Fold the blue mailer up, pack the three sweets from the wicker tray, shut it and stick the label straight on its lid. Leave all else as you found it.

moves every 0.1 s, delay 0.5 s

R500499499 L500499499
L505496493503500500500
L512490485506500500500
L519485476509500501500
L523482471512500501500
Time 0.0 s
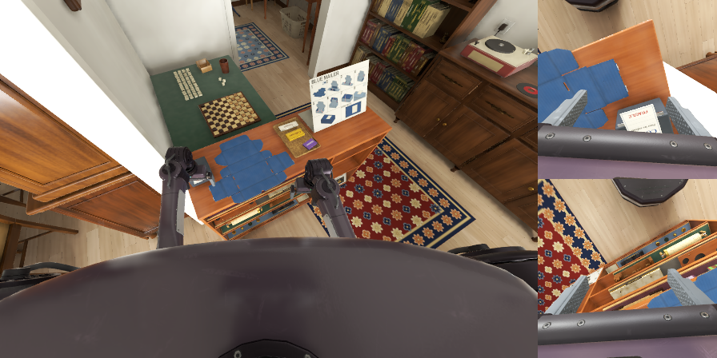C563 R538681323500600500400500494110e557628234 L422687338500600500400500494110e439626250

L524481469513500501500
R501500499 L524480469513500501500
L523482471512500500500
L521483474511500500500
L515488482508500500500
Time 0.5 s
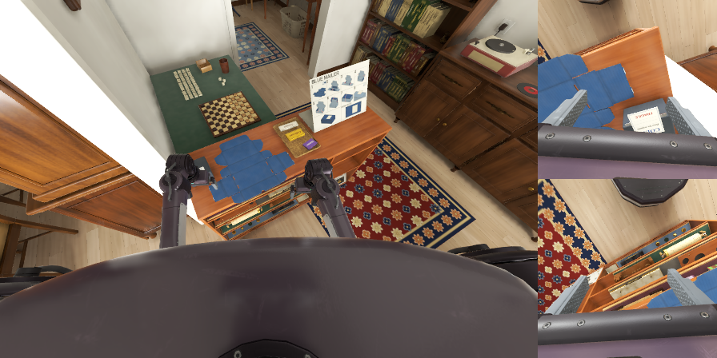C563 R538681323500600500400500494110e557628234 L429681329499599513400500494110e444628232

L506495492
L501499498
hold
hold
hold
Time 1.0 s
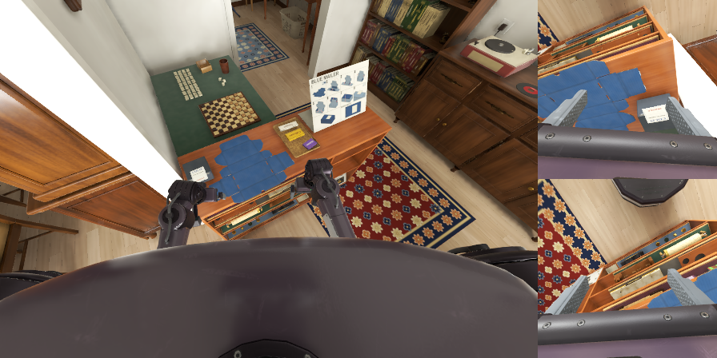C563 R538682324500600500400500494110e557628235 L440672316498594534400500494110e439623207

hold
L501499497
hold
hold
hold
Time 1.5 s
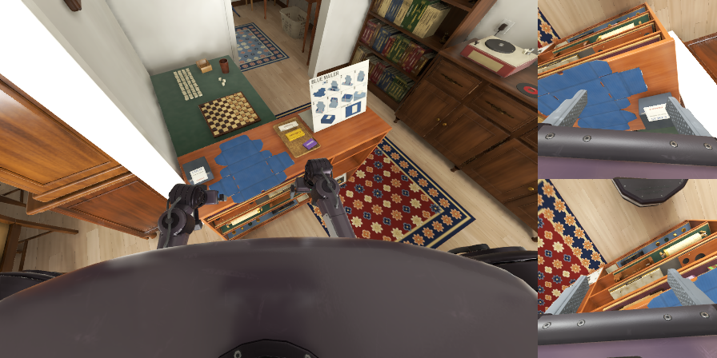C563 R538682323500600500400500494110e557628235 L440672315498594534400500494110e440623206

B502498504
B508490514
B516480529
B524471544
B532464556
B537459564
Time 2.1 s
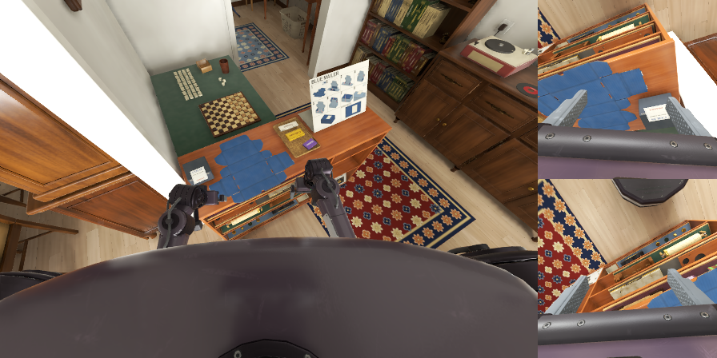C563 R538682323500600500400500494110e557628235 L441672315498594534400500494110e440623206

L500500501 B539456568
B539456569
B537458566
B533463559
B527469549
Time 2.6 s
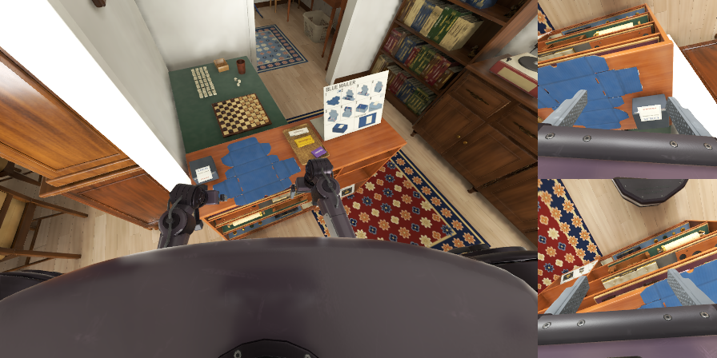C563 R538681324500600500400500494110e559628240 L441672316498594534400500494110e442623208

B519477535
B511486520
hold
hold
hold
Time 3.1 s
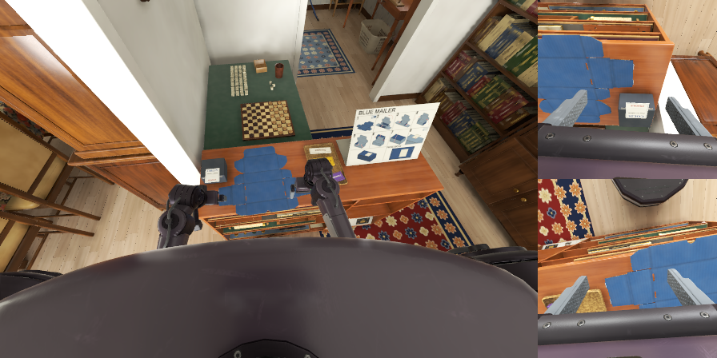C563 R537682323500600500400500494110e557628236 L440672314498594534400500494110e440623205

hold
hold
hold
hold
hold
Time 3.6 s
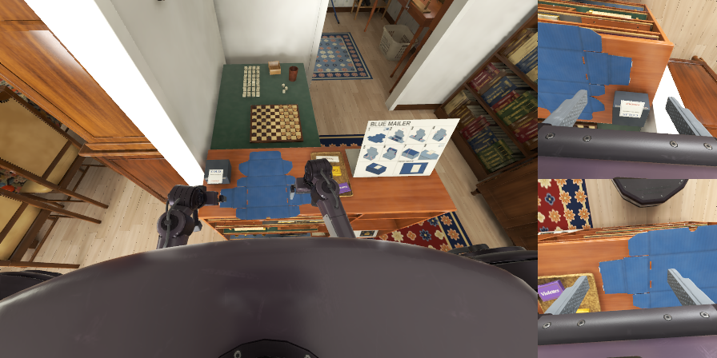C563 R537681323500600500400500494110e556628234 L440672314498594534400500494110e439622204

hold
hold
R500501499 L500501499
R500506500e500506502 L500506500e500507502
R500513500e500514501 L501513500e500515502
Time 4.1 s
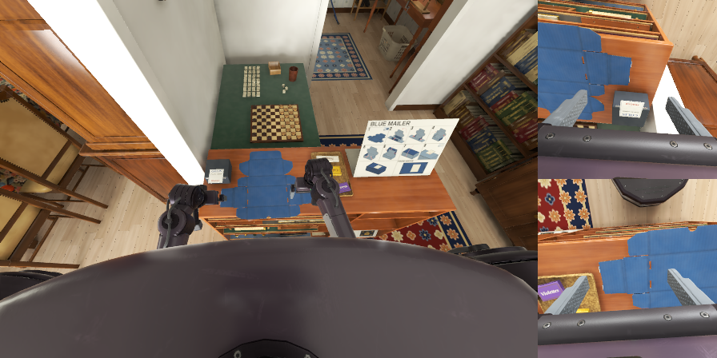C563 R538682323500600500400500494110e557628234 L440672315498594534400500494110e439623205

R501519499e499520501 L500519499e500520501
R501524499e499521500 L500524499e500521501
R500524499e499521501 L500524498e500521501
R500521499e500521501 L501522499e500521501
R500520499e500520501 L500520499e500521501
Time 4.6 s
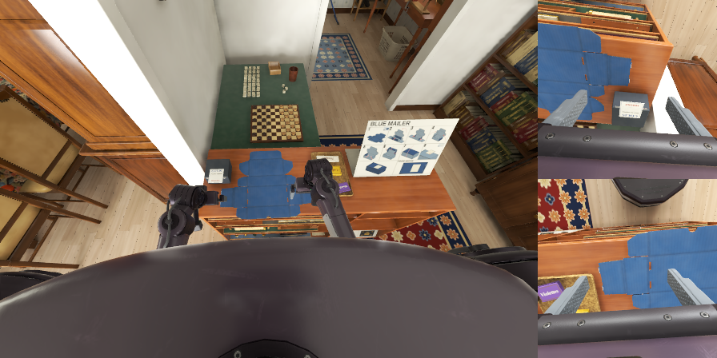C563 R538682324500600500400500494110e557629235 L440672315498594534400500494110e439624206

R500519499e500520501 L500518499e500521501
R500519499e500520501 L500519499e500521501
R500519499e500520501 L500520499e500521501
R500518499e500520501 L500517499e501521501
R500512499e500520501 L500512499e502520502
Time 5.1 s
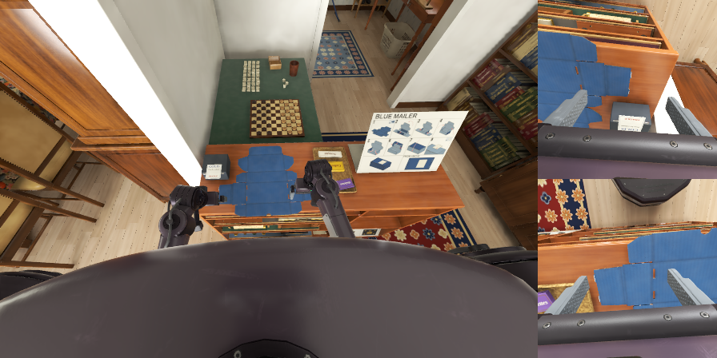C563 R538683323500600500400500494110e557629235 L441674315498594534400500494110e439624206

hold
R501500499
hold
R500501499
hold
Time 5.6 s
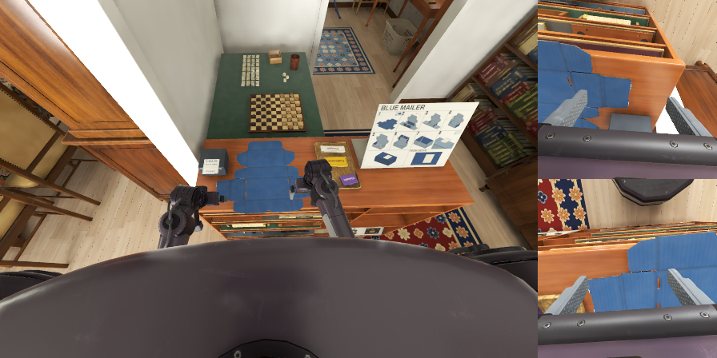C563 R538683323500600500400500494110e557628235 L440673315498594534400500494110e439623206

R500499502501500500460 L502500502500500500460
R500495513504500500460 L508499511500500500460
R500491526507500501460 L514499522499500500460
R500487537510500501460 L518498532
R500484543512500501460 L522498537499500500460
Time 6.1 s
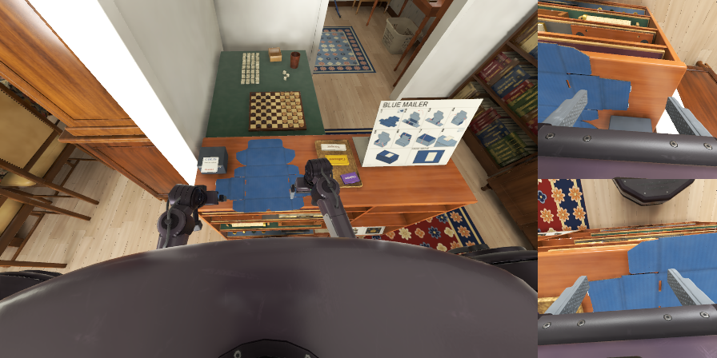C563 R538681323500600500400500494110e557628235 L440672315498594534400500494110e440623206

R500483544513500500460 L524498538499500500460
R500483542513500500460 L524497537499500500473
R501486534511500501460 L524497536
R500489525508500501460 L523497535
R500494513504500500470 L519497529500500499500
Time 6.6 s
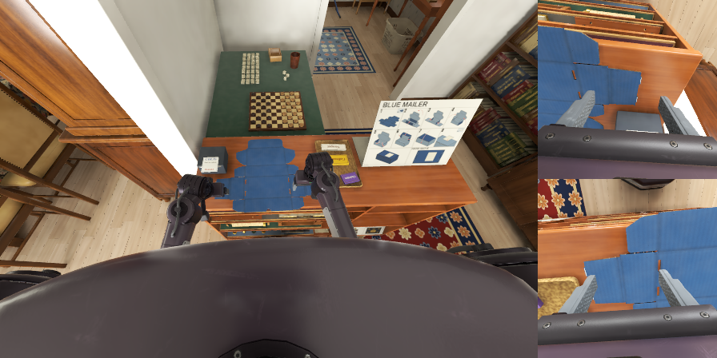C563 R538677337499599512400500494072e556628243 L447671326498594533400500494074e435627221

L514497521
R500499498501500500500 L508498510500500500500
L502499502
hold
hold
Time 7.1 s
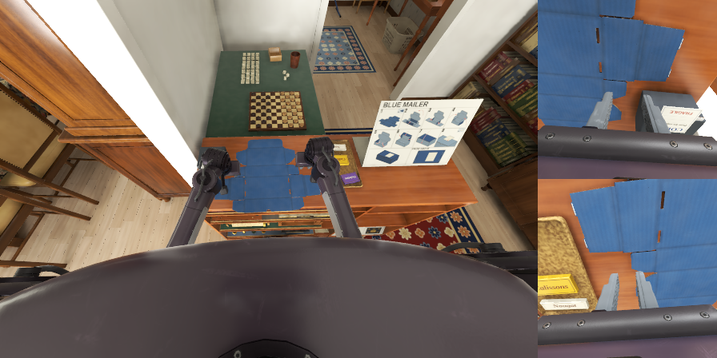C563 R537670355498595530400500494009e556627250 L459670347498595531400500494040e438627244

hold
hold
L500500500
hold
hold
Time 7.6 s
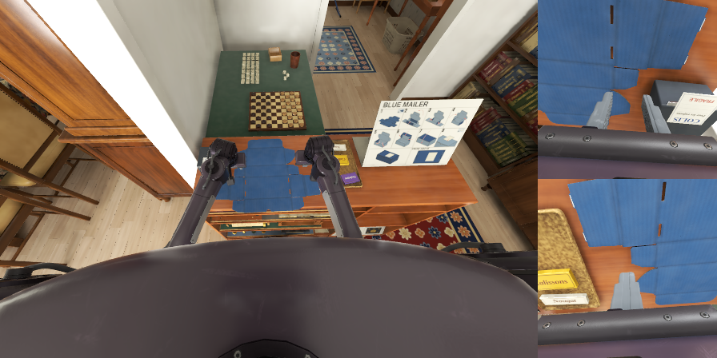C563 R537670355498595531400500494000e556627250 L462670351498595531400500494040e439627247

hold
R501514504496500500500 L503511503497500500500
R502530510492500500500 L507524508493500499500
R502538514490500500500 L509531511491500499500
R502537513490500499500 L510532511491500500500
R502528507493500499500 L509527508493501500500
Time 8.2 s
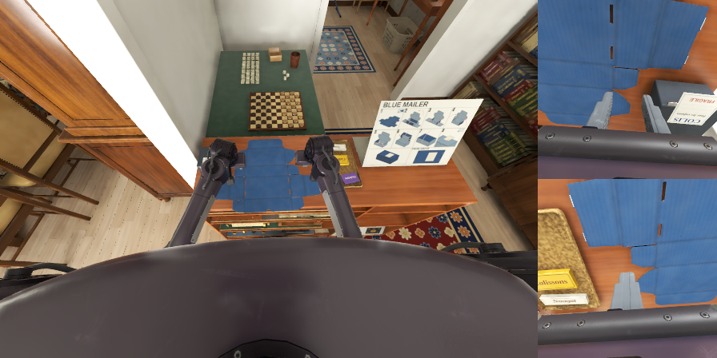C563 R537670355498595531400500494000e556627250 L462670351498595531400500494040e439627247

R502519502497500500500 L506521505495501499500
R501514499499500500500 L503515501
R500511499 L501511500
R499506499 L501511500
L501510501
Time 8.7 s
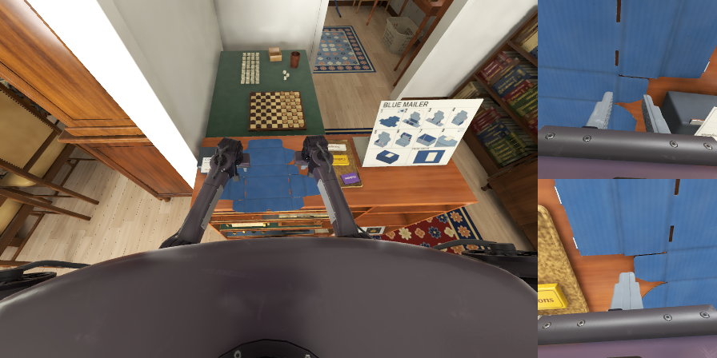C563 R538687361499599516400500494000e552624263 L466685356499599517400500494040e446623259

hold
L500508500
hold
hold
R497501499
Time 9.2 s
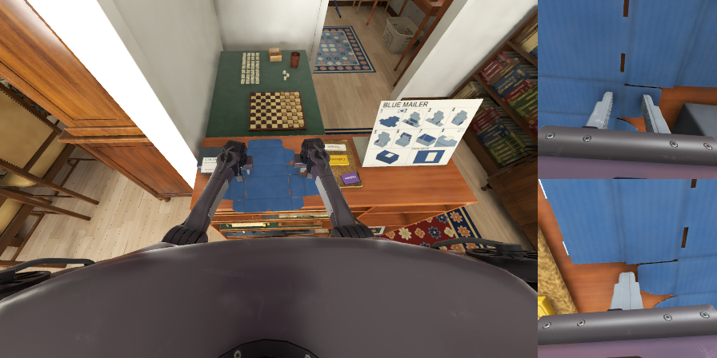C563 R539693363499599514400500494000e552623266 L468692358500599514400500495040e447622264

R496500499
R494500499
R494499500
R495498500
R496496501
R496494500
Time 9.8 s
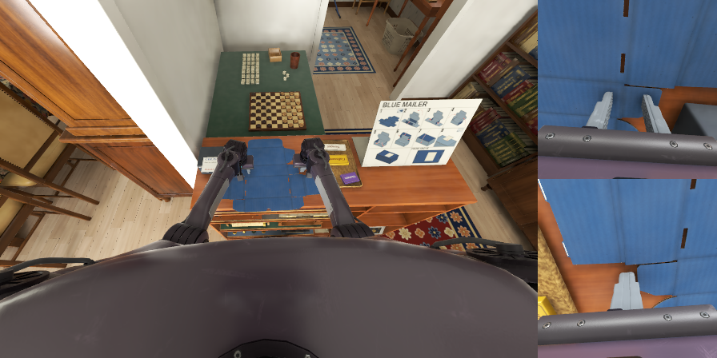C563 R538693363499599514400500494000e551623267 L468692359499599514400500495040e447621265

R496491500
R495489500
R493488500
R490488500
R487488499
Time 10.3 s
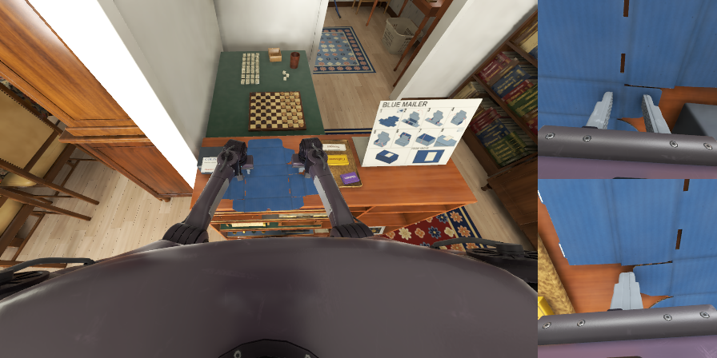C563 R537692363500599514400501495000e551623267 L467692359499599514400500495040e447621265

R483488499
R479491499
R475496499
R474501499 L500507499500500500500
R476502499
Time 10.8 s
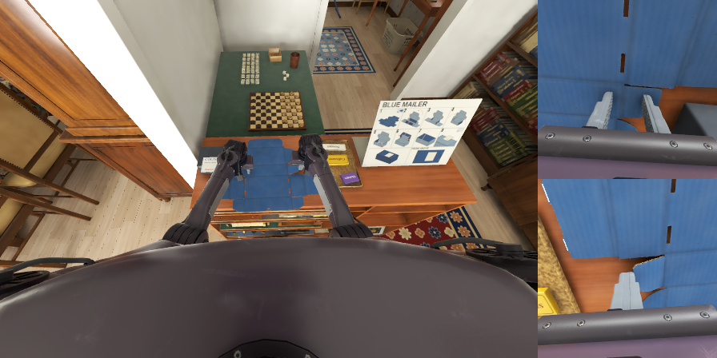C563 R535686363500599514400501495000e551623266 L467692359499599514400500495040e447621265

R479505499
R481509498
R483512499
R488514499
R492513500
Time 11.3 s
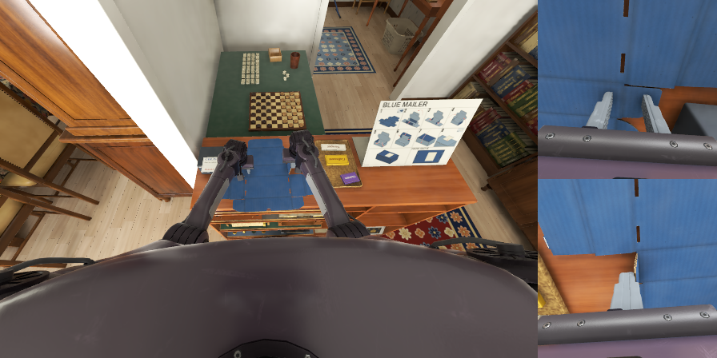C563 R524683362499599514400500494000e548623268 L468692359499599513400500495040e448621265

R496510499
R499504498 L500506499501500500460
R502494489 L499497499
R505485479500500500540 L496488499
R510487469500500500540 L484486496
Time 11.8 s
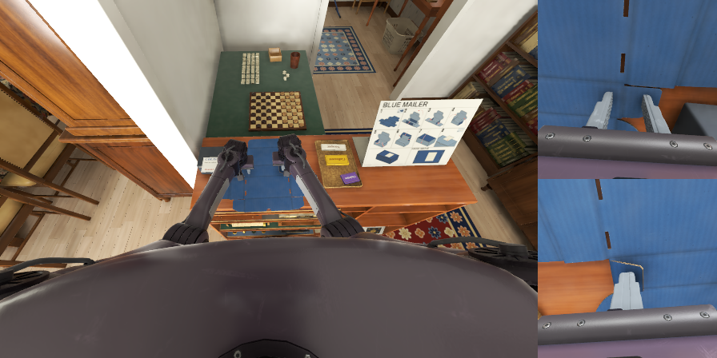C563 R516688361499599514400500494000e545622269 L468692359499599513400500495040e448621265

R514495463500500500540 L473491492
R514504465500500500540 L470498492
R512510472500500500540 L473501495
R509512483499500500540 L482506497
R504512493499500500527 L491508499
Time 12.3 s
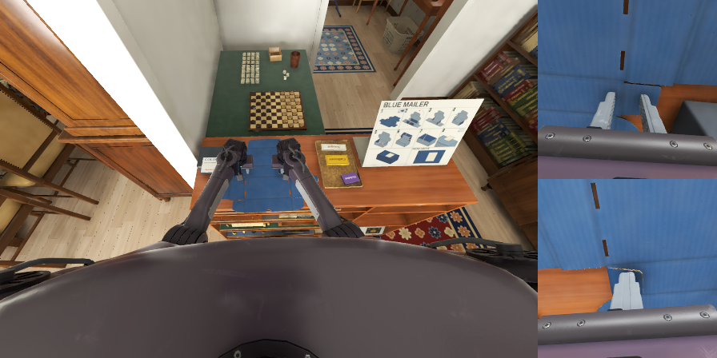C563 R516687354499599514400500494000e549625259 L466689357499599514400500495019e446622260

R501512498 L496510500
R500511499 L498509500
L499505499
R500508498
hold
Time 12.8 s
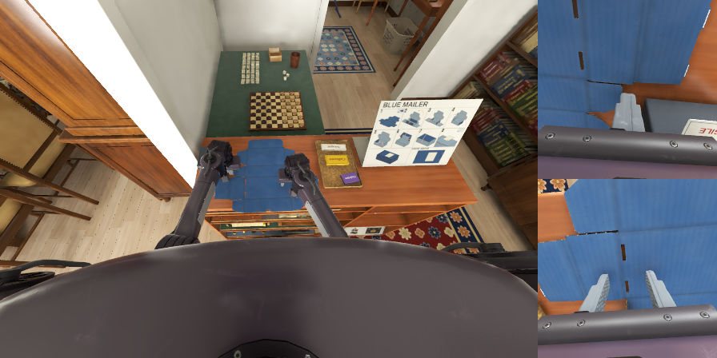C563 R522690341499599514400500494065e553628248 L454690355500599514400500495000e443624258

hold
L502501501
L504501501
L506501501
L507501500
L505499500
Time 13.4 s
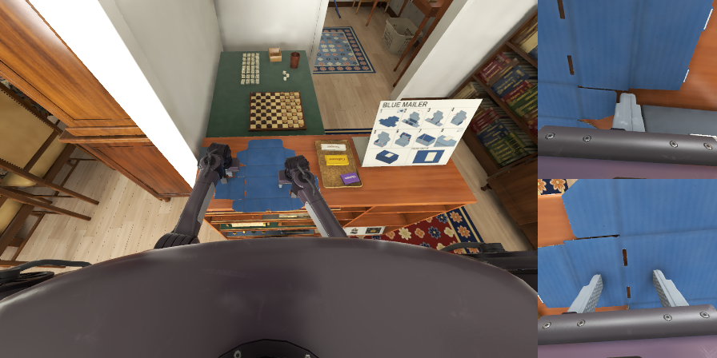C563 R522692342499599514400500494070e553628250 L453693356499599514400500495000e443624260

L503497500
L502494500
L503492500
L504490500
L506488500
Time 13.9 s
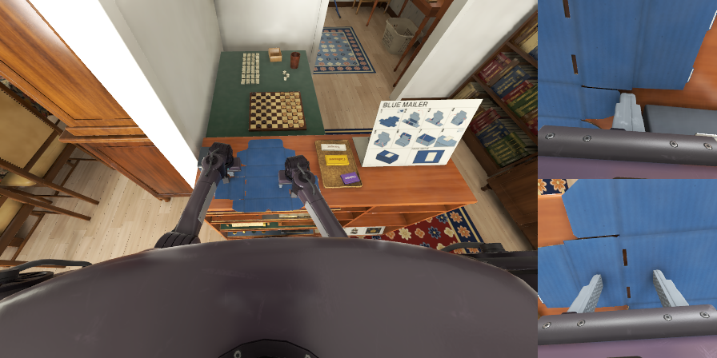C563 R522692342499599514400500495070e553628250 L454693356499599514400500495000e443623260

L509487500
L512487500
L516489500
L521491501
L525495501
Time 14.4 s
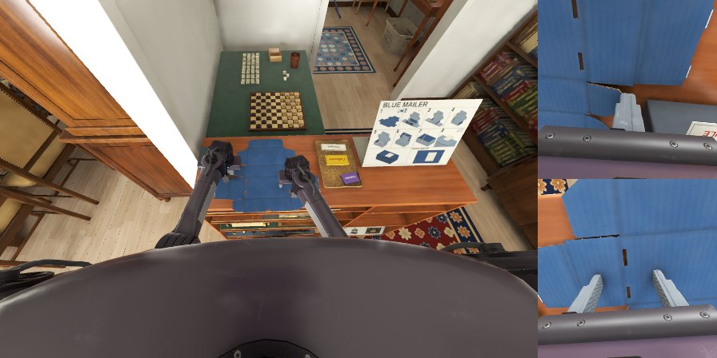C563 R522692342499599513400500495070e553628250 L455689356499599514400500495000e444624260

L528501500
L525503501
L521505501
L518509501
L516513500
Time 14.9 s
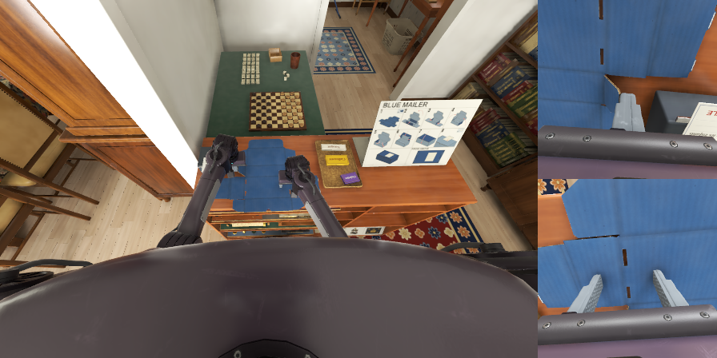C563 R522692342499599514400500495070e553628250 L463683357499599514400500495000e446623261

L512514500
L508513500
L505509500
L502505498
L497496488
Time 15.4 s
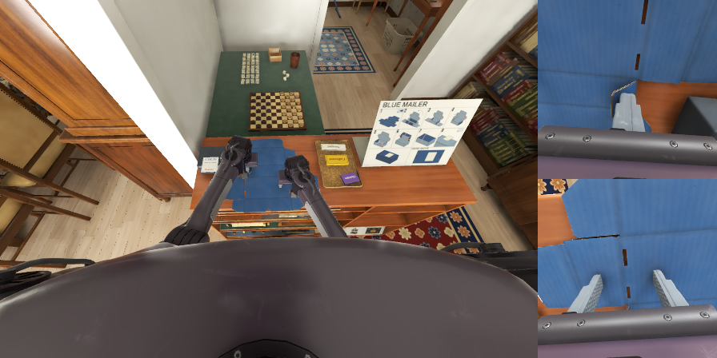C563 R522692342499599514400500495070e553627250 L474687357499599514400500495000e449622264

L492489475
L486487466
L481490461
L477496460
L474501460
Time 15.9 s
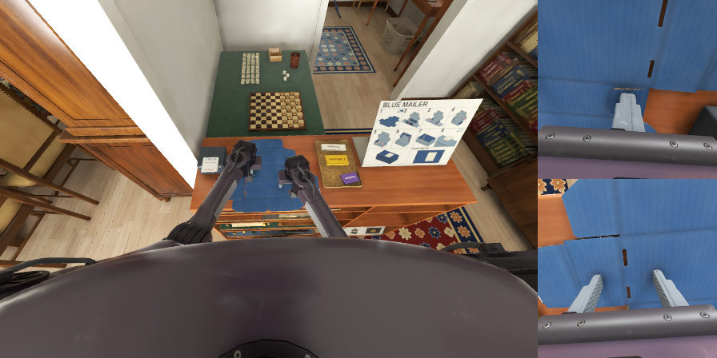C563 R522692341499599513400500495070e553628249 L476690355499599514400500495000e449622262

L473503460
L473503460
L477504465
L482505472
L489507483
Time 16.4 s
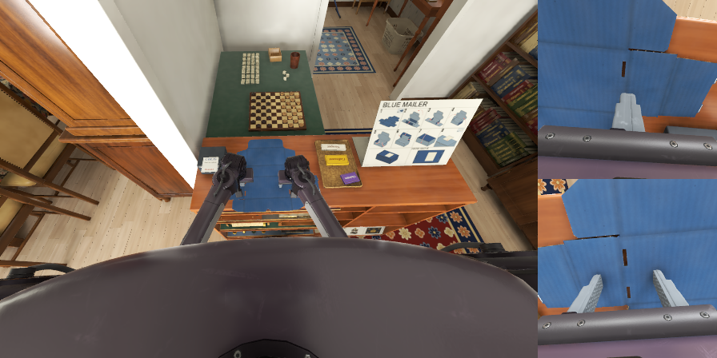C563 R522692342499599514400500495070e553628250 L468686337500599515400500495000e443627245

L495510491
L499512496
L500510498
L502505499
L504502499
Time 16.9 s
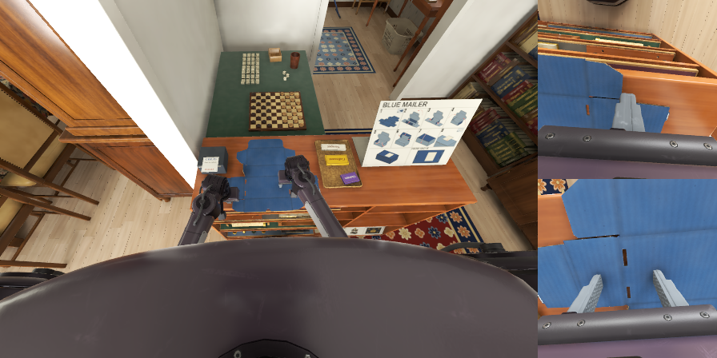C563 R522692342499599514400500495070e553628250 L455689319500599515400500495000e438627223

L506501500
L507501500
L506499500
L504497500
L503494500
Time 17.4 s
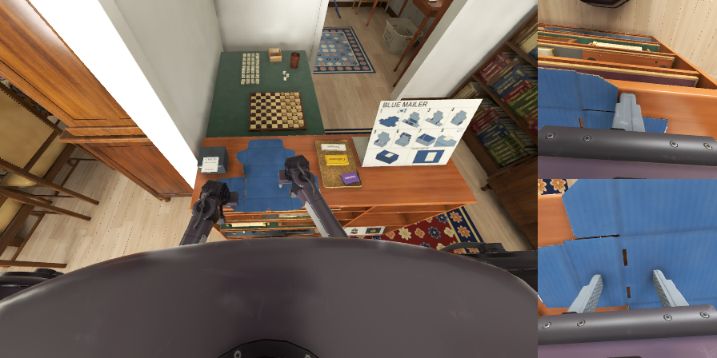C563 R522692342499599514400500495070e553628250 L455693317499599514400500495000e437627222

L504492500500500499500
L505490500
L507488500
L510487501
L513488501
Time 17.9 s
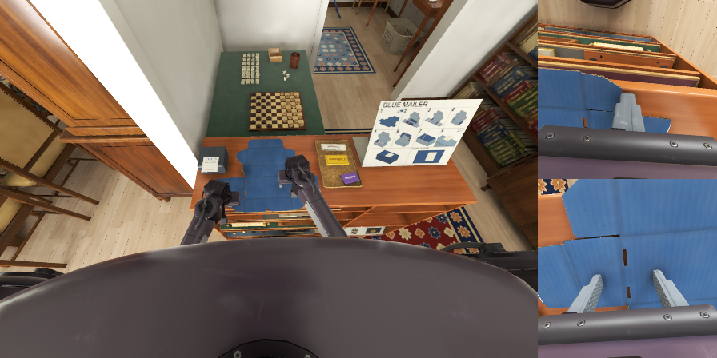C563 R522692342499599513400500495070e553628250 L457692317499599514400500495000e437627222

L517489501
L521491501
L526496502
L527501502
L524503501
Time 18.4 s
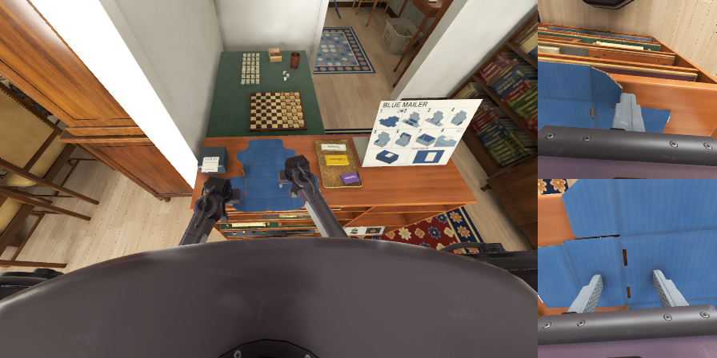C563 R523692342499599514400500495070e553628250 L459685317499599514400499494000e436627223

L522505501
L519509500
L516512501
L512514500
L509513500
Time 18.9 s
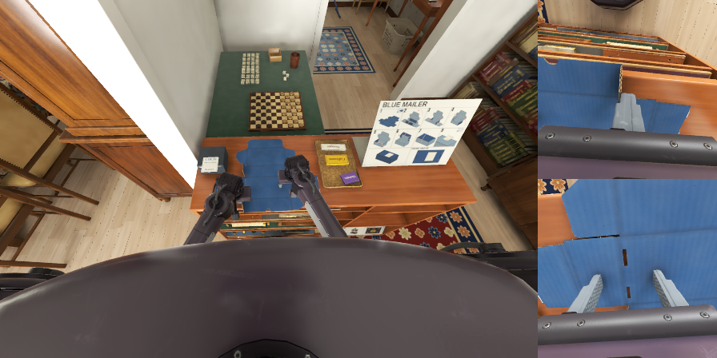C563 R522692342499599513400500494070e552628250 L471683318499599514400500495000e435628228

L505509500
L502505500501500500500
L500497497507500500500
L500490495513500501500
R500508498 L500486493516500501500
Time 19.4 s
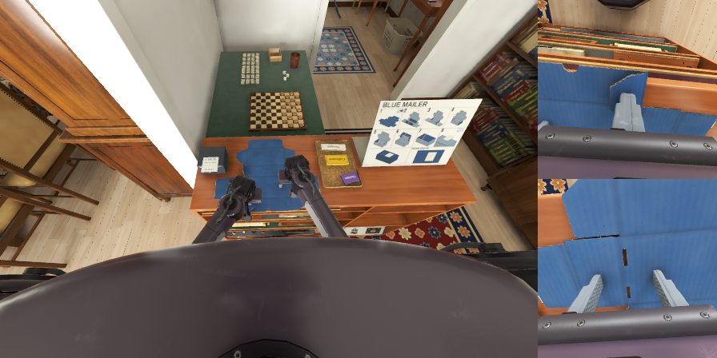C563 R522692342499599514400500494070e553627250 L478690319499599514400500494000e436628232

L500485493516500500526
L500487492516500500500
L499489492516500501500
L497492492516500501500
L497494491516500501500e481487528
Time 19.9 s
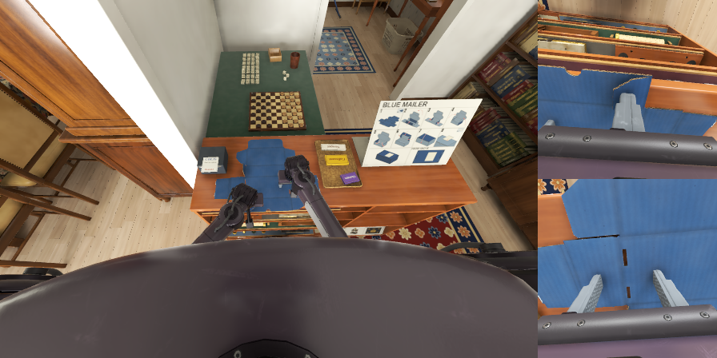C563 R522692342499599514400500494070e553628250 L479687317498595531400500494000e424626231

L496495490516500501500e492493522
L495495491516500501500e500499511
L495495492516500501500
L496495492516500501500e507506489
L495496494516500501500e508507481
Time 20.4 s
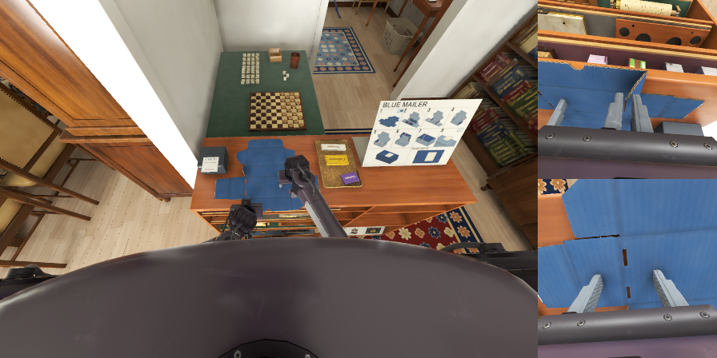C563 R522692342499599513400500494070e553628250 L478681312497581558400500494025e406618243

L494498497516499501500e508506479
L492501501516499501500e508505481
L491503503515500501500e507504484
L494502502510500501500e504503490
hold
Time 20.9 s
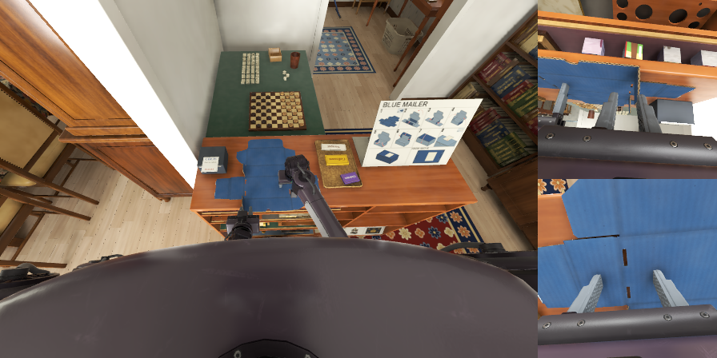C563 R522692342499599513400500494070e553627250 L476679308496563578400501495026e406618244

hold
hold
R500498499500500500460 L500503506
R500488503499500500460 L500505511e501500499
R501483515495500500460 L500505512500501500500e502500497
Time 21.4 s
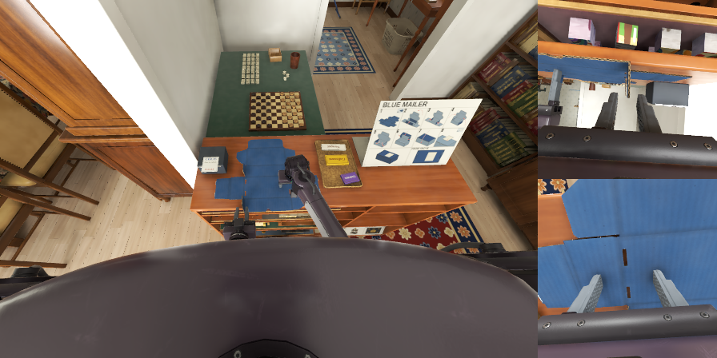C563 R522692342499599514400500494070e553628250 L472679309495542591400500494026e410621235

R502486524490500500500 L500506510e502500499
R502491528488500500500 L499506511
R501493528490501499465 L499505512
R500495527492500499500 L499505511
R500496525493500500500 L500504509
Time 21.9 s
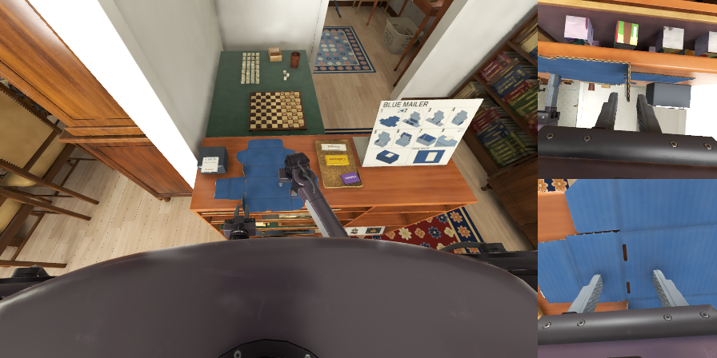C563 R522688344499600510400500495070e551627253 L472681312495542591400500495026e411621234

R499496522494500500500 L500502505
R500497518495500500500 L500500501
R500498510497500500500
hold
hold
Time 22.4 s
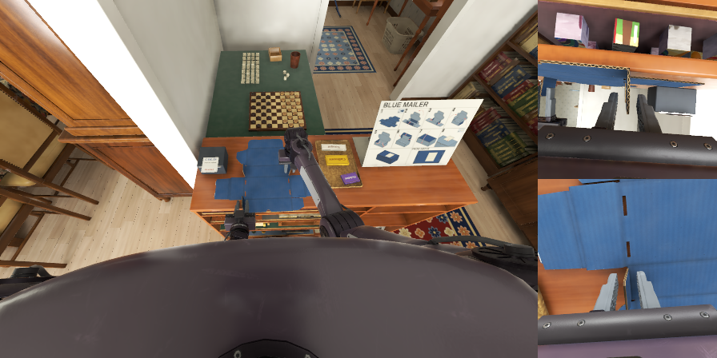C563 R522685359500600491400500495026e544617277 L471684318495542591400500495026e412621235

R501499498501500500474 L501500499500500500474
hold
hold
L500499499
hold
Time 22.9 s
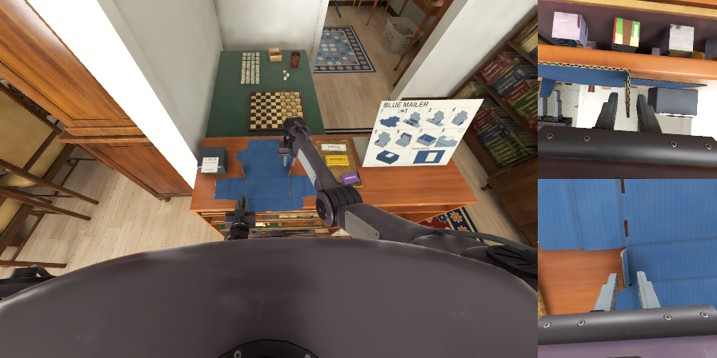C563 R522685365500599486400500495026e542610286 L471685319496542591400500495026e412621235

hold
R500499499 L499500498
R496499495 L494500495
R491499491 L490500491
R489499489 L487500489
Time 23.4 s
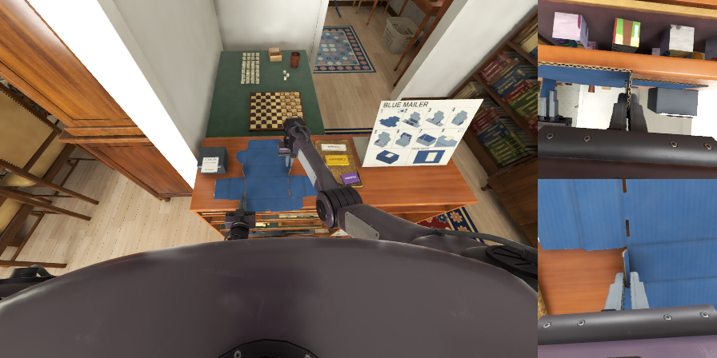C563 R522685365500599486400500495003e542611286 L471685319496542591400500495002e412621235

R490498489501500500500 L488499489499500500500
R495497492508500500500 L493499495494500500500
R499495494516500500500 L498499501488500500500
R502494494519500500500 L500498503485500500500
R502494494519500501500 L500498504483500500500
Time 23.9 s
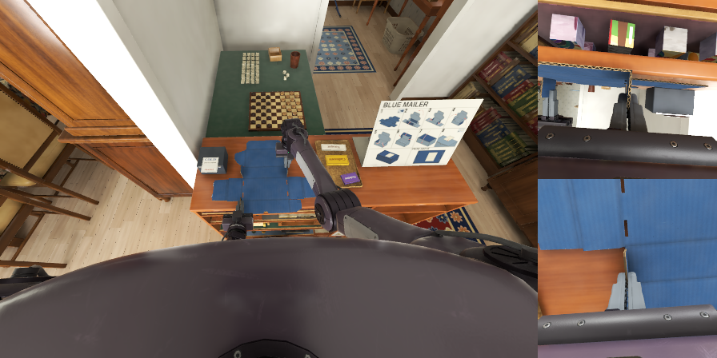C563 R518685362500599486400500495002e541612283 L468685316496542591400500495002e409620234

R502495494519500501500 L500498504482500500500
R502495493519499501500 L500498505481500499500e488492510
R501495493519499501500 L500499505481499499500e491493508
R501496492519500501500 L501499505482499500500
R501497492519500500500 L501499505482500500500
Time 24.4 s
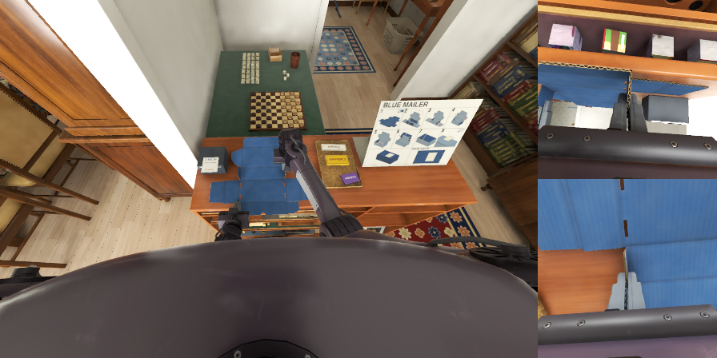C563 R517682358499599512400500495002e547623266 L466684317497561579400501496002e402616235

R501497491519499500500 L501499506482500499500
R500497491518499501500 L500500506482499499500
R500498490518499501500 L499501506482498500500
R501499490518499501500 L499501506482498500500
R501500491518499501500 L500502505482499499500
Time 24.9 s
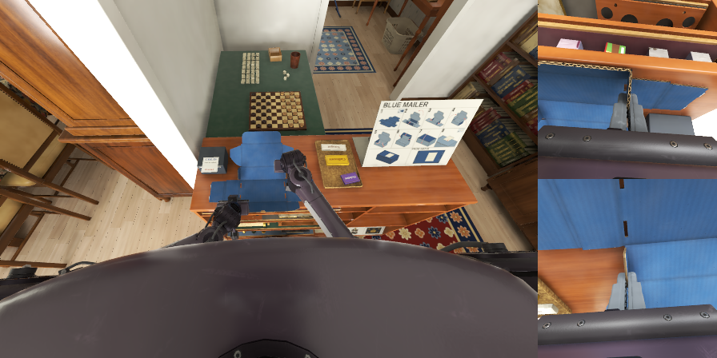C563 R517680355498589546400500496002e560627249 L466683320498584554400500496002e399614236

R501500491519499501500 L500504505481499499500
R501501491519499500500 L500504505481499500500
R501502492518499500500 L501505504483499500500
R501502493515499500524 L501506503485499500500
R501502497502500499500 L501508504490499500500
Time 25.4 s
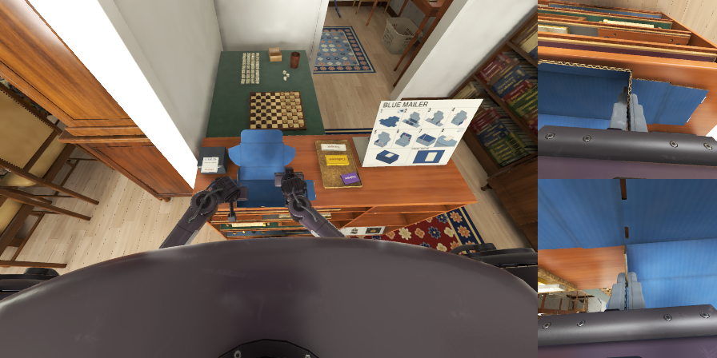C563 R517679350497567574400500496002e571626240 L465684323499598522400500496002e429627230

R500501503488500499500 L501510505495499500500
R499500506482500499500 L501512507
R500499508481500499500 L500514508
R499500508481500499500 L500515508
R499499507481500499500 L500515507
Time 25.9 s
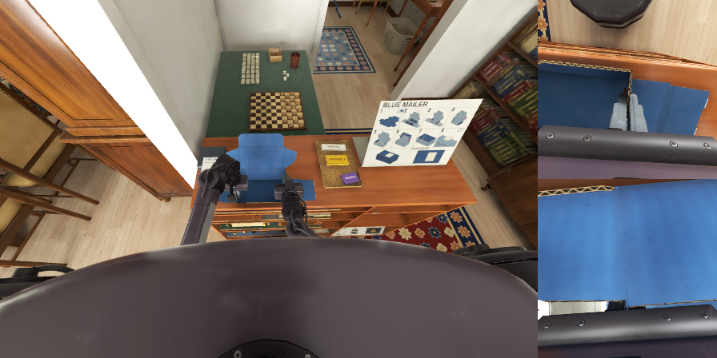C563 R517680347496545589400500495006e572626235 L465686326501600492400500496002e448627244

R499499507481500500500 L500514505
R500500506481500499500 L500513503
R499500506481500499500 L500511502
R499500507481500499500
R499502507481500499500
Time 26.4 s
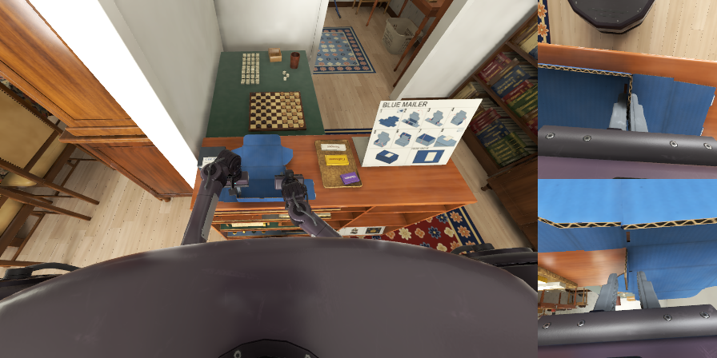C563 R517680351497573568400500495026e569627242 L465689330501599489400500495003e448626250

R500502507481500500500
R499502506481500500500
R499502505481500499500
R499502504482500499500
R500501502482500499500
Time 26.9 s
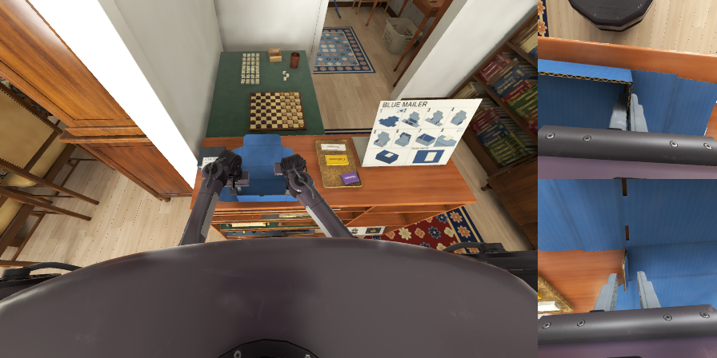C563 R517680355499593538400500495026e556627253 L465690331500599490400500495002e447626251

R500500500481500499500
R500499499483500499500
R499499499490500500500
hold
hold
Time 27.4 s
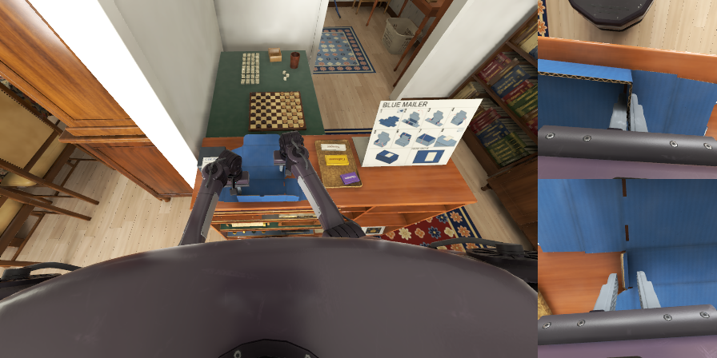C563 R517682357500600503400500495026e545621270 L465690331500599490400500495002e447626250

R501500500500500500500
hold
hold
R500499501499501499500
R501499501499503499474
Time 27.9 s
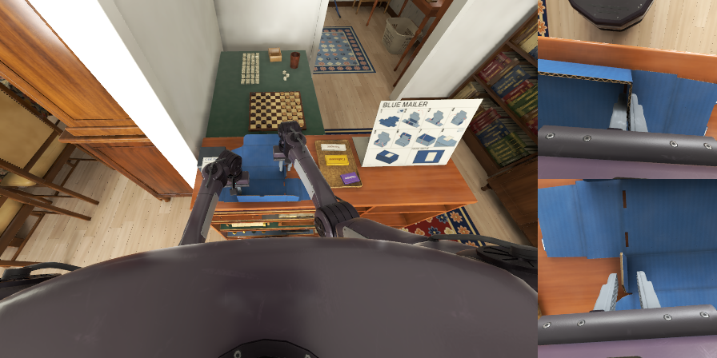C563 R517681357500599486400499495026e541616278 L465690331500599490400500495002e447626250

R500500501499502500500
hold
hold
hold
hold
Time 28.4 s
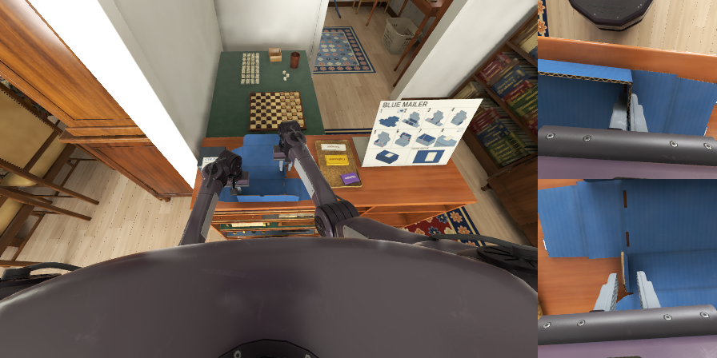C563 R517681357501599485400500497026e541616279 L465690331500599490400500495002e447626250

R500499499501500500500
R501498497508500500500
R501497494515500500500
R501497492518500500500
R501498492519500500500
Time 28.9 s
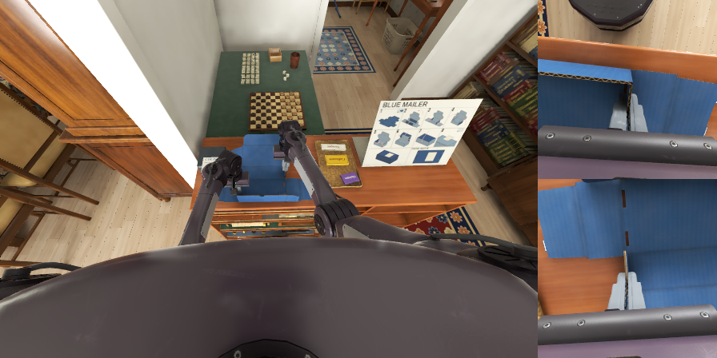C563 R517682357500599485400500498002e541615279 L465690331500599490400500495002e447626250

R501498493518500500500
R500498493518500500500
R500499493518500500500
R501500492519500500500
R501500492519500500500
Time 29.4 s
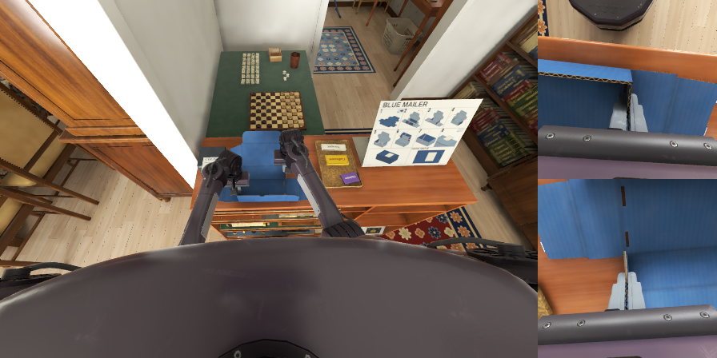C563 R517680354500599512400500498002e548624263 L465690331500600490400500495002e447626250

R500500492518500500500
R500501493518500500500
R500501493518500501500
R500502492519500501500
R500503492519499500500
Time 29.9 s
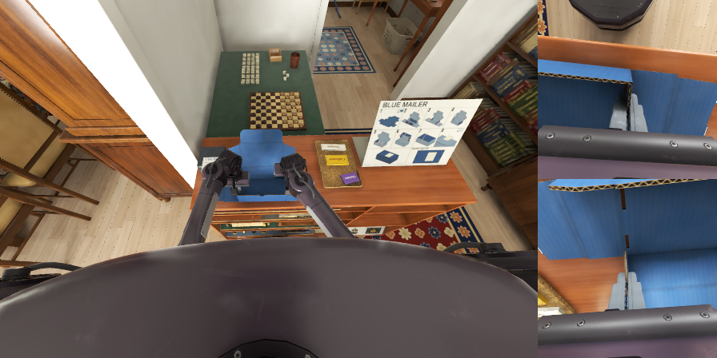C563 R517680350499589546400500498002e564627248 L465690331500600490400500495002e447626251

R500504492518499500500
R500505492518500500500
R500506493518500500500
R500506493516500500500 L500508498501500500522
R500504496509501500500
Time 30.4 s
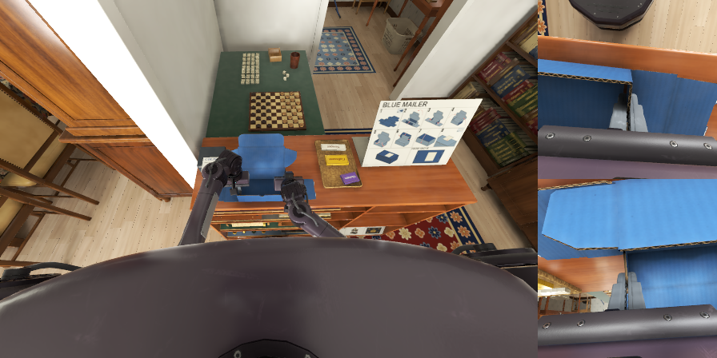C563 R517680346498567574400500498002e575625241 L465690331500600490400500495002e447626251

hold
hold
R500502499
hold
L500498500
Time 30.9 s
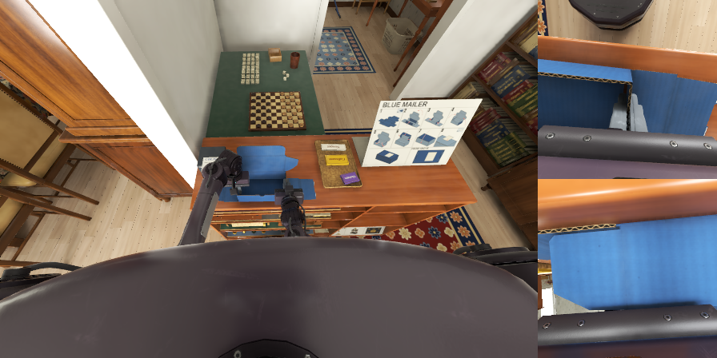C563 R518682343497540592400500497002e574626237 L465690331500600490400500496002e447626251

L500488500
L500477500501500500500
L500472499504500500500
L499472499508501500476
L492473501512502500500
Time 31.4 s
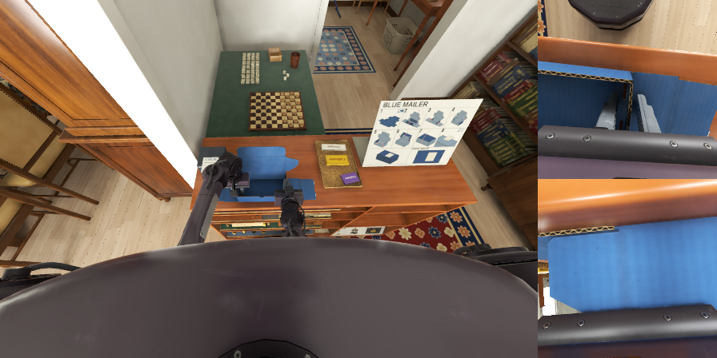C563 R518682342498541591400499498002e574626236 L465692331500600491400500495024e446626249

L484478502513502500500
L471489504510501500500
L460501507507501500500
L456510510
L457516511
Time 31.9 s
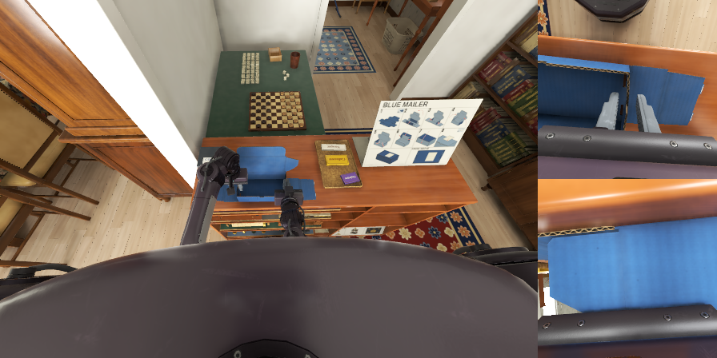C563 R518682342498541591400499498002e574626236 L463678331500600503400500497024e447627242

L458518511
L460518510
L467514508e482498512
L476510505
L486505502
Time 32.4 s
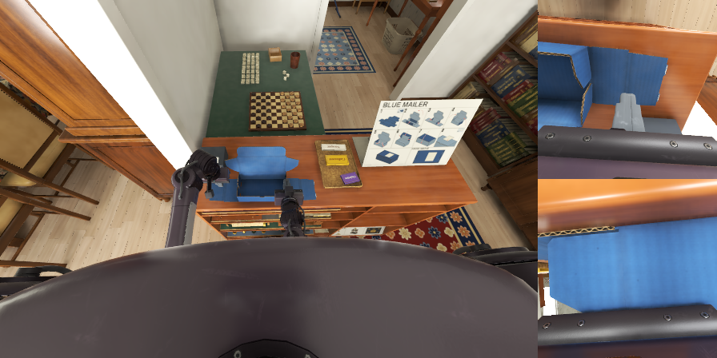C563 R518682342498541591400499498002e574626236 L443679336501599514400501499000e442628240

hold
hold
L501499499
hold
hold
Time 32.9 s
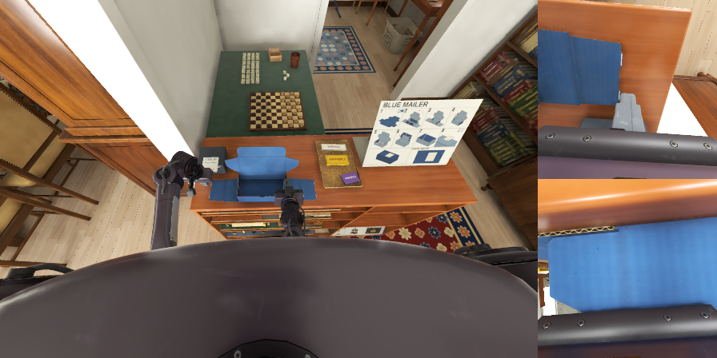C563 R518682342498541591400500498002e574626236 L427686339501599514400501498000e436627245

L501506503
L501513506
L501515504
L502513501
L504508500
L506502500
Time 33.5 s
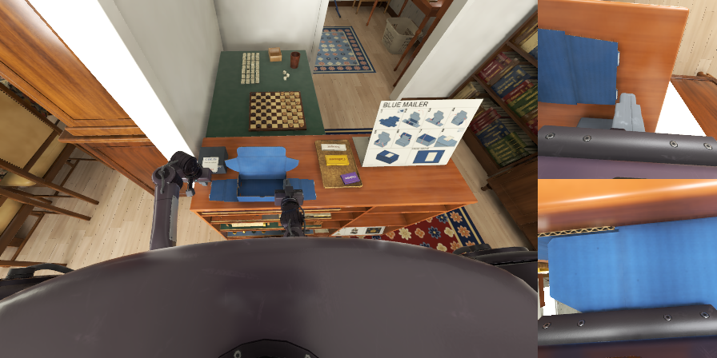C563 R518682342498541591400500498002e574626236 L427687340500599514400501498000e435627246

L508501500
L507500499
L506499499
L505496499
L504493499
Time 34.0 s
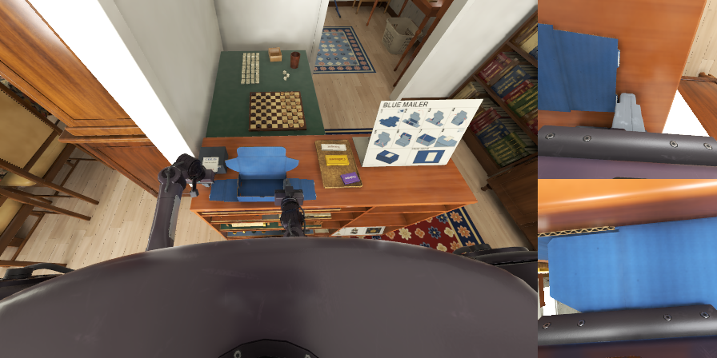C563 R518682342498541591400500498002e574626236 L428693342500599513400500498000e432626247

L504492499501501500500
L505491498503501500500
L505489498506500499540
L506487497509500499540
L507485497511500500540
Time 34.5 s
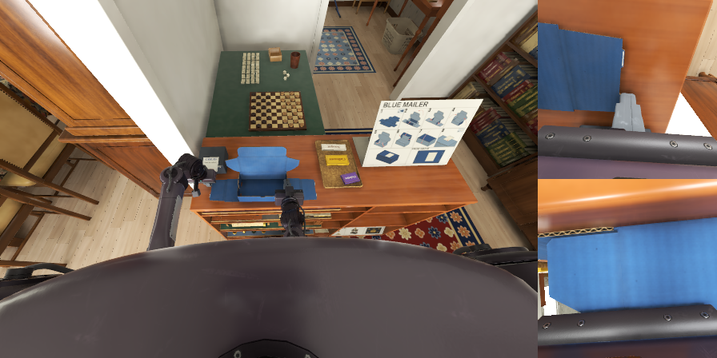C563 R518682342498541591400500498002e574626236 L429692341500599514400500498000e432626247

R498502499499499499500 L508484497512501500540
L509484497513501499540
L513490497514501499537
L518499497514501499500
L521505497513501499500
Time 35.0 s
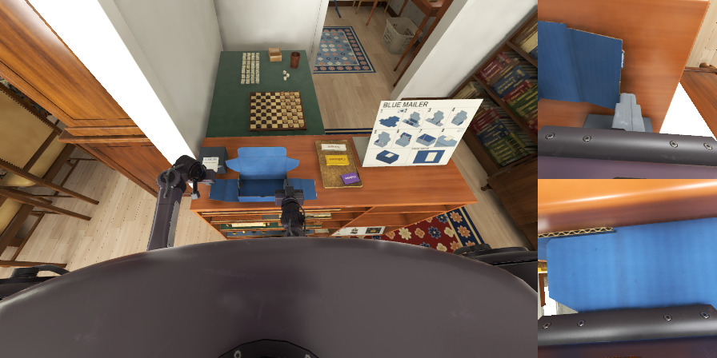C563 R518682342498540591400500498002e574626236 L431685341499597526400499498000e431627238

L521509496512501500500
L513504500513501500500
L508497499513501500500
L507495499508500500500
R498502499 L508493500
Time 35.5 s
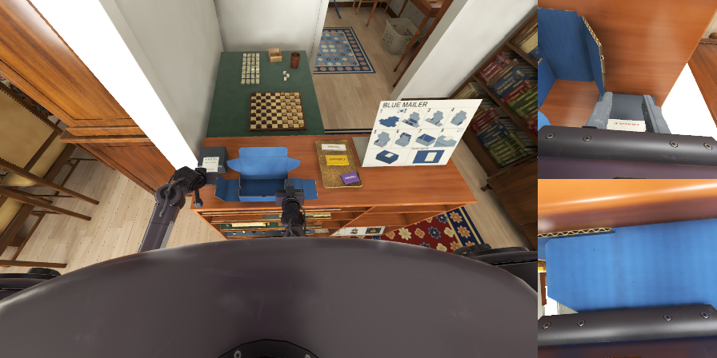C563 R519682343499540592400500499002e574626237 L436680341499586550400500498044e421624226

L511489501501501500500
L514485502
L517484503
L519485503500500498518
R498502499499499500500 L518490502500500492500
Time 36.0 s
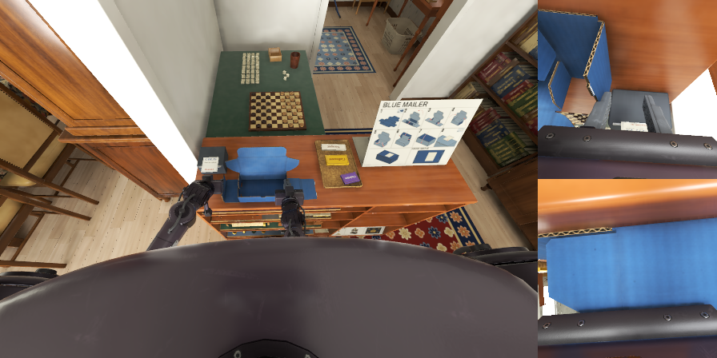C563 R518682343498540591400500498002e574626236 L441680341499577564400500498044e416622220

L516495500501500485500
L515501499501500481500e520505492
L516505499500500480500
L515507499500500481500
L515507499500500482486
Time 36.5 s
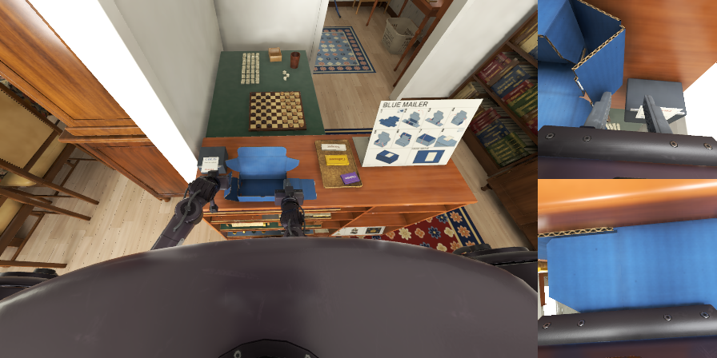C563 R518682342499541591400500498002e574626236 L450673342503577564400505499044e419623221

L517505499500500489500
L519503500500501497476
L518503500
L514504499
L508503499
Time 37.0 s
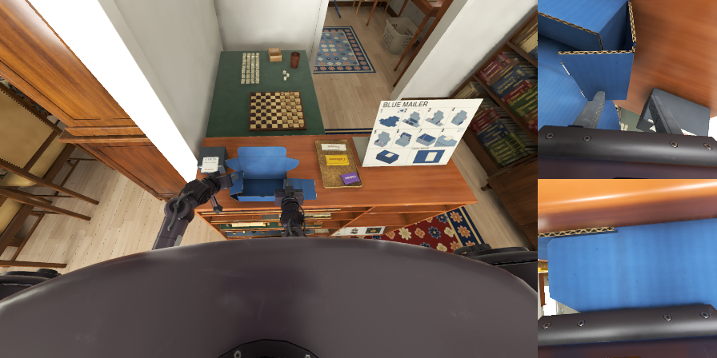C563 R518682342498541591400500498002e574626236 L457675342527571565407537498062e428625219

hold
L501501499
L501501499500500500495
hold
L500500499
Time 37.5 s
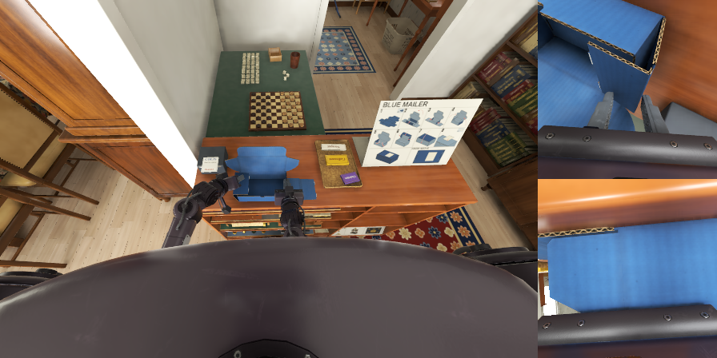C563 R518682342498541591400500498002e574626236 L466677342532569565410543499038e432626220

hold
L500500500500500501500
L500503500500500508497
L501508500500500516500
L502513500500500519500
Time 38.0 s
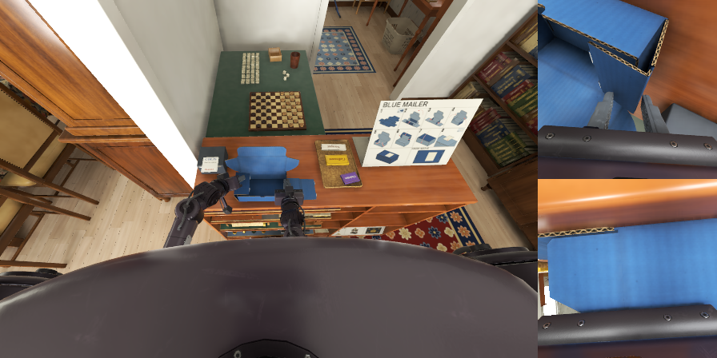C563 R518682342498541591400500498002e574626236 L466677342532569565410543499034e432626220

L501516499500500519500
L500517499500499519500
L499517499500499518489
L496511499500500512500
L492508498499500505490
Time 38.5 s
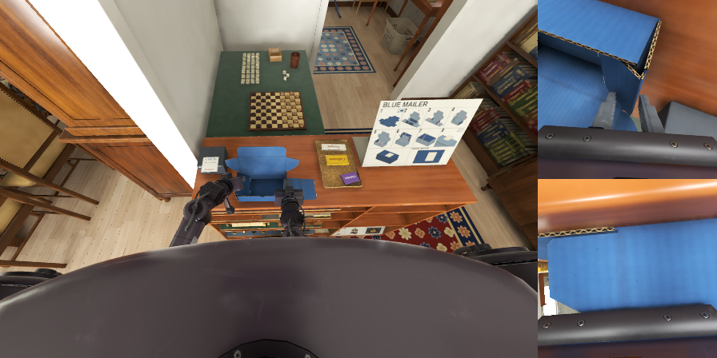C563 R518682343498541591400500498002e574626236 L467680342518574565403525499031e430626221

L492505499499499501490
L495503499499499500492
L497502499499500500493
L497502499499500500494
L498501499499500500494
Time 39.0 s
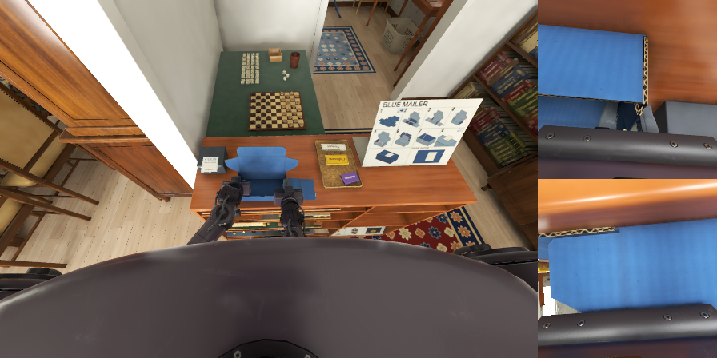C563 R517682342498540591400500498002e573626236 L466686342500576565400500499016e427626228

L498501499500500500495
hold
hold
hold
hold
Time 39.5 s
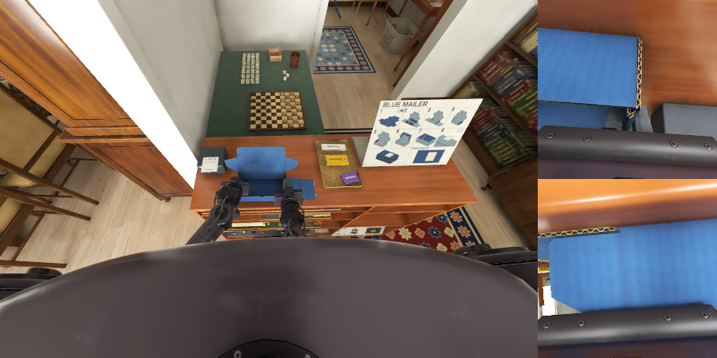C563 R518682342498540591400500498002e574626236 L465687342500576564400500499010e428626228

hold
hold
L499505499
L499510499
L498515499499500500500
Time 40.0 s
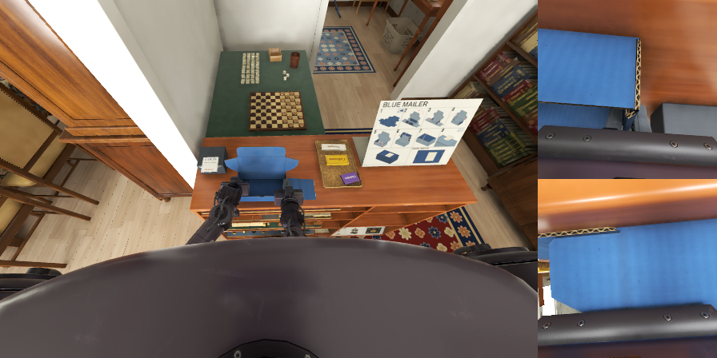C563 R518682342498540591400500498002e574626236 L465687342500576565400500499009e428626227

L498519499
L499521499498500500505
L499521498
L498522498
L498520498499500500505
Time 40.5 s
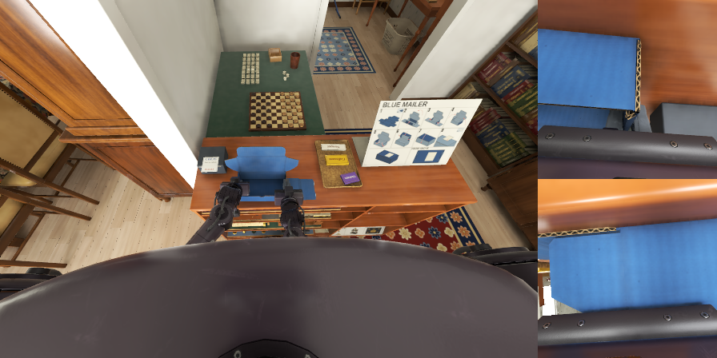C563 R518682343498540591400500498002e573626238 L465687343499576565400500499009e428627229

hold
L498517500
hold
hold
hold
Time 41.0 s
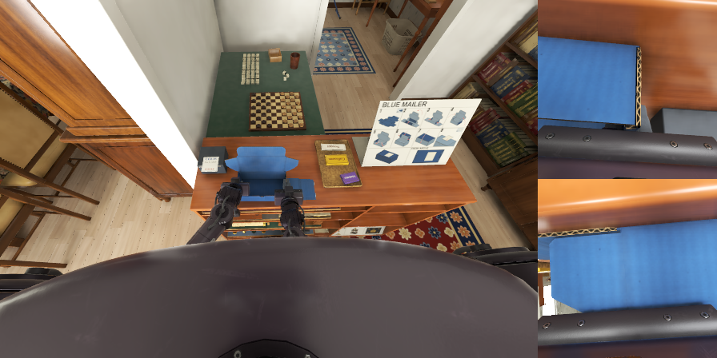C563 R517682343498540591400500498002e573626238 L465690343499578563400500499009e428627230

hold
R499502501499500500518 L499517500502500500490
hold
hold
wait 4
R500500502
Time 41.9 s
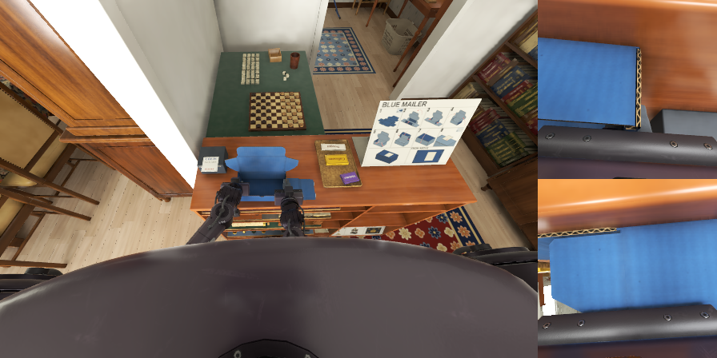C563 R517682343498540592400500498002e573626238 L465690343499578563400500499009e429627230

R500497494 L499515500
R500491480 L499512500
R502487470496500500480 L499510500
R505486469491500500500e520491483
R508488474486500499500
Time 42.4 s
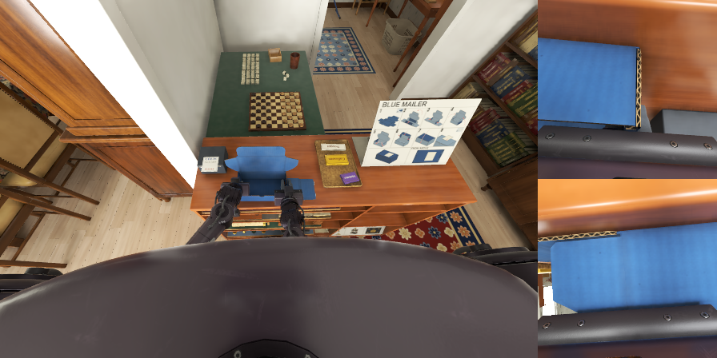C563 R517683343498541591400500498020e573626238 L465690343499578563400500499009e429627230

R509491480483500499500
R510493483482501500500
R510494484481501500500
R509497486481500500500
R508502489481500500500
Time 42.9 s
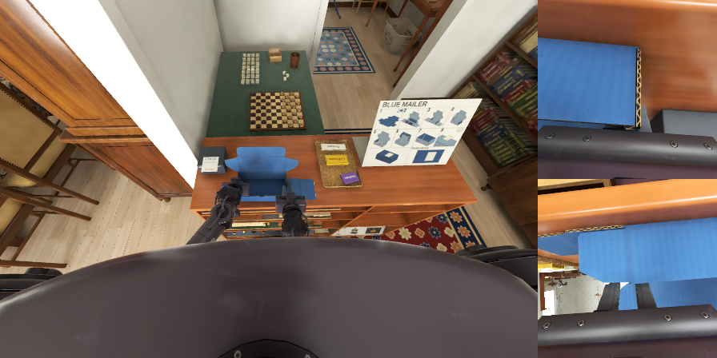C563 R519677330498549587400500497020e582622229 L465690343499578563400500499009e429627230

R506509494482500499500
R504516498482500499500
R504519503481501500500
R504519507481501500500
R501514515484500500500
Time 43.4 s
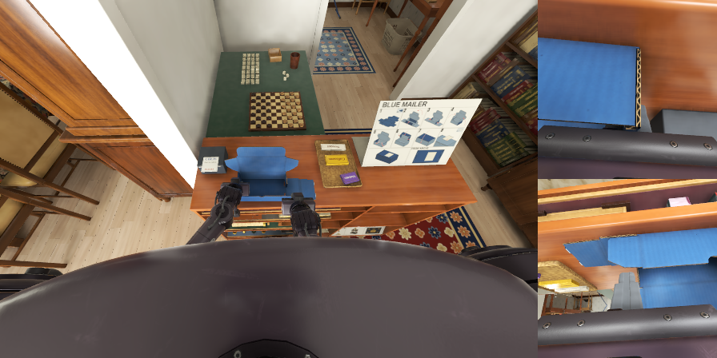C563 R525674320498576565400500498000e587620226 L465690343499578563400500499009e429627230

R496512523486499500500
R485502529489500500500
R475500524489500500500
R469499512489500500500
R466499498489500500500
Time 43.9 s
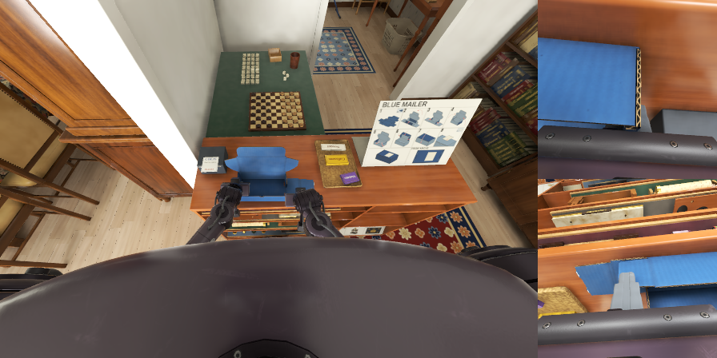C563 R527682321500594535400500499000e571625227 L465690343499578563400500499009e429627230

R470499489491500500500
R479500485493500500500
R489495489
R496486500501500500500 L499510499
R504480510504500500500
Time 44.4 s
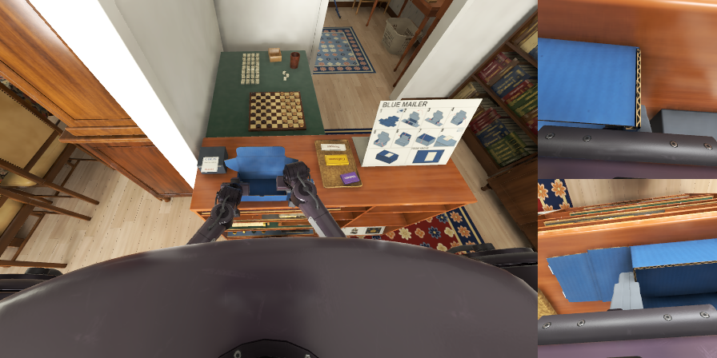C563 R516683331499599513400500498000e556628245 L465690343499578563400500498009e429627229

R513478517505500500500
R525483517504500500500
R537493516503500500500
R544500514502500500500
R546502514
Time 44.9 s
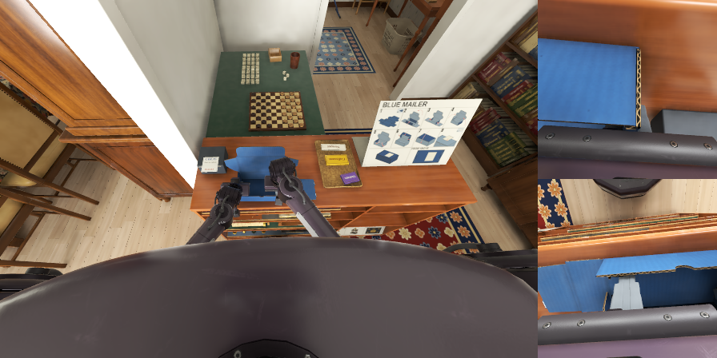C563 R509679327500600506400500498000e555628247 L465690343500578563400500499009e429627229

R545505513501500500500
R543510511502500500500
R540516508
R537521506
R532522504
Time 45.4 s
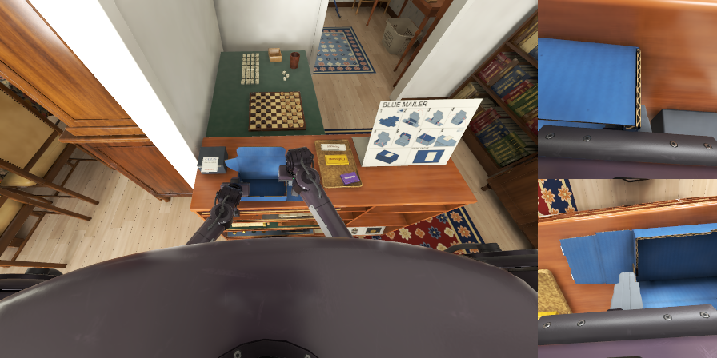C563 R527674336499599512400500498000e557628245 L465690343500578563400500499009e428627229

R525518503
R516512502
R507505500
hold
hold
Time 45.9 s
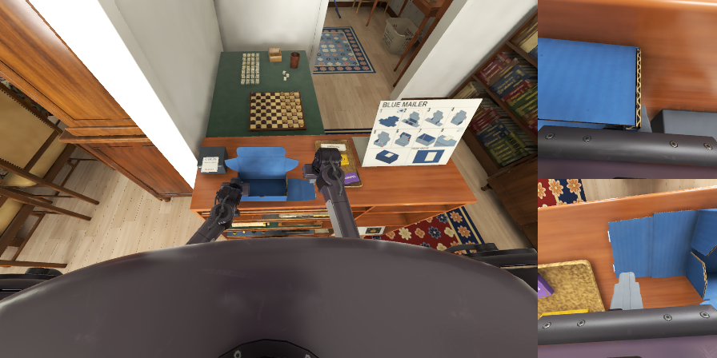C563 R547681341499599514400499498000e554628244 L465690343500578563400500499009e428627229

hold
hold
R499506501
R499512500
R499515499500501500500
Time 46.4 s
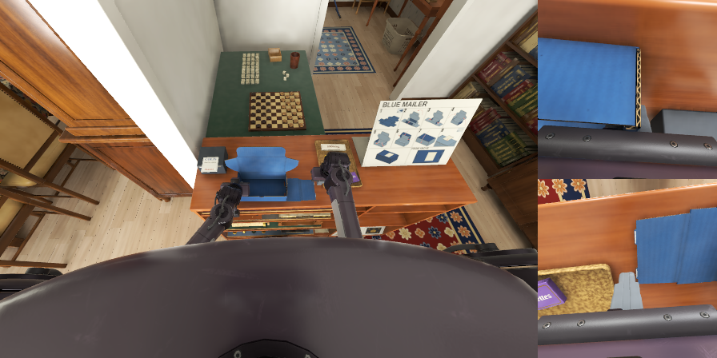C563 R555686342499599514400499498000e553628244 L465690343499578563400500499009e428627229

R499513499
R496507500
R493502500
R493500500
R494499499
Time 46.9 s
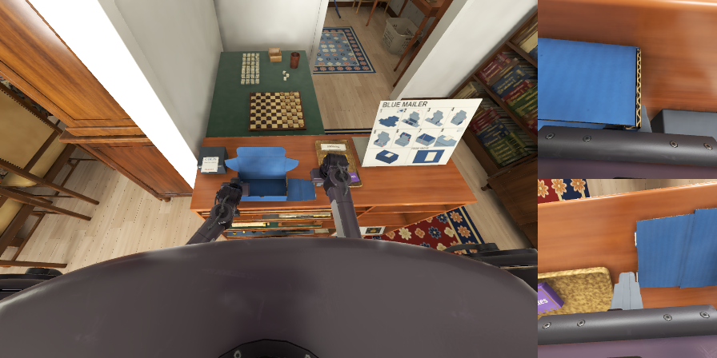C563 R555691342499599514400499499000e553628245 L465690343499578563400500499009e428627229

R494498499
R494496499
R493494499
R493492499
R493491499502499501500
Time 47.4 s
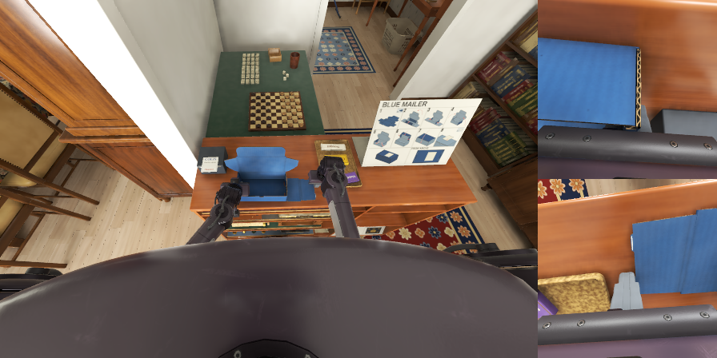C563 R553693342500599514400500500000e553628245 L464690343499578563400500499009e428627229

R493490499506499501540
R492488499509499500540
R491486499510499500540
R490484500512499501540
R489484500513499501540
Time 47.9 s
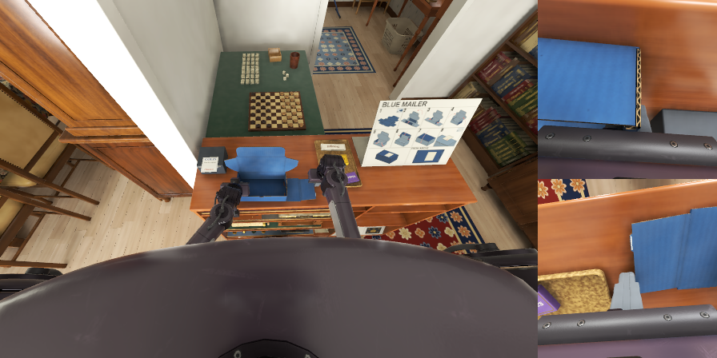C563 R553689342500599516400500500000e553628244 L464690343499578563400500499009e428627229

R484492500513499501533
R480501499513499501500
R478507499512499501500
R481510499511499500500
R488503502513500499500
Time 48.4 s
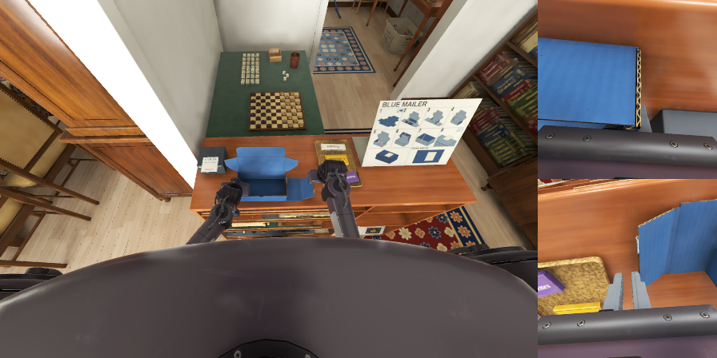C563 R551681343501593536400501500025e554628233 L464690343499578563400500499009e428627230

R492498500513500500500
R493496499508499500500
R492494500
R490490501500500500500
R487487502
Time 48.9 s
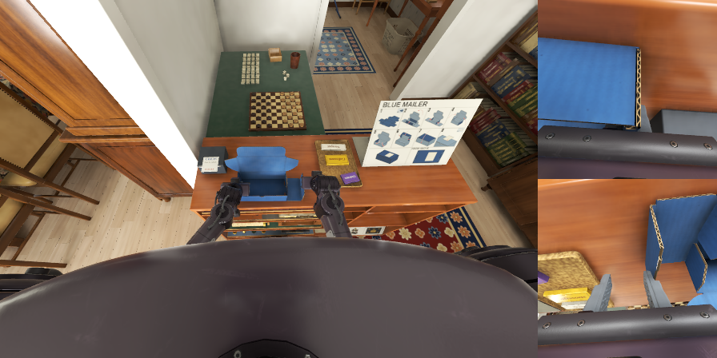C563 R543681343500581559400500499044e555626222 L465690343499578563400500499009e429627229

R483485502
R482486502500500501518
R482490501500500508500
R483496501500500516500
R484502501500500519500e476496493
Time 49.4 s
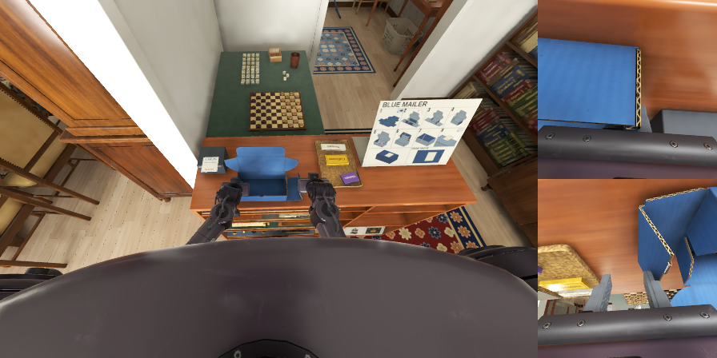C563 R539676343499577564400500499044e555625220 L465690343499578563400500499009e428627229

R484505500500500519500e486498498
R485507500500500519500e493500502
R485507500500500518486e500502504
R482505500500499511500e502501503
R481504500500499504476
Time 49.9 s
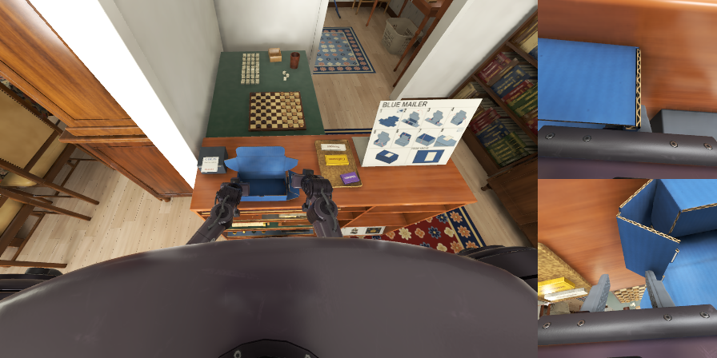C563 R530672343487576564401484499056e549625219 L465690343499578563400500498009e429627229

R481504500
R484504500
R491503499
R497502499
hold
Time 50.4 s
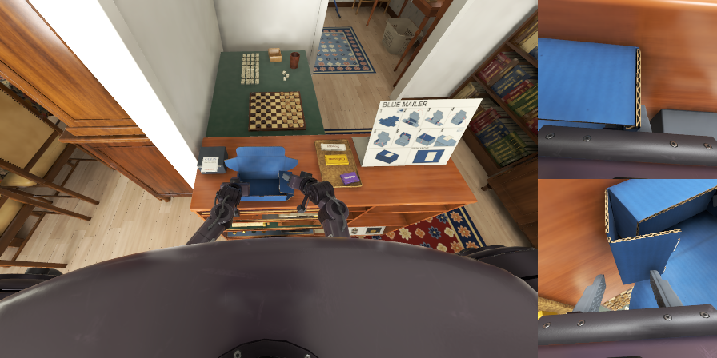C563 R520676343466569564410457499049e545625220 L464690343499578563400500499009e428627229

R500501500500500500495
hold
hold
hold
R499501501500500498500
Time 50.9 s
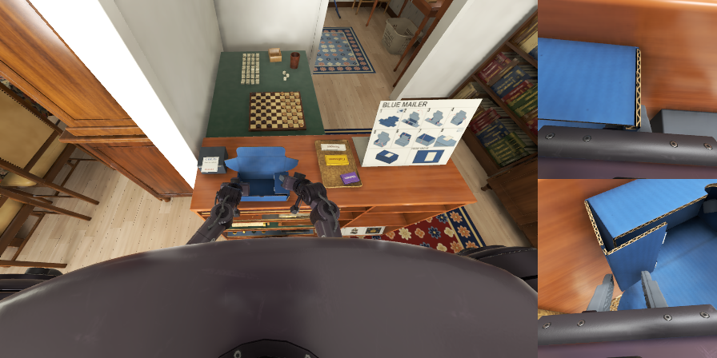C563 R516676343466569564410457499038e544625220 L465690343499578563400500499009e429627229

R499505501500500491500
R498508501500500484500
R498513500499500481500
R499516500499500481500
R499518500500500481500
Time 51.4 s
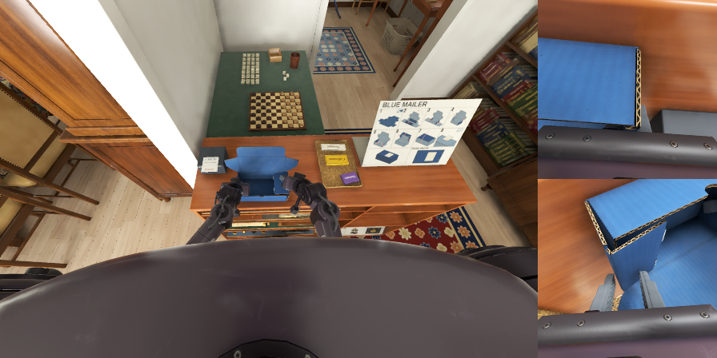C563 R516677343467569564410457499034e544624220 L465690343499578563400500499009e429627229

R500517500500500482487
R504512500500501488500
R508505500
R507503500
hold
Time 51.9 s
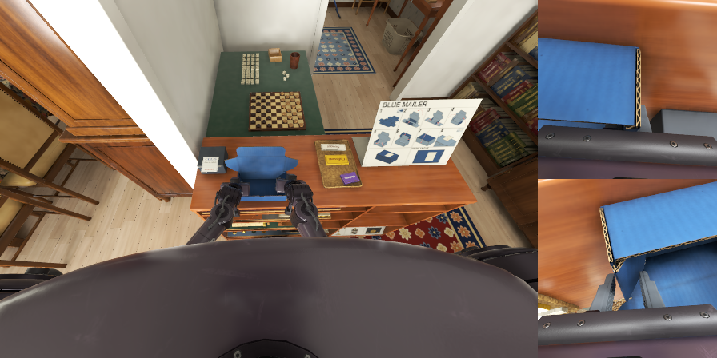C563 R515684343491576564401490498033e550626225 L465690343499578563400500499009e429627229

R506499502500501500478
hold
R503499501
hold
hold
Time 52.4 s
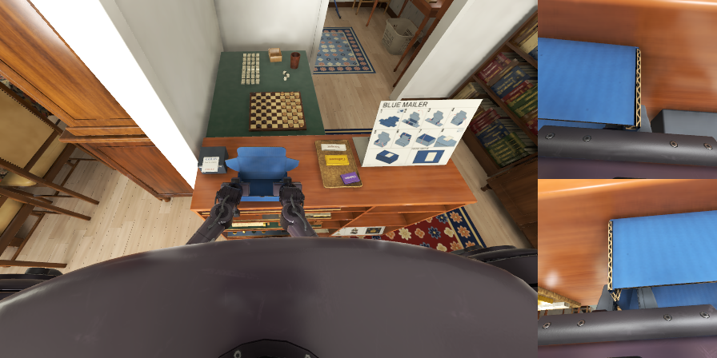C563 R517687343499577564400500498022e551627228 L465690343500578563400500500009e429627229

hold
R501504501500500500505
R501509501
R501512500
R501516500
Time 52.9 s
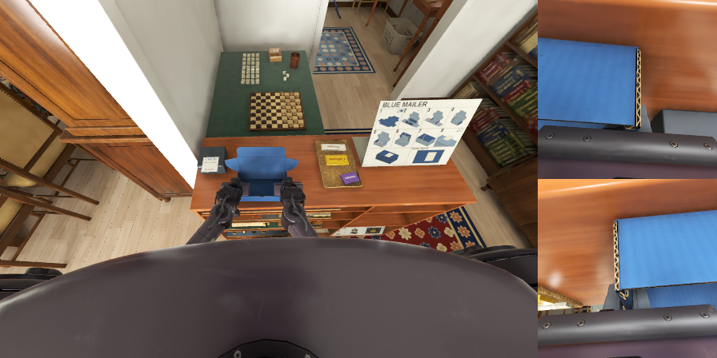C563 R517687343499577564400500499010e551627228 L465690343500578563400500499009e429627229

R501519500
R501519500499500500500
R501518500
R501517500
hold
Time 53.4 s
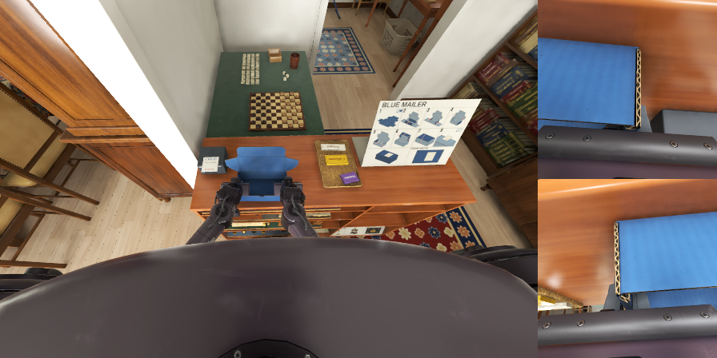C563 R517689344499576565400500499009e551627229 L465690343499578563400500499009e429627230

hold
hold
R500501502500500500500 L500501502500500500500
hold
hold
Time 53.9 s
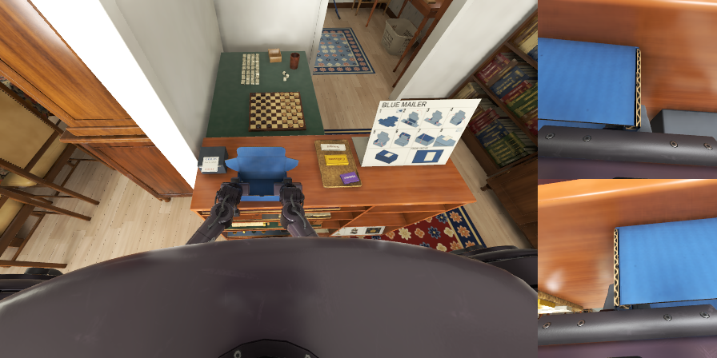C563 R517690344500577563400500499010e550627230 L465690344499578563400500499009e429627231

hold
hold
R500499499500500500500 L500499499500500500500
hold
hold
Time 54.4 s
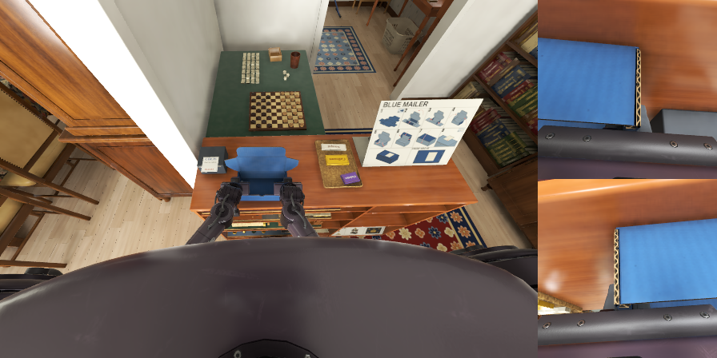C563 R518690343500578562400500499009e550627228 L465690343499578562400500499009e429627229

hold
R501499499501500500513 L501499499500500500513
hold
hold
hold
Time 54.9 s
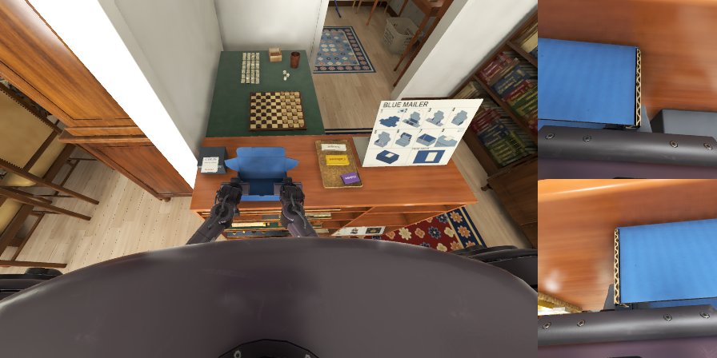C563 R517690343500579562400500499009e550627228 L465690342499578563400500499009e429627228

R500501499
hold
R500500499 L500499499501500500500
R501495498502500500500 L500492498503500500500
R501488497503500500500 L500483496
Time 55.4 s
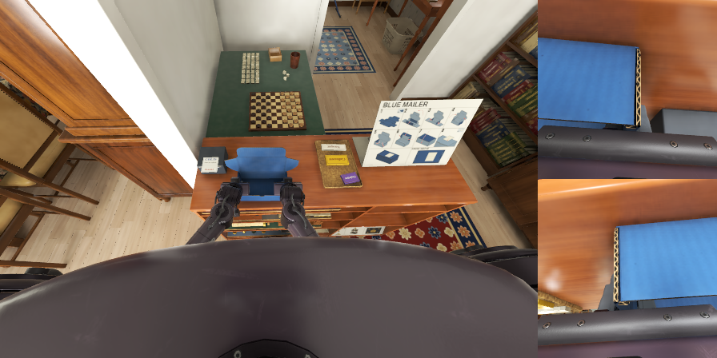C563 R518689343499578562400500499023e551627228 L465690343499578563400500499012e429627229

R501477496 L500474494
R501470497 L500469496
R500480498 L501479498e489498503
R500494499 Le484497509
R500498500 L499499500500500500508e484497510
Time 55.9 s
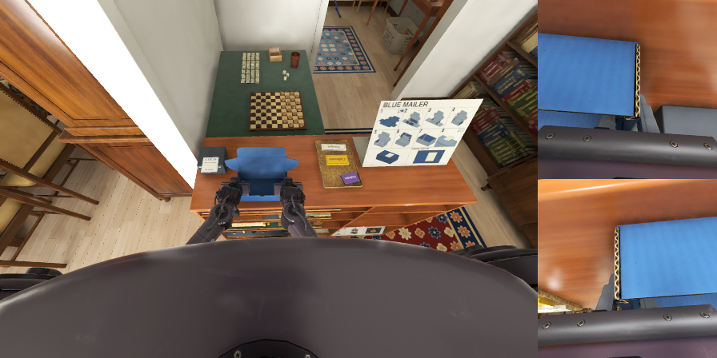C563 R518687342499577564400500499022e551627226 L465686342499577564400500499022e428626227

R501487498499501501500 L496489497e486496504
R504474494 L493476493499500500500e489496496
R512475483495502500500 L483476487496500500500e492496486
R522484472489504500500 L473485481494500500500
R527491467486505501500 L467491480494500500500
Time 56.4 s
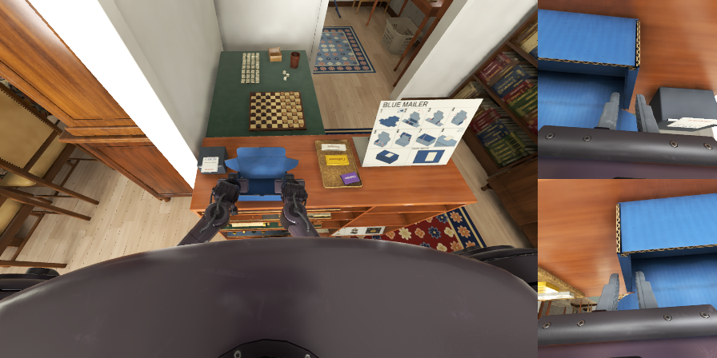C563 R518678342499577564400500499022e552627226 L465677341499577564400500499022e421625228

R529495465484505501500 L466493480493500500500
R530496465484505501500 L466493479493500500500
R529496465484506502500e548497519 L466493479493501500500
R526497469486506501500e556493521 L466494479493501500500
R523498475488504500500e546491517 L466494479493500500500
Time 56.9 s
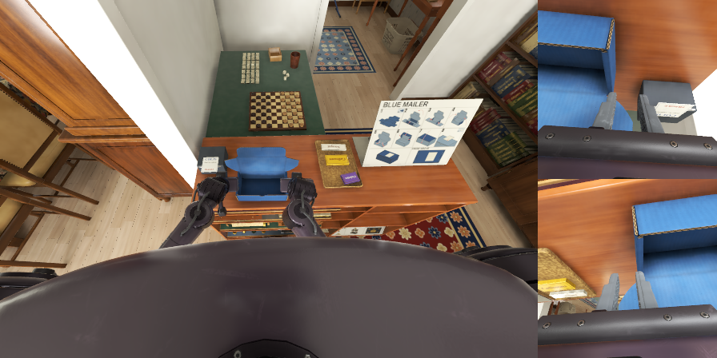C563 R526668331502585553400499504022e557626223 L454668334500581558400500499030e417622219

R515499484492502500500 L470494481494500501500
R505499494497501500500 L475495485494500501500
L484497491496500500500
L494499497
hold
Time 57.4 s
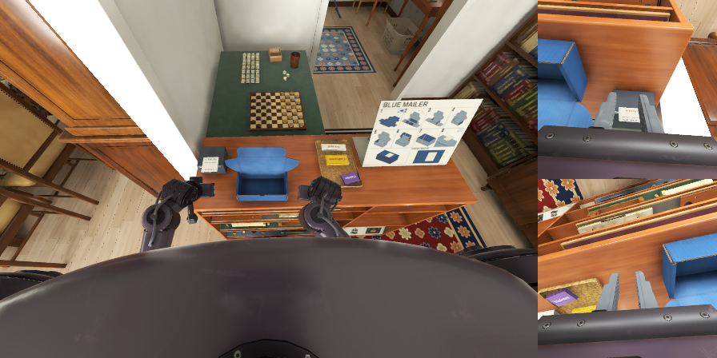C563 R540666314503596528401499513022e579624230 L434664322500588547400501500030e439624209

hold
hold
hold
B501498503
B507488513
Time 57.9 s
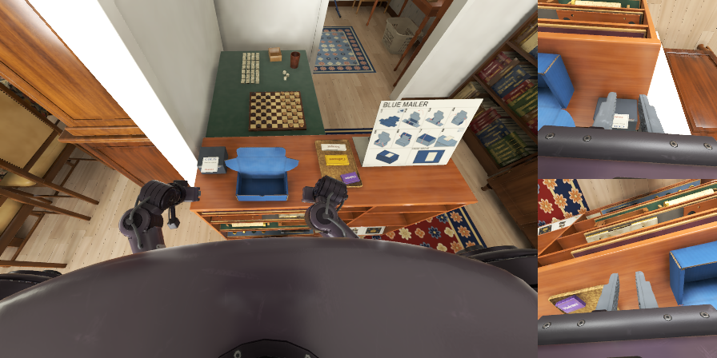C563 R541666313503597526401500514022e581623230 L427663318500591542400500500030e453625213

B515474528
B521464539
B523461541
B520466535
B513478523
hold
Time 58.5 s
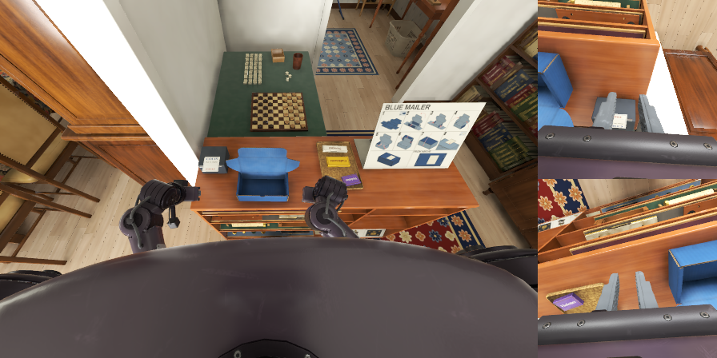C563 R543666314504596526401500514022e584623232 L428663319501591542400501500030e455625215

hold
hold
R500499499
hold
hold
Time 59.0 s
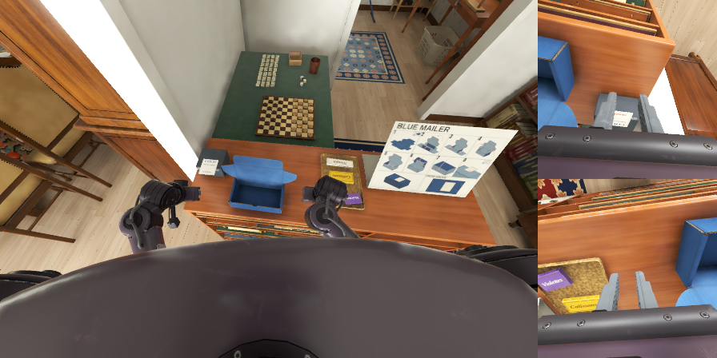C563 R540667312503597525401499514022e579622229 L425663317499591542400499500030e451624212

hold
hold
hold
R506501506499493499540
R514503513498485498540
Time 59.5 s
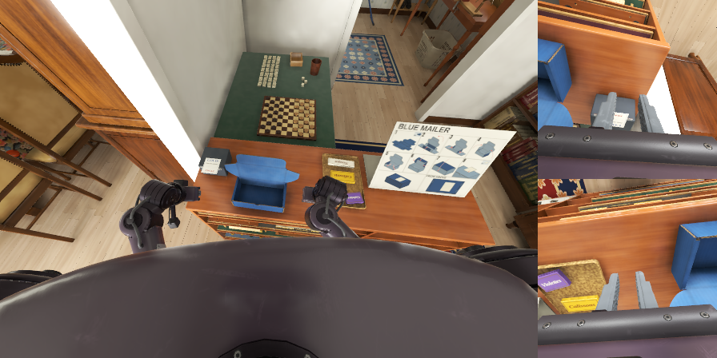C563 R542666313504597526401500514022e581623230 L427663318500591542400500500030e453625214

R516504514498482498540
R516504513498483498540
R516504513498483498540
R517503514498483498529
R517503514498483498500
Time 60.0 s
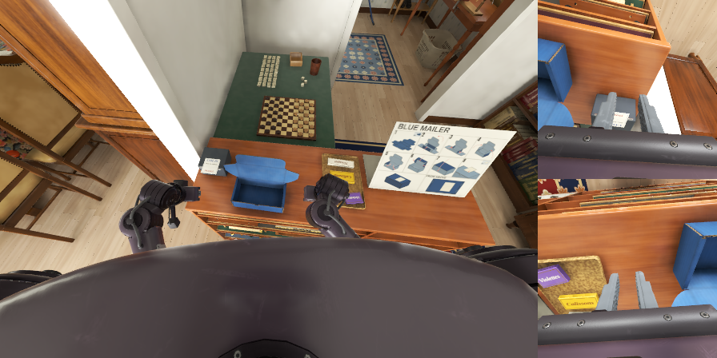C563 R544667316502597524400501503022e574625227 L427663318500591542400500500030e453625214

R516504513498483498500
R516504514498483498500
R516503514498483498500
R516503513498483498500
R516503513498483498500
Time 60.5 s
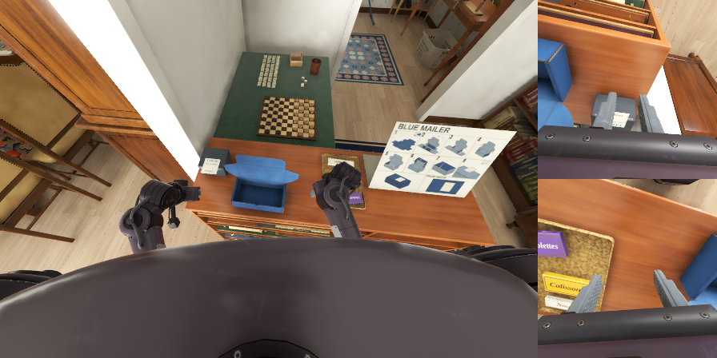C563 R554669324498598520405504470072e559627228 L427663318500591542400500500030e453625214

R517503513498483498500
R517503513498483498500
R517503514498483497500
R517503514498483497500
R517503513498483498500
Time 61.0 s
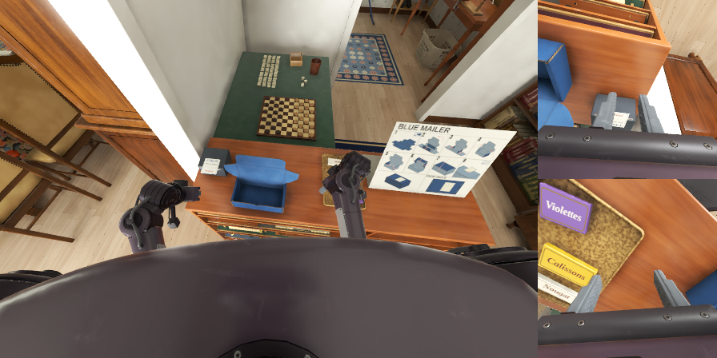C563 R562672332496599514420505440072e554628237 L427663318500591542400500500030e453625213

R516503513498483498500
R516504513498483498500
R517504513498483498500
R517503514498483498500
R517502514498483498500
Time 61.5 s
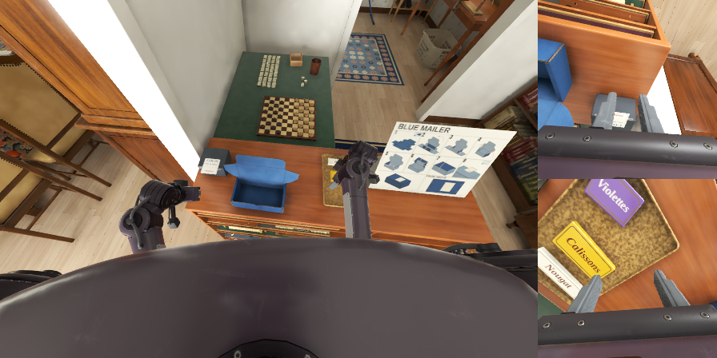C563 R571674339496600508442505419072e555628246 L427663318500591542400500500030e453625213

R516503513498483498500
R515503511498485498500
R509501506499492499500
hold
hold
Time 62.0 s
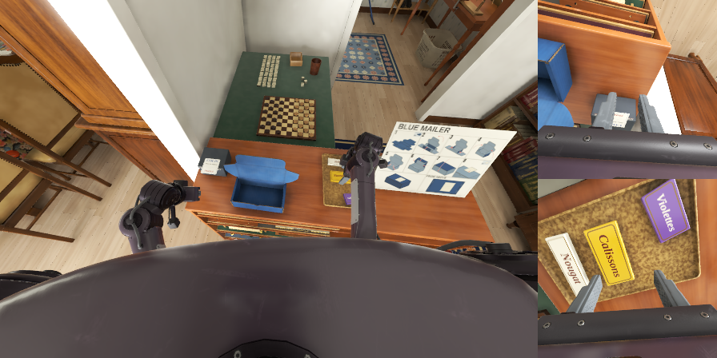C563 R580676347498600503472502404072e558626257 L427663318500591542400500500030e453625213

hold
R499499499
hold
hold
R499499499
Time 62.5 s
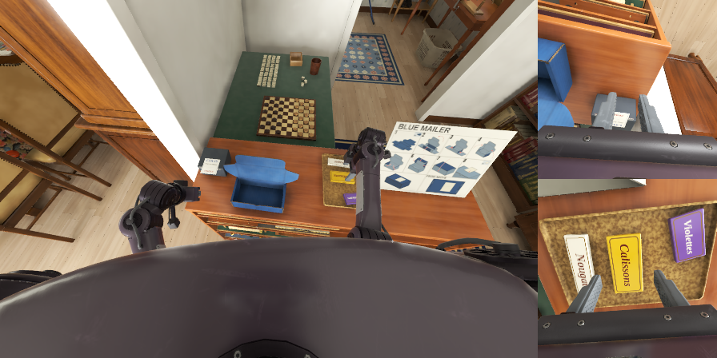C563 R585677351500600500489500401072e561624263 L427663317500591542400500500030e453625213

hold
R499499499500499500500
hold
R500499499
R501505499
R501515500500501499500
R501522502
R501523502
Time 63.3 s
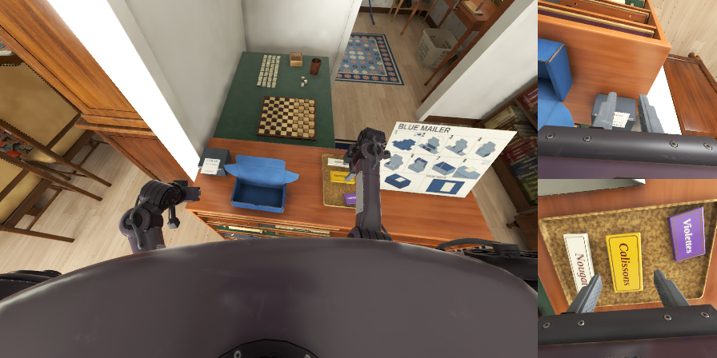C563 R585677351500600500489500401072e561624264 L427663318500591542400500500030e453625213

R501519501
R500514500501500500500
R499509499
hold
hold
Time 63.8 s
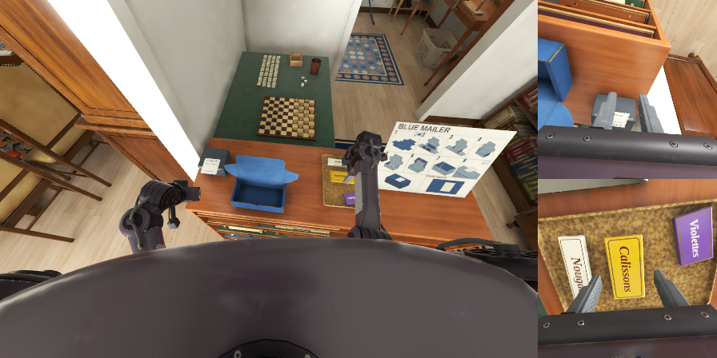C563 R585685352500600500489500401072e561623265 L427663318500591542400500500030e453625213

R500499499500500500477
hold
hold
hold
hold
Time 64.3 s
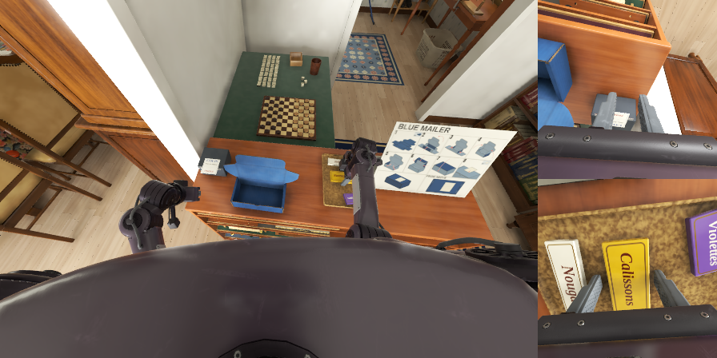C563 R585691352500600500489500401072e561623265 L427663318500591542400500500030e453625213

hold
R500499499500500500492
hold
hold
hold
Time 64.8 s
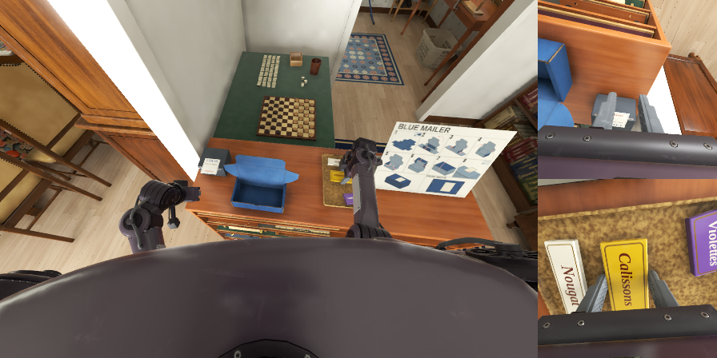C563 R585691352500600500489500401055e561623265 L427663318500591542400500500030e453625213

R500484499
R498470498
R489466493
R479470486501501500500
R468480479
R460490475
R458494474501500500500
R458494474e500504473
R457494473
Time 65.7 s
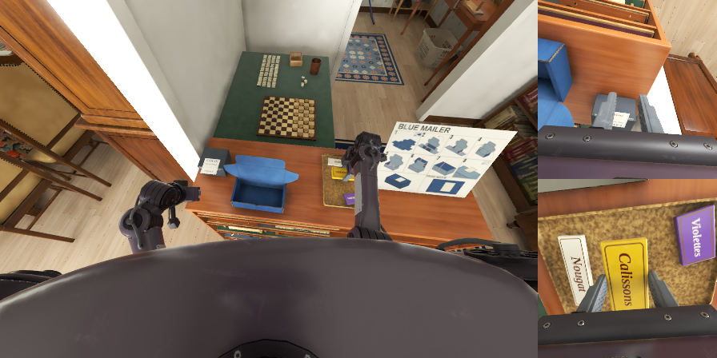C563 R582679350500600501488501401055e560625260 L427663317500591542400500500030e453625213

R458494473501500500500
R459494474
R458494474
R458493474501501500500
R458494474
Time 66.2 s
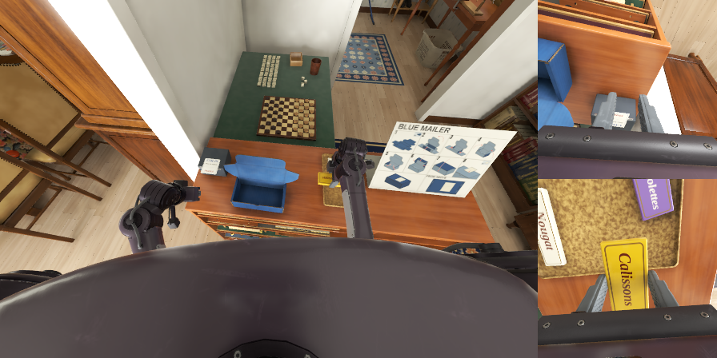C563 R560674337501600503488503401055e559628244 L427663318500591542400500500030e453625213

R458494476501500500500
R457494479
R455496489501500501500
R454499499
R455501508
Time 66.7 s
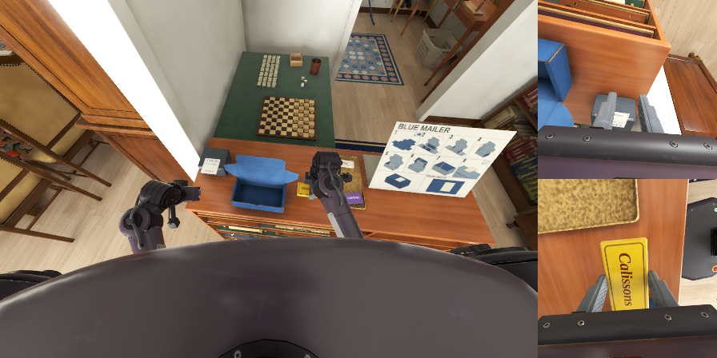C563 R540671324501600505487505401055e563628236 L427663318500591542400500500030e453625213

R457502514
R458502517501500500500
R459501517
R466501514 L501499499
R474500510
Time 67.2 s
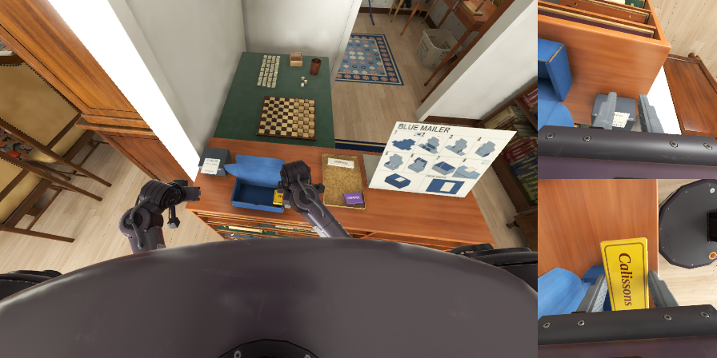C563 R515669316501600506487506401055e566627240 L427663318500591542400500500030e453625214

R486500504
R497499500
hold
hold
hold
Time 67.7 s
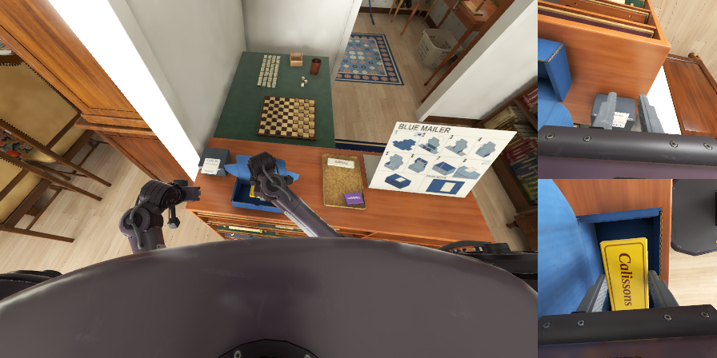C563 R492671324502600507487507401055e550626256 L427663318500591542400500500030e453625213

hold
R501500500
R502500500
hold
hold
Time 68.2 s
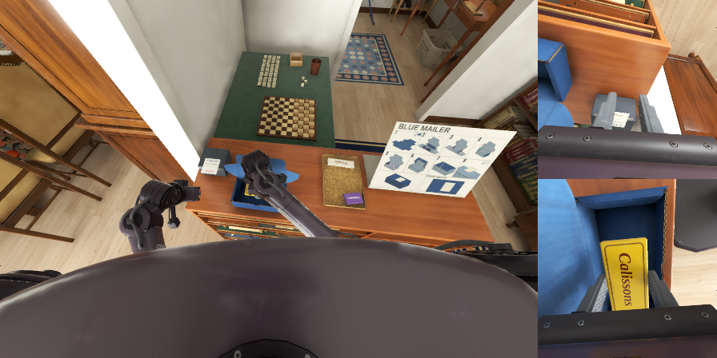C563 R489671325501600507487507401055e549626256 L427663318500591542400500500030e453625213

hold
R500514499
R500529499
R500535498501500501500
R501534498
R501527499
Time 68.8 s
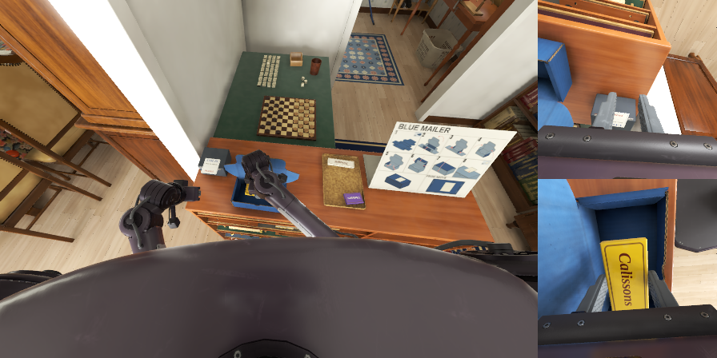C563 R489671325501600507487507401055e549626256 L427663318500591542400500500030e453625213

R501518499500500500510
R501509499
hold
hold
hold
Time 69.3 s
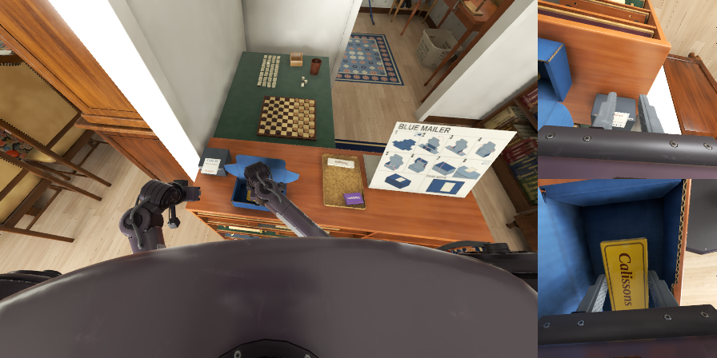C563 R489688325501600507487507401055e547626253 L427663318500591542400500500030e453625213

hold
R501484499
R501467499
R501459500
R504460498500500500487
R518469492
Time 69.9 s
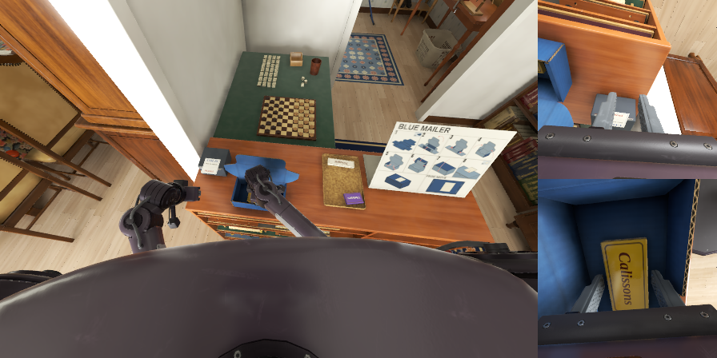C563 R489691325501600507487507401065e546626253 L427663318500591542400500500030e453625213

R535481485e526503487
R546491480499501500500e531503478
R549496479
R551498483
R551499490499500500500
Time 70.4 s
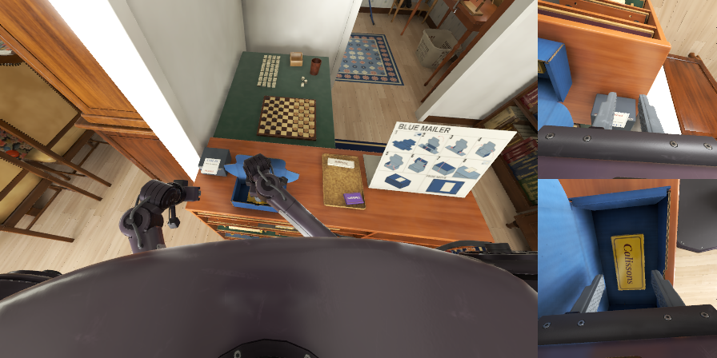C563 R493672324501600508487508401065e552627253 L427663318500591542400500500030e454625213

R549501505
R546503519
R543505528499501499500
R540506532498501500500
R540505534
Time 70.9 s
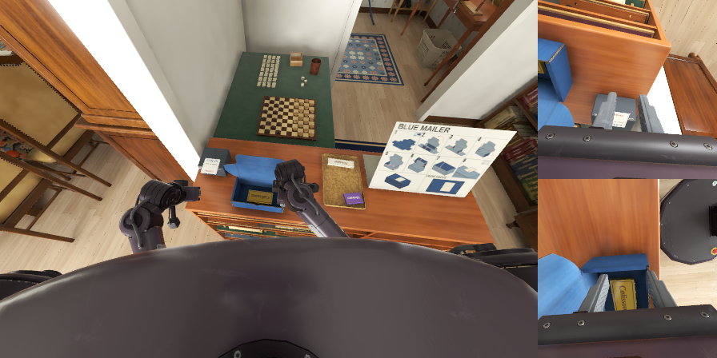C563 R519669316500600506486506401052e566627238 L427663318500591542400500500030e453625214

R540504534
R539504533500500499500
R539505533499501499500
R539505534
R539504534500501500500
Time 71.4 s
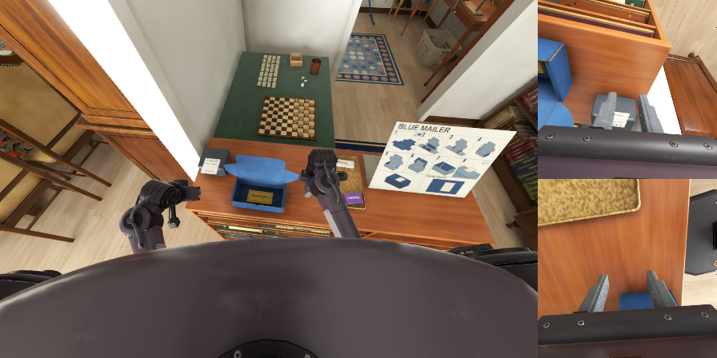C563 R543671331500600504485504401052e559628241 L427663318500591542400500500030e453625213

R539504534500500500500
R539504534500500500500
R539504533500501500500
R539504532
R532503527500500499500
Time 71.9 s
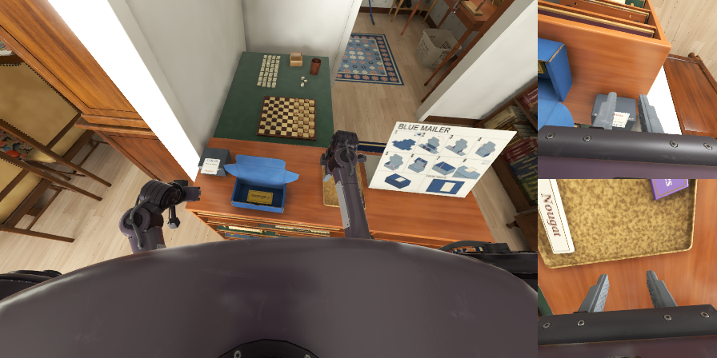C563 R564674350500600502484502401052e557626259 L427663318500591542400500500030e453625213

R524501520499500499500
R513500510
hold
hold
R499498499501500500500
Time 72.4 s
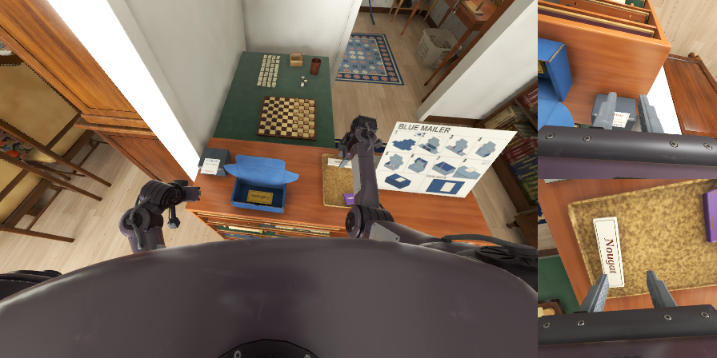C563 R584677368499600500484500401052e563616279 L427663318500591542400500500030e453625213

hold
hold
hold
hold
hold
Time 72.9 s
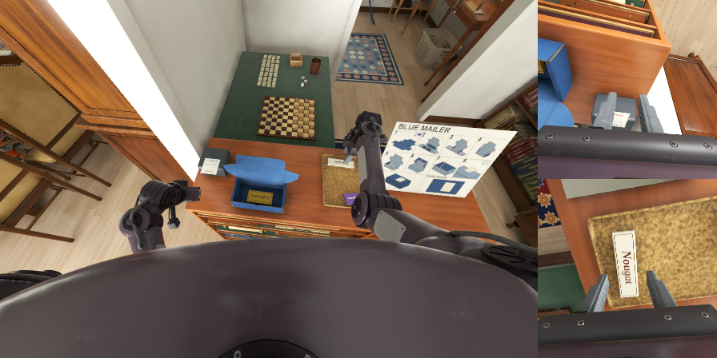C563 R588677371500600500484500401052e565613283 L427663317500591542400500500030e453625213

R499498498
hold
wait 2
R499510499
R498521500
R498524501
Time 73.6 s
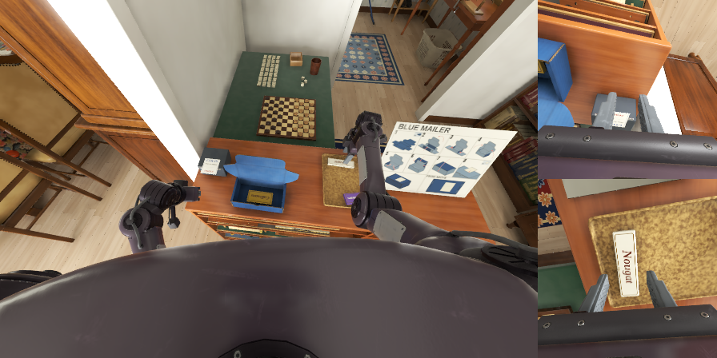C563 R587677371500600500484500401052e565613283 L427663318500591542400500500030e453625213

R499521500
R499517499
R499512499
R499505498
hold
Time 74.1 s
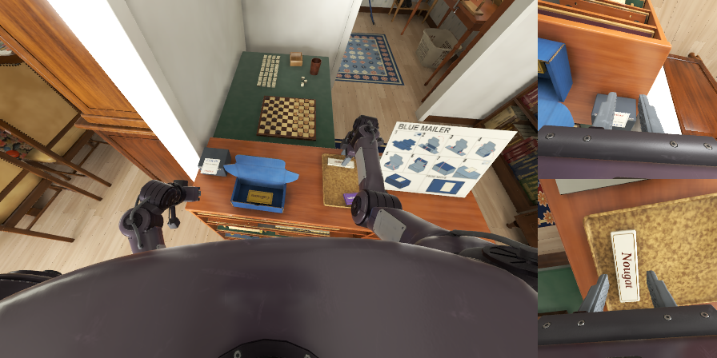C563 R587685371500600500483500401052e565612285 L427663318500591542400500500030e453625213

hold
R499499499500501500477
hold
hold
hold
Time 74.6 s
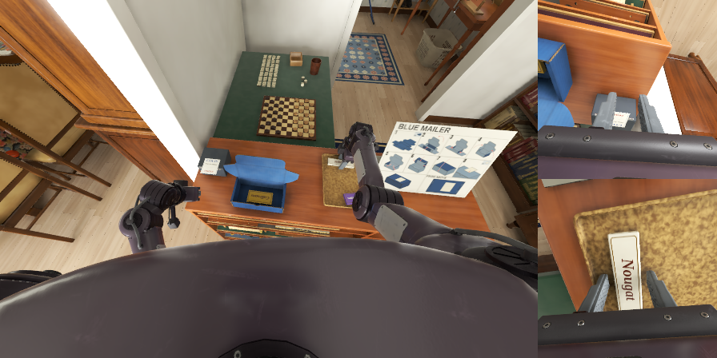C563 R587691371500600500484500401052e565611286 L427663317500591542400500500030e453625213

hold
hold
hold
R500499499500500500492
hold
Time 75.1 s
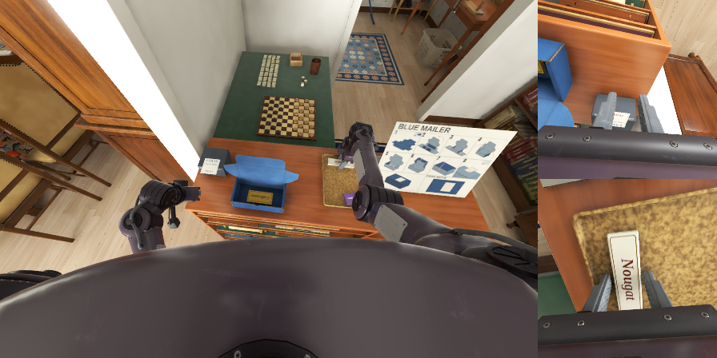C563 R587691371500600500483500402036e565610287 L427663317500591542400500500030e453625213

hold
R500483499e496501499
R498468497
R490466488
R483471476500499499500
R475480467
R469489461
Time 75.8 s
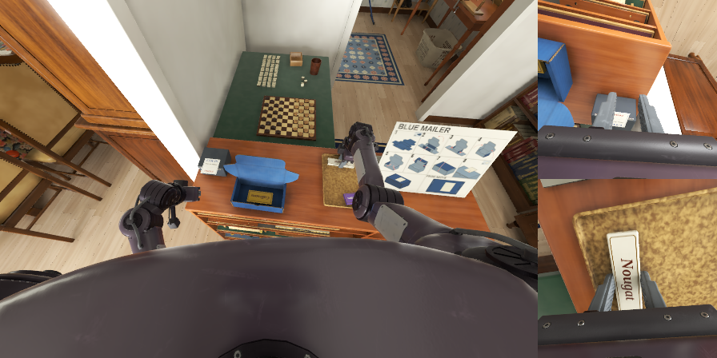C563 R587690371500600500483500402035e565611286 L427663317500591542400500500030e453625213

R467494458500500500500
R467494458501499500500
R467494458
R467494458
R468494459500500500500
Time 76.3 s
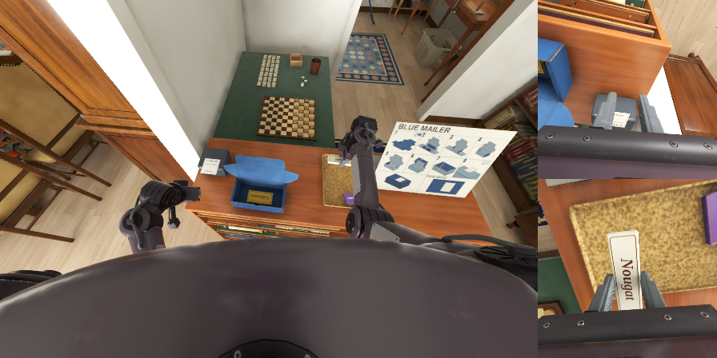C563 R578676361501600501483501401035e560622269 L427663317500591542400500500030e453625213

R468494459501500500500
R466494459
R465494461501499500500e512498469
R461494467e515497479
R456495473e515497490
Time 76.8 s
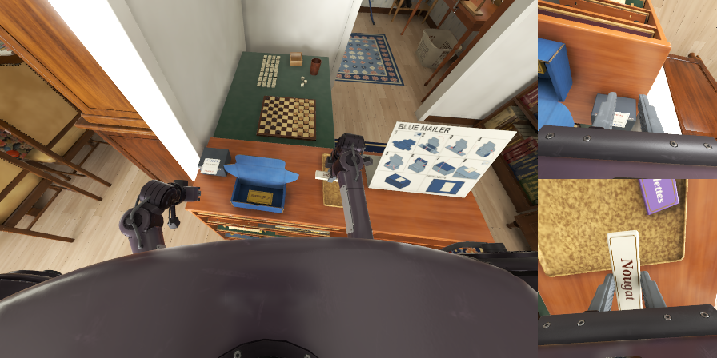C563 R561673338501600503484503401035e559628245 L427663318500591542400500500030e453625213

R452497481e512499503
R451498488501499501500e507501513
R450499497e499502521
R451500504501500500500e489503527
R452501511e481502530
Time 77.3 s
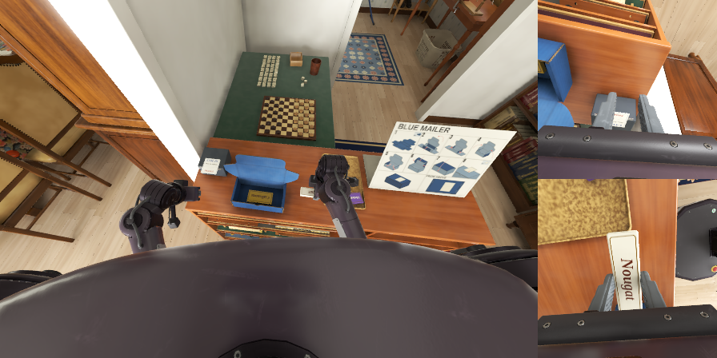C563 R543670320501600505485505401035e564627231 L427663318500591542400500500030e453625214

R454502515e475501530
R456502517e471500529
R458502517
R463501515501499501500
R472501511
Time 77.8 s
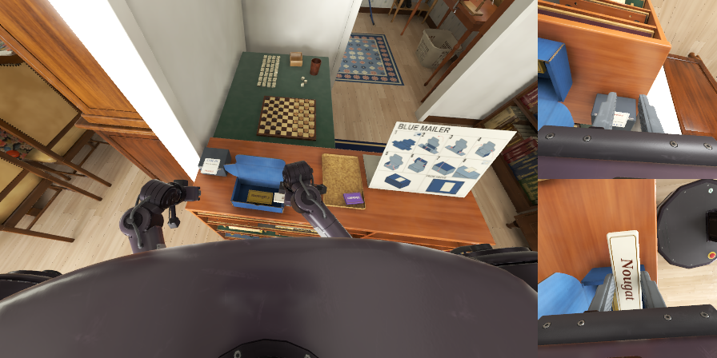C563 R514669316502600506486506401035e564627243 L427663318500591542400500500030e453625214

R486500505
R496499501
hold
hold
hold
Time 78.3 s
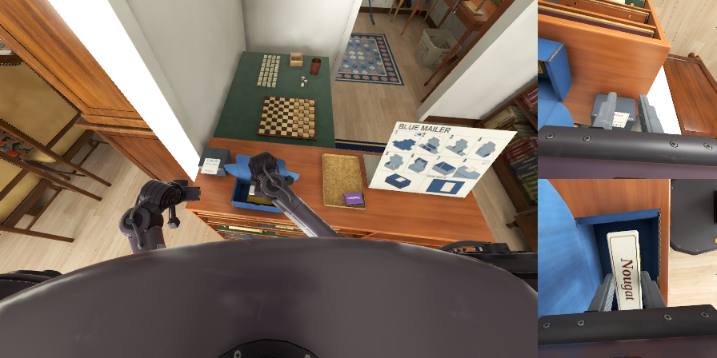C563 R491671324501600506486506401035e550626256 L427663318500591542400500500030e453625213

hold
hold
R502500499
hold
hold
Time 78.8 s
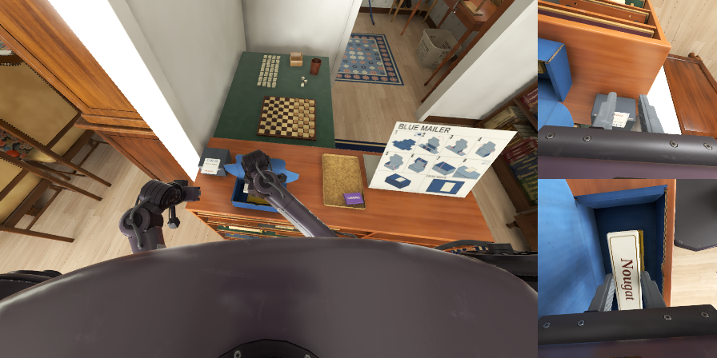C563 R489671325501600506486507401035e549626256 L427663318500591542400500500030e453625213

hold
R501511500501500500500
R501524501
R501529500
R501528499
R501522499
R501515499500500500510
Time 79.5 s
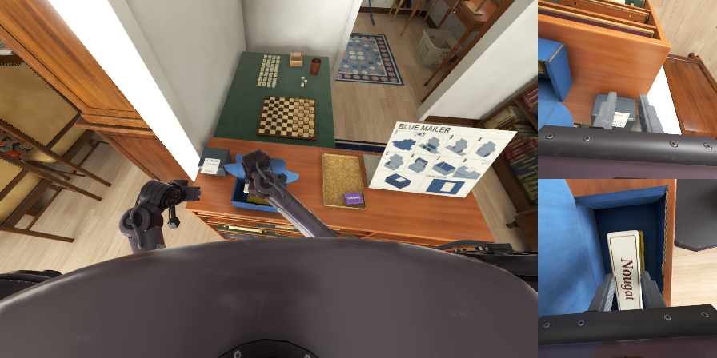C563 R489672326501600507486507401035e549626256 L427663318500591542400500500030e453625213

R501507499
hold
hold
hold
hold
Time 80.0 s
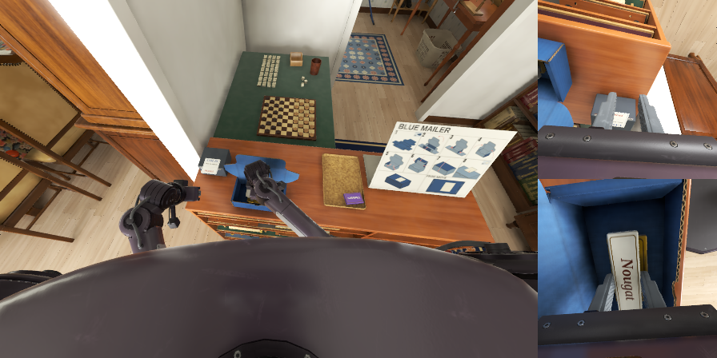C563 R489686326501600507486507401035e546626253 L427663318500591542400500500030e453625213

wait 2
R500484500
R501469499501500500517
R503462498
R509464496500499499500
R524475490499499499500
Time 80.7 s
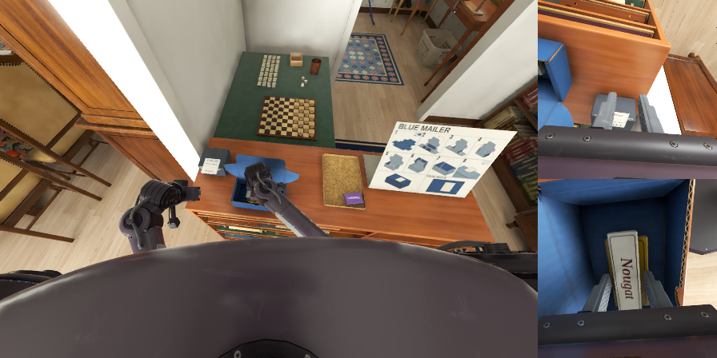C563 R489687326501600507486507401045e546626253 L427663318500591542400500500030e453625213

R540489483499499499500
R548496480499498498500
R549497480e531500476
R549498483499499498500
R549500487499498497500
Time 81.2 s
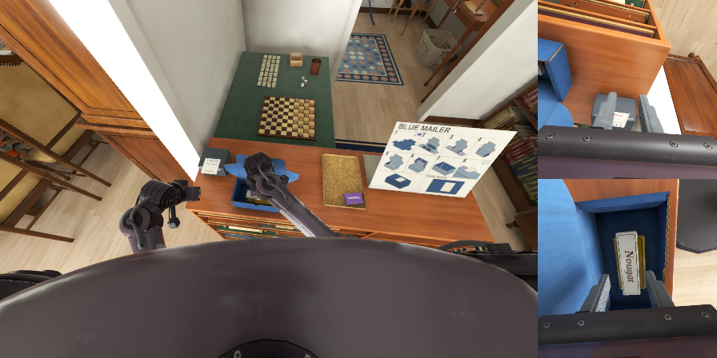C563 R494670324502600508487508401062e553627254 L427663318500591542400500500030e454625213

R550502493499497497500
R550504499499497496500
R551505503499497496500
R551505507499497496500
R550506507499496495500
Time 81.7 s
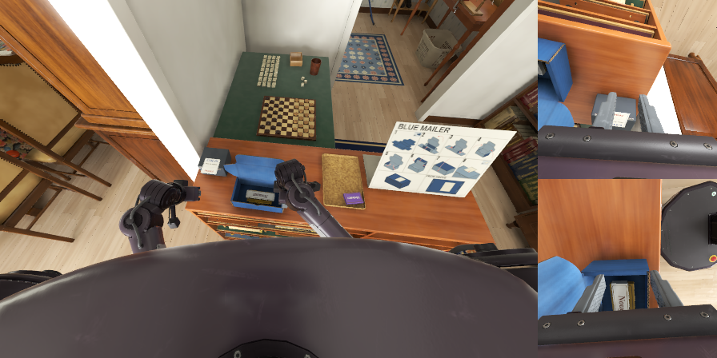C563 R521669315505600506491507401062e569627239 L427663318500591542400500500030e453625214

R550506507499496495500
R550505507499496495500
R550506507499497496500
R550506507499497496500
R550505507499496495500
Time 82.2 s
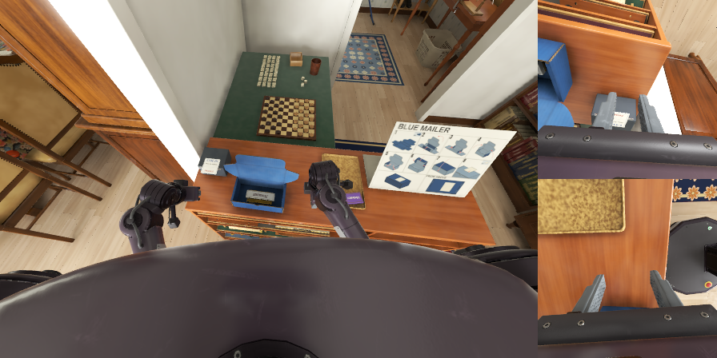C563 R548672318511599505498505400062e572626231 L427663318500591542400500500030e453625214

R550505508499496495500
R548505507499497496500
R540504506499497497500
R530502504500498497500
R516500502
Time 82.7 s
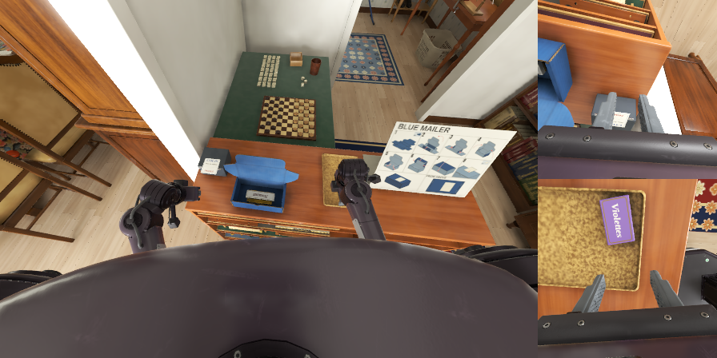C563 R576675322519598504505503400062e571626230 L427663318500591542400500500030e453625214

R504499500500500499500
hold
hold
hold
hold
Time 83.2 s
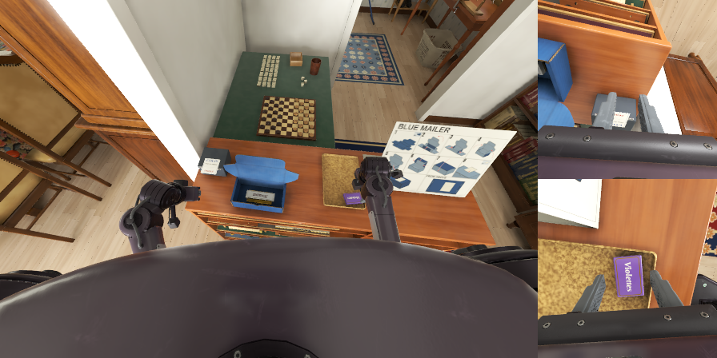C563 R595677325524597503510501400062e572626234 L427663318500591542400500500030e453625213

hold
R499499499
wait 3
R499510499500499500500
R499520499
R499523500500499500500
R500521501500499500500
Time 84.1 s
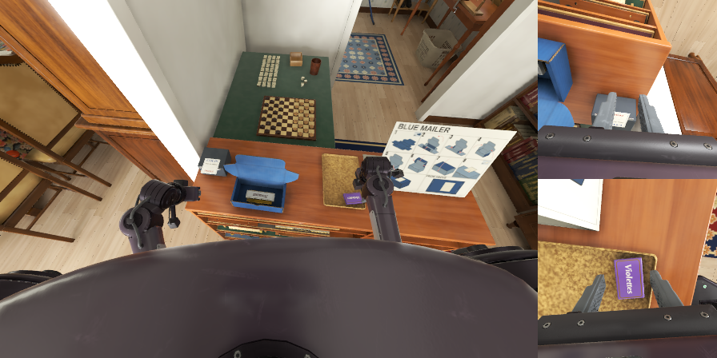C563 R595677326524597503510500400062e573626234 L427663318500591542400500500030e453625213

R500517500500499500500
R499511499
R499505499
hold
hold
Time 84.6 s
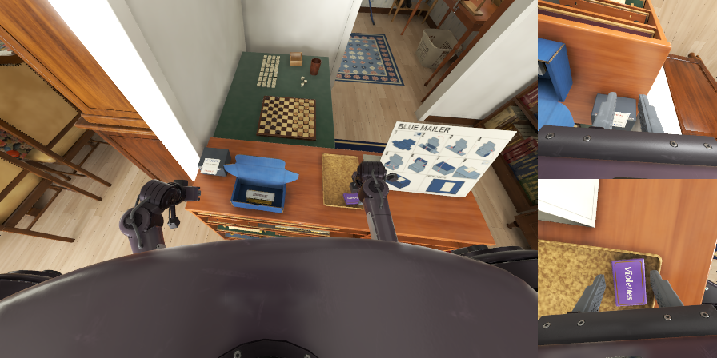C563 R595687326524597503511500401062e572626235 L427663318500591542400500500030e453625213

R500499499500500500481
hold
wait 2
R499499499
hold
hold
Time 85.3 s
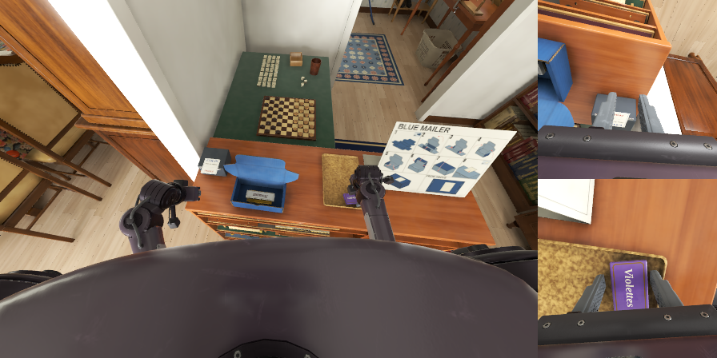C563 R595690326524597503512500401062e572626235 L427663318500591542400500500030e453625213

R500499499501500500492
hold
R500499499500500500500
hold
R499497499
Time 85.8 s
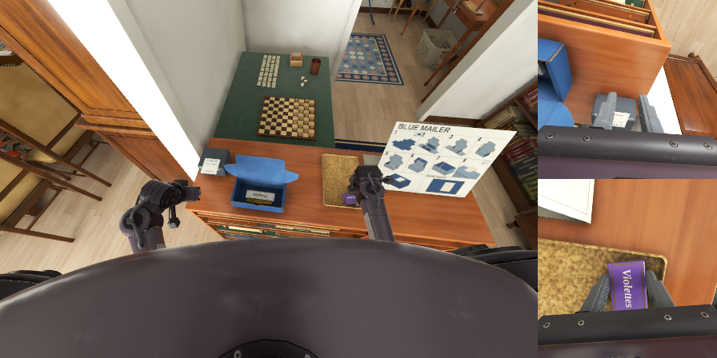C563 R595690326524597503512500401049e572626235 L427663318500591542400500500030e453625213

R499484499
R497470499
R484468497500501500500
R469473494501503500500
R457482492501504500500
R451490491501504500500e515496500
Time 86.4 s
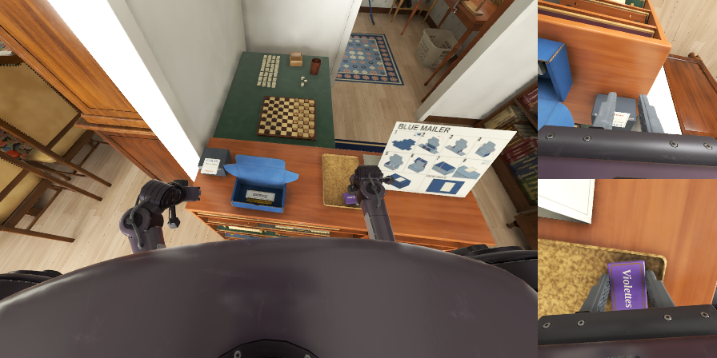C563 R595687326524597503512500401049e572626234 L427663318500591542400500500030e453625213

R448493491501504500500e516496505
R448493491501504500500
R448493491501504500500
R448493490501504501500
R448493491501505501500
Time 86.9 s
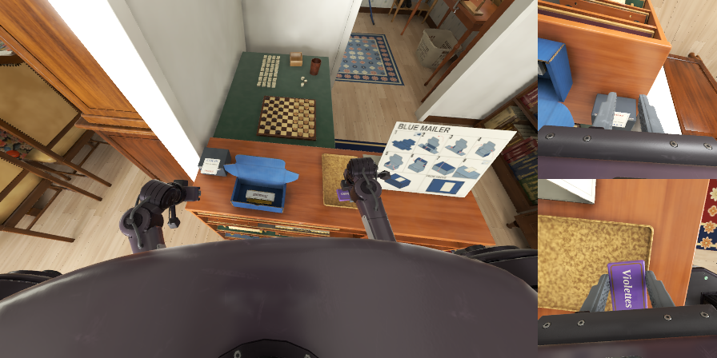C563 R577675323524597504507502400049e577624232 L427663318500591542400500500030e453625214

R448493491501505501500
R448493492501504500500
R447493493501504500500
R448495497501504501500
R448496502501503501500
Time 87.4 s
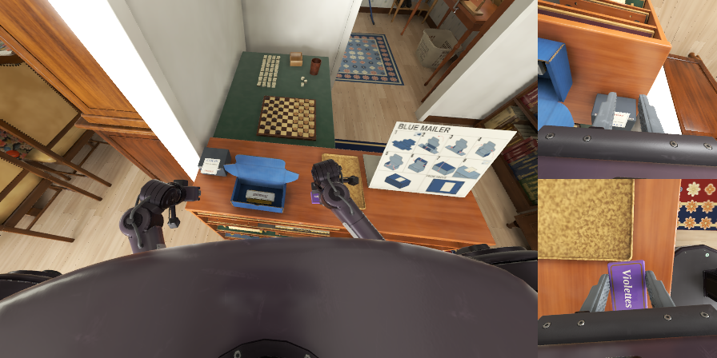C563 R548672317525597504499504400049e582623239 L427663318500591542400500500030e453625214

R450499508501502500500
R453501513501502500500
R455502516500502501500
R457502518
R464502516501501501500
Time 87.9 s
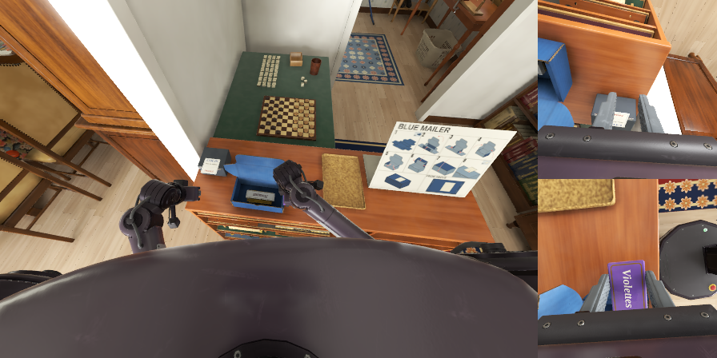C563 R520669315525597504491506401049e573625253 L427663318500591542400500500030e453625213

R472501512
R485500506
hold
hold
hold
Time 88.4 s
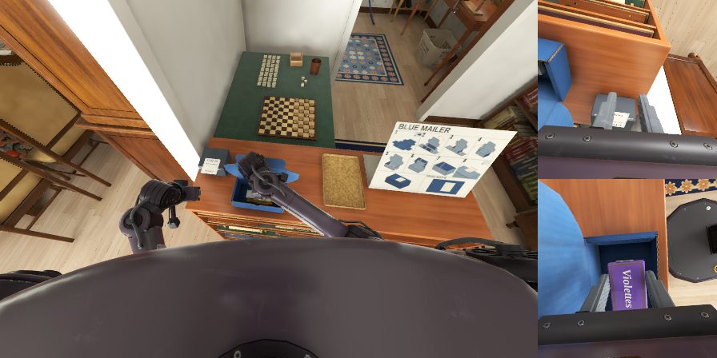C563 R496671324526597503488506401049e552623266 L427663318500591542400500500030e453625213

hold
hold
hold
R502500499
hold
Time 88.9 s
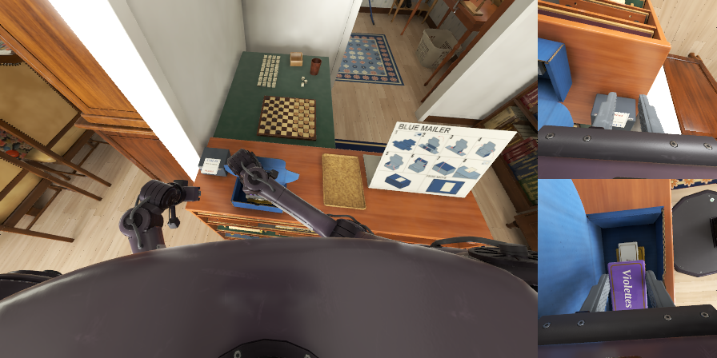C563 R492671325525597504488507401049e549622267 L427663318500591542400500500030e453625213

hold
hold
R501509499501501500500
R501519499501502500500
R501522499
R500520500
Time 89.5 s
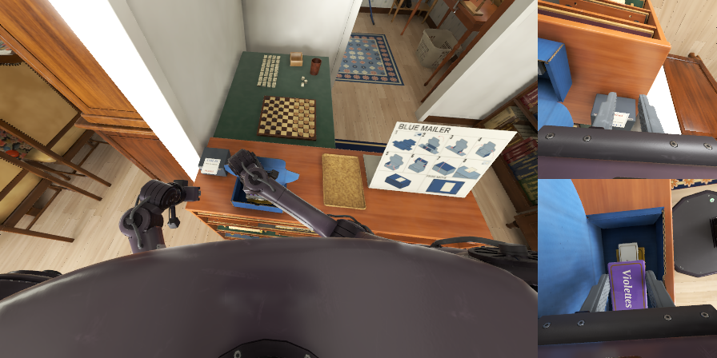C563 R492671325525597504488507401049e549623267 L427663318500591542400500500030e453625213

R500516499
R500510499500500501510
R501505499
R501501499
hold
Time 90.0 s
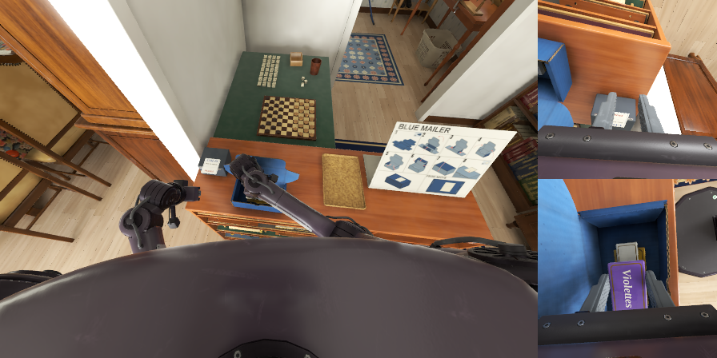C563 R492679325525597504486508401049e548623266 L427663318500591542400500500030e453625213

hold
hold
hold
hold
R501497499 L501497499e499498501
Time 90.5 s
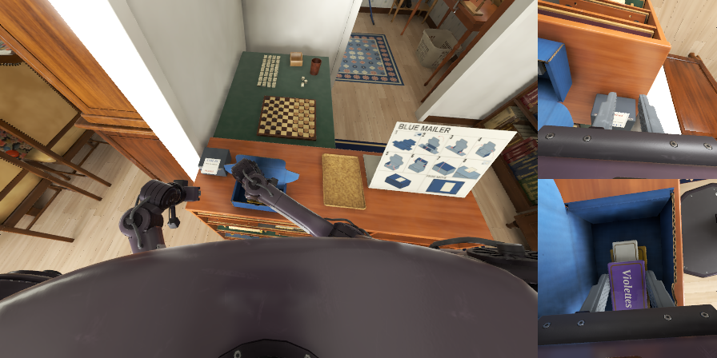C563 R492683325525597504486507401054e547623265 L427663318500591542400500500030e453625213

R501492499e498491502 L501492499e499493501
R501485499e498484502 L501484499e499485501
R500478499e499480501 L500477499e502481503
R501473499e501479501 L500473499e507480507
R501476499e500479501 L501476499e504480505
R501479499e499479501 L502479499e499480501
R501479499e499479501 L501480499e498480501
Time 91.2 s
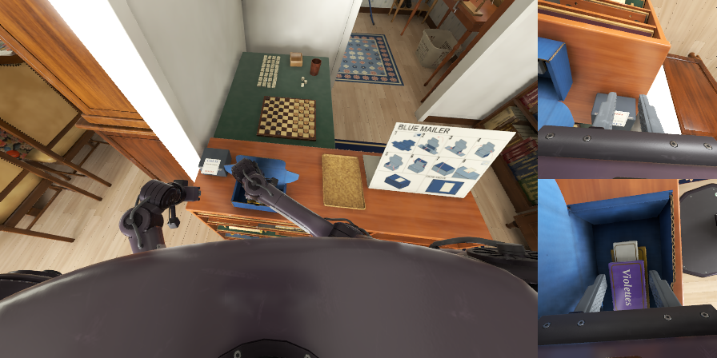C563 R492683325525597503486507401059e547623265 L427663318500591542400500500030e454625213

R501478499e499479501 L500478499e500480502
R500479499e499479500 L501479499e499480501
R501482499e498480500 L501481499e495480499
R501488499e497481499 L501487499e489482496
hold
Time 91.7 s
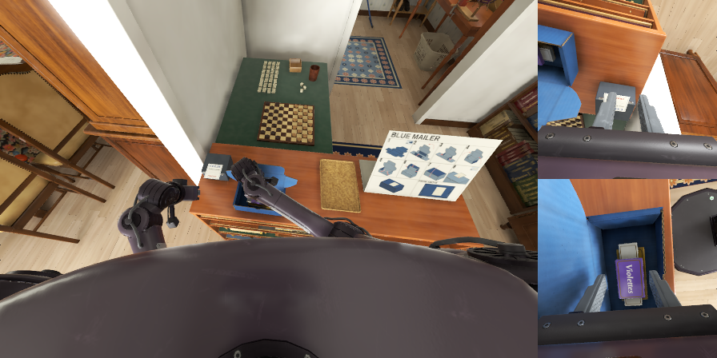C563 R492682325525597504486507401059e547622266 L427661318500591542400500500030e456623214

hold
R501499499
hold
hold
B499501499
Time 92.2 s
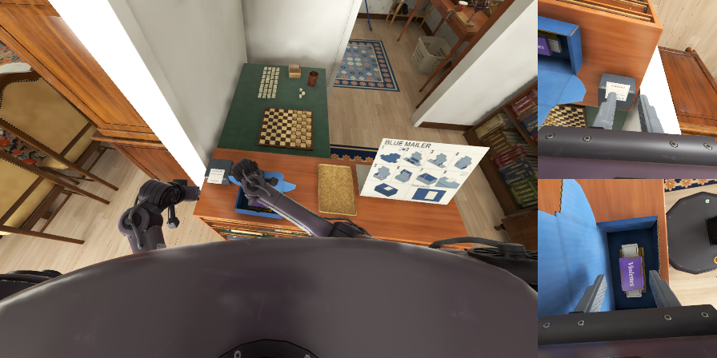C563 R492684325525597504486507401059e547623265 L427663318500591542400500500030e453625213

B495509491
B488522477
B482535464
B478543457
B477545456
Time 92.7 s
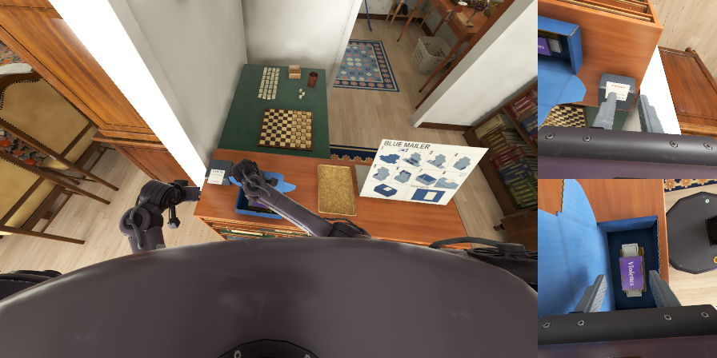C563 R492683325525597504486507401059e547623265 L427663318500591542400500500030e453625213

B480541461
B485530470
B492515484
hold
hold
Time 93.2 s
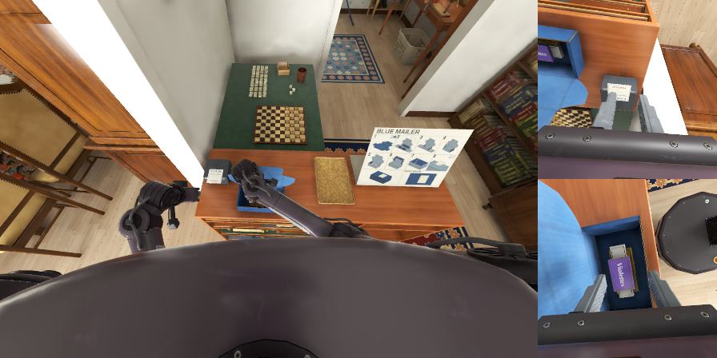C563 R491683325524597504486507401059e546623265 L426663317500591542400500500030e452624212

hold
hold
hold
hold
hold
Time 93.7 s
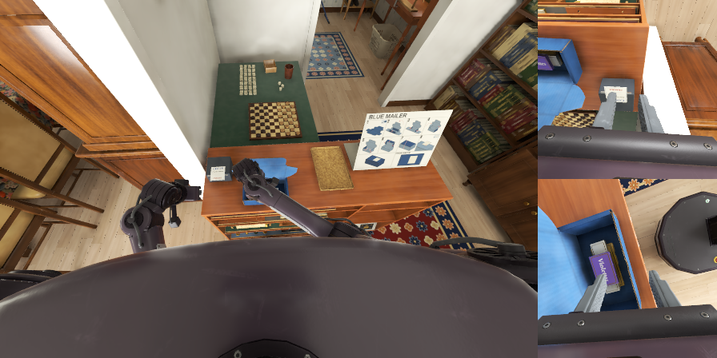C563 R494683326525597504486507401059e549623266 L428663318500591542400500500030e454625213

hold
hold
R504499500500500501471 L502500500500501500500
R513499503500499503500 L505502505499508501500
R525499508500497505500 L509504511498515502500
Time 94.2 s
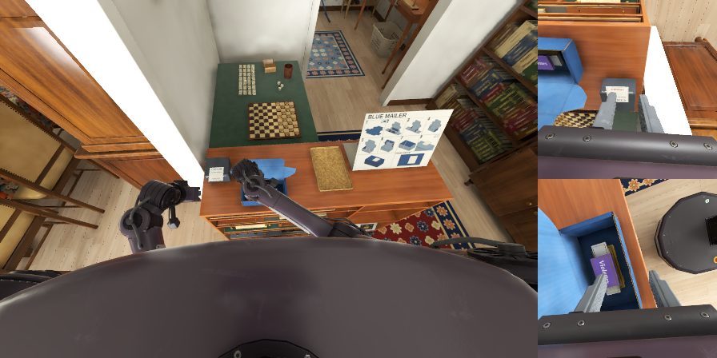C563 R492683325525597504486507401059e548623266 L427663318500591542400500500030e454625213

R536498512499497507500 L512506514498517502500e503505530
R542498514499497508500 L512506514498517502500e497505530
R543498514499496508500 L511506513498518502500e496504531
R542498514500496509500 L510506513498518502500
R542498514500496509500 L509506513498518502500
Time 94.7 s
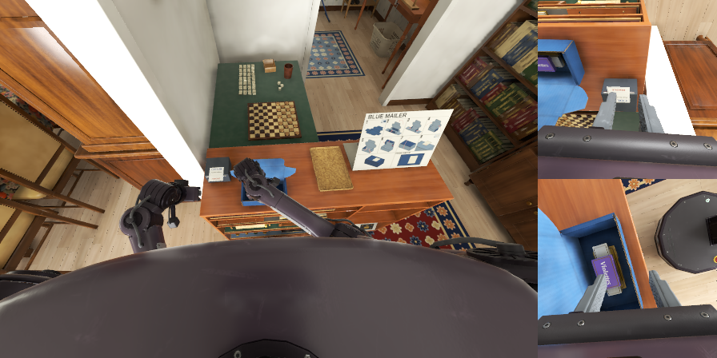C563 R496683327522598504487507401059e551624263 L429664320503591541400499508030e456626219

R542497515499496508500 L510506513498518502500
R541497518499496508500 L510506513498518502500
R537497522499496509500 L510506514498518502500
R524496528499496510500 L510506513498517502500
R510495532499496510500 L509506513498517502500
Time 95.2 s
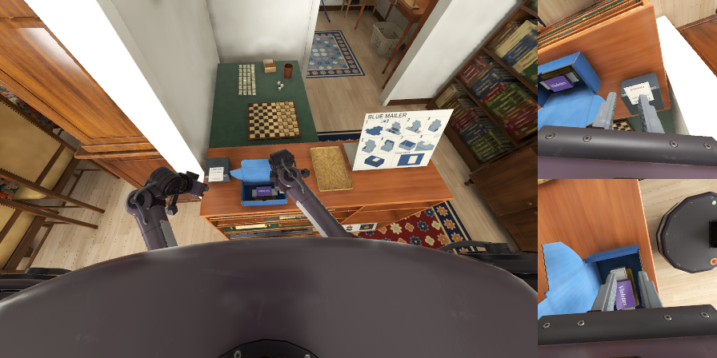C563 R518683335505600503493503400030e554627251 L434668328512593535409496541030e454627235

R501494530500496509500 L509506513498518502500e496496522
R498495524500497507500 L508506512498518502500e497496520
R499496513 L509505511498517502500e494496519
L509505512498517503500e490496518
L509505512498518503500e488495518
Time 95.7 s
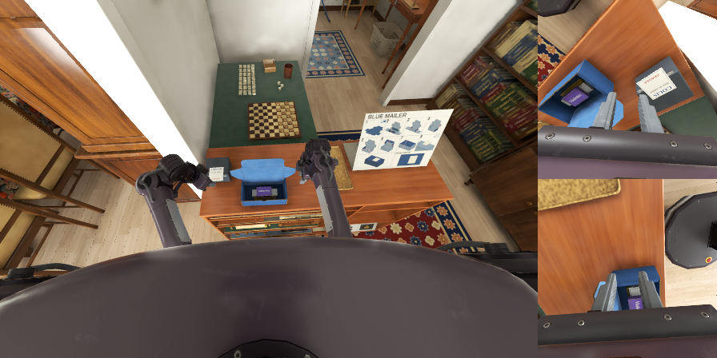C563 R536681348487599500501500400030e544625259 L439672335519595526428496570030e452626249

L509505512498518502500e487494519
L509505513498517502500e485493521
L508506513498517502500
L508505513499517502500
R500499499 L508504511499516502500
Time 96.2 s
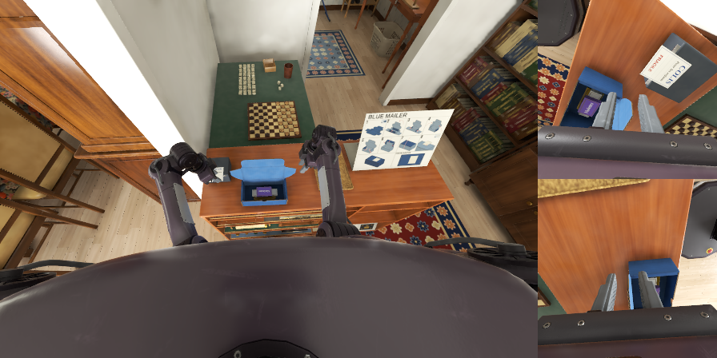C563 R536679356479598499505500400030e542622266 L444676343522597514457497590030e450623258

L504502505499510501500
hold
L501498499
hold
hold
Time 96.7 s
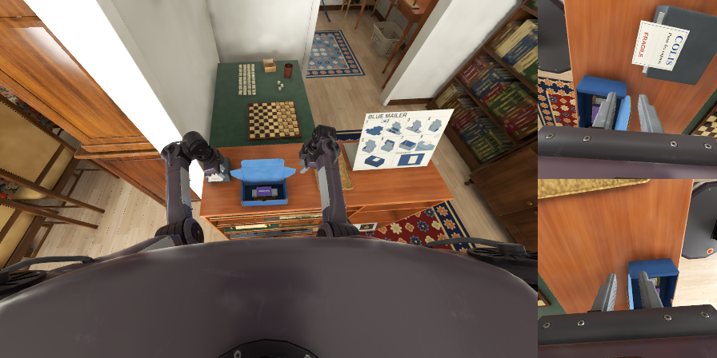C563 R536679356479598499505500400030e542622266 L449679351521598503489499599030e442618269

hold
hold
L500498498
hold
hold
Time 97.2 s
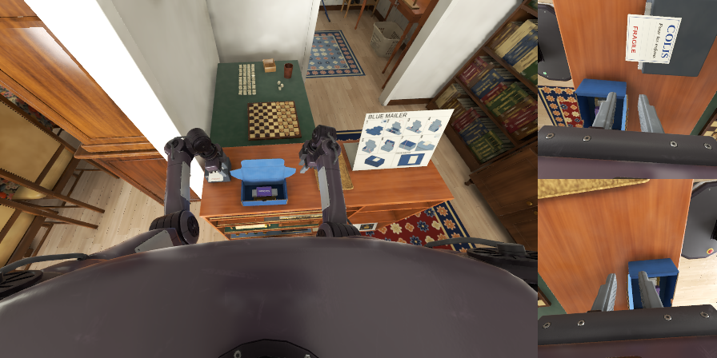C563 R535679356479598499505500400030e542622266 L449680352521598501495500600030e442618271

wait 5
Re504498506
hold
Re505497508
R497500499 L503499498
R488501498500501501500e502498506 L512501499500499500500
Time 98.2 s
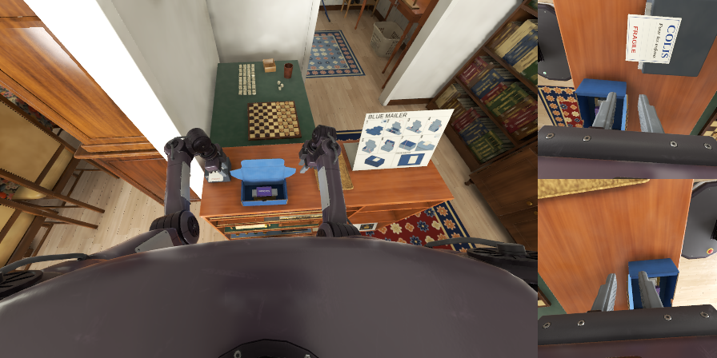C563 R536679356479598499505500400030e542622266 L449680352521598501495500600030e442618270

R479503497500502501500 L521503499500498500500
R476503497500503500500 L523504499500498500500
R479503496500503500500 L520503499500498500500
R488501497 L511502498
hold
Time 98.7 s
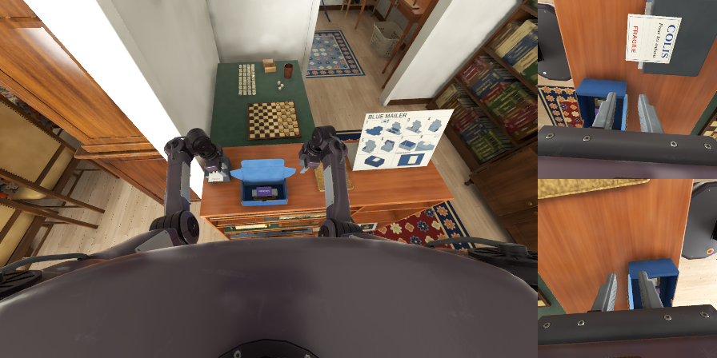C563 R534680356479598499505500400030e544621268 L450680352521598501494500600030e442618270

L500499499
R500500499501500500470 L500498499501500500470
hold
R501499499500500500500 L500499499
hold
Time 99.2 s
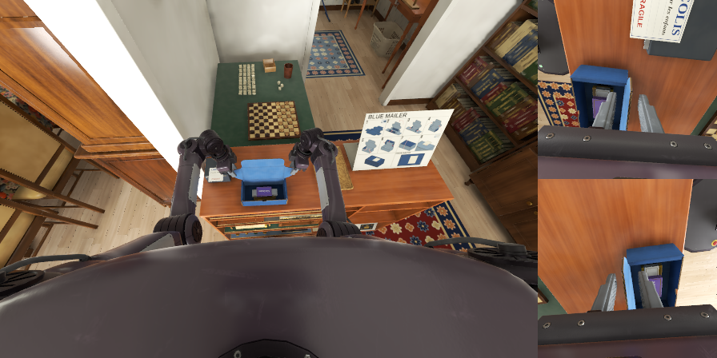C563 R525681355479598500501500400030e543622267 L460682352521598501491501600030e444619269

R500499499
hold
R500499498500501500500 L500499498500498500500
R499499496501508500500 L500499496500492500500
R499499494501514500500 L501499494501486500500
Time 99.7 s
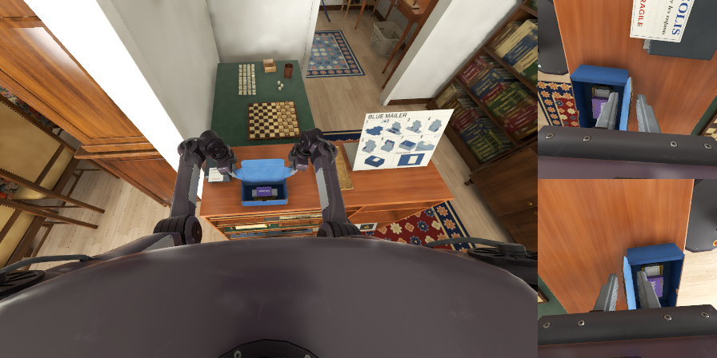C563 R525681356479598500501500400012e543622267 L460682352521598502491500600010e443619269

R499499493501516500500 L502499492502483500500
R499499493501517500500 L502499492502483500500
R499500493502517500500 L502499493501483499500
R499500494501517500500 L503500494501483499500
R499500494501516501500 L503500495501483500500
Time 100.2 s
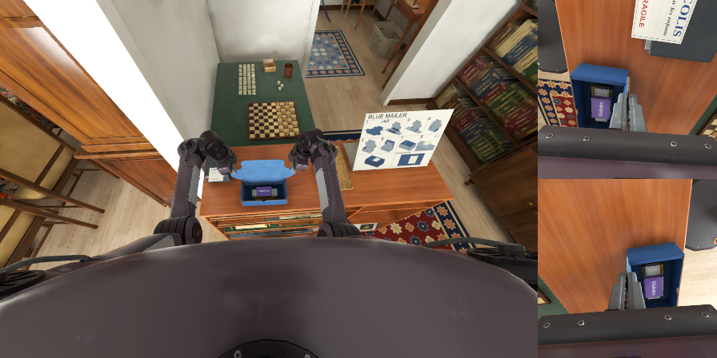C563 R525681354479598502493501400002e542623263 L459682351520598504483500599002e444621265

R498500494501516501500 L503499495501484499500
R498500494501516501500 L503499494501484499500
R498500494501517501500 L504499494502483499500
R497500494501517501500 L504500495502483499500
R497500495501516501500 L504500495501483499500
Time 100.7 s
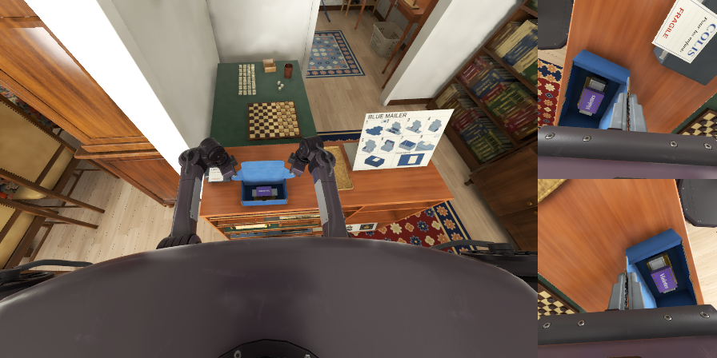C563 R524682352480597511462503408002e543625255 L461682348518598513452497588002e445625255

R497500495501516501500 L504500495501483499500
R497500495501516501500 L504500495501484499500
R497500495501517501500 L504500496501484499500
R496500496501517501500 L504500496502483499500
R496500496502516501500 L504500496502483499500
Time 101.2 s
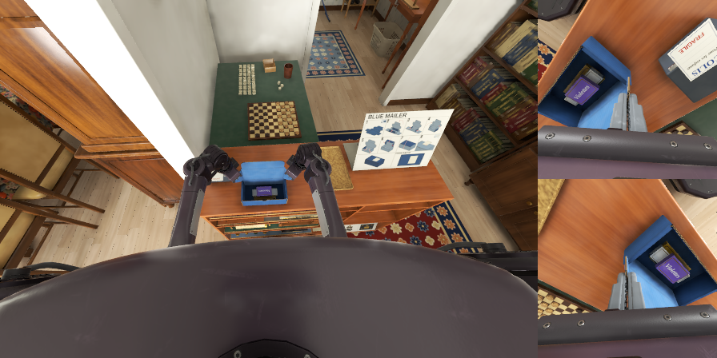C563 R523682349484597519434504425002e546627249 L462682346514597521427496568002e443627247

R497500496502516502500 L504500496502484498500
R496501495503516502500 L504500496503484498500
R496501494505517502500 L505501495505483498500
R497502494506517503500 L505501494506483498500
R497502494506516503500 L505501494506484498500
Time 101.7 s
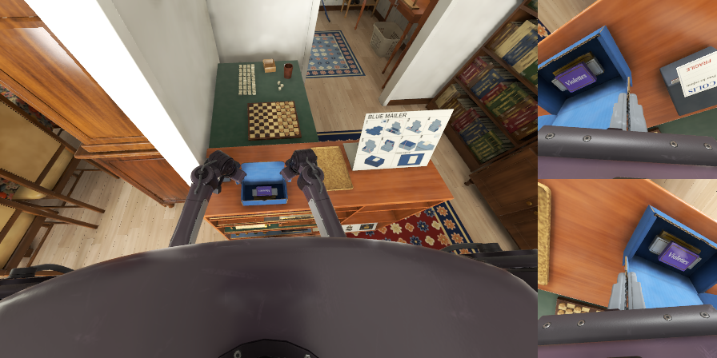C563 R521682347489596526414504449002e550628245 L464682344508596527409496541002e438627242

R496502494506516503500 L504502495506484497500
R497503495507515503500 L504503495508485497500
R499505493511509503500 L502505493512491498500
R501507490515503502500 L501507491515497500500
R501508489517500501500 L500508489517499501500
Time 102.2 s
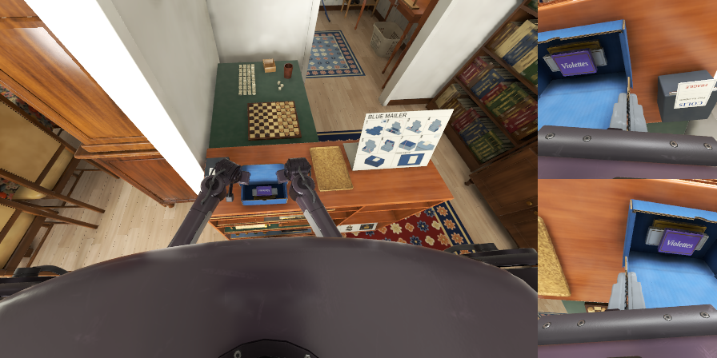C563 R518683345495593536402503479002e553628241 L467683342501593536401497510002e431627238

R501509490518500501500 L500509489518500501500
R502510491518500501500 L500511490518500501500
R502511492517500500500 L500512492517500501500
R501511494518501501500 L500512493517500501500
R501511494518501501500 L500512493517500501500
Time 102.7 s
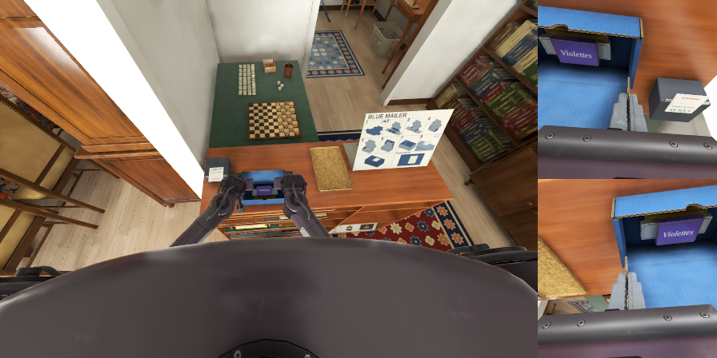C563 R517686341497583556400500496002e557627229 L469686339496583555400501493002e419624235

R502511494518500501500 L499512493517499501500
R502510495516500501500 L499511494516500501500
R502506497509500500500 L500507496509500500500
R501502499
L499501499
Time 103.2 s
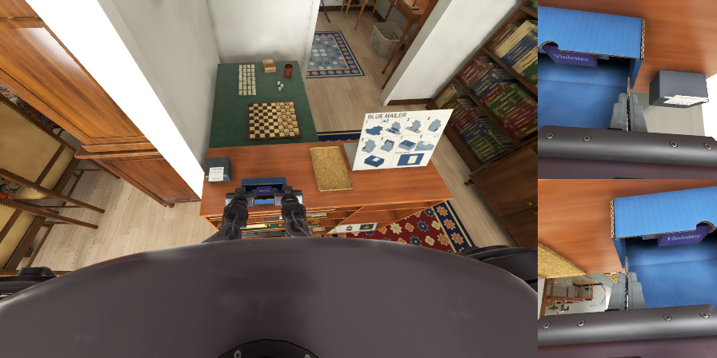C563 R517692338496559580400499496002e560626222 L469692335495559580400501493002e419624232

hold
L499501499500500500516
hold
hold
hold
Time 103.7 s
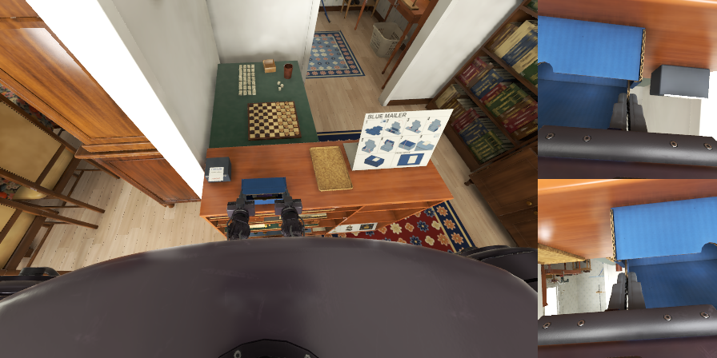C563 R517695336495544590400500495002e559626222 L469695334495544590400501494002e423625231

hold
hold
L501498496
L502492485
L502486474499500500500
L504480472494500500500e484494486
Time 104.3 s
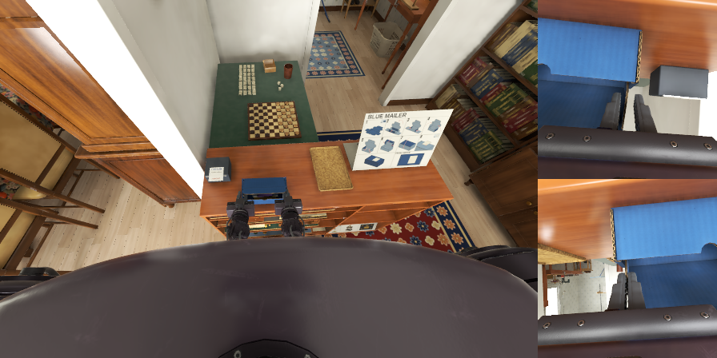C563 R518695336496544590400500495002e559626222 L469696334495544590400501494018e423625231

L507476475490500500500e482493489
L508474481486500500500
L509475485484500500500
L509475487484500499500
L509475487483500499512
L509476489483501500500
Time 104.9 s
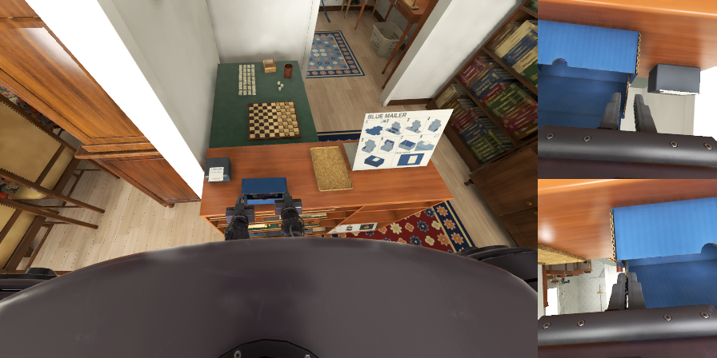C563 R518695337496544590400500495002e559626222 L470688324495549587400501494018e416623225

L511478495484501500500
L517486508483500500500
L521493520483500500500
L523497528484500499500
L522500527485500499500
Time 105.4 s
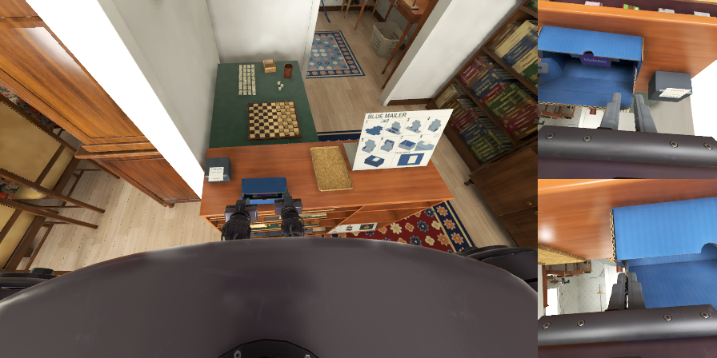C563 R518695337495544590400500495002e559626222 L475675315496574568400501494018e415622223

L516505514489500500500
L509509501494500500500
L504511493
R500499498501500501516 L501511490
L500506493
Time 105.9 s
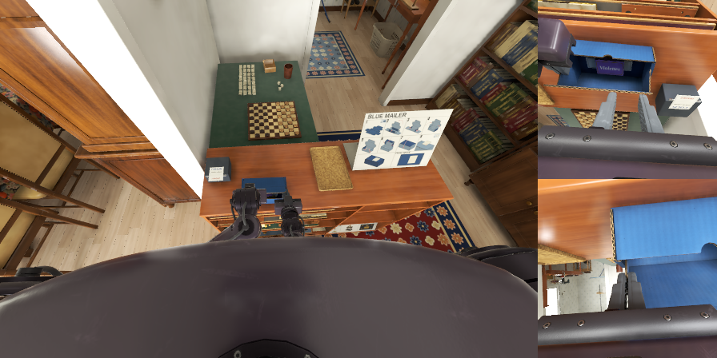C563 R517695336495544589400500495002e559626222 L485670324498591542400500495030e432627241

hold
hold
hold
hold
R500497496
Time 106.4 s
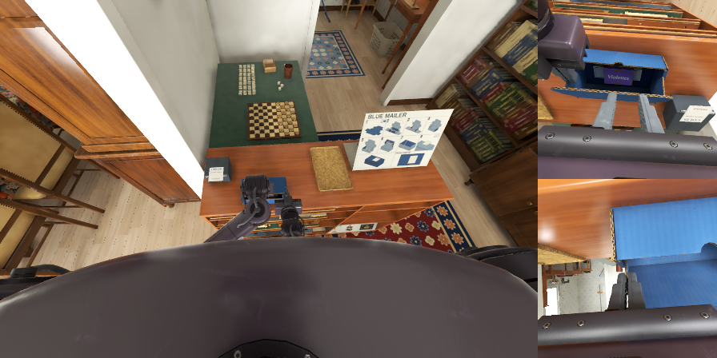C563 R517695336495543590400499495002e559626222 L488675324498594534400500495030e437628240

R501492484
R504487473498500499532
R511487475493500499500
R519490483487500499500
R522494492484498498500
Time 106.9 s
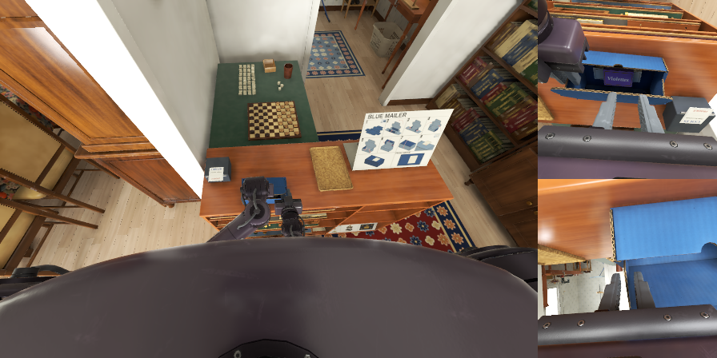C563 R517695336495543590400499495018e560626221 L488675324498594534400500495030e437628239

R520497499484496497540
R514499503487492496540
R508500504489488496539
R503500505491486495500
R500501505493485495500
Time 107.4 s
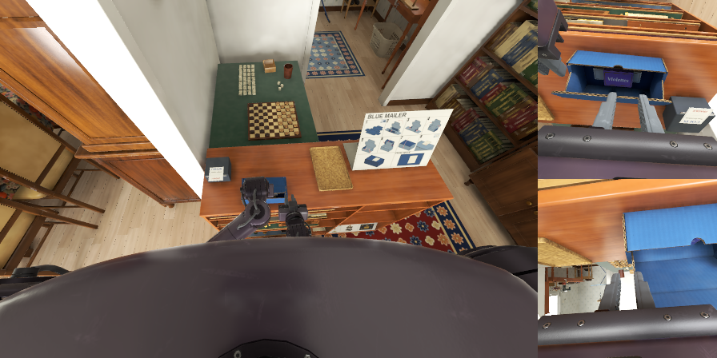C563 R523689326495556583400500495023e569621212 L488675324498594534400500495030e437628240

R498501506494484495500
R496502506495484495500
R496502506495484496500
R495502506495483496500
R495502506496483495500
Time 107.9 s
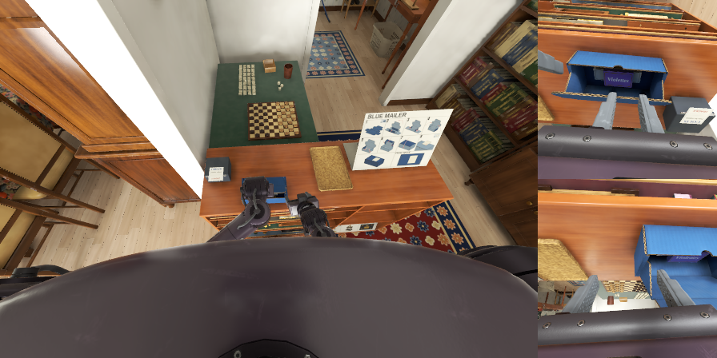C563 R529689328486573567404506474084e579621218 L488675324498594534400500495030e437628240

R495502505496483495500
R495501505495483496500
R495501506495484496500
R496502505496484495500
R495502505496483495500
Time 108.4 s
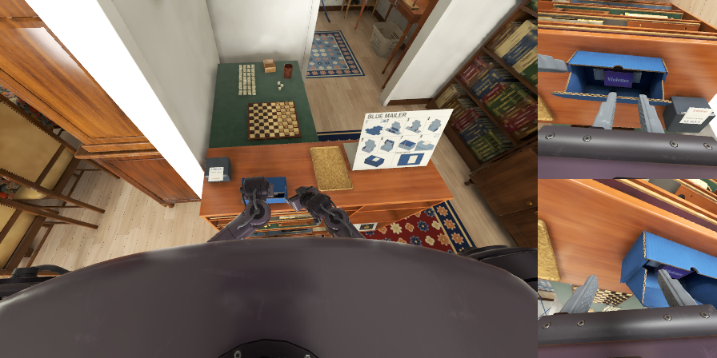C563 R527691332475581553417510445084e583622228 L488675324498594534400500495030e437628240

R495501505496483496500
R496501505495483496500 L499501499500500500540
R496502505495484495500 L499501499500500500540
R496501505496484495500 L499501499500499500540
R496501505496483496500 L499502499500500500540
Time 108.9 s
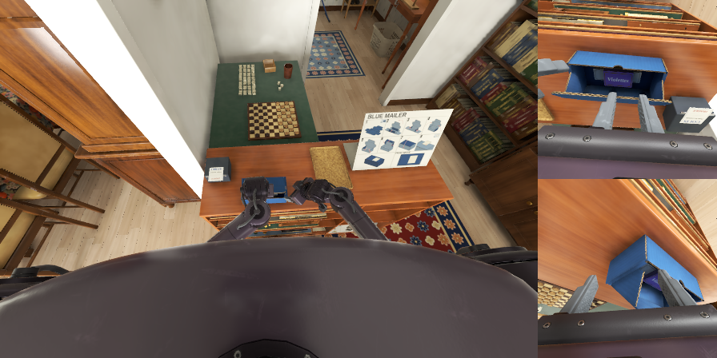C563 R525692335468587537440512421084e583623242 L488675323498594534400500495030e437628239

R497501506496483496500 L500502498500500500540
R497502505495484495500 L500502498500500500540
R497502505495484495500 L499502498500500500536
R497504505496483495500 L499503496
R498507504497485495500 L500504495
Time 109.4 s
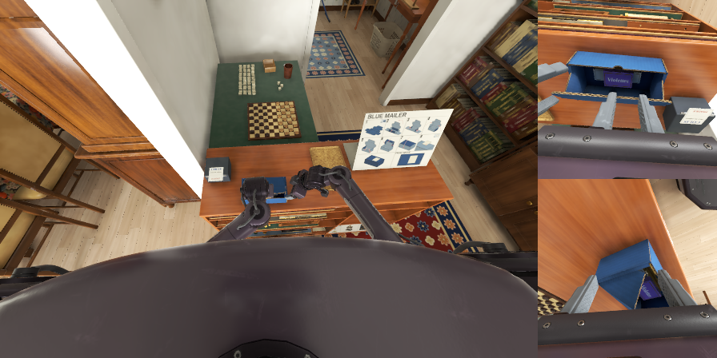C563 R523693338467592519469509405084e580622258 L488675323498594534400500494042e437628239

R499513502498491497500 L500507493
R499518500 L500510492
R499518499 L500513491
R499514499 L500514492
R500513497 L500509495
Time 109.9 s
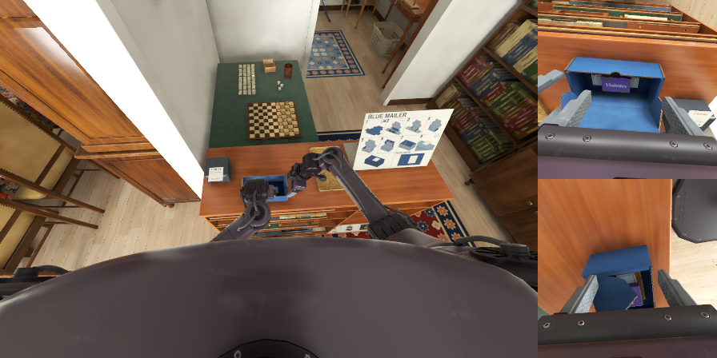C563 R521696341472596501501502400084e573617274 L488677322498594534400500494100e437628237

R501513497
L499501503
hold
hold
Le493500501
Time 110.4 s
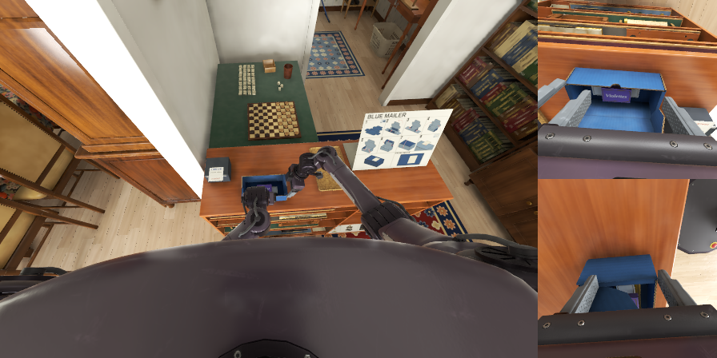C563 R521701344473596501506502400084e571616278 L489684319498594534400500495100e440628232

Le488499504
L499503502499500500500e489499505
L500521504493499499500e512501502
L501539505485499499500e534501503
L502541501482500499500
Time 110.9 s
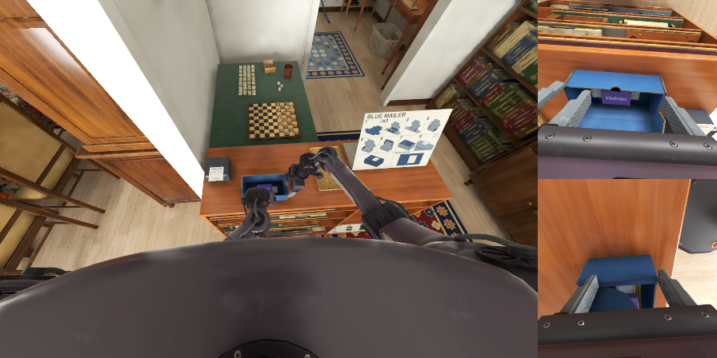C563 R521701344472596501506503400083e572616278 L489684319498594534400500494100e440628233

L502535499483500499500
L500531500488500499500
L499529501493500499500
L499526501e506499509
L500520502e499500508
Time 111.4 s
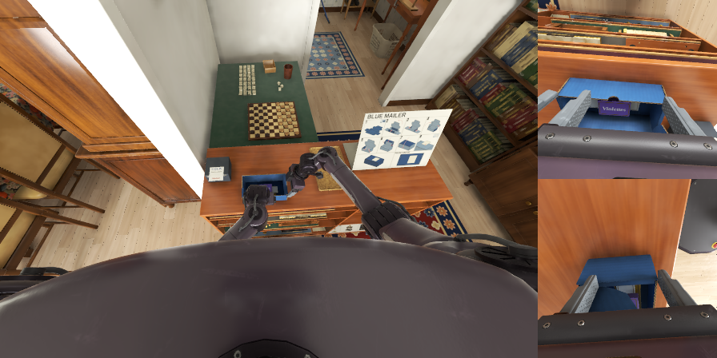C563 R521701344472596501506503400083e572616278 L489695321498598520400499493100e448628236

L498511507500500500500e498500508
L498502510e499499508
L499492510e498499506
L499485509
L499482508
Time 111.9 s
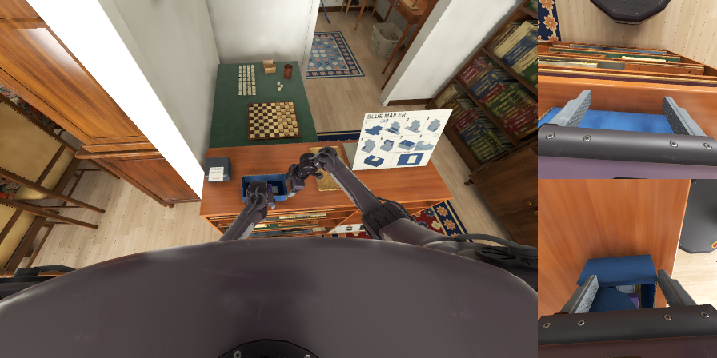C563 R521701344472596501506503400083e572617278 L489711320499600504400500494100e455627242

L499481508
L499482509
L499484509
L499487510501500500500
L499491510502500500500
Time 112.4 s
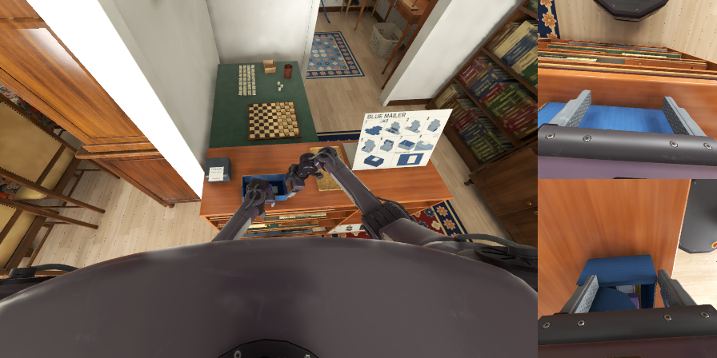C563 R521701344472596501506503400083e572617278 L489709325499600504400500494100e454627246

L499496511503500500500
L499499511503500500500
L499503508502500500500
L500507504
L500508501
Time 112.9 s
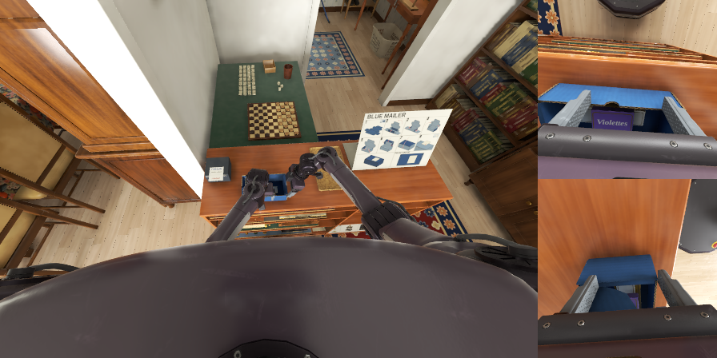C563 R521701344472596501506503400083e572616278 L488700330499600505400500494100e453626248

L500507500
L499508500
hold
hold
R502504498497500502500 L499500497503499500500
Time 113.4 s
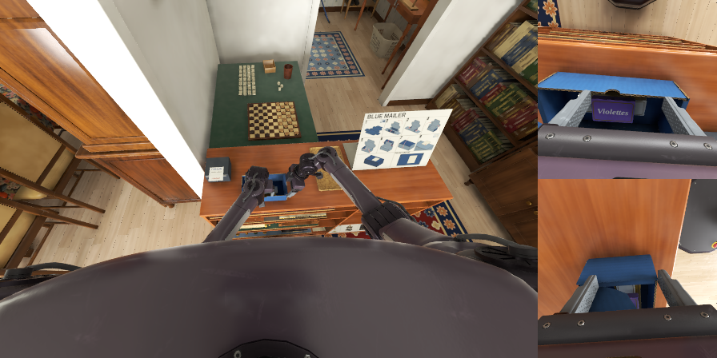C563 R521702344472596501506503400083e572616278 L488701333499600508400500494099e454626249

R504496500497499506500 L500494492507499501500
R503493506498500508500 L501488482510500501500
R500493511499500509500 L502483471512500500500
R499499506499500506500 L501475469513500500500
R499507501 L500466476512500501500
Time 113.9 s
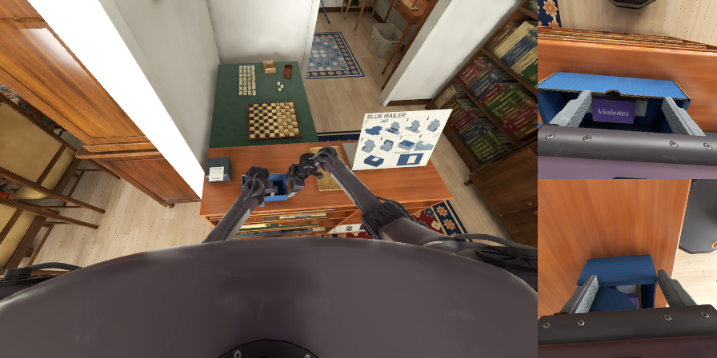C563 R521701344470595500507502400084e572616277 L488701333499599510400500493100e453626248

R498512499 L500457488508500501500
R498512500 L500452499505500500500
R499512500 L499451506503500500500
L499454510502500500500
L499463515
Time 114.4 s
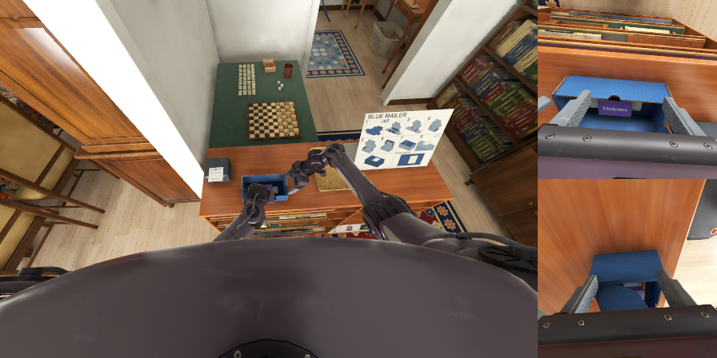C563 R522701347459591497507500400084e571614281 L489689320498595531400500493100e436628234

L498475517
L499487511
hold
L499499502
hold
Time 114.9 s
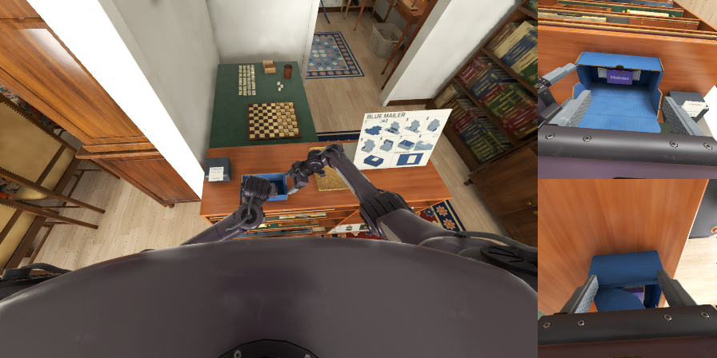C563 R522702348458591497508500400084e570613284 L489664324498593538400500493100e425624250

hold
hold
L499501502
L498502503
hold
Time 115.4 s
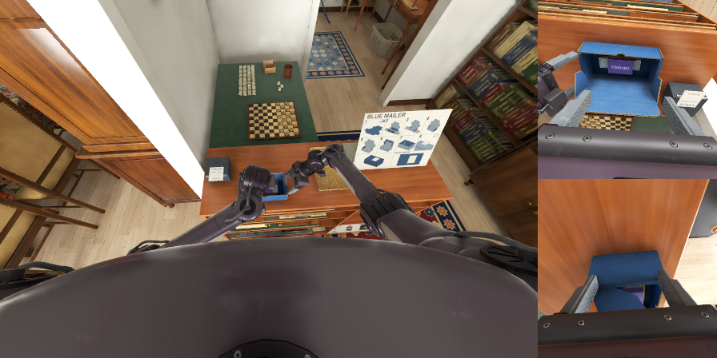C563 R522702348458590497508500400084e570613283 L489661326498593537400500493100e425624252

hold
L499501501
hold
L499501502
L499500513
L498500525
L498500533499499500500
L498500536
L497502534
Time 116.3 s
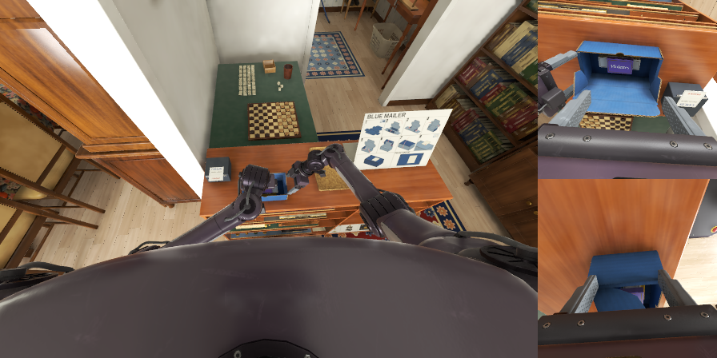C563 R522702348458590497508500400084e570613283 L489661327498593537400500493100e426624252

L497506528499500500500
L498512515
L499517501499500500500
L499516491
L500511487
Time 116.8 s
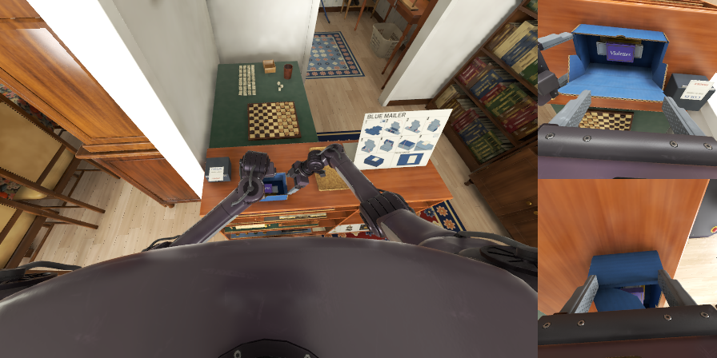C563 R521702348458590497508500400084e570613283 L488661342497593536400500492100e438625255

L500510486
L500512484
L501513483
L501515483
R500512499 L500517484
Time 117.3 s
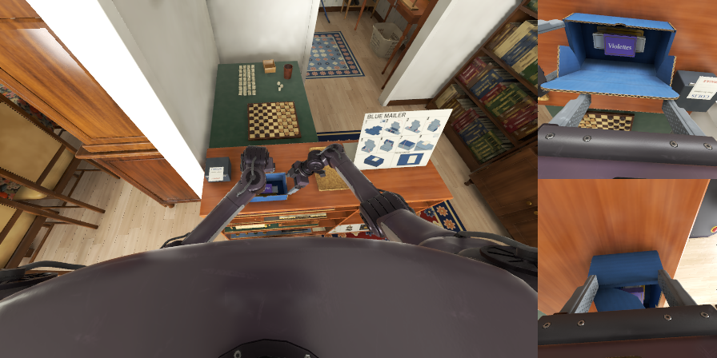C563 R521702348457590497508500400084e570613283 L487668345497594535400500492100e441626253

L500518484
L500517484
L501516485
L501515486
L500514487
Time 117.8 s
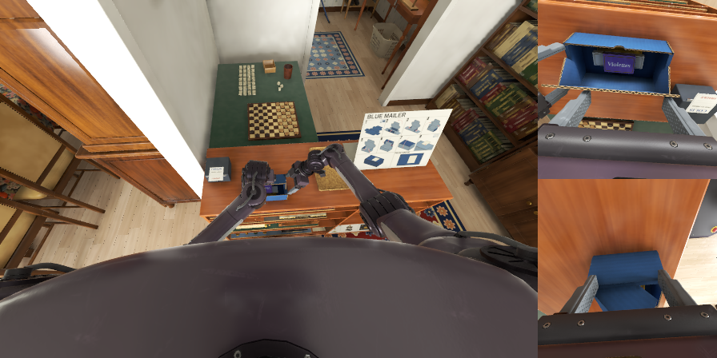C563 R522702348457590497508500400084e570613283 L488675336497594535400500492100e439627246

L499510492
hold
L499501500
hold
L500503499498500500500
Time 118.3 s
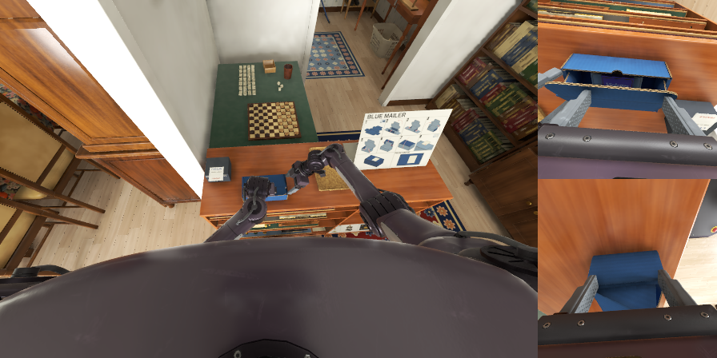C563 R522702348457590497508500400084e570613283 L489684327497594535400500492100e438628239

L500519492492500500500
L500536485486500499500
L500540487483500499500
L500536493482500499500
L500532499486500499500
L500531501492500499500
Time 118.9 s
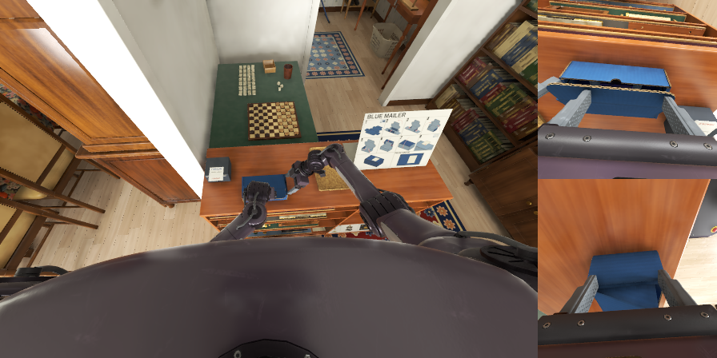C563 R522702348457590497508500400084e570613283 L489686325497595533400500492099e440628237

L500530499
L499526500e502499508
L497517505e498500510
L497504512e498500511
L497493514e496500509
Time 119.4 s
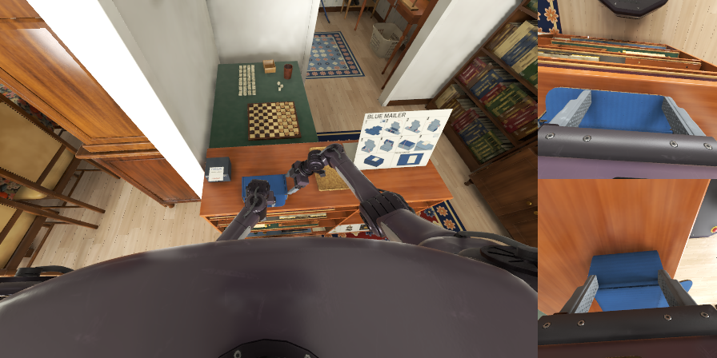C563 R522702348457590497508500400084e570613283 L489705321500600506400500492099e454627241

L497484515
L498479513
L499478512
L499479513
L498481513
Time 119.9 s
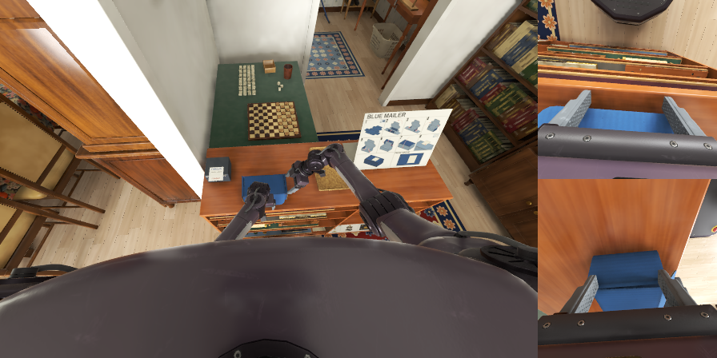C563 R521701349457590497507500400084e570613284 L489714322499600503400500493099e454627245

L498484513502499500500
L498488514503499500500
L498493514504499500500
L498497514505499500500
L498501511
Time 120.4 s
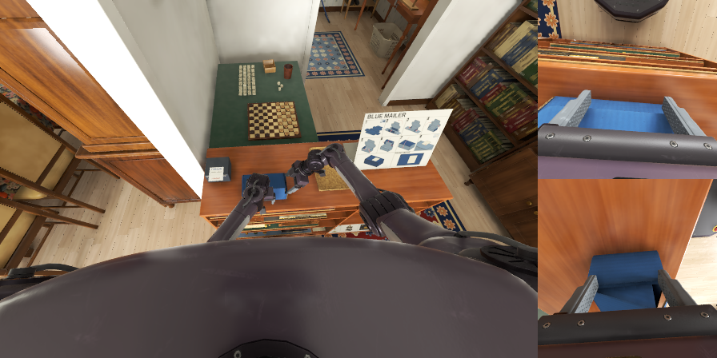C563 R521702349457590497507500400084e570613283 L489704327499600503400500493099e453627247

L499505507
L499506503
L499508502
hold
L499508502
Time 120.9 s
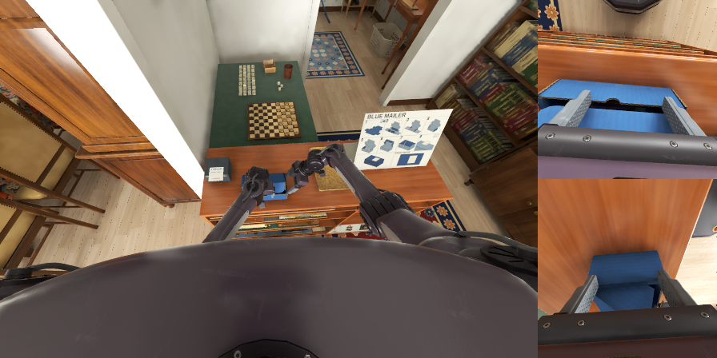C563 R521702348457590497507500400084e570613283 L489701331499600507400500493100e452626248

hold
hold
R501500499500500493460
R503486502501500489460
R503471508501500489460
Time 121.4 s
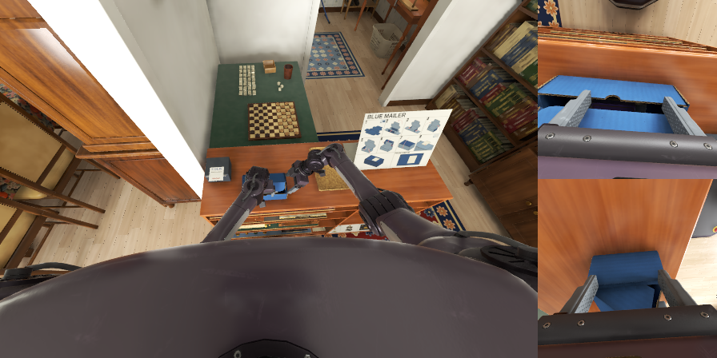C563 R522702349458591497507500400084e570613284 L489701333499600508400500493100e453626250

R503462510501500490500
R498459511500500495460
R491461512500500500460e491492513
R476480504499499504460
R466501493499499507460
R474513486500500505460
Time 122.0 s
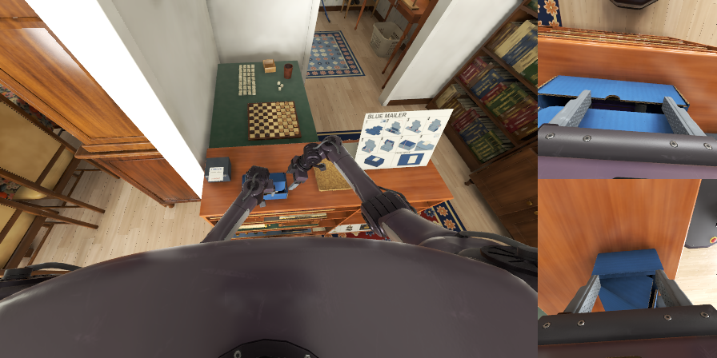C563 R523691351472596499507501400063e571612284 L489701333499600508400500493099e453626249

R488518483500500502463
R497519484500500501500
R500518487 L498507498500499501460
R500514492 L497500493
L496492486
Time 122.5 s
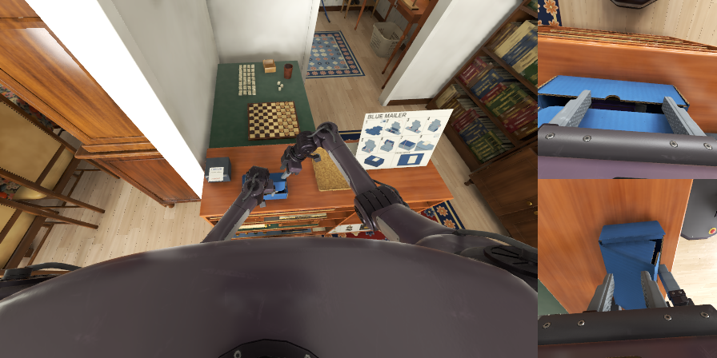C563 R512684350466594498507500400023e567613284 L489701333499600509400500493099e453626249

L493484478501499500500
R500500498 L488480470503500500460
R500505495 L476481475508501501460
R500512493 L464483486514501501461
R500517494 L458485493516501501500
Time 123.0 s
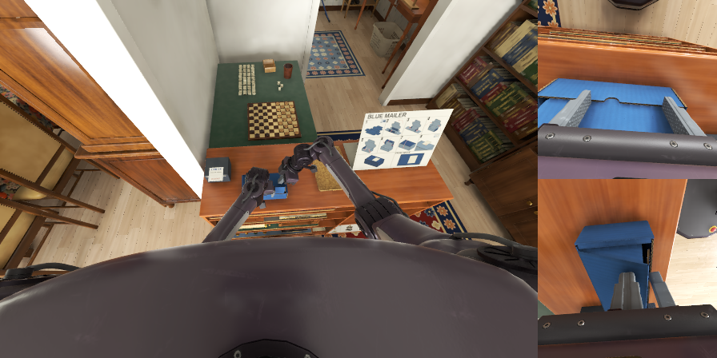C563 R511691344465594498507500400000e567616279 L488700329499600508400499492091e450627245

R500517496 L458486495516501501500
R500514498 L464488497515500501500
R500511499 L472490497512500501500
R500509500 L484494498
R500508500 L495498499502500500500
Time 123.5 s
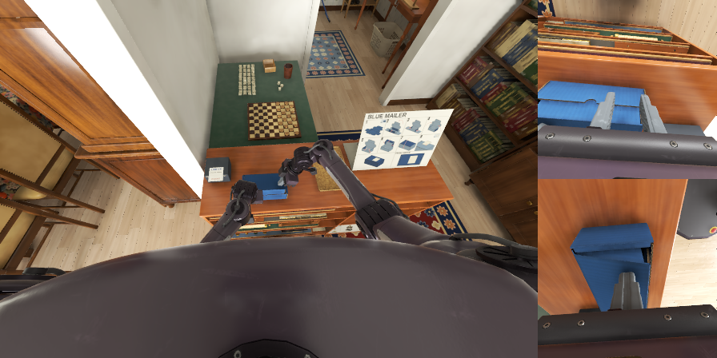C563 R511695343466594498507500400000e568616278 L474690320498596526400499493024e433627227

R500505500
L501500500
hold
hold
hold
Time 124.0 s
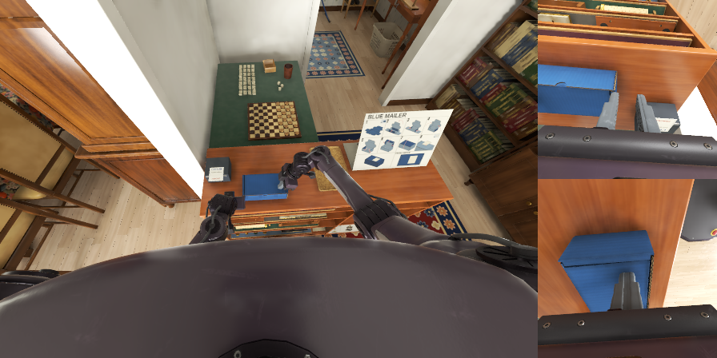C563 R511701343466594498507501400000e567616279 L462686319497591542400500493024e425624216

hold
L501499498
hold
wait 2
R501492499 L497496503504497495500
R500480500 L495493506508493490500
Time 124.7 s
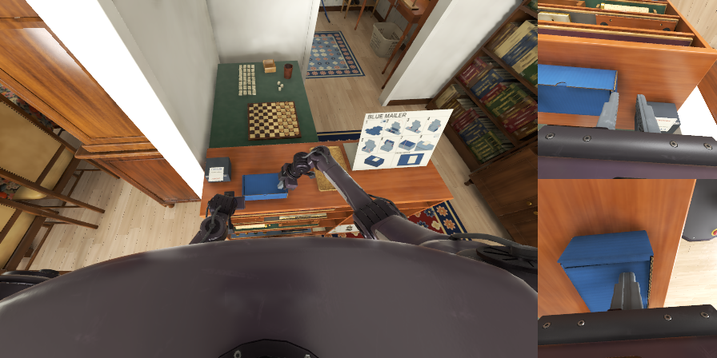C563 R511701343465594498507501400000e567616279 L462686319497591542400500493024e425624216

R499469503500500498500 L494492505509492488500
R499464506500500496500 L493491505509492487500
R497459511501500494500 L492491505510491487500
R497459513500500493500 L492492506509492488500
R497466512500500495500 L494494505507494491500
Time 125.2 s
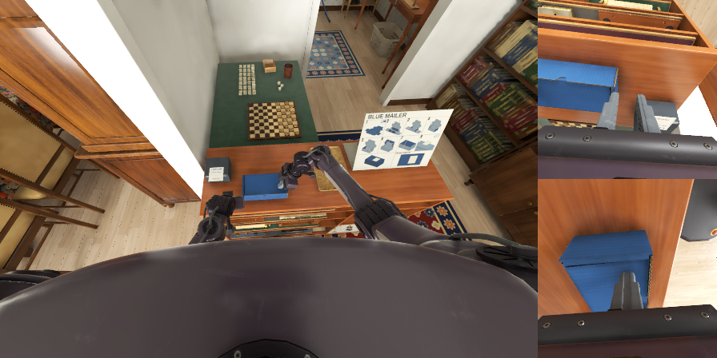C563 R511697343466594498507500400000e568616277 L461685319501588547401508488024e428623210

R497474510500499496500e506477526 L496495504505495493500
R498479506500499497500e516469531 L497496502505496494500
R501480505500500497500e515467528 L497495502505496494500
R500479505500500497500e509467526 L495494503506495493500
R499477507500500496500e504466525 L493492504507493490500
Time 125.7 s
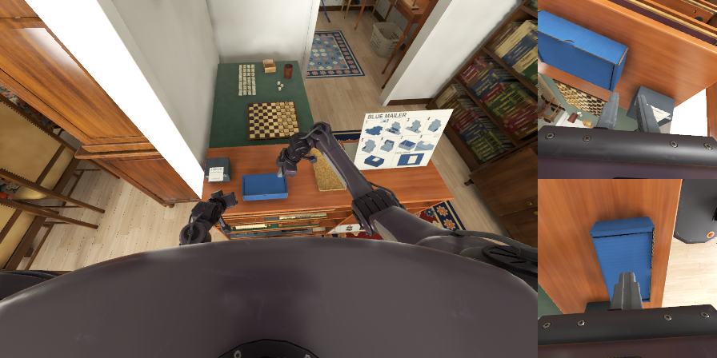C563 R510677349475597499507501400000e565612286 L457680323512578562408532477024e438621201

R500484505e501476517 L492492505509492488500
R500493501 L492491507510492488500
L492491506509492488500
R501499499500500500500 L492490506509492488500
L492490506509492488500
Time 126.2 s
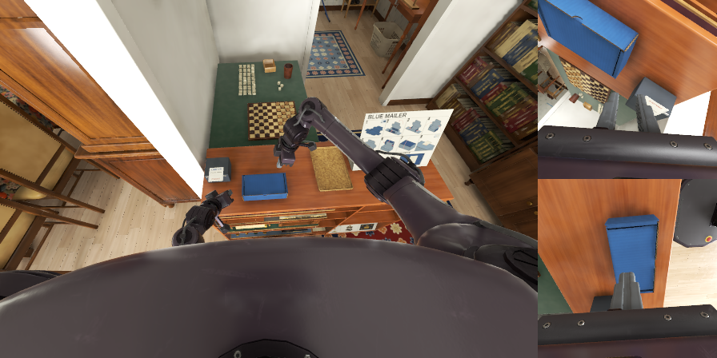C563 R509665353481598499508501400000e571594300 L454677325515569571416547472024e440619198

R500499499 L491491506509492488500
L490491505509492487500
L491490505509492487500
L491490506509492488500
L491491506510491488500
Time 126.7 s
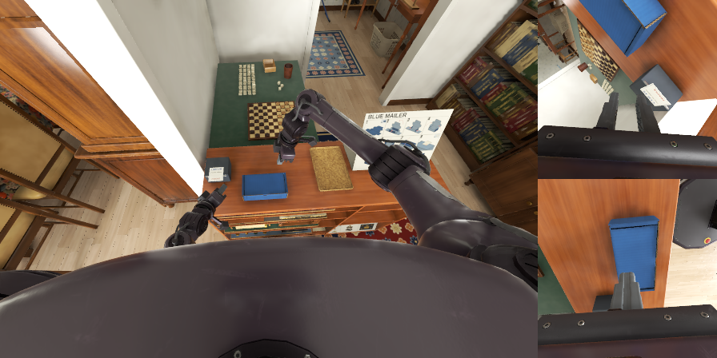C563 R509664354482598499508500400000e572592301 L450672329517551584434570471024e444619196

L491490505510491488500
L490490504509492488500
L490490505509492488500
L490491505509492488500
L490491505509492488500e505503507
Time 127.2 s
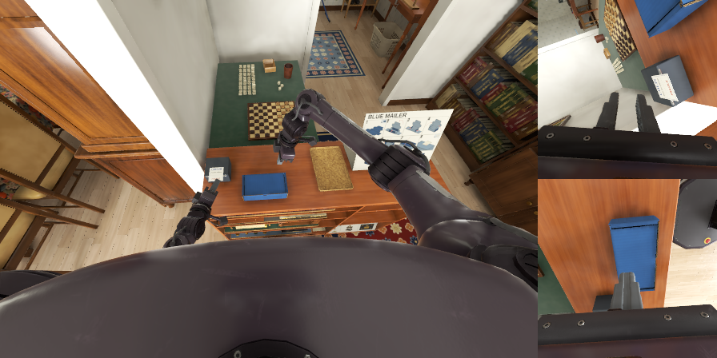C563 R509664354482598499508500400000e572592301 L444667333513531594458588477024e450619198

L490491504509491488500e500503506
L489491504509491488500e500503506
L490491504509492488500e500503507
L493493503506495492500e500502506
L497497500503498497500e500501503
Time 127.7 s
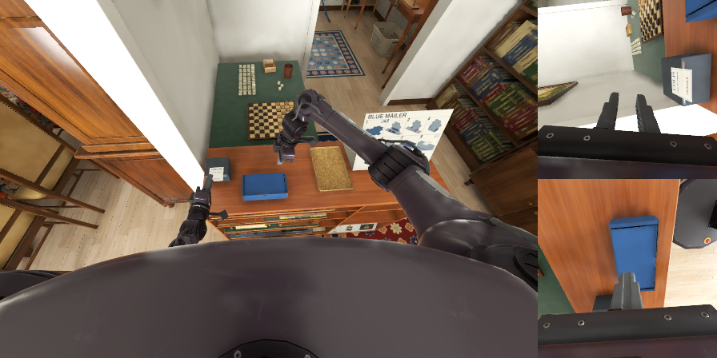C563 R509664354482598499508500400000e572592301 L439662336503513599483598488024e454620200

hold
hold
hold
hold
hold
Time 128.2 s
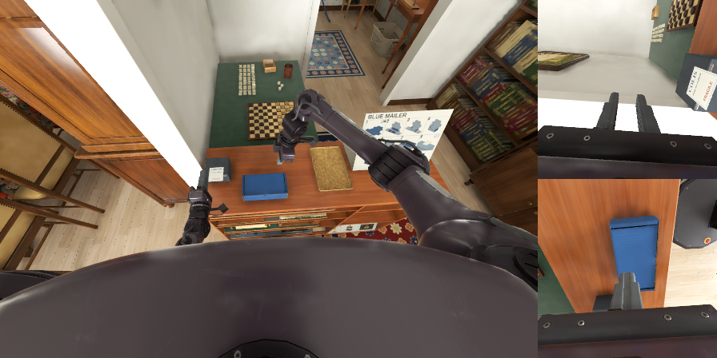C563 R509664354482598499508500400000e572592301 L434659338492500600500600500024e454621202

R499499498
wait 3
R500502499 L500502499
R500508499e498507501 L500508499e500510502
R500516499e498516501 L500516499e500518501
R500522499e498521501 L500522499e500522502
R500524499e498521500 L500525499e499522503
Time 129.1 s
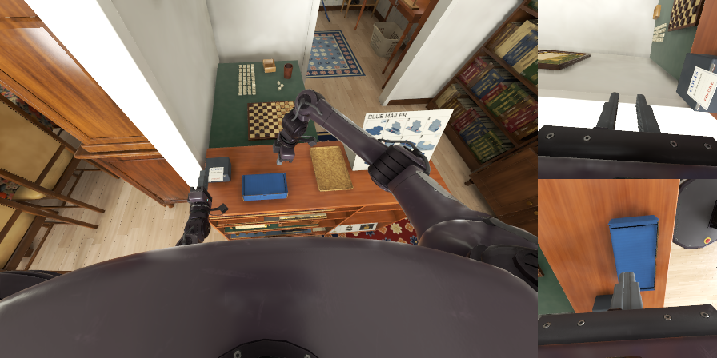C563 R509664353482598499508500400000e572592301 L434659338492500600500600500024e454621202

R500521498e498520501 L500522499e500521502
R500519499e498519501 L500519499e500521502
R500519499e498519501 L500519499e500521501
R500519499e498520501 L500519499e500521501
R500519499e498520501 L500519499e500521501
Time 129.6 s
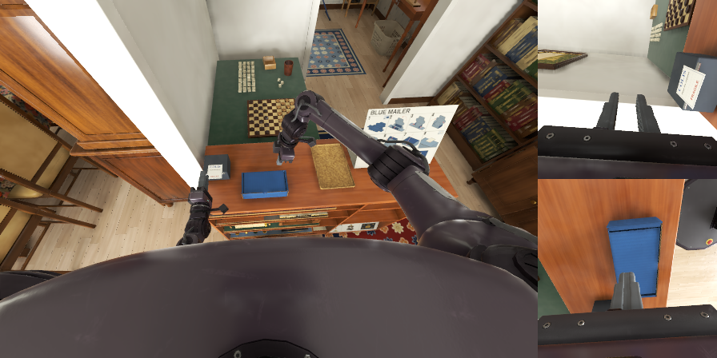C563 R509665353482598499508500400000e571592301 L434661338492500600500600500024e454621203

R500516499e499519501 L500516499e500520500
R500510498e499514502 L500510499e501517499
R501502499 Le501508500
R501499499
hold
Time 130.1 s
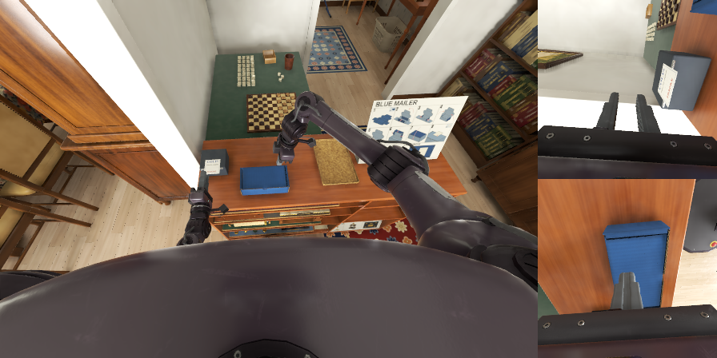C563 R509665354482598499508500400000e571592301 L434661338492500600500600500024e454621203

hold
hold
L500513505
L499527511
L498532515500499500500
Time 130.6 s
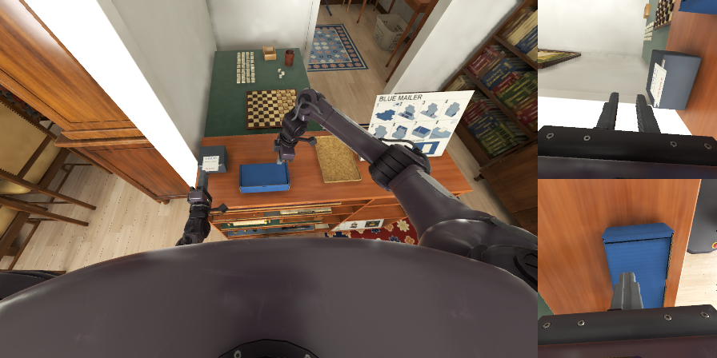C563 R509663354482598499508500400000e572592302 L434659338492500600500600500024e455621203

L498530516
L499520517
L499508517
L498502517
L498500515
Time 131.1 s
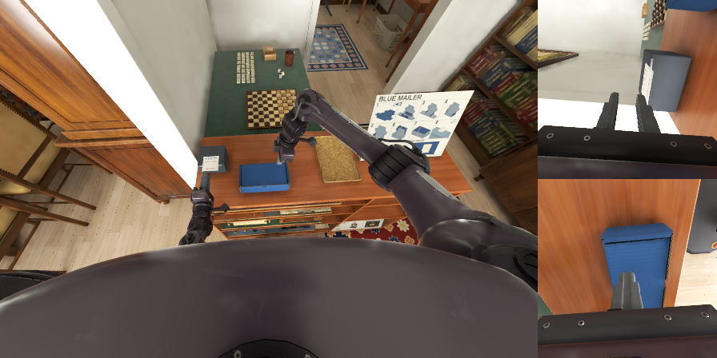C563 R509663354482598499508500400000e572592302 L434669342492500600500600500024e453624210

L499499509
hold
hold
L500499498500500500476
hold
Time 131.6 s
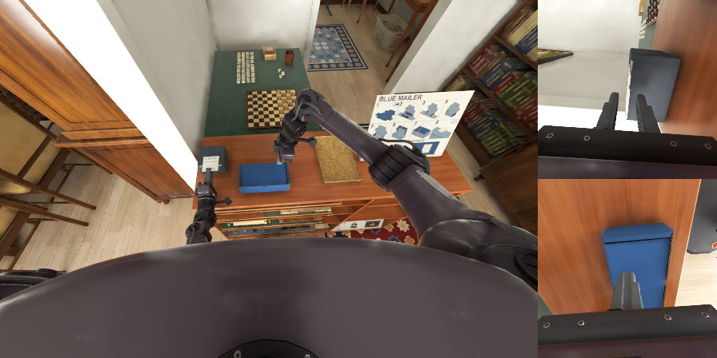C563 R509663353482598499508500400000e572592301 L433674352492500600500600500024e450627221

hold
hold
hold
hold
hold
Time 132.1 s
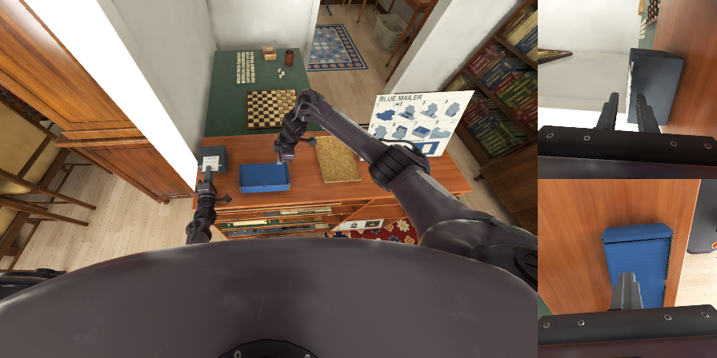C563 R509663353482598499508500400000e572592301 L433674353491500600500600500024e450627222

hold
hold
hold
hold
Le492501501
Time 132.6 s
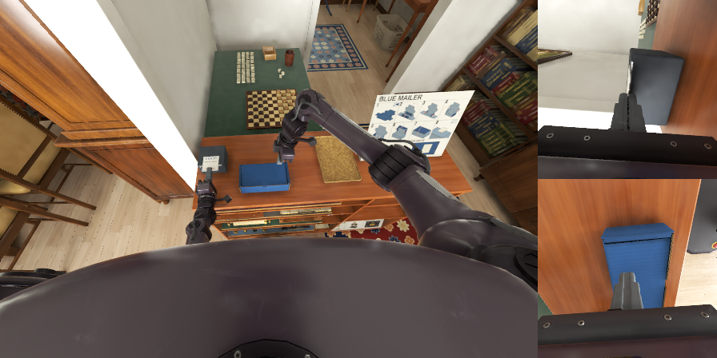C563 R509663353482598499508500400000e572592301 L433674353492500600500600500000e450627221

Le482501499
Le477501499
Le475501501
L501500499e475500503
Le475499506
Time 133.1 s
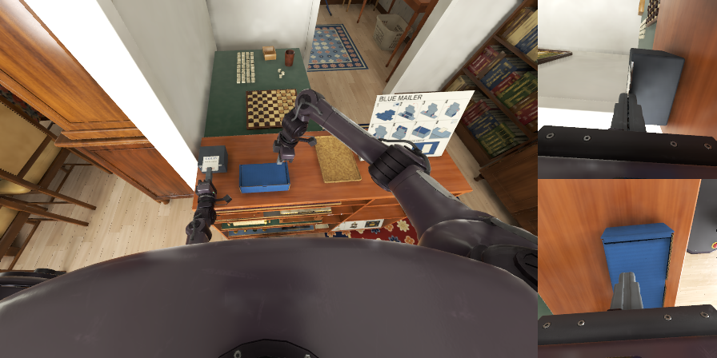C563 R509663353482598499508500400000e572592301 L433674353491500600500600500000e449627221

Le476499508
Le476498509
L501498499e477498510
L501493497e483497503
L502486494
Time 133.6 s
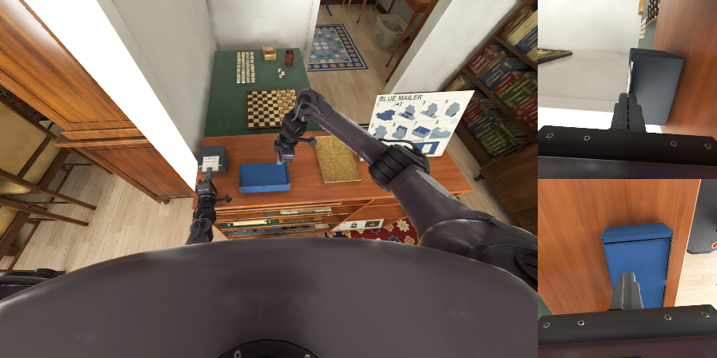C563 R509663353482598499508500400000e572592301 L433674353491500600500600500000e436627221

L507485491
L514487489499500500500
L526491485498500500500
L537493481498501500500
L543494480498500500500
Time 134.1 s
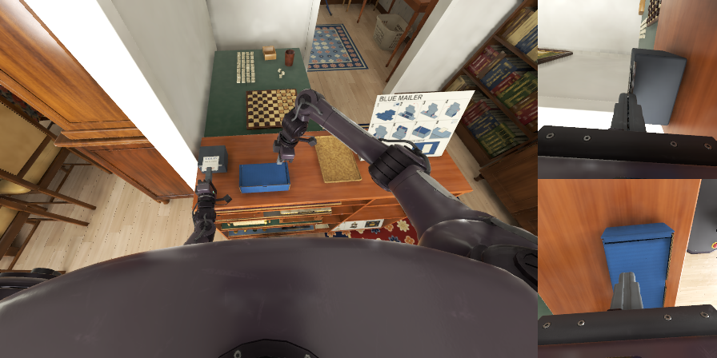C563 R509663353482598499508500400000e572592301 L433672352491500600500600500000e427626223

L544495482498500500500
L545496486498500500500e519501496
L546498490497500500500e522502501
L547500496497500500500e527503505
L548502500498500500500e531504510
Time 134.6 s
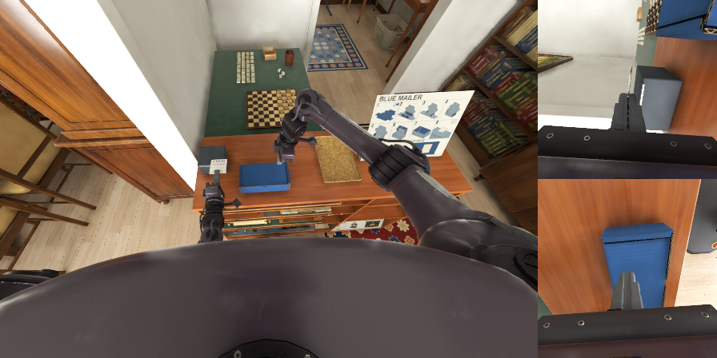C563 R509663353482598499508500400000e572592302 L449667343492504600500600496000e430624213

L547503503498500499500e532503514
L545503505498500499500
L539503504498500500500
L529502503498500500500e518501514
L516501501
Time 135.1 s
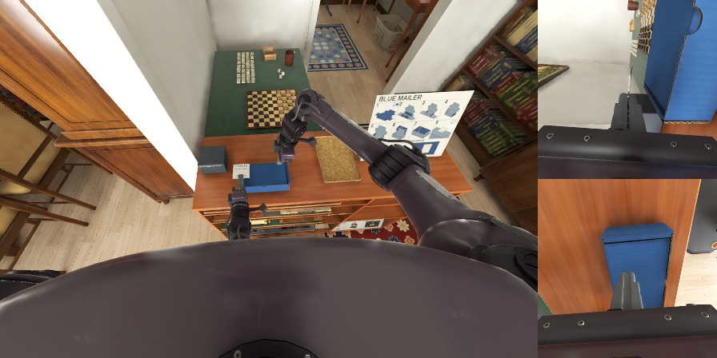C563 R509664354482598499508500400000e572592302 L475667340492509599500600491000e444626214

hold
hold
hold
hold
hold
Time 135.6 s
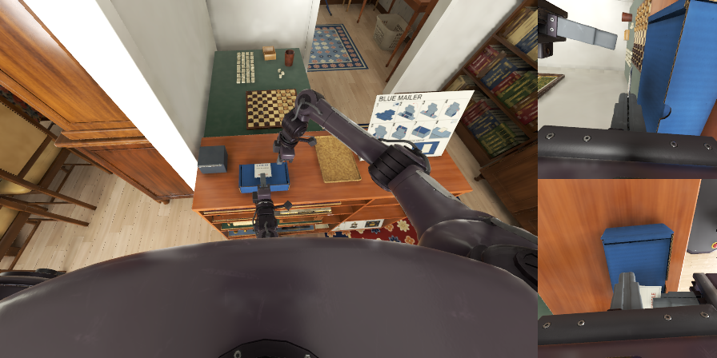C563 R509663353482598499508500400000e571592301 L493668342491512599501599488000e456626220

L499499499
L498499499
hold
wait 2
R486506499e488495506 L500505499
R471513499e477490511 L501510499500501500500
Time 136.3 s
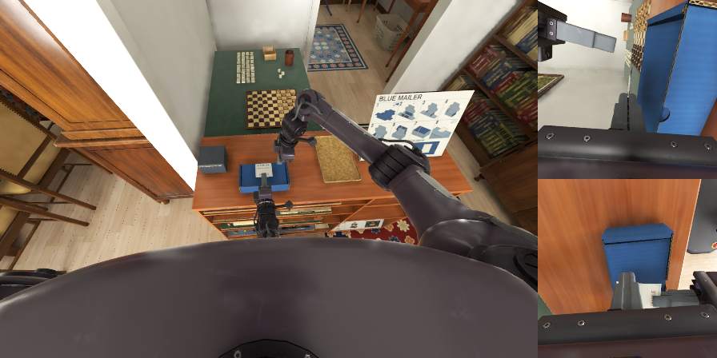C563 R509663353482598499508500400000e571592301 L493668342492512599501599488000e456626220

R463515500e468491512 L500510499
R464516501500500499500 L499509500e499502509
R472515500 L499506499
R482513499
R492512499
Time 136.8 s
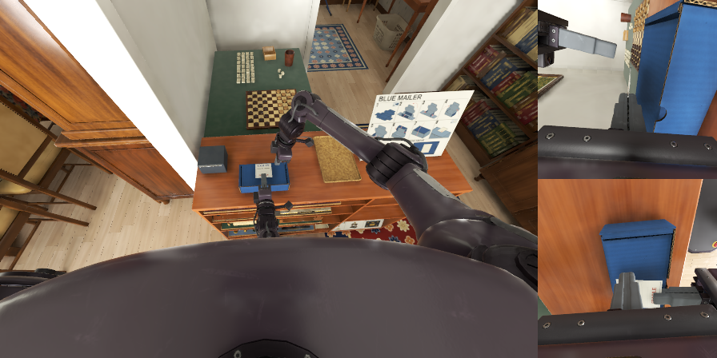C563 R503667353482598499508500400000e566590304 L493671342492512599501599488000e456626221

R498511499 L501499499500500500512
hold
R501501499
hold
hold
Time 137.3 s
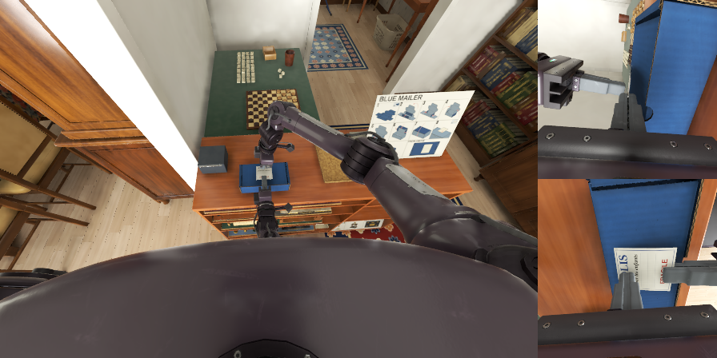C563 R490675354483599498508500400000e553589305 L493673342493512599501599488000e456626223

L499500499
L499500498
L500499490
L500498481
L501501480
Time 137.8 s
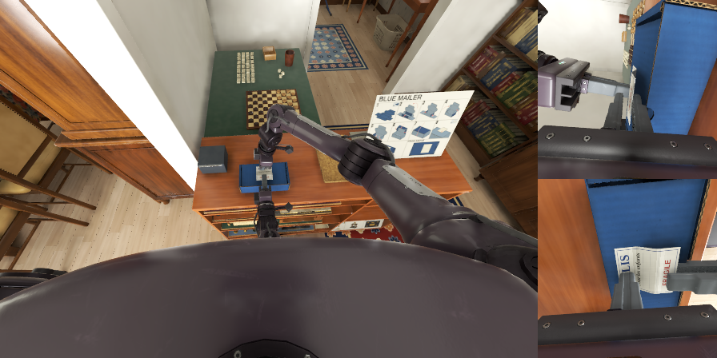C563 R490676354483599498508500400000e553590305 L493673342493512599501599488011e456626223

R500501498 L501504486
R500501495
R501501492
R501501487
R501501484
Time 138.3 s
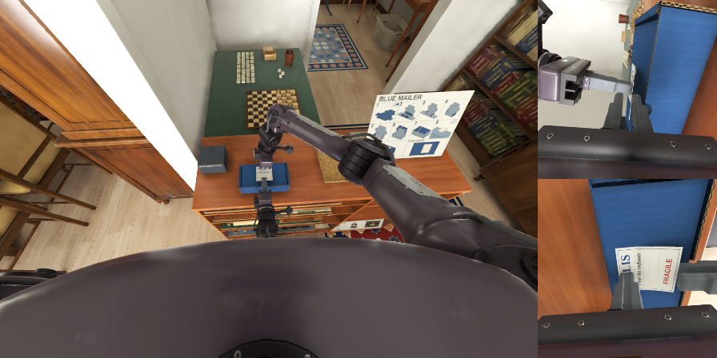C563 R490676354483599498508500400000e553590305 L493673337493513599501599487012e455626220

R501501483
R501501483
R501501483
R501501483
R501501485
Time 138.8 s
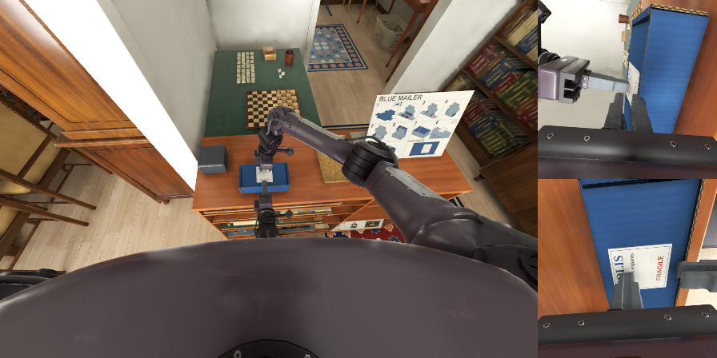C563 R491676350483599499508501400000e557592304 L494674335493512599501599488011e456625218

R501501487
R501501491
hold
hold
hold
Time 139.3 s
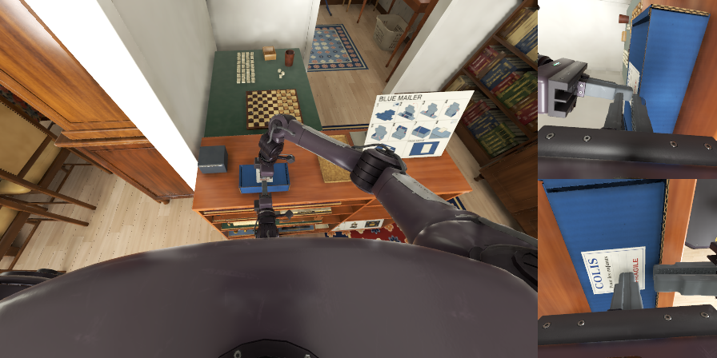C563 R491677343483599499508500400000e562595301 L494674335492512599501599488011e455626218

R501489499500500500540 L498493496500500500529
R505478498500500500540e510489506 L495485491
R519474497500500502540e527481507 L488480482
R534478493500500503540e542476503 L480480475500500500540
R544481491500500503540e549474498 L470482476500500500540
R548482491499500503540e550478490 L461484483501500500530
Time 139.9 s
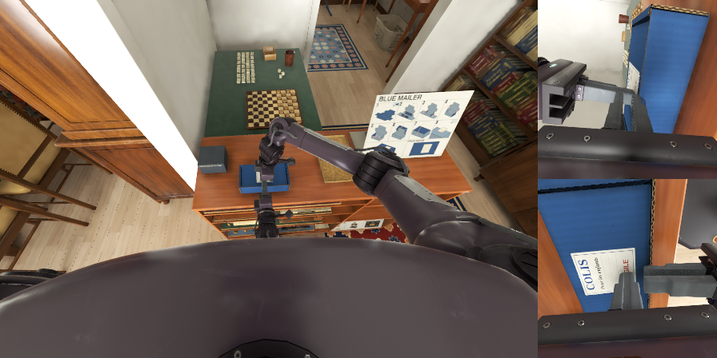C563 R492677340483599498508500400000e564596301 L494674335492512599501599488012e455625217

R550482491499500503539e549477485 L455485488
R547483491499500503500e545479481 L455486490
R539486492499500503500e535486481 L461489491
R529489494 L471492493
R516493497500500501500 L484495497
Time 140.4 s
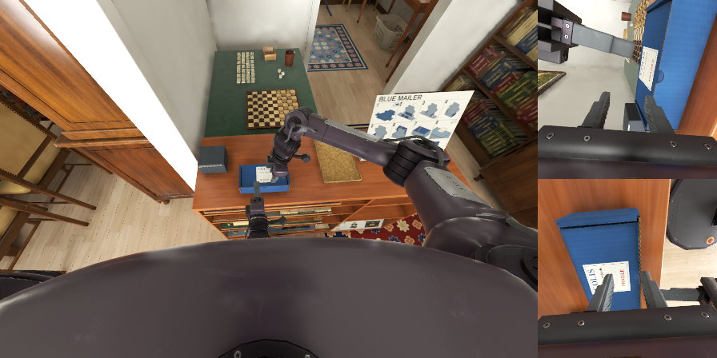C563 R508665338479598499508501400052e586584300 L482664325493513599501599487062e440622204

L495498499
hold
hold
hold
hold
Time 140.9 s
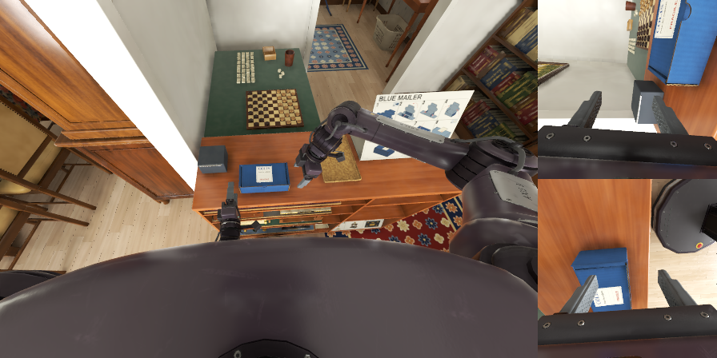C563 R529657334475597498507500400084e604576292 L463658321493512599501599488070e425617198

R500499499
hold
hold
hold
hold
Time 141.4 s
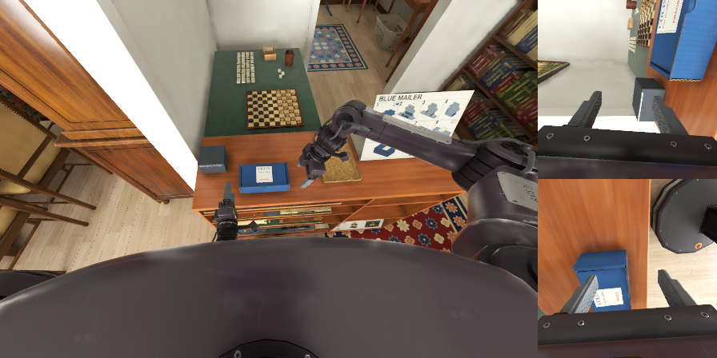C563 R529657334474597498508500400084e604576292 L462658321493512599501599488070e426617198

hold
hold
hold
hold
hold
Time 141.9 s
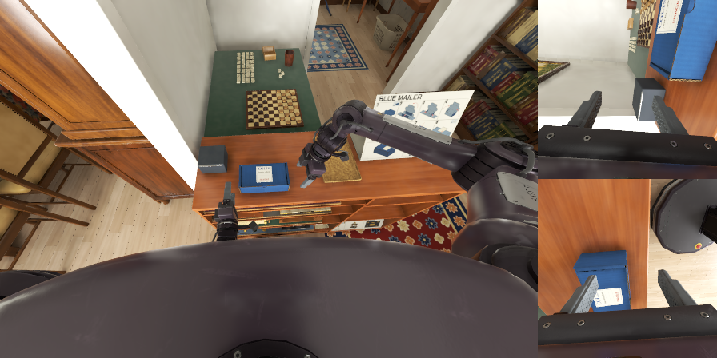C563 R529657334474597498508500400084e604576292 L462658321493512599501599488070e426617198

done
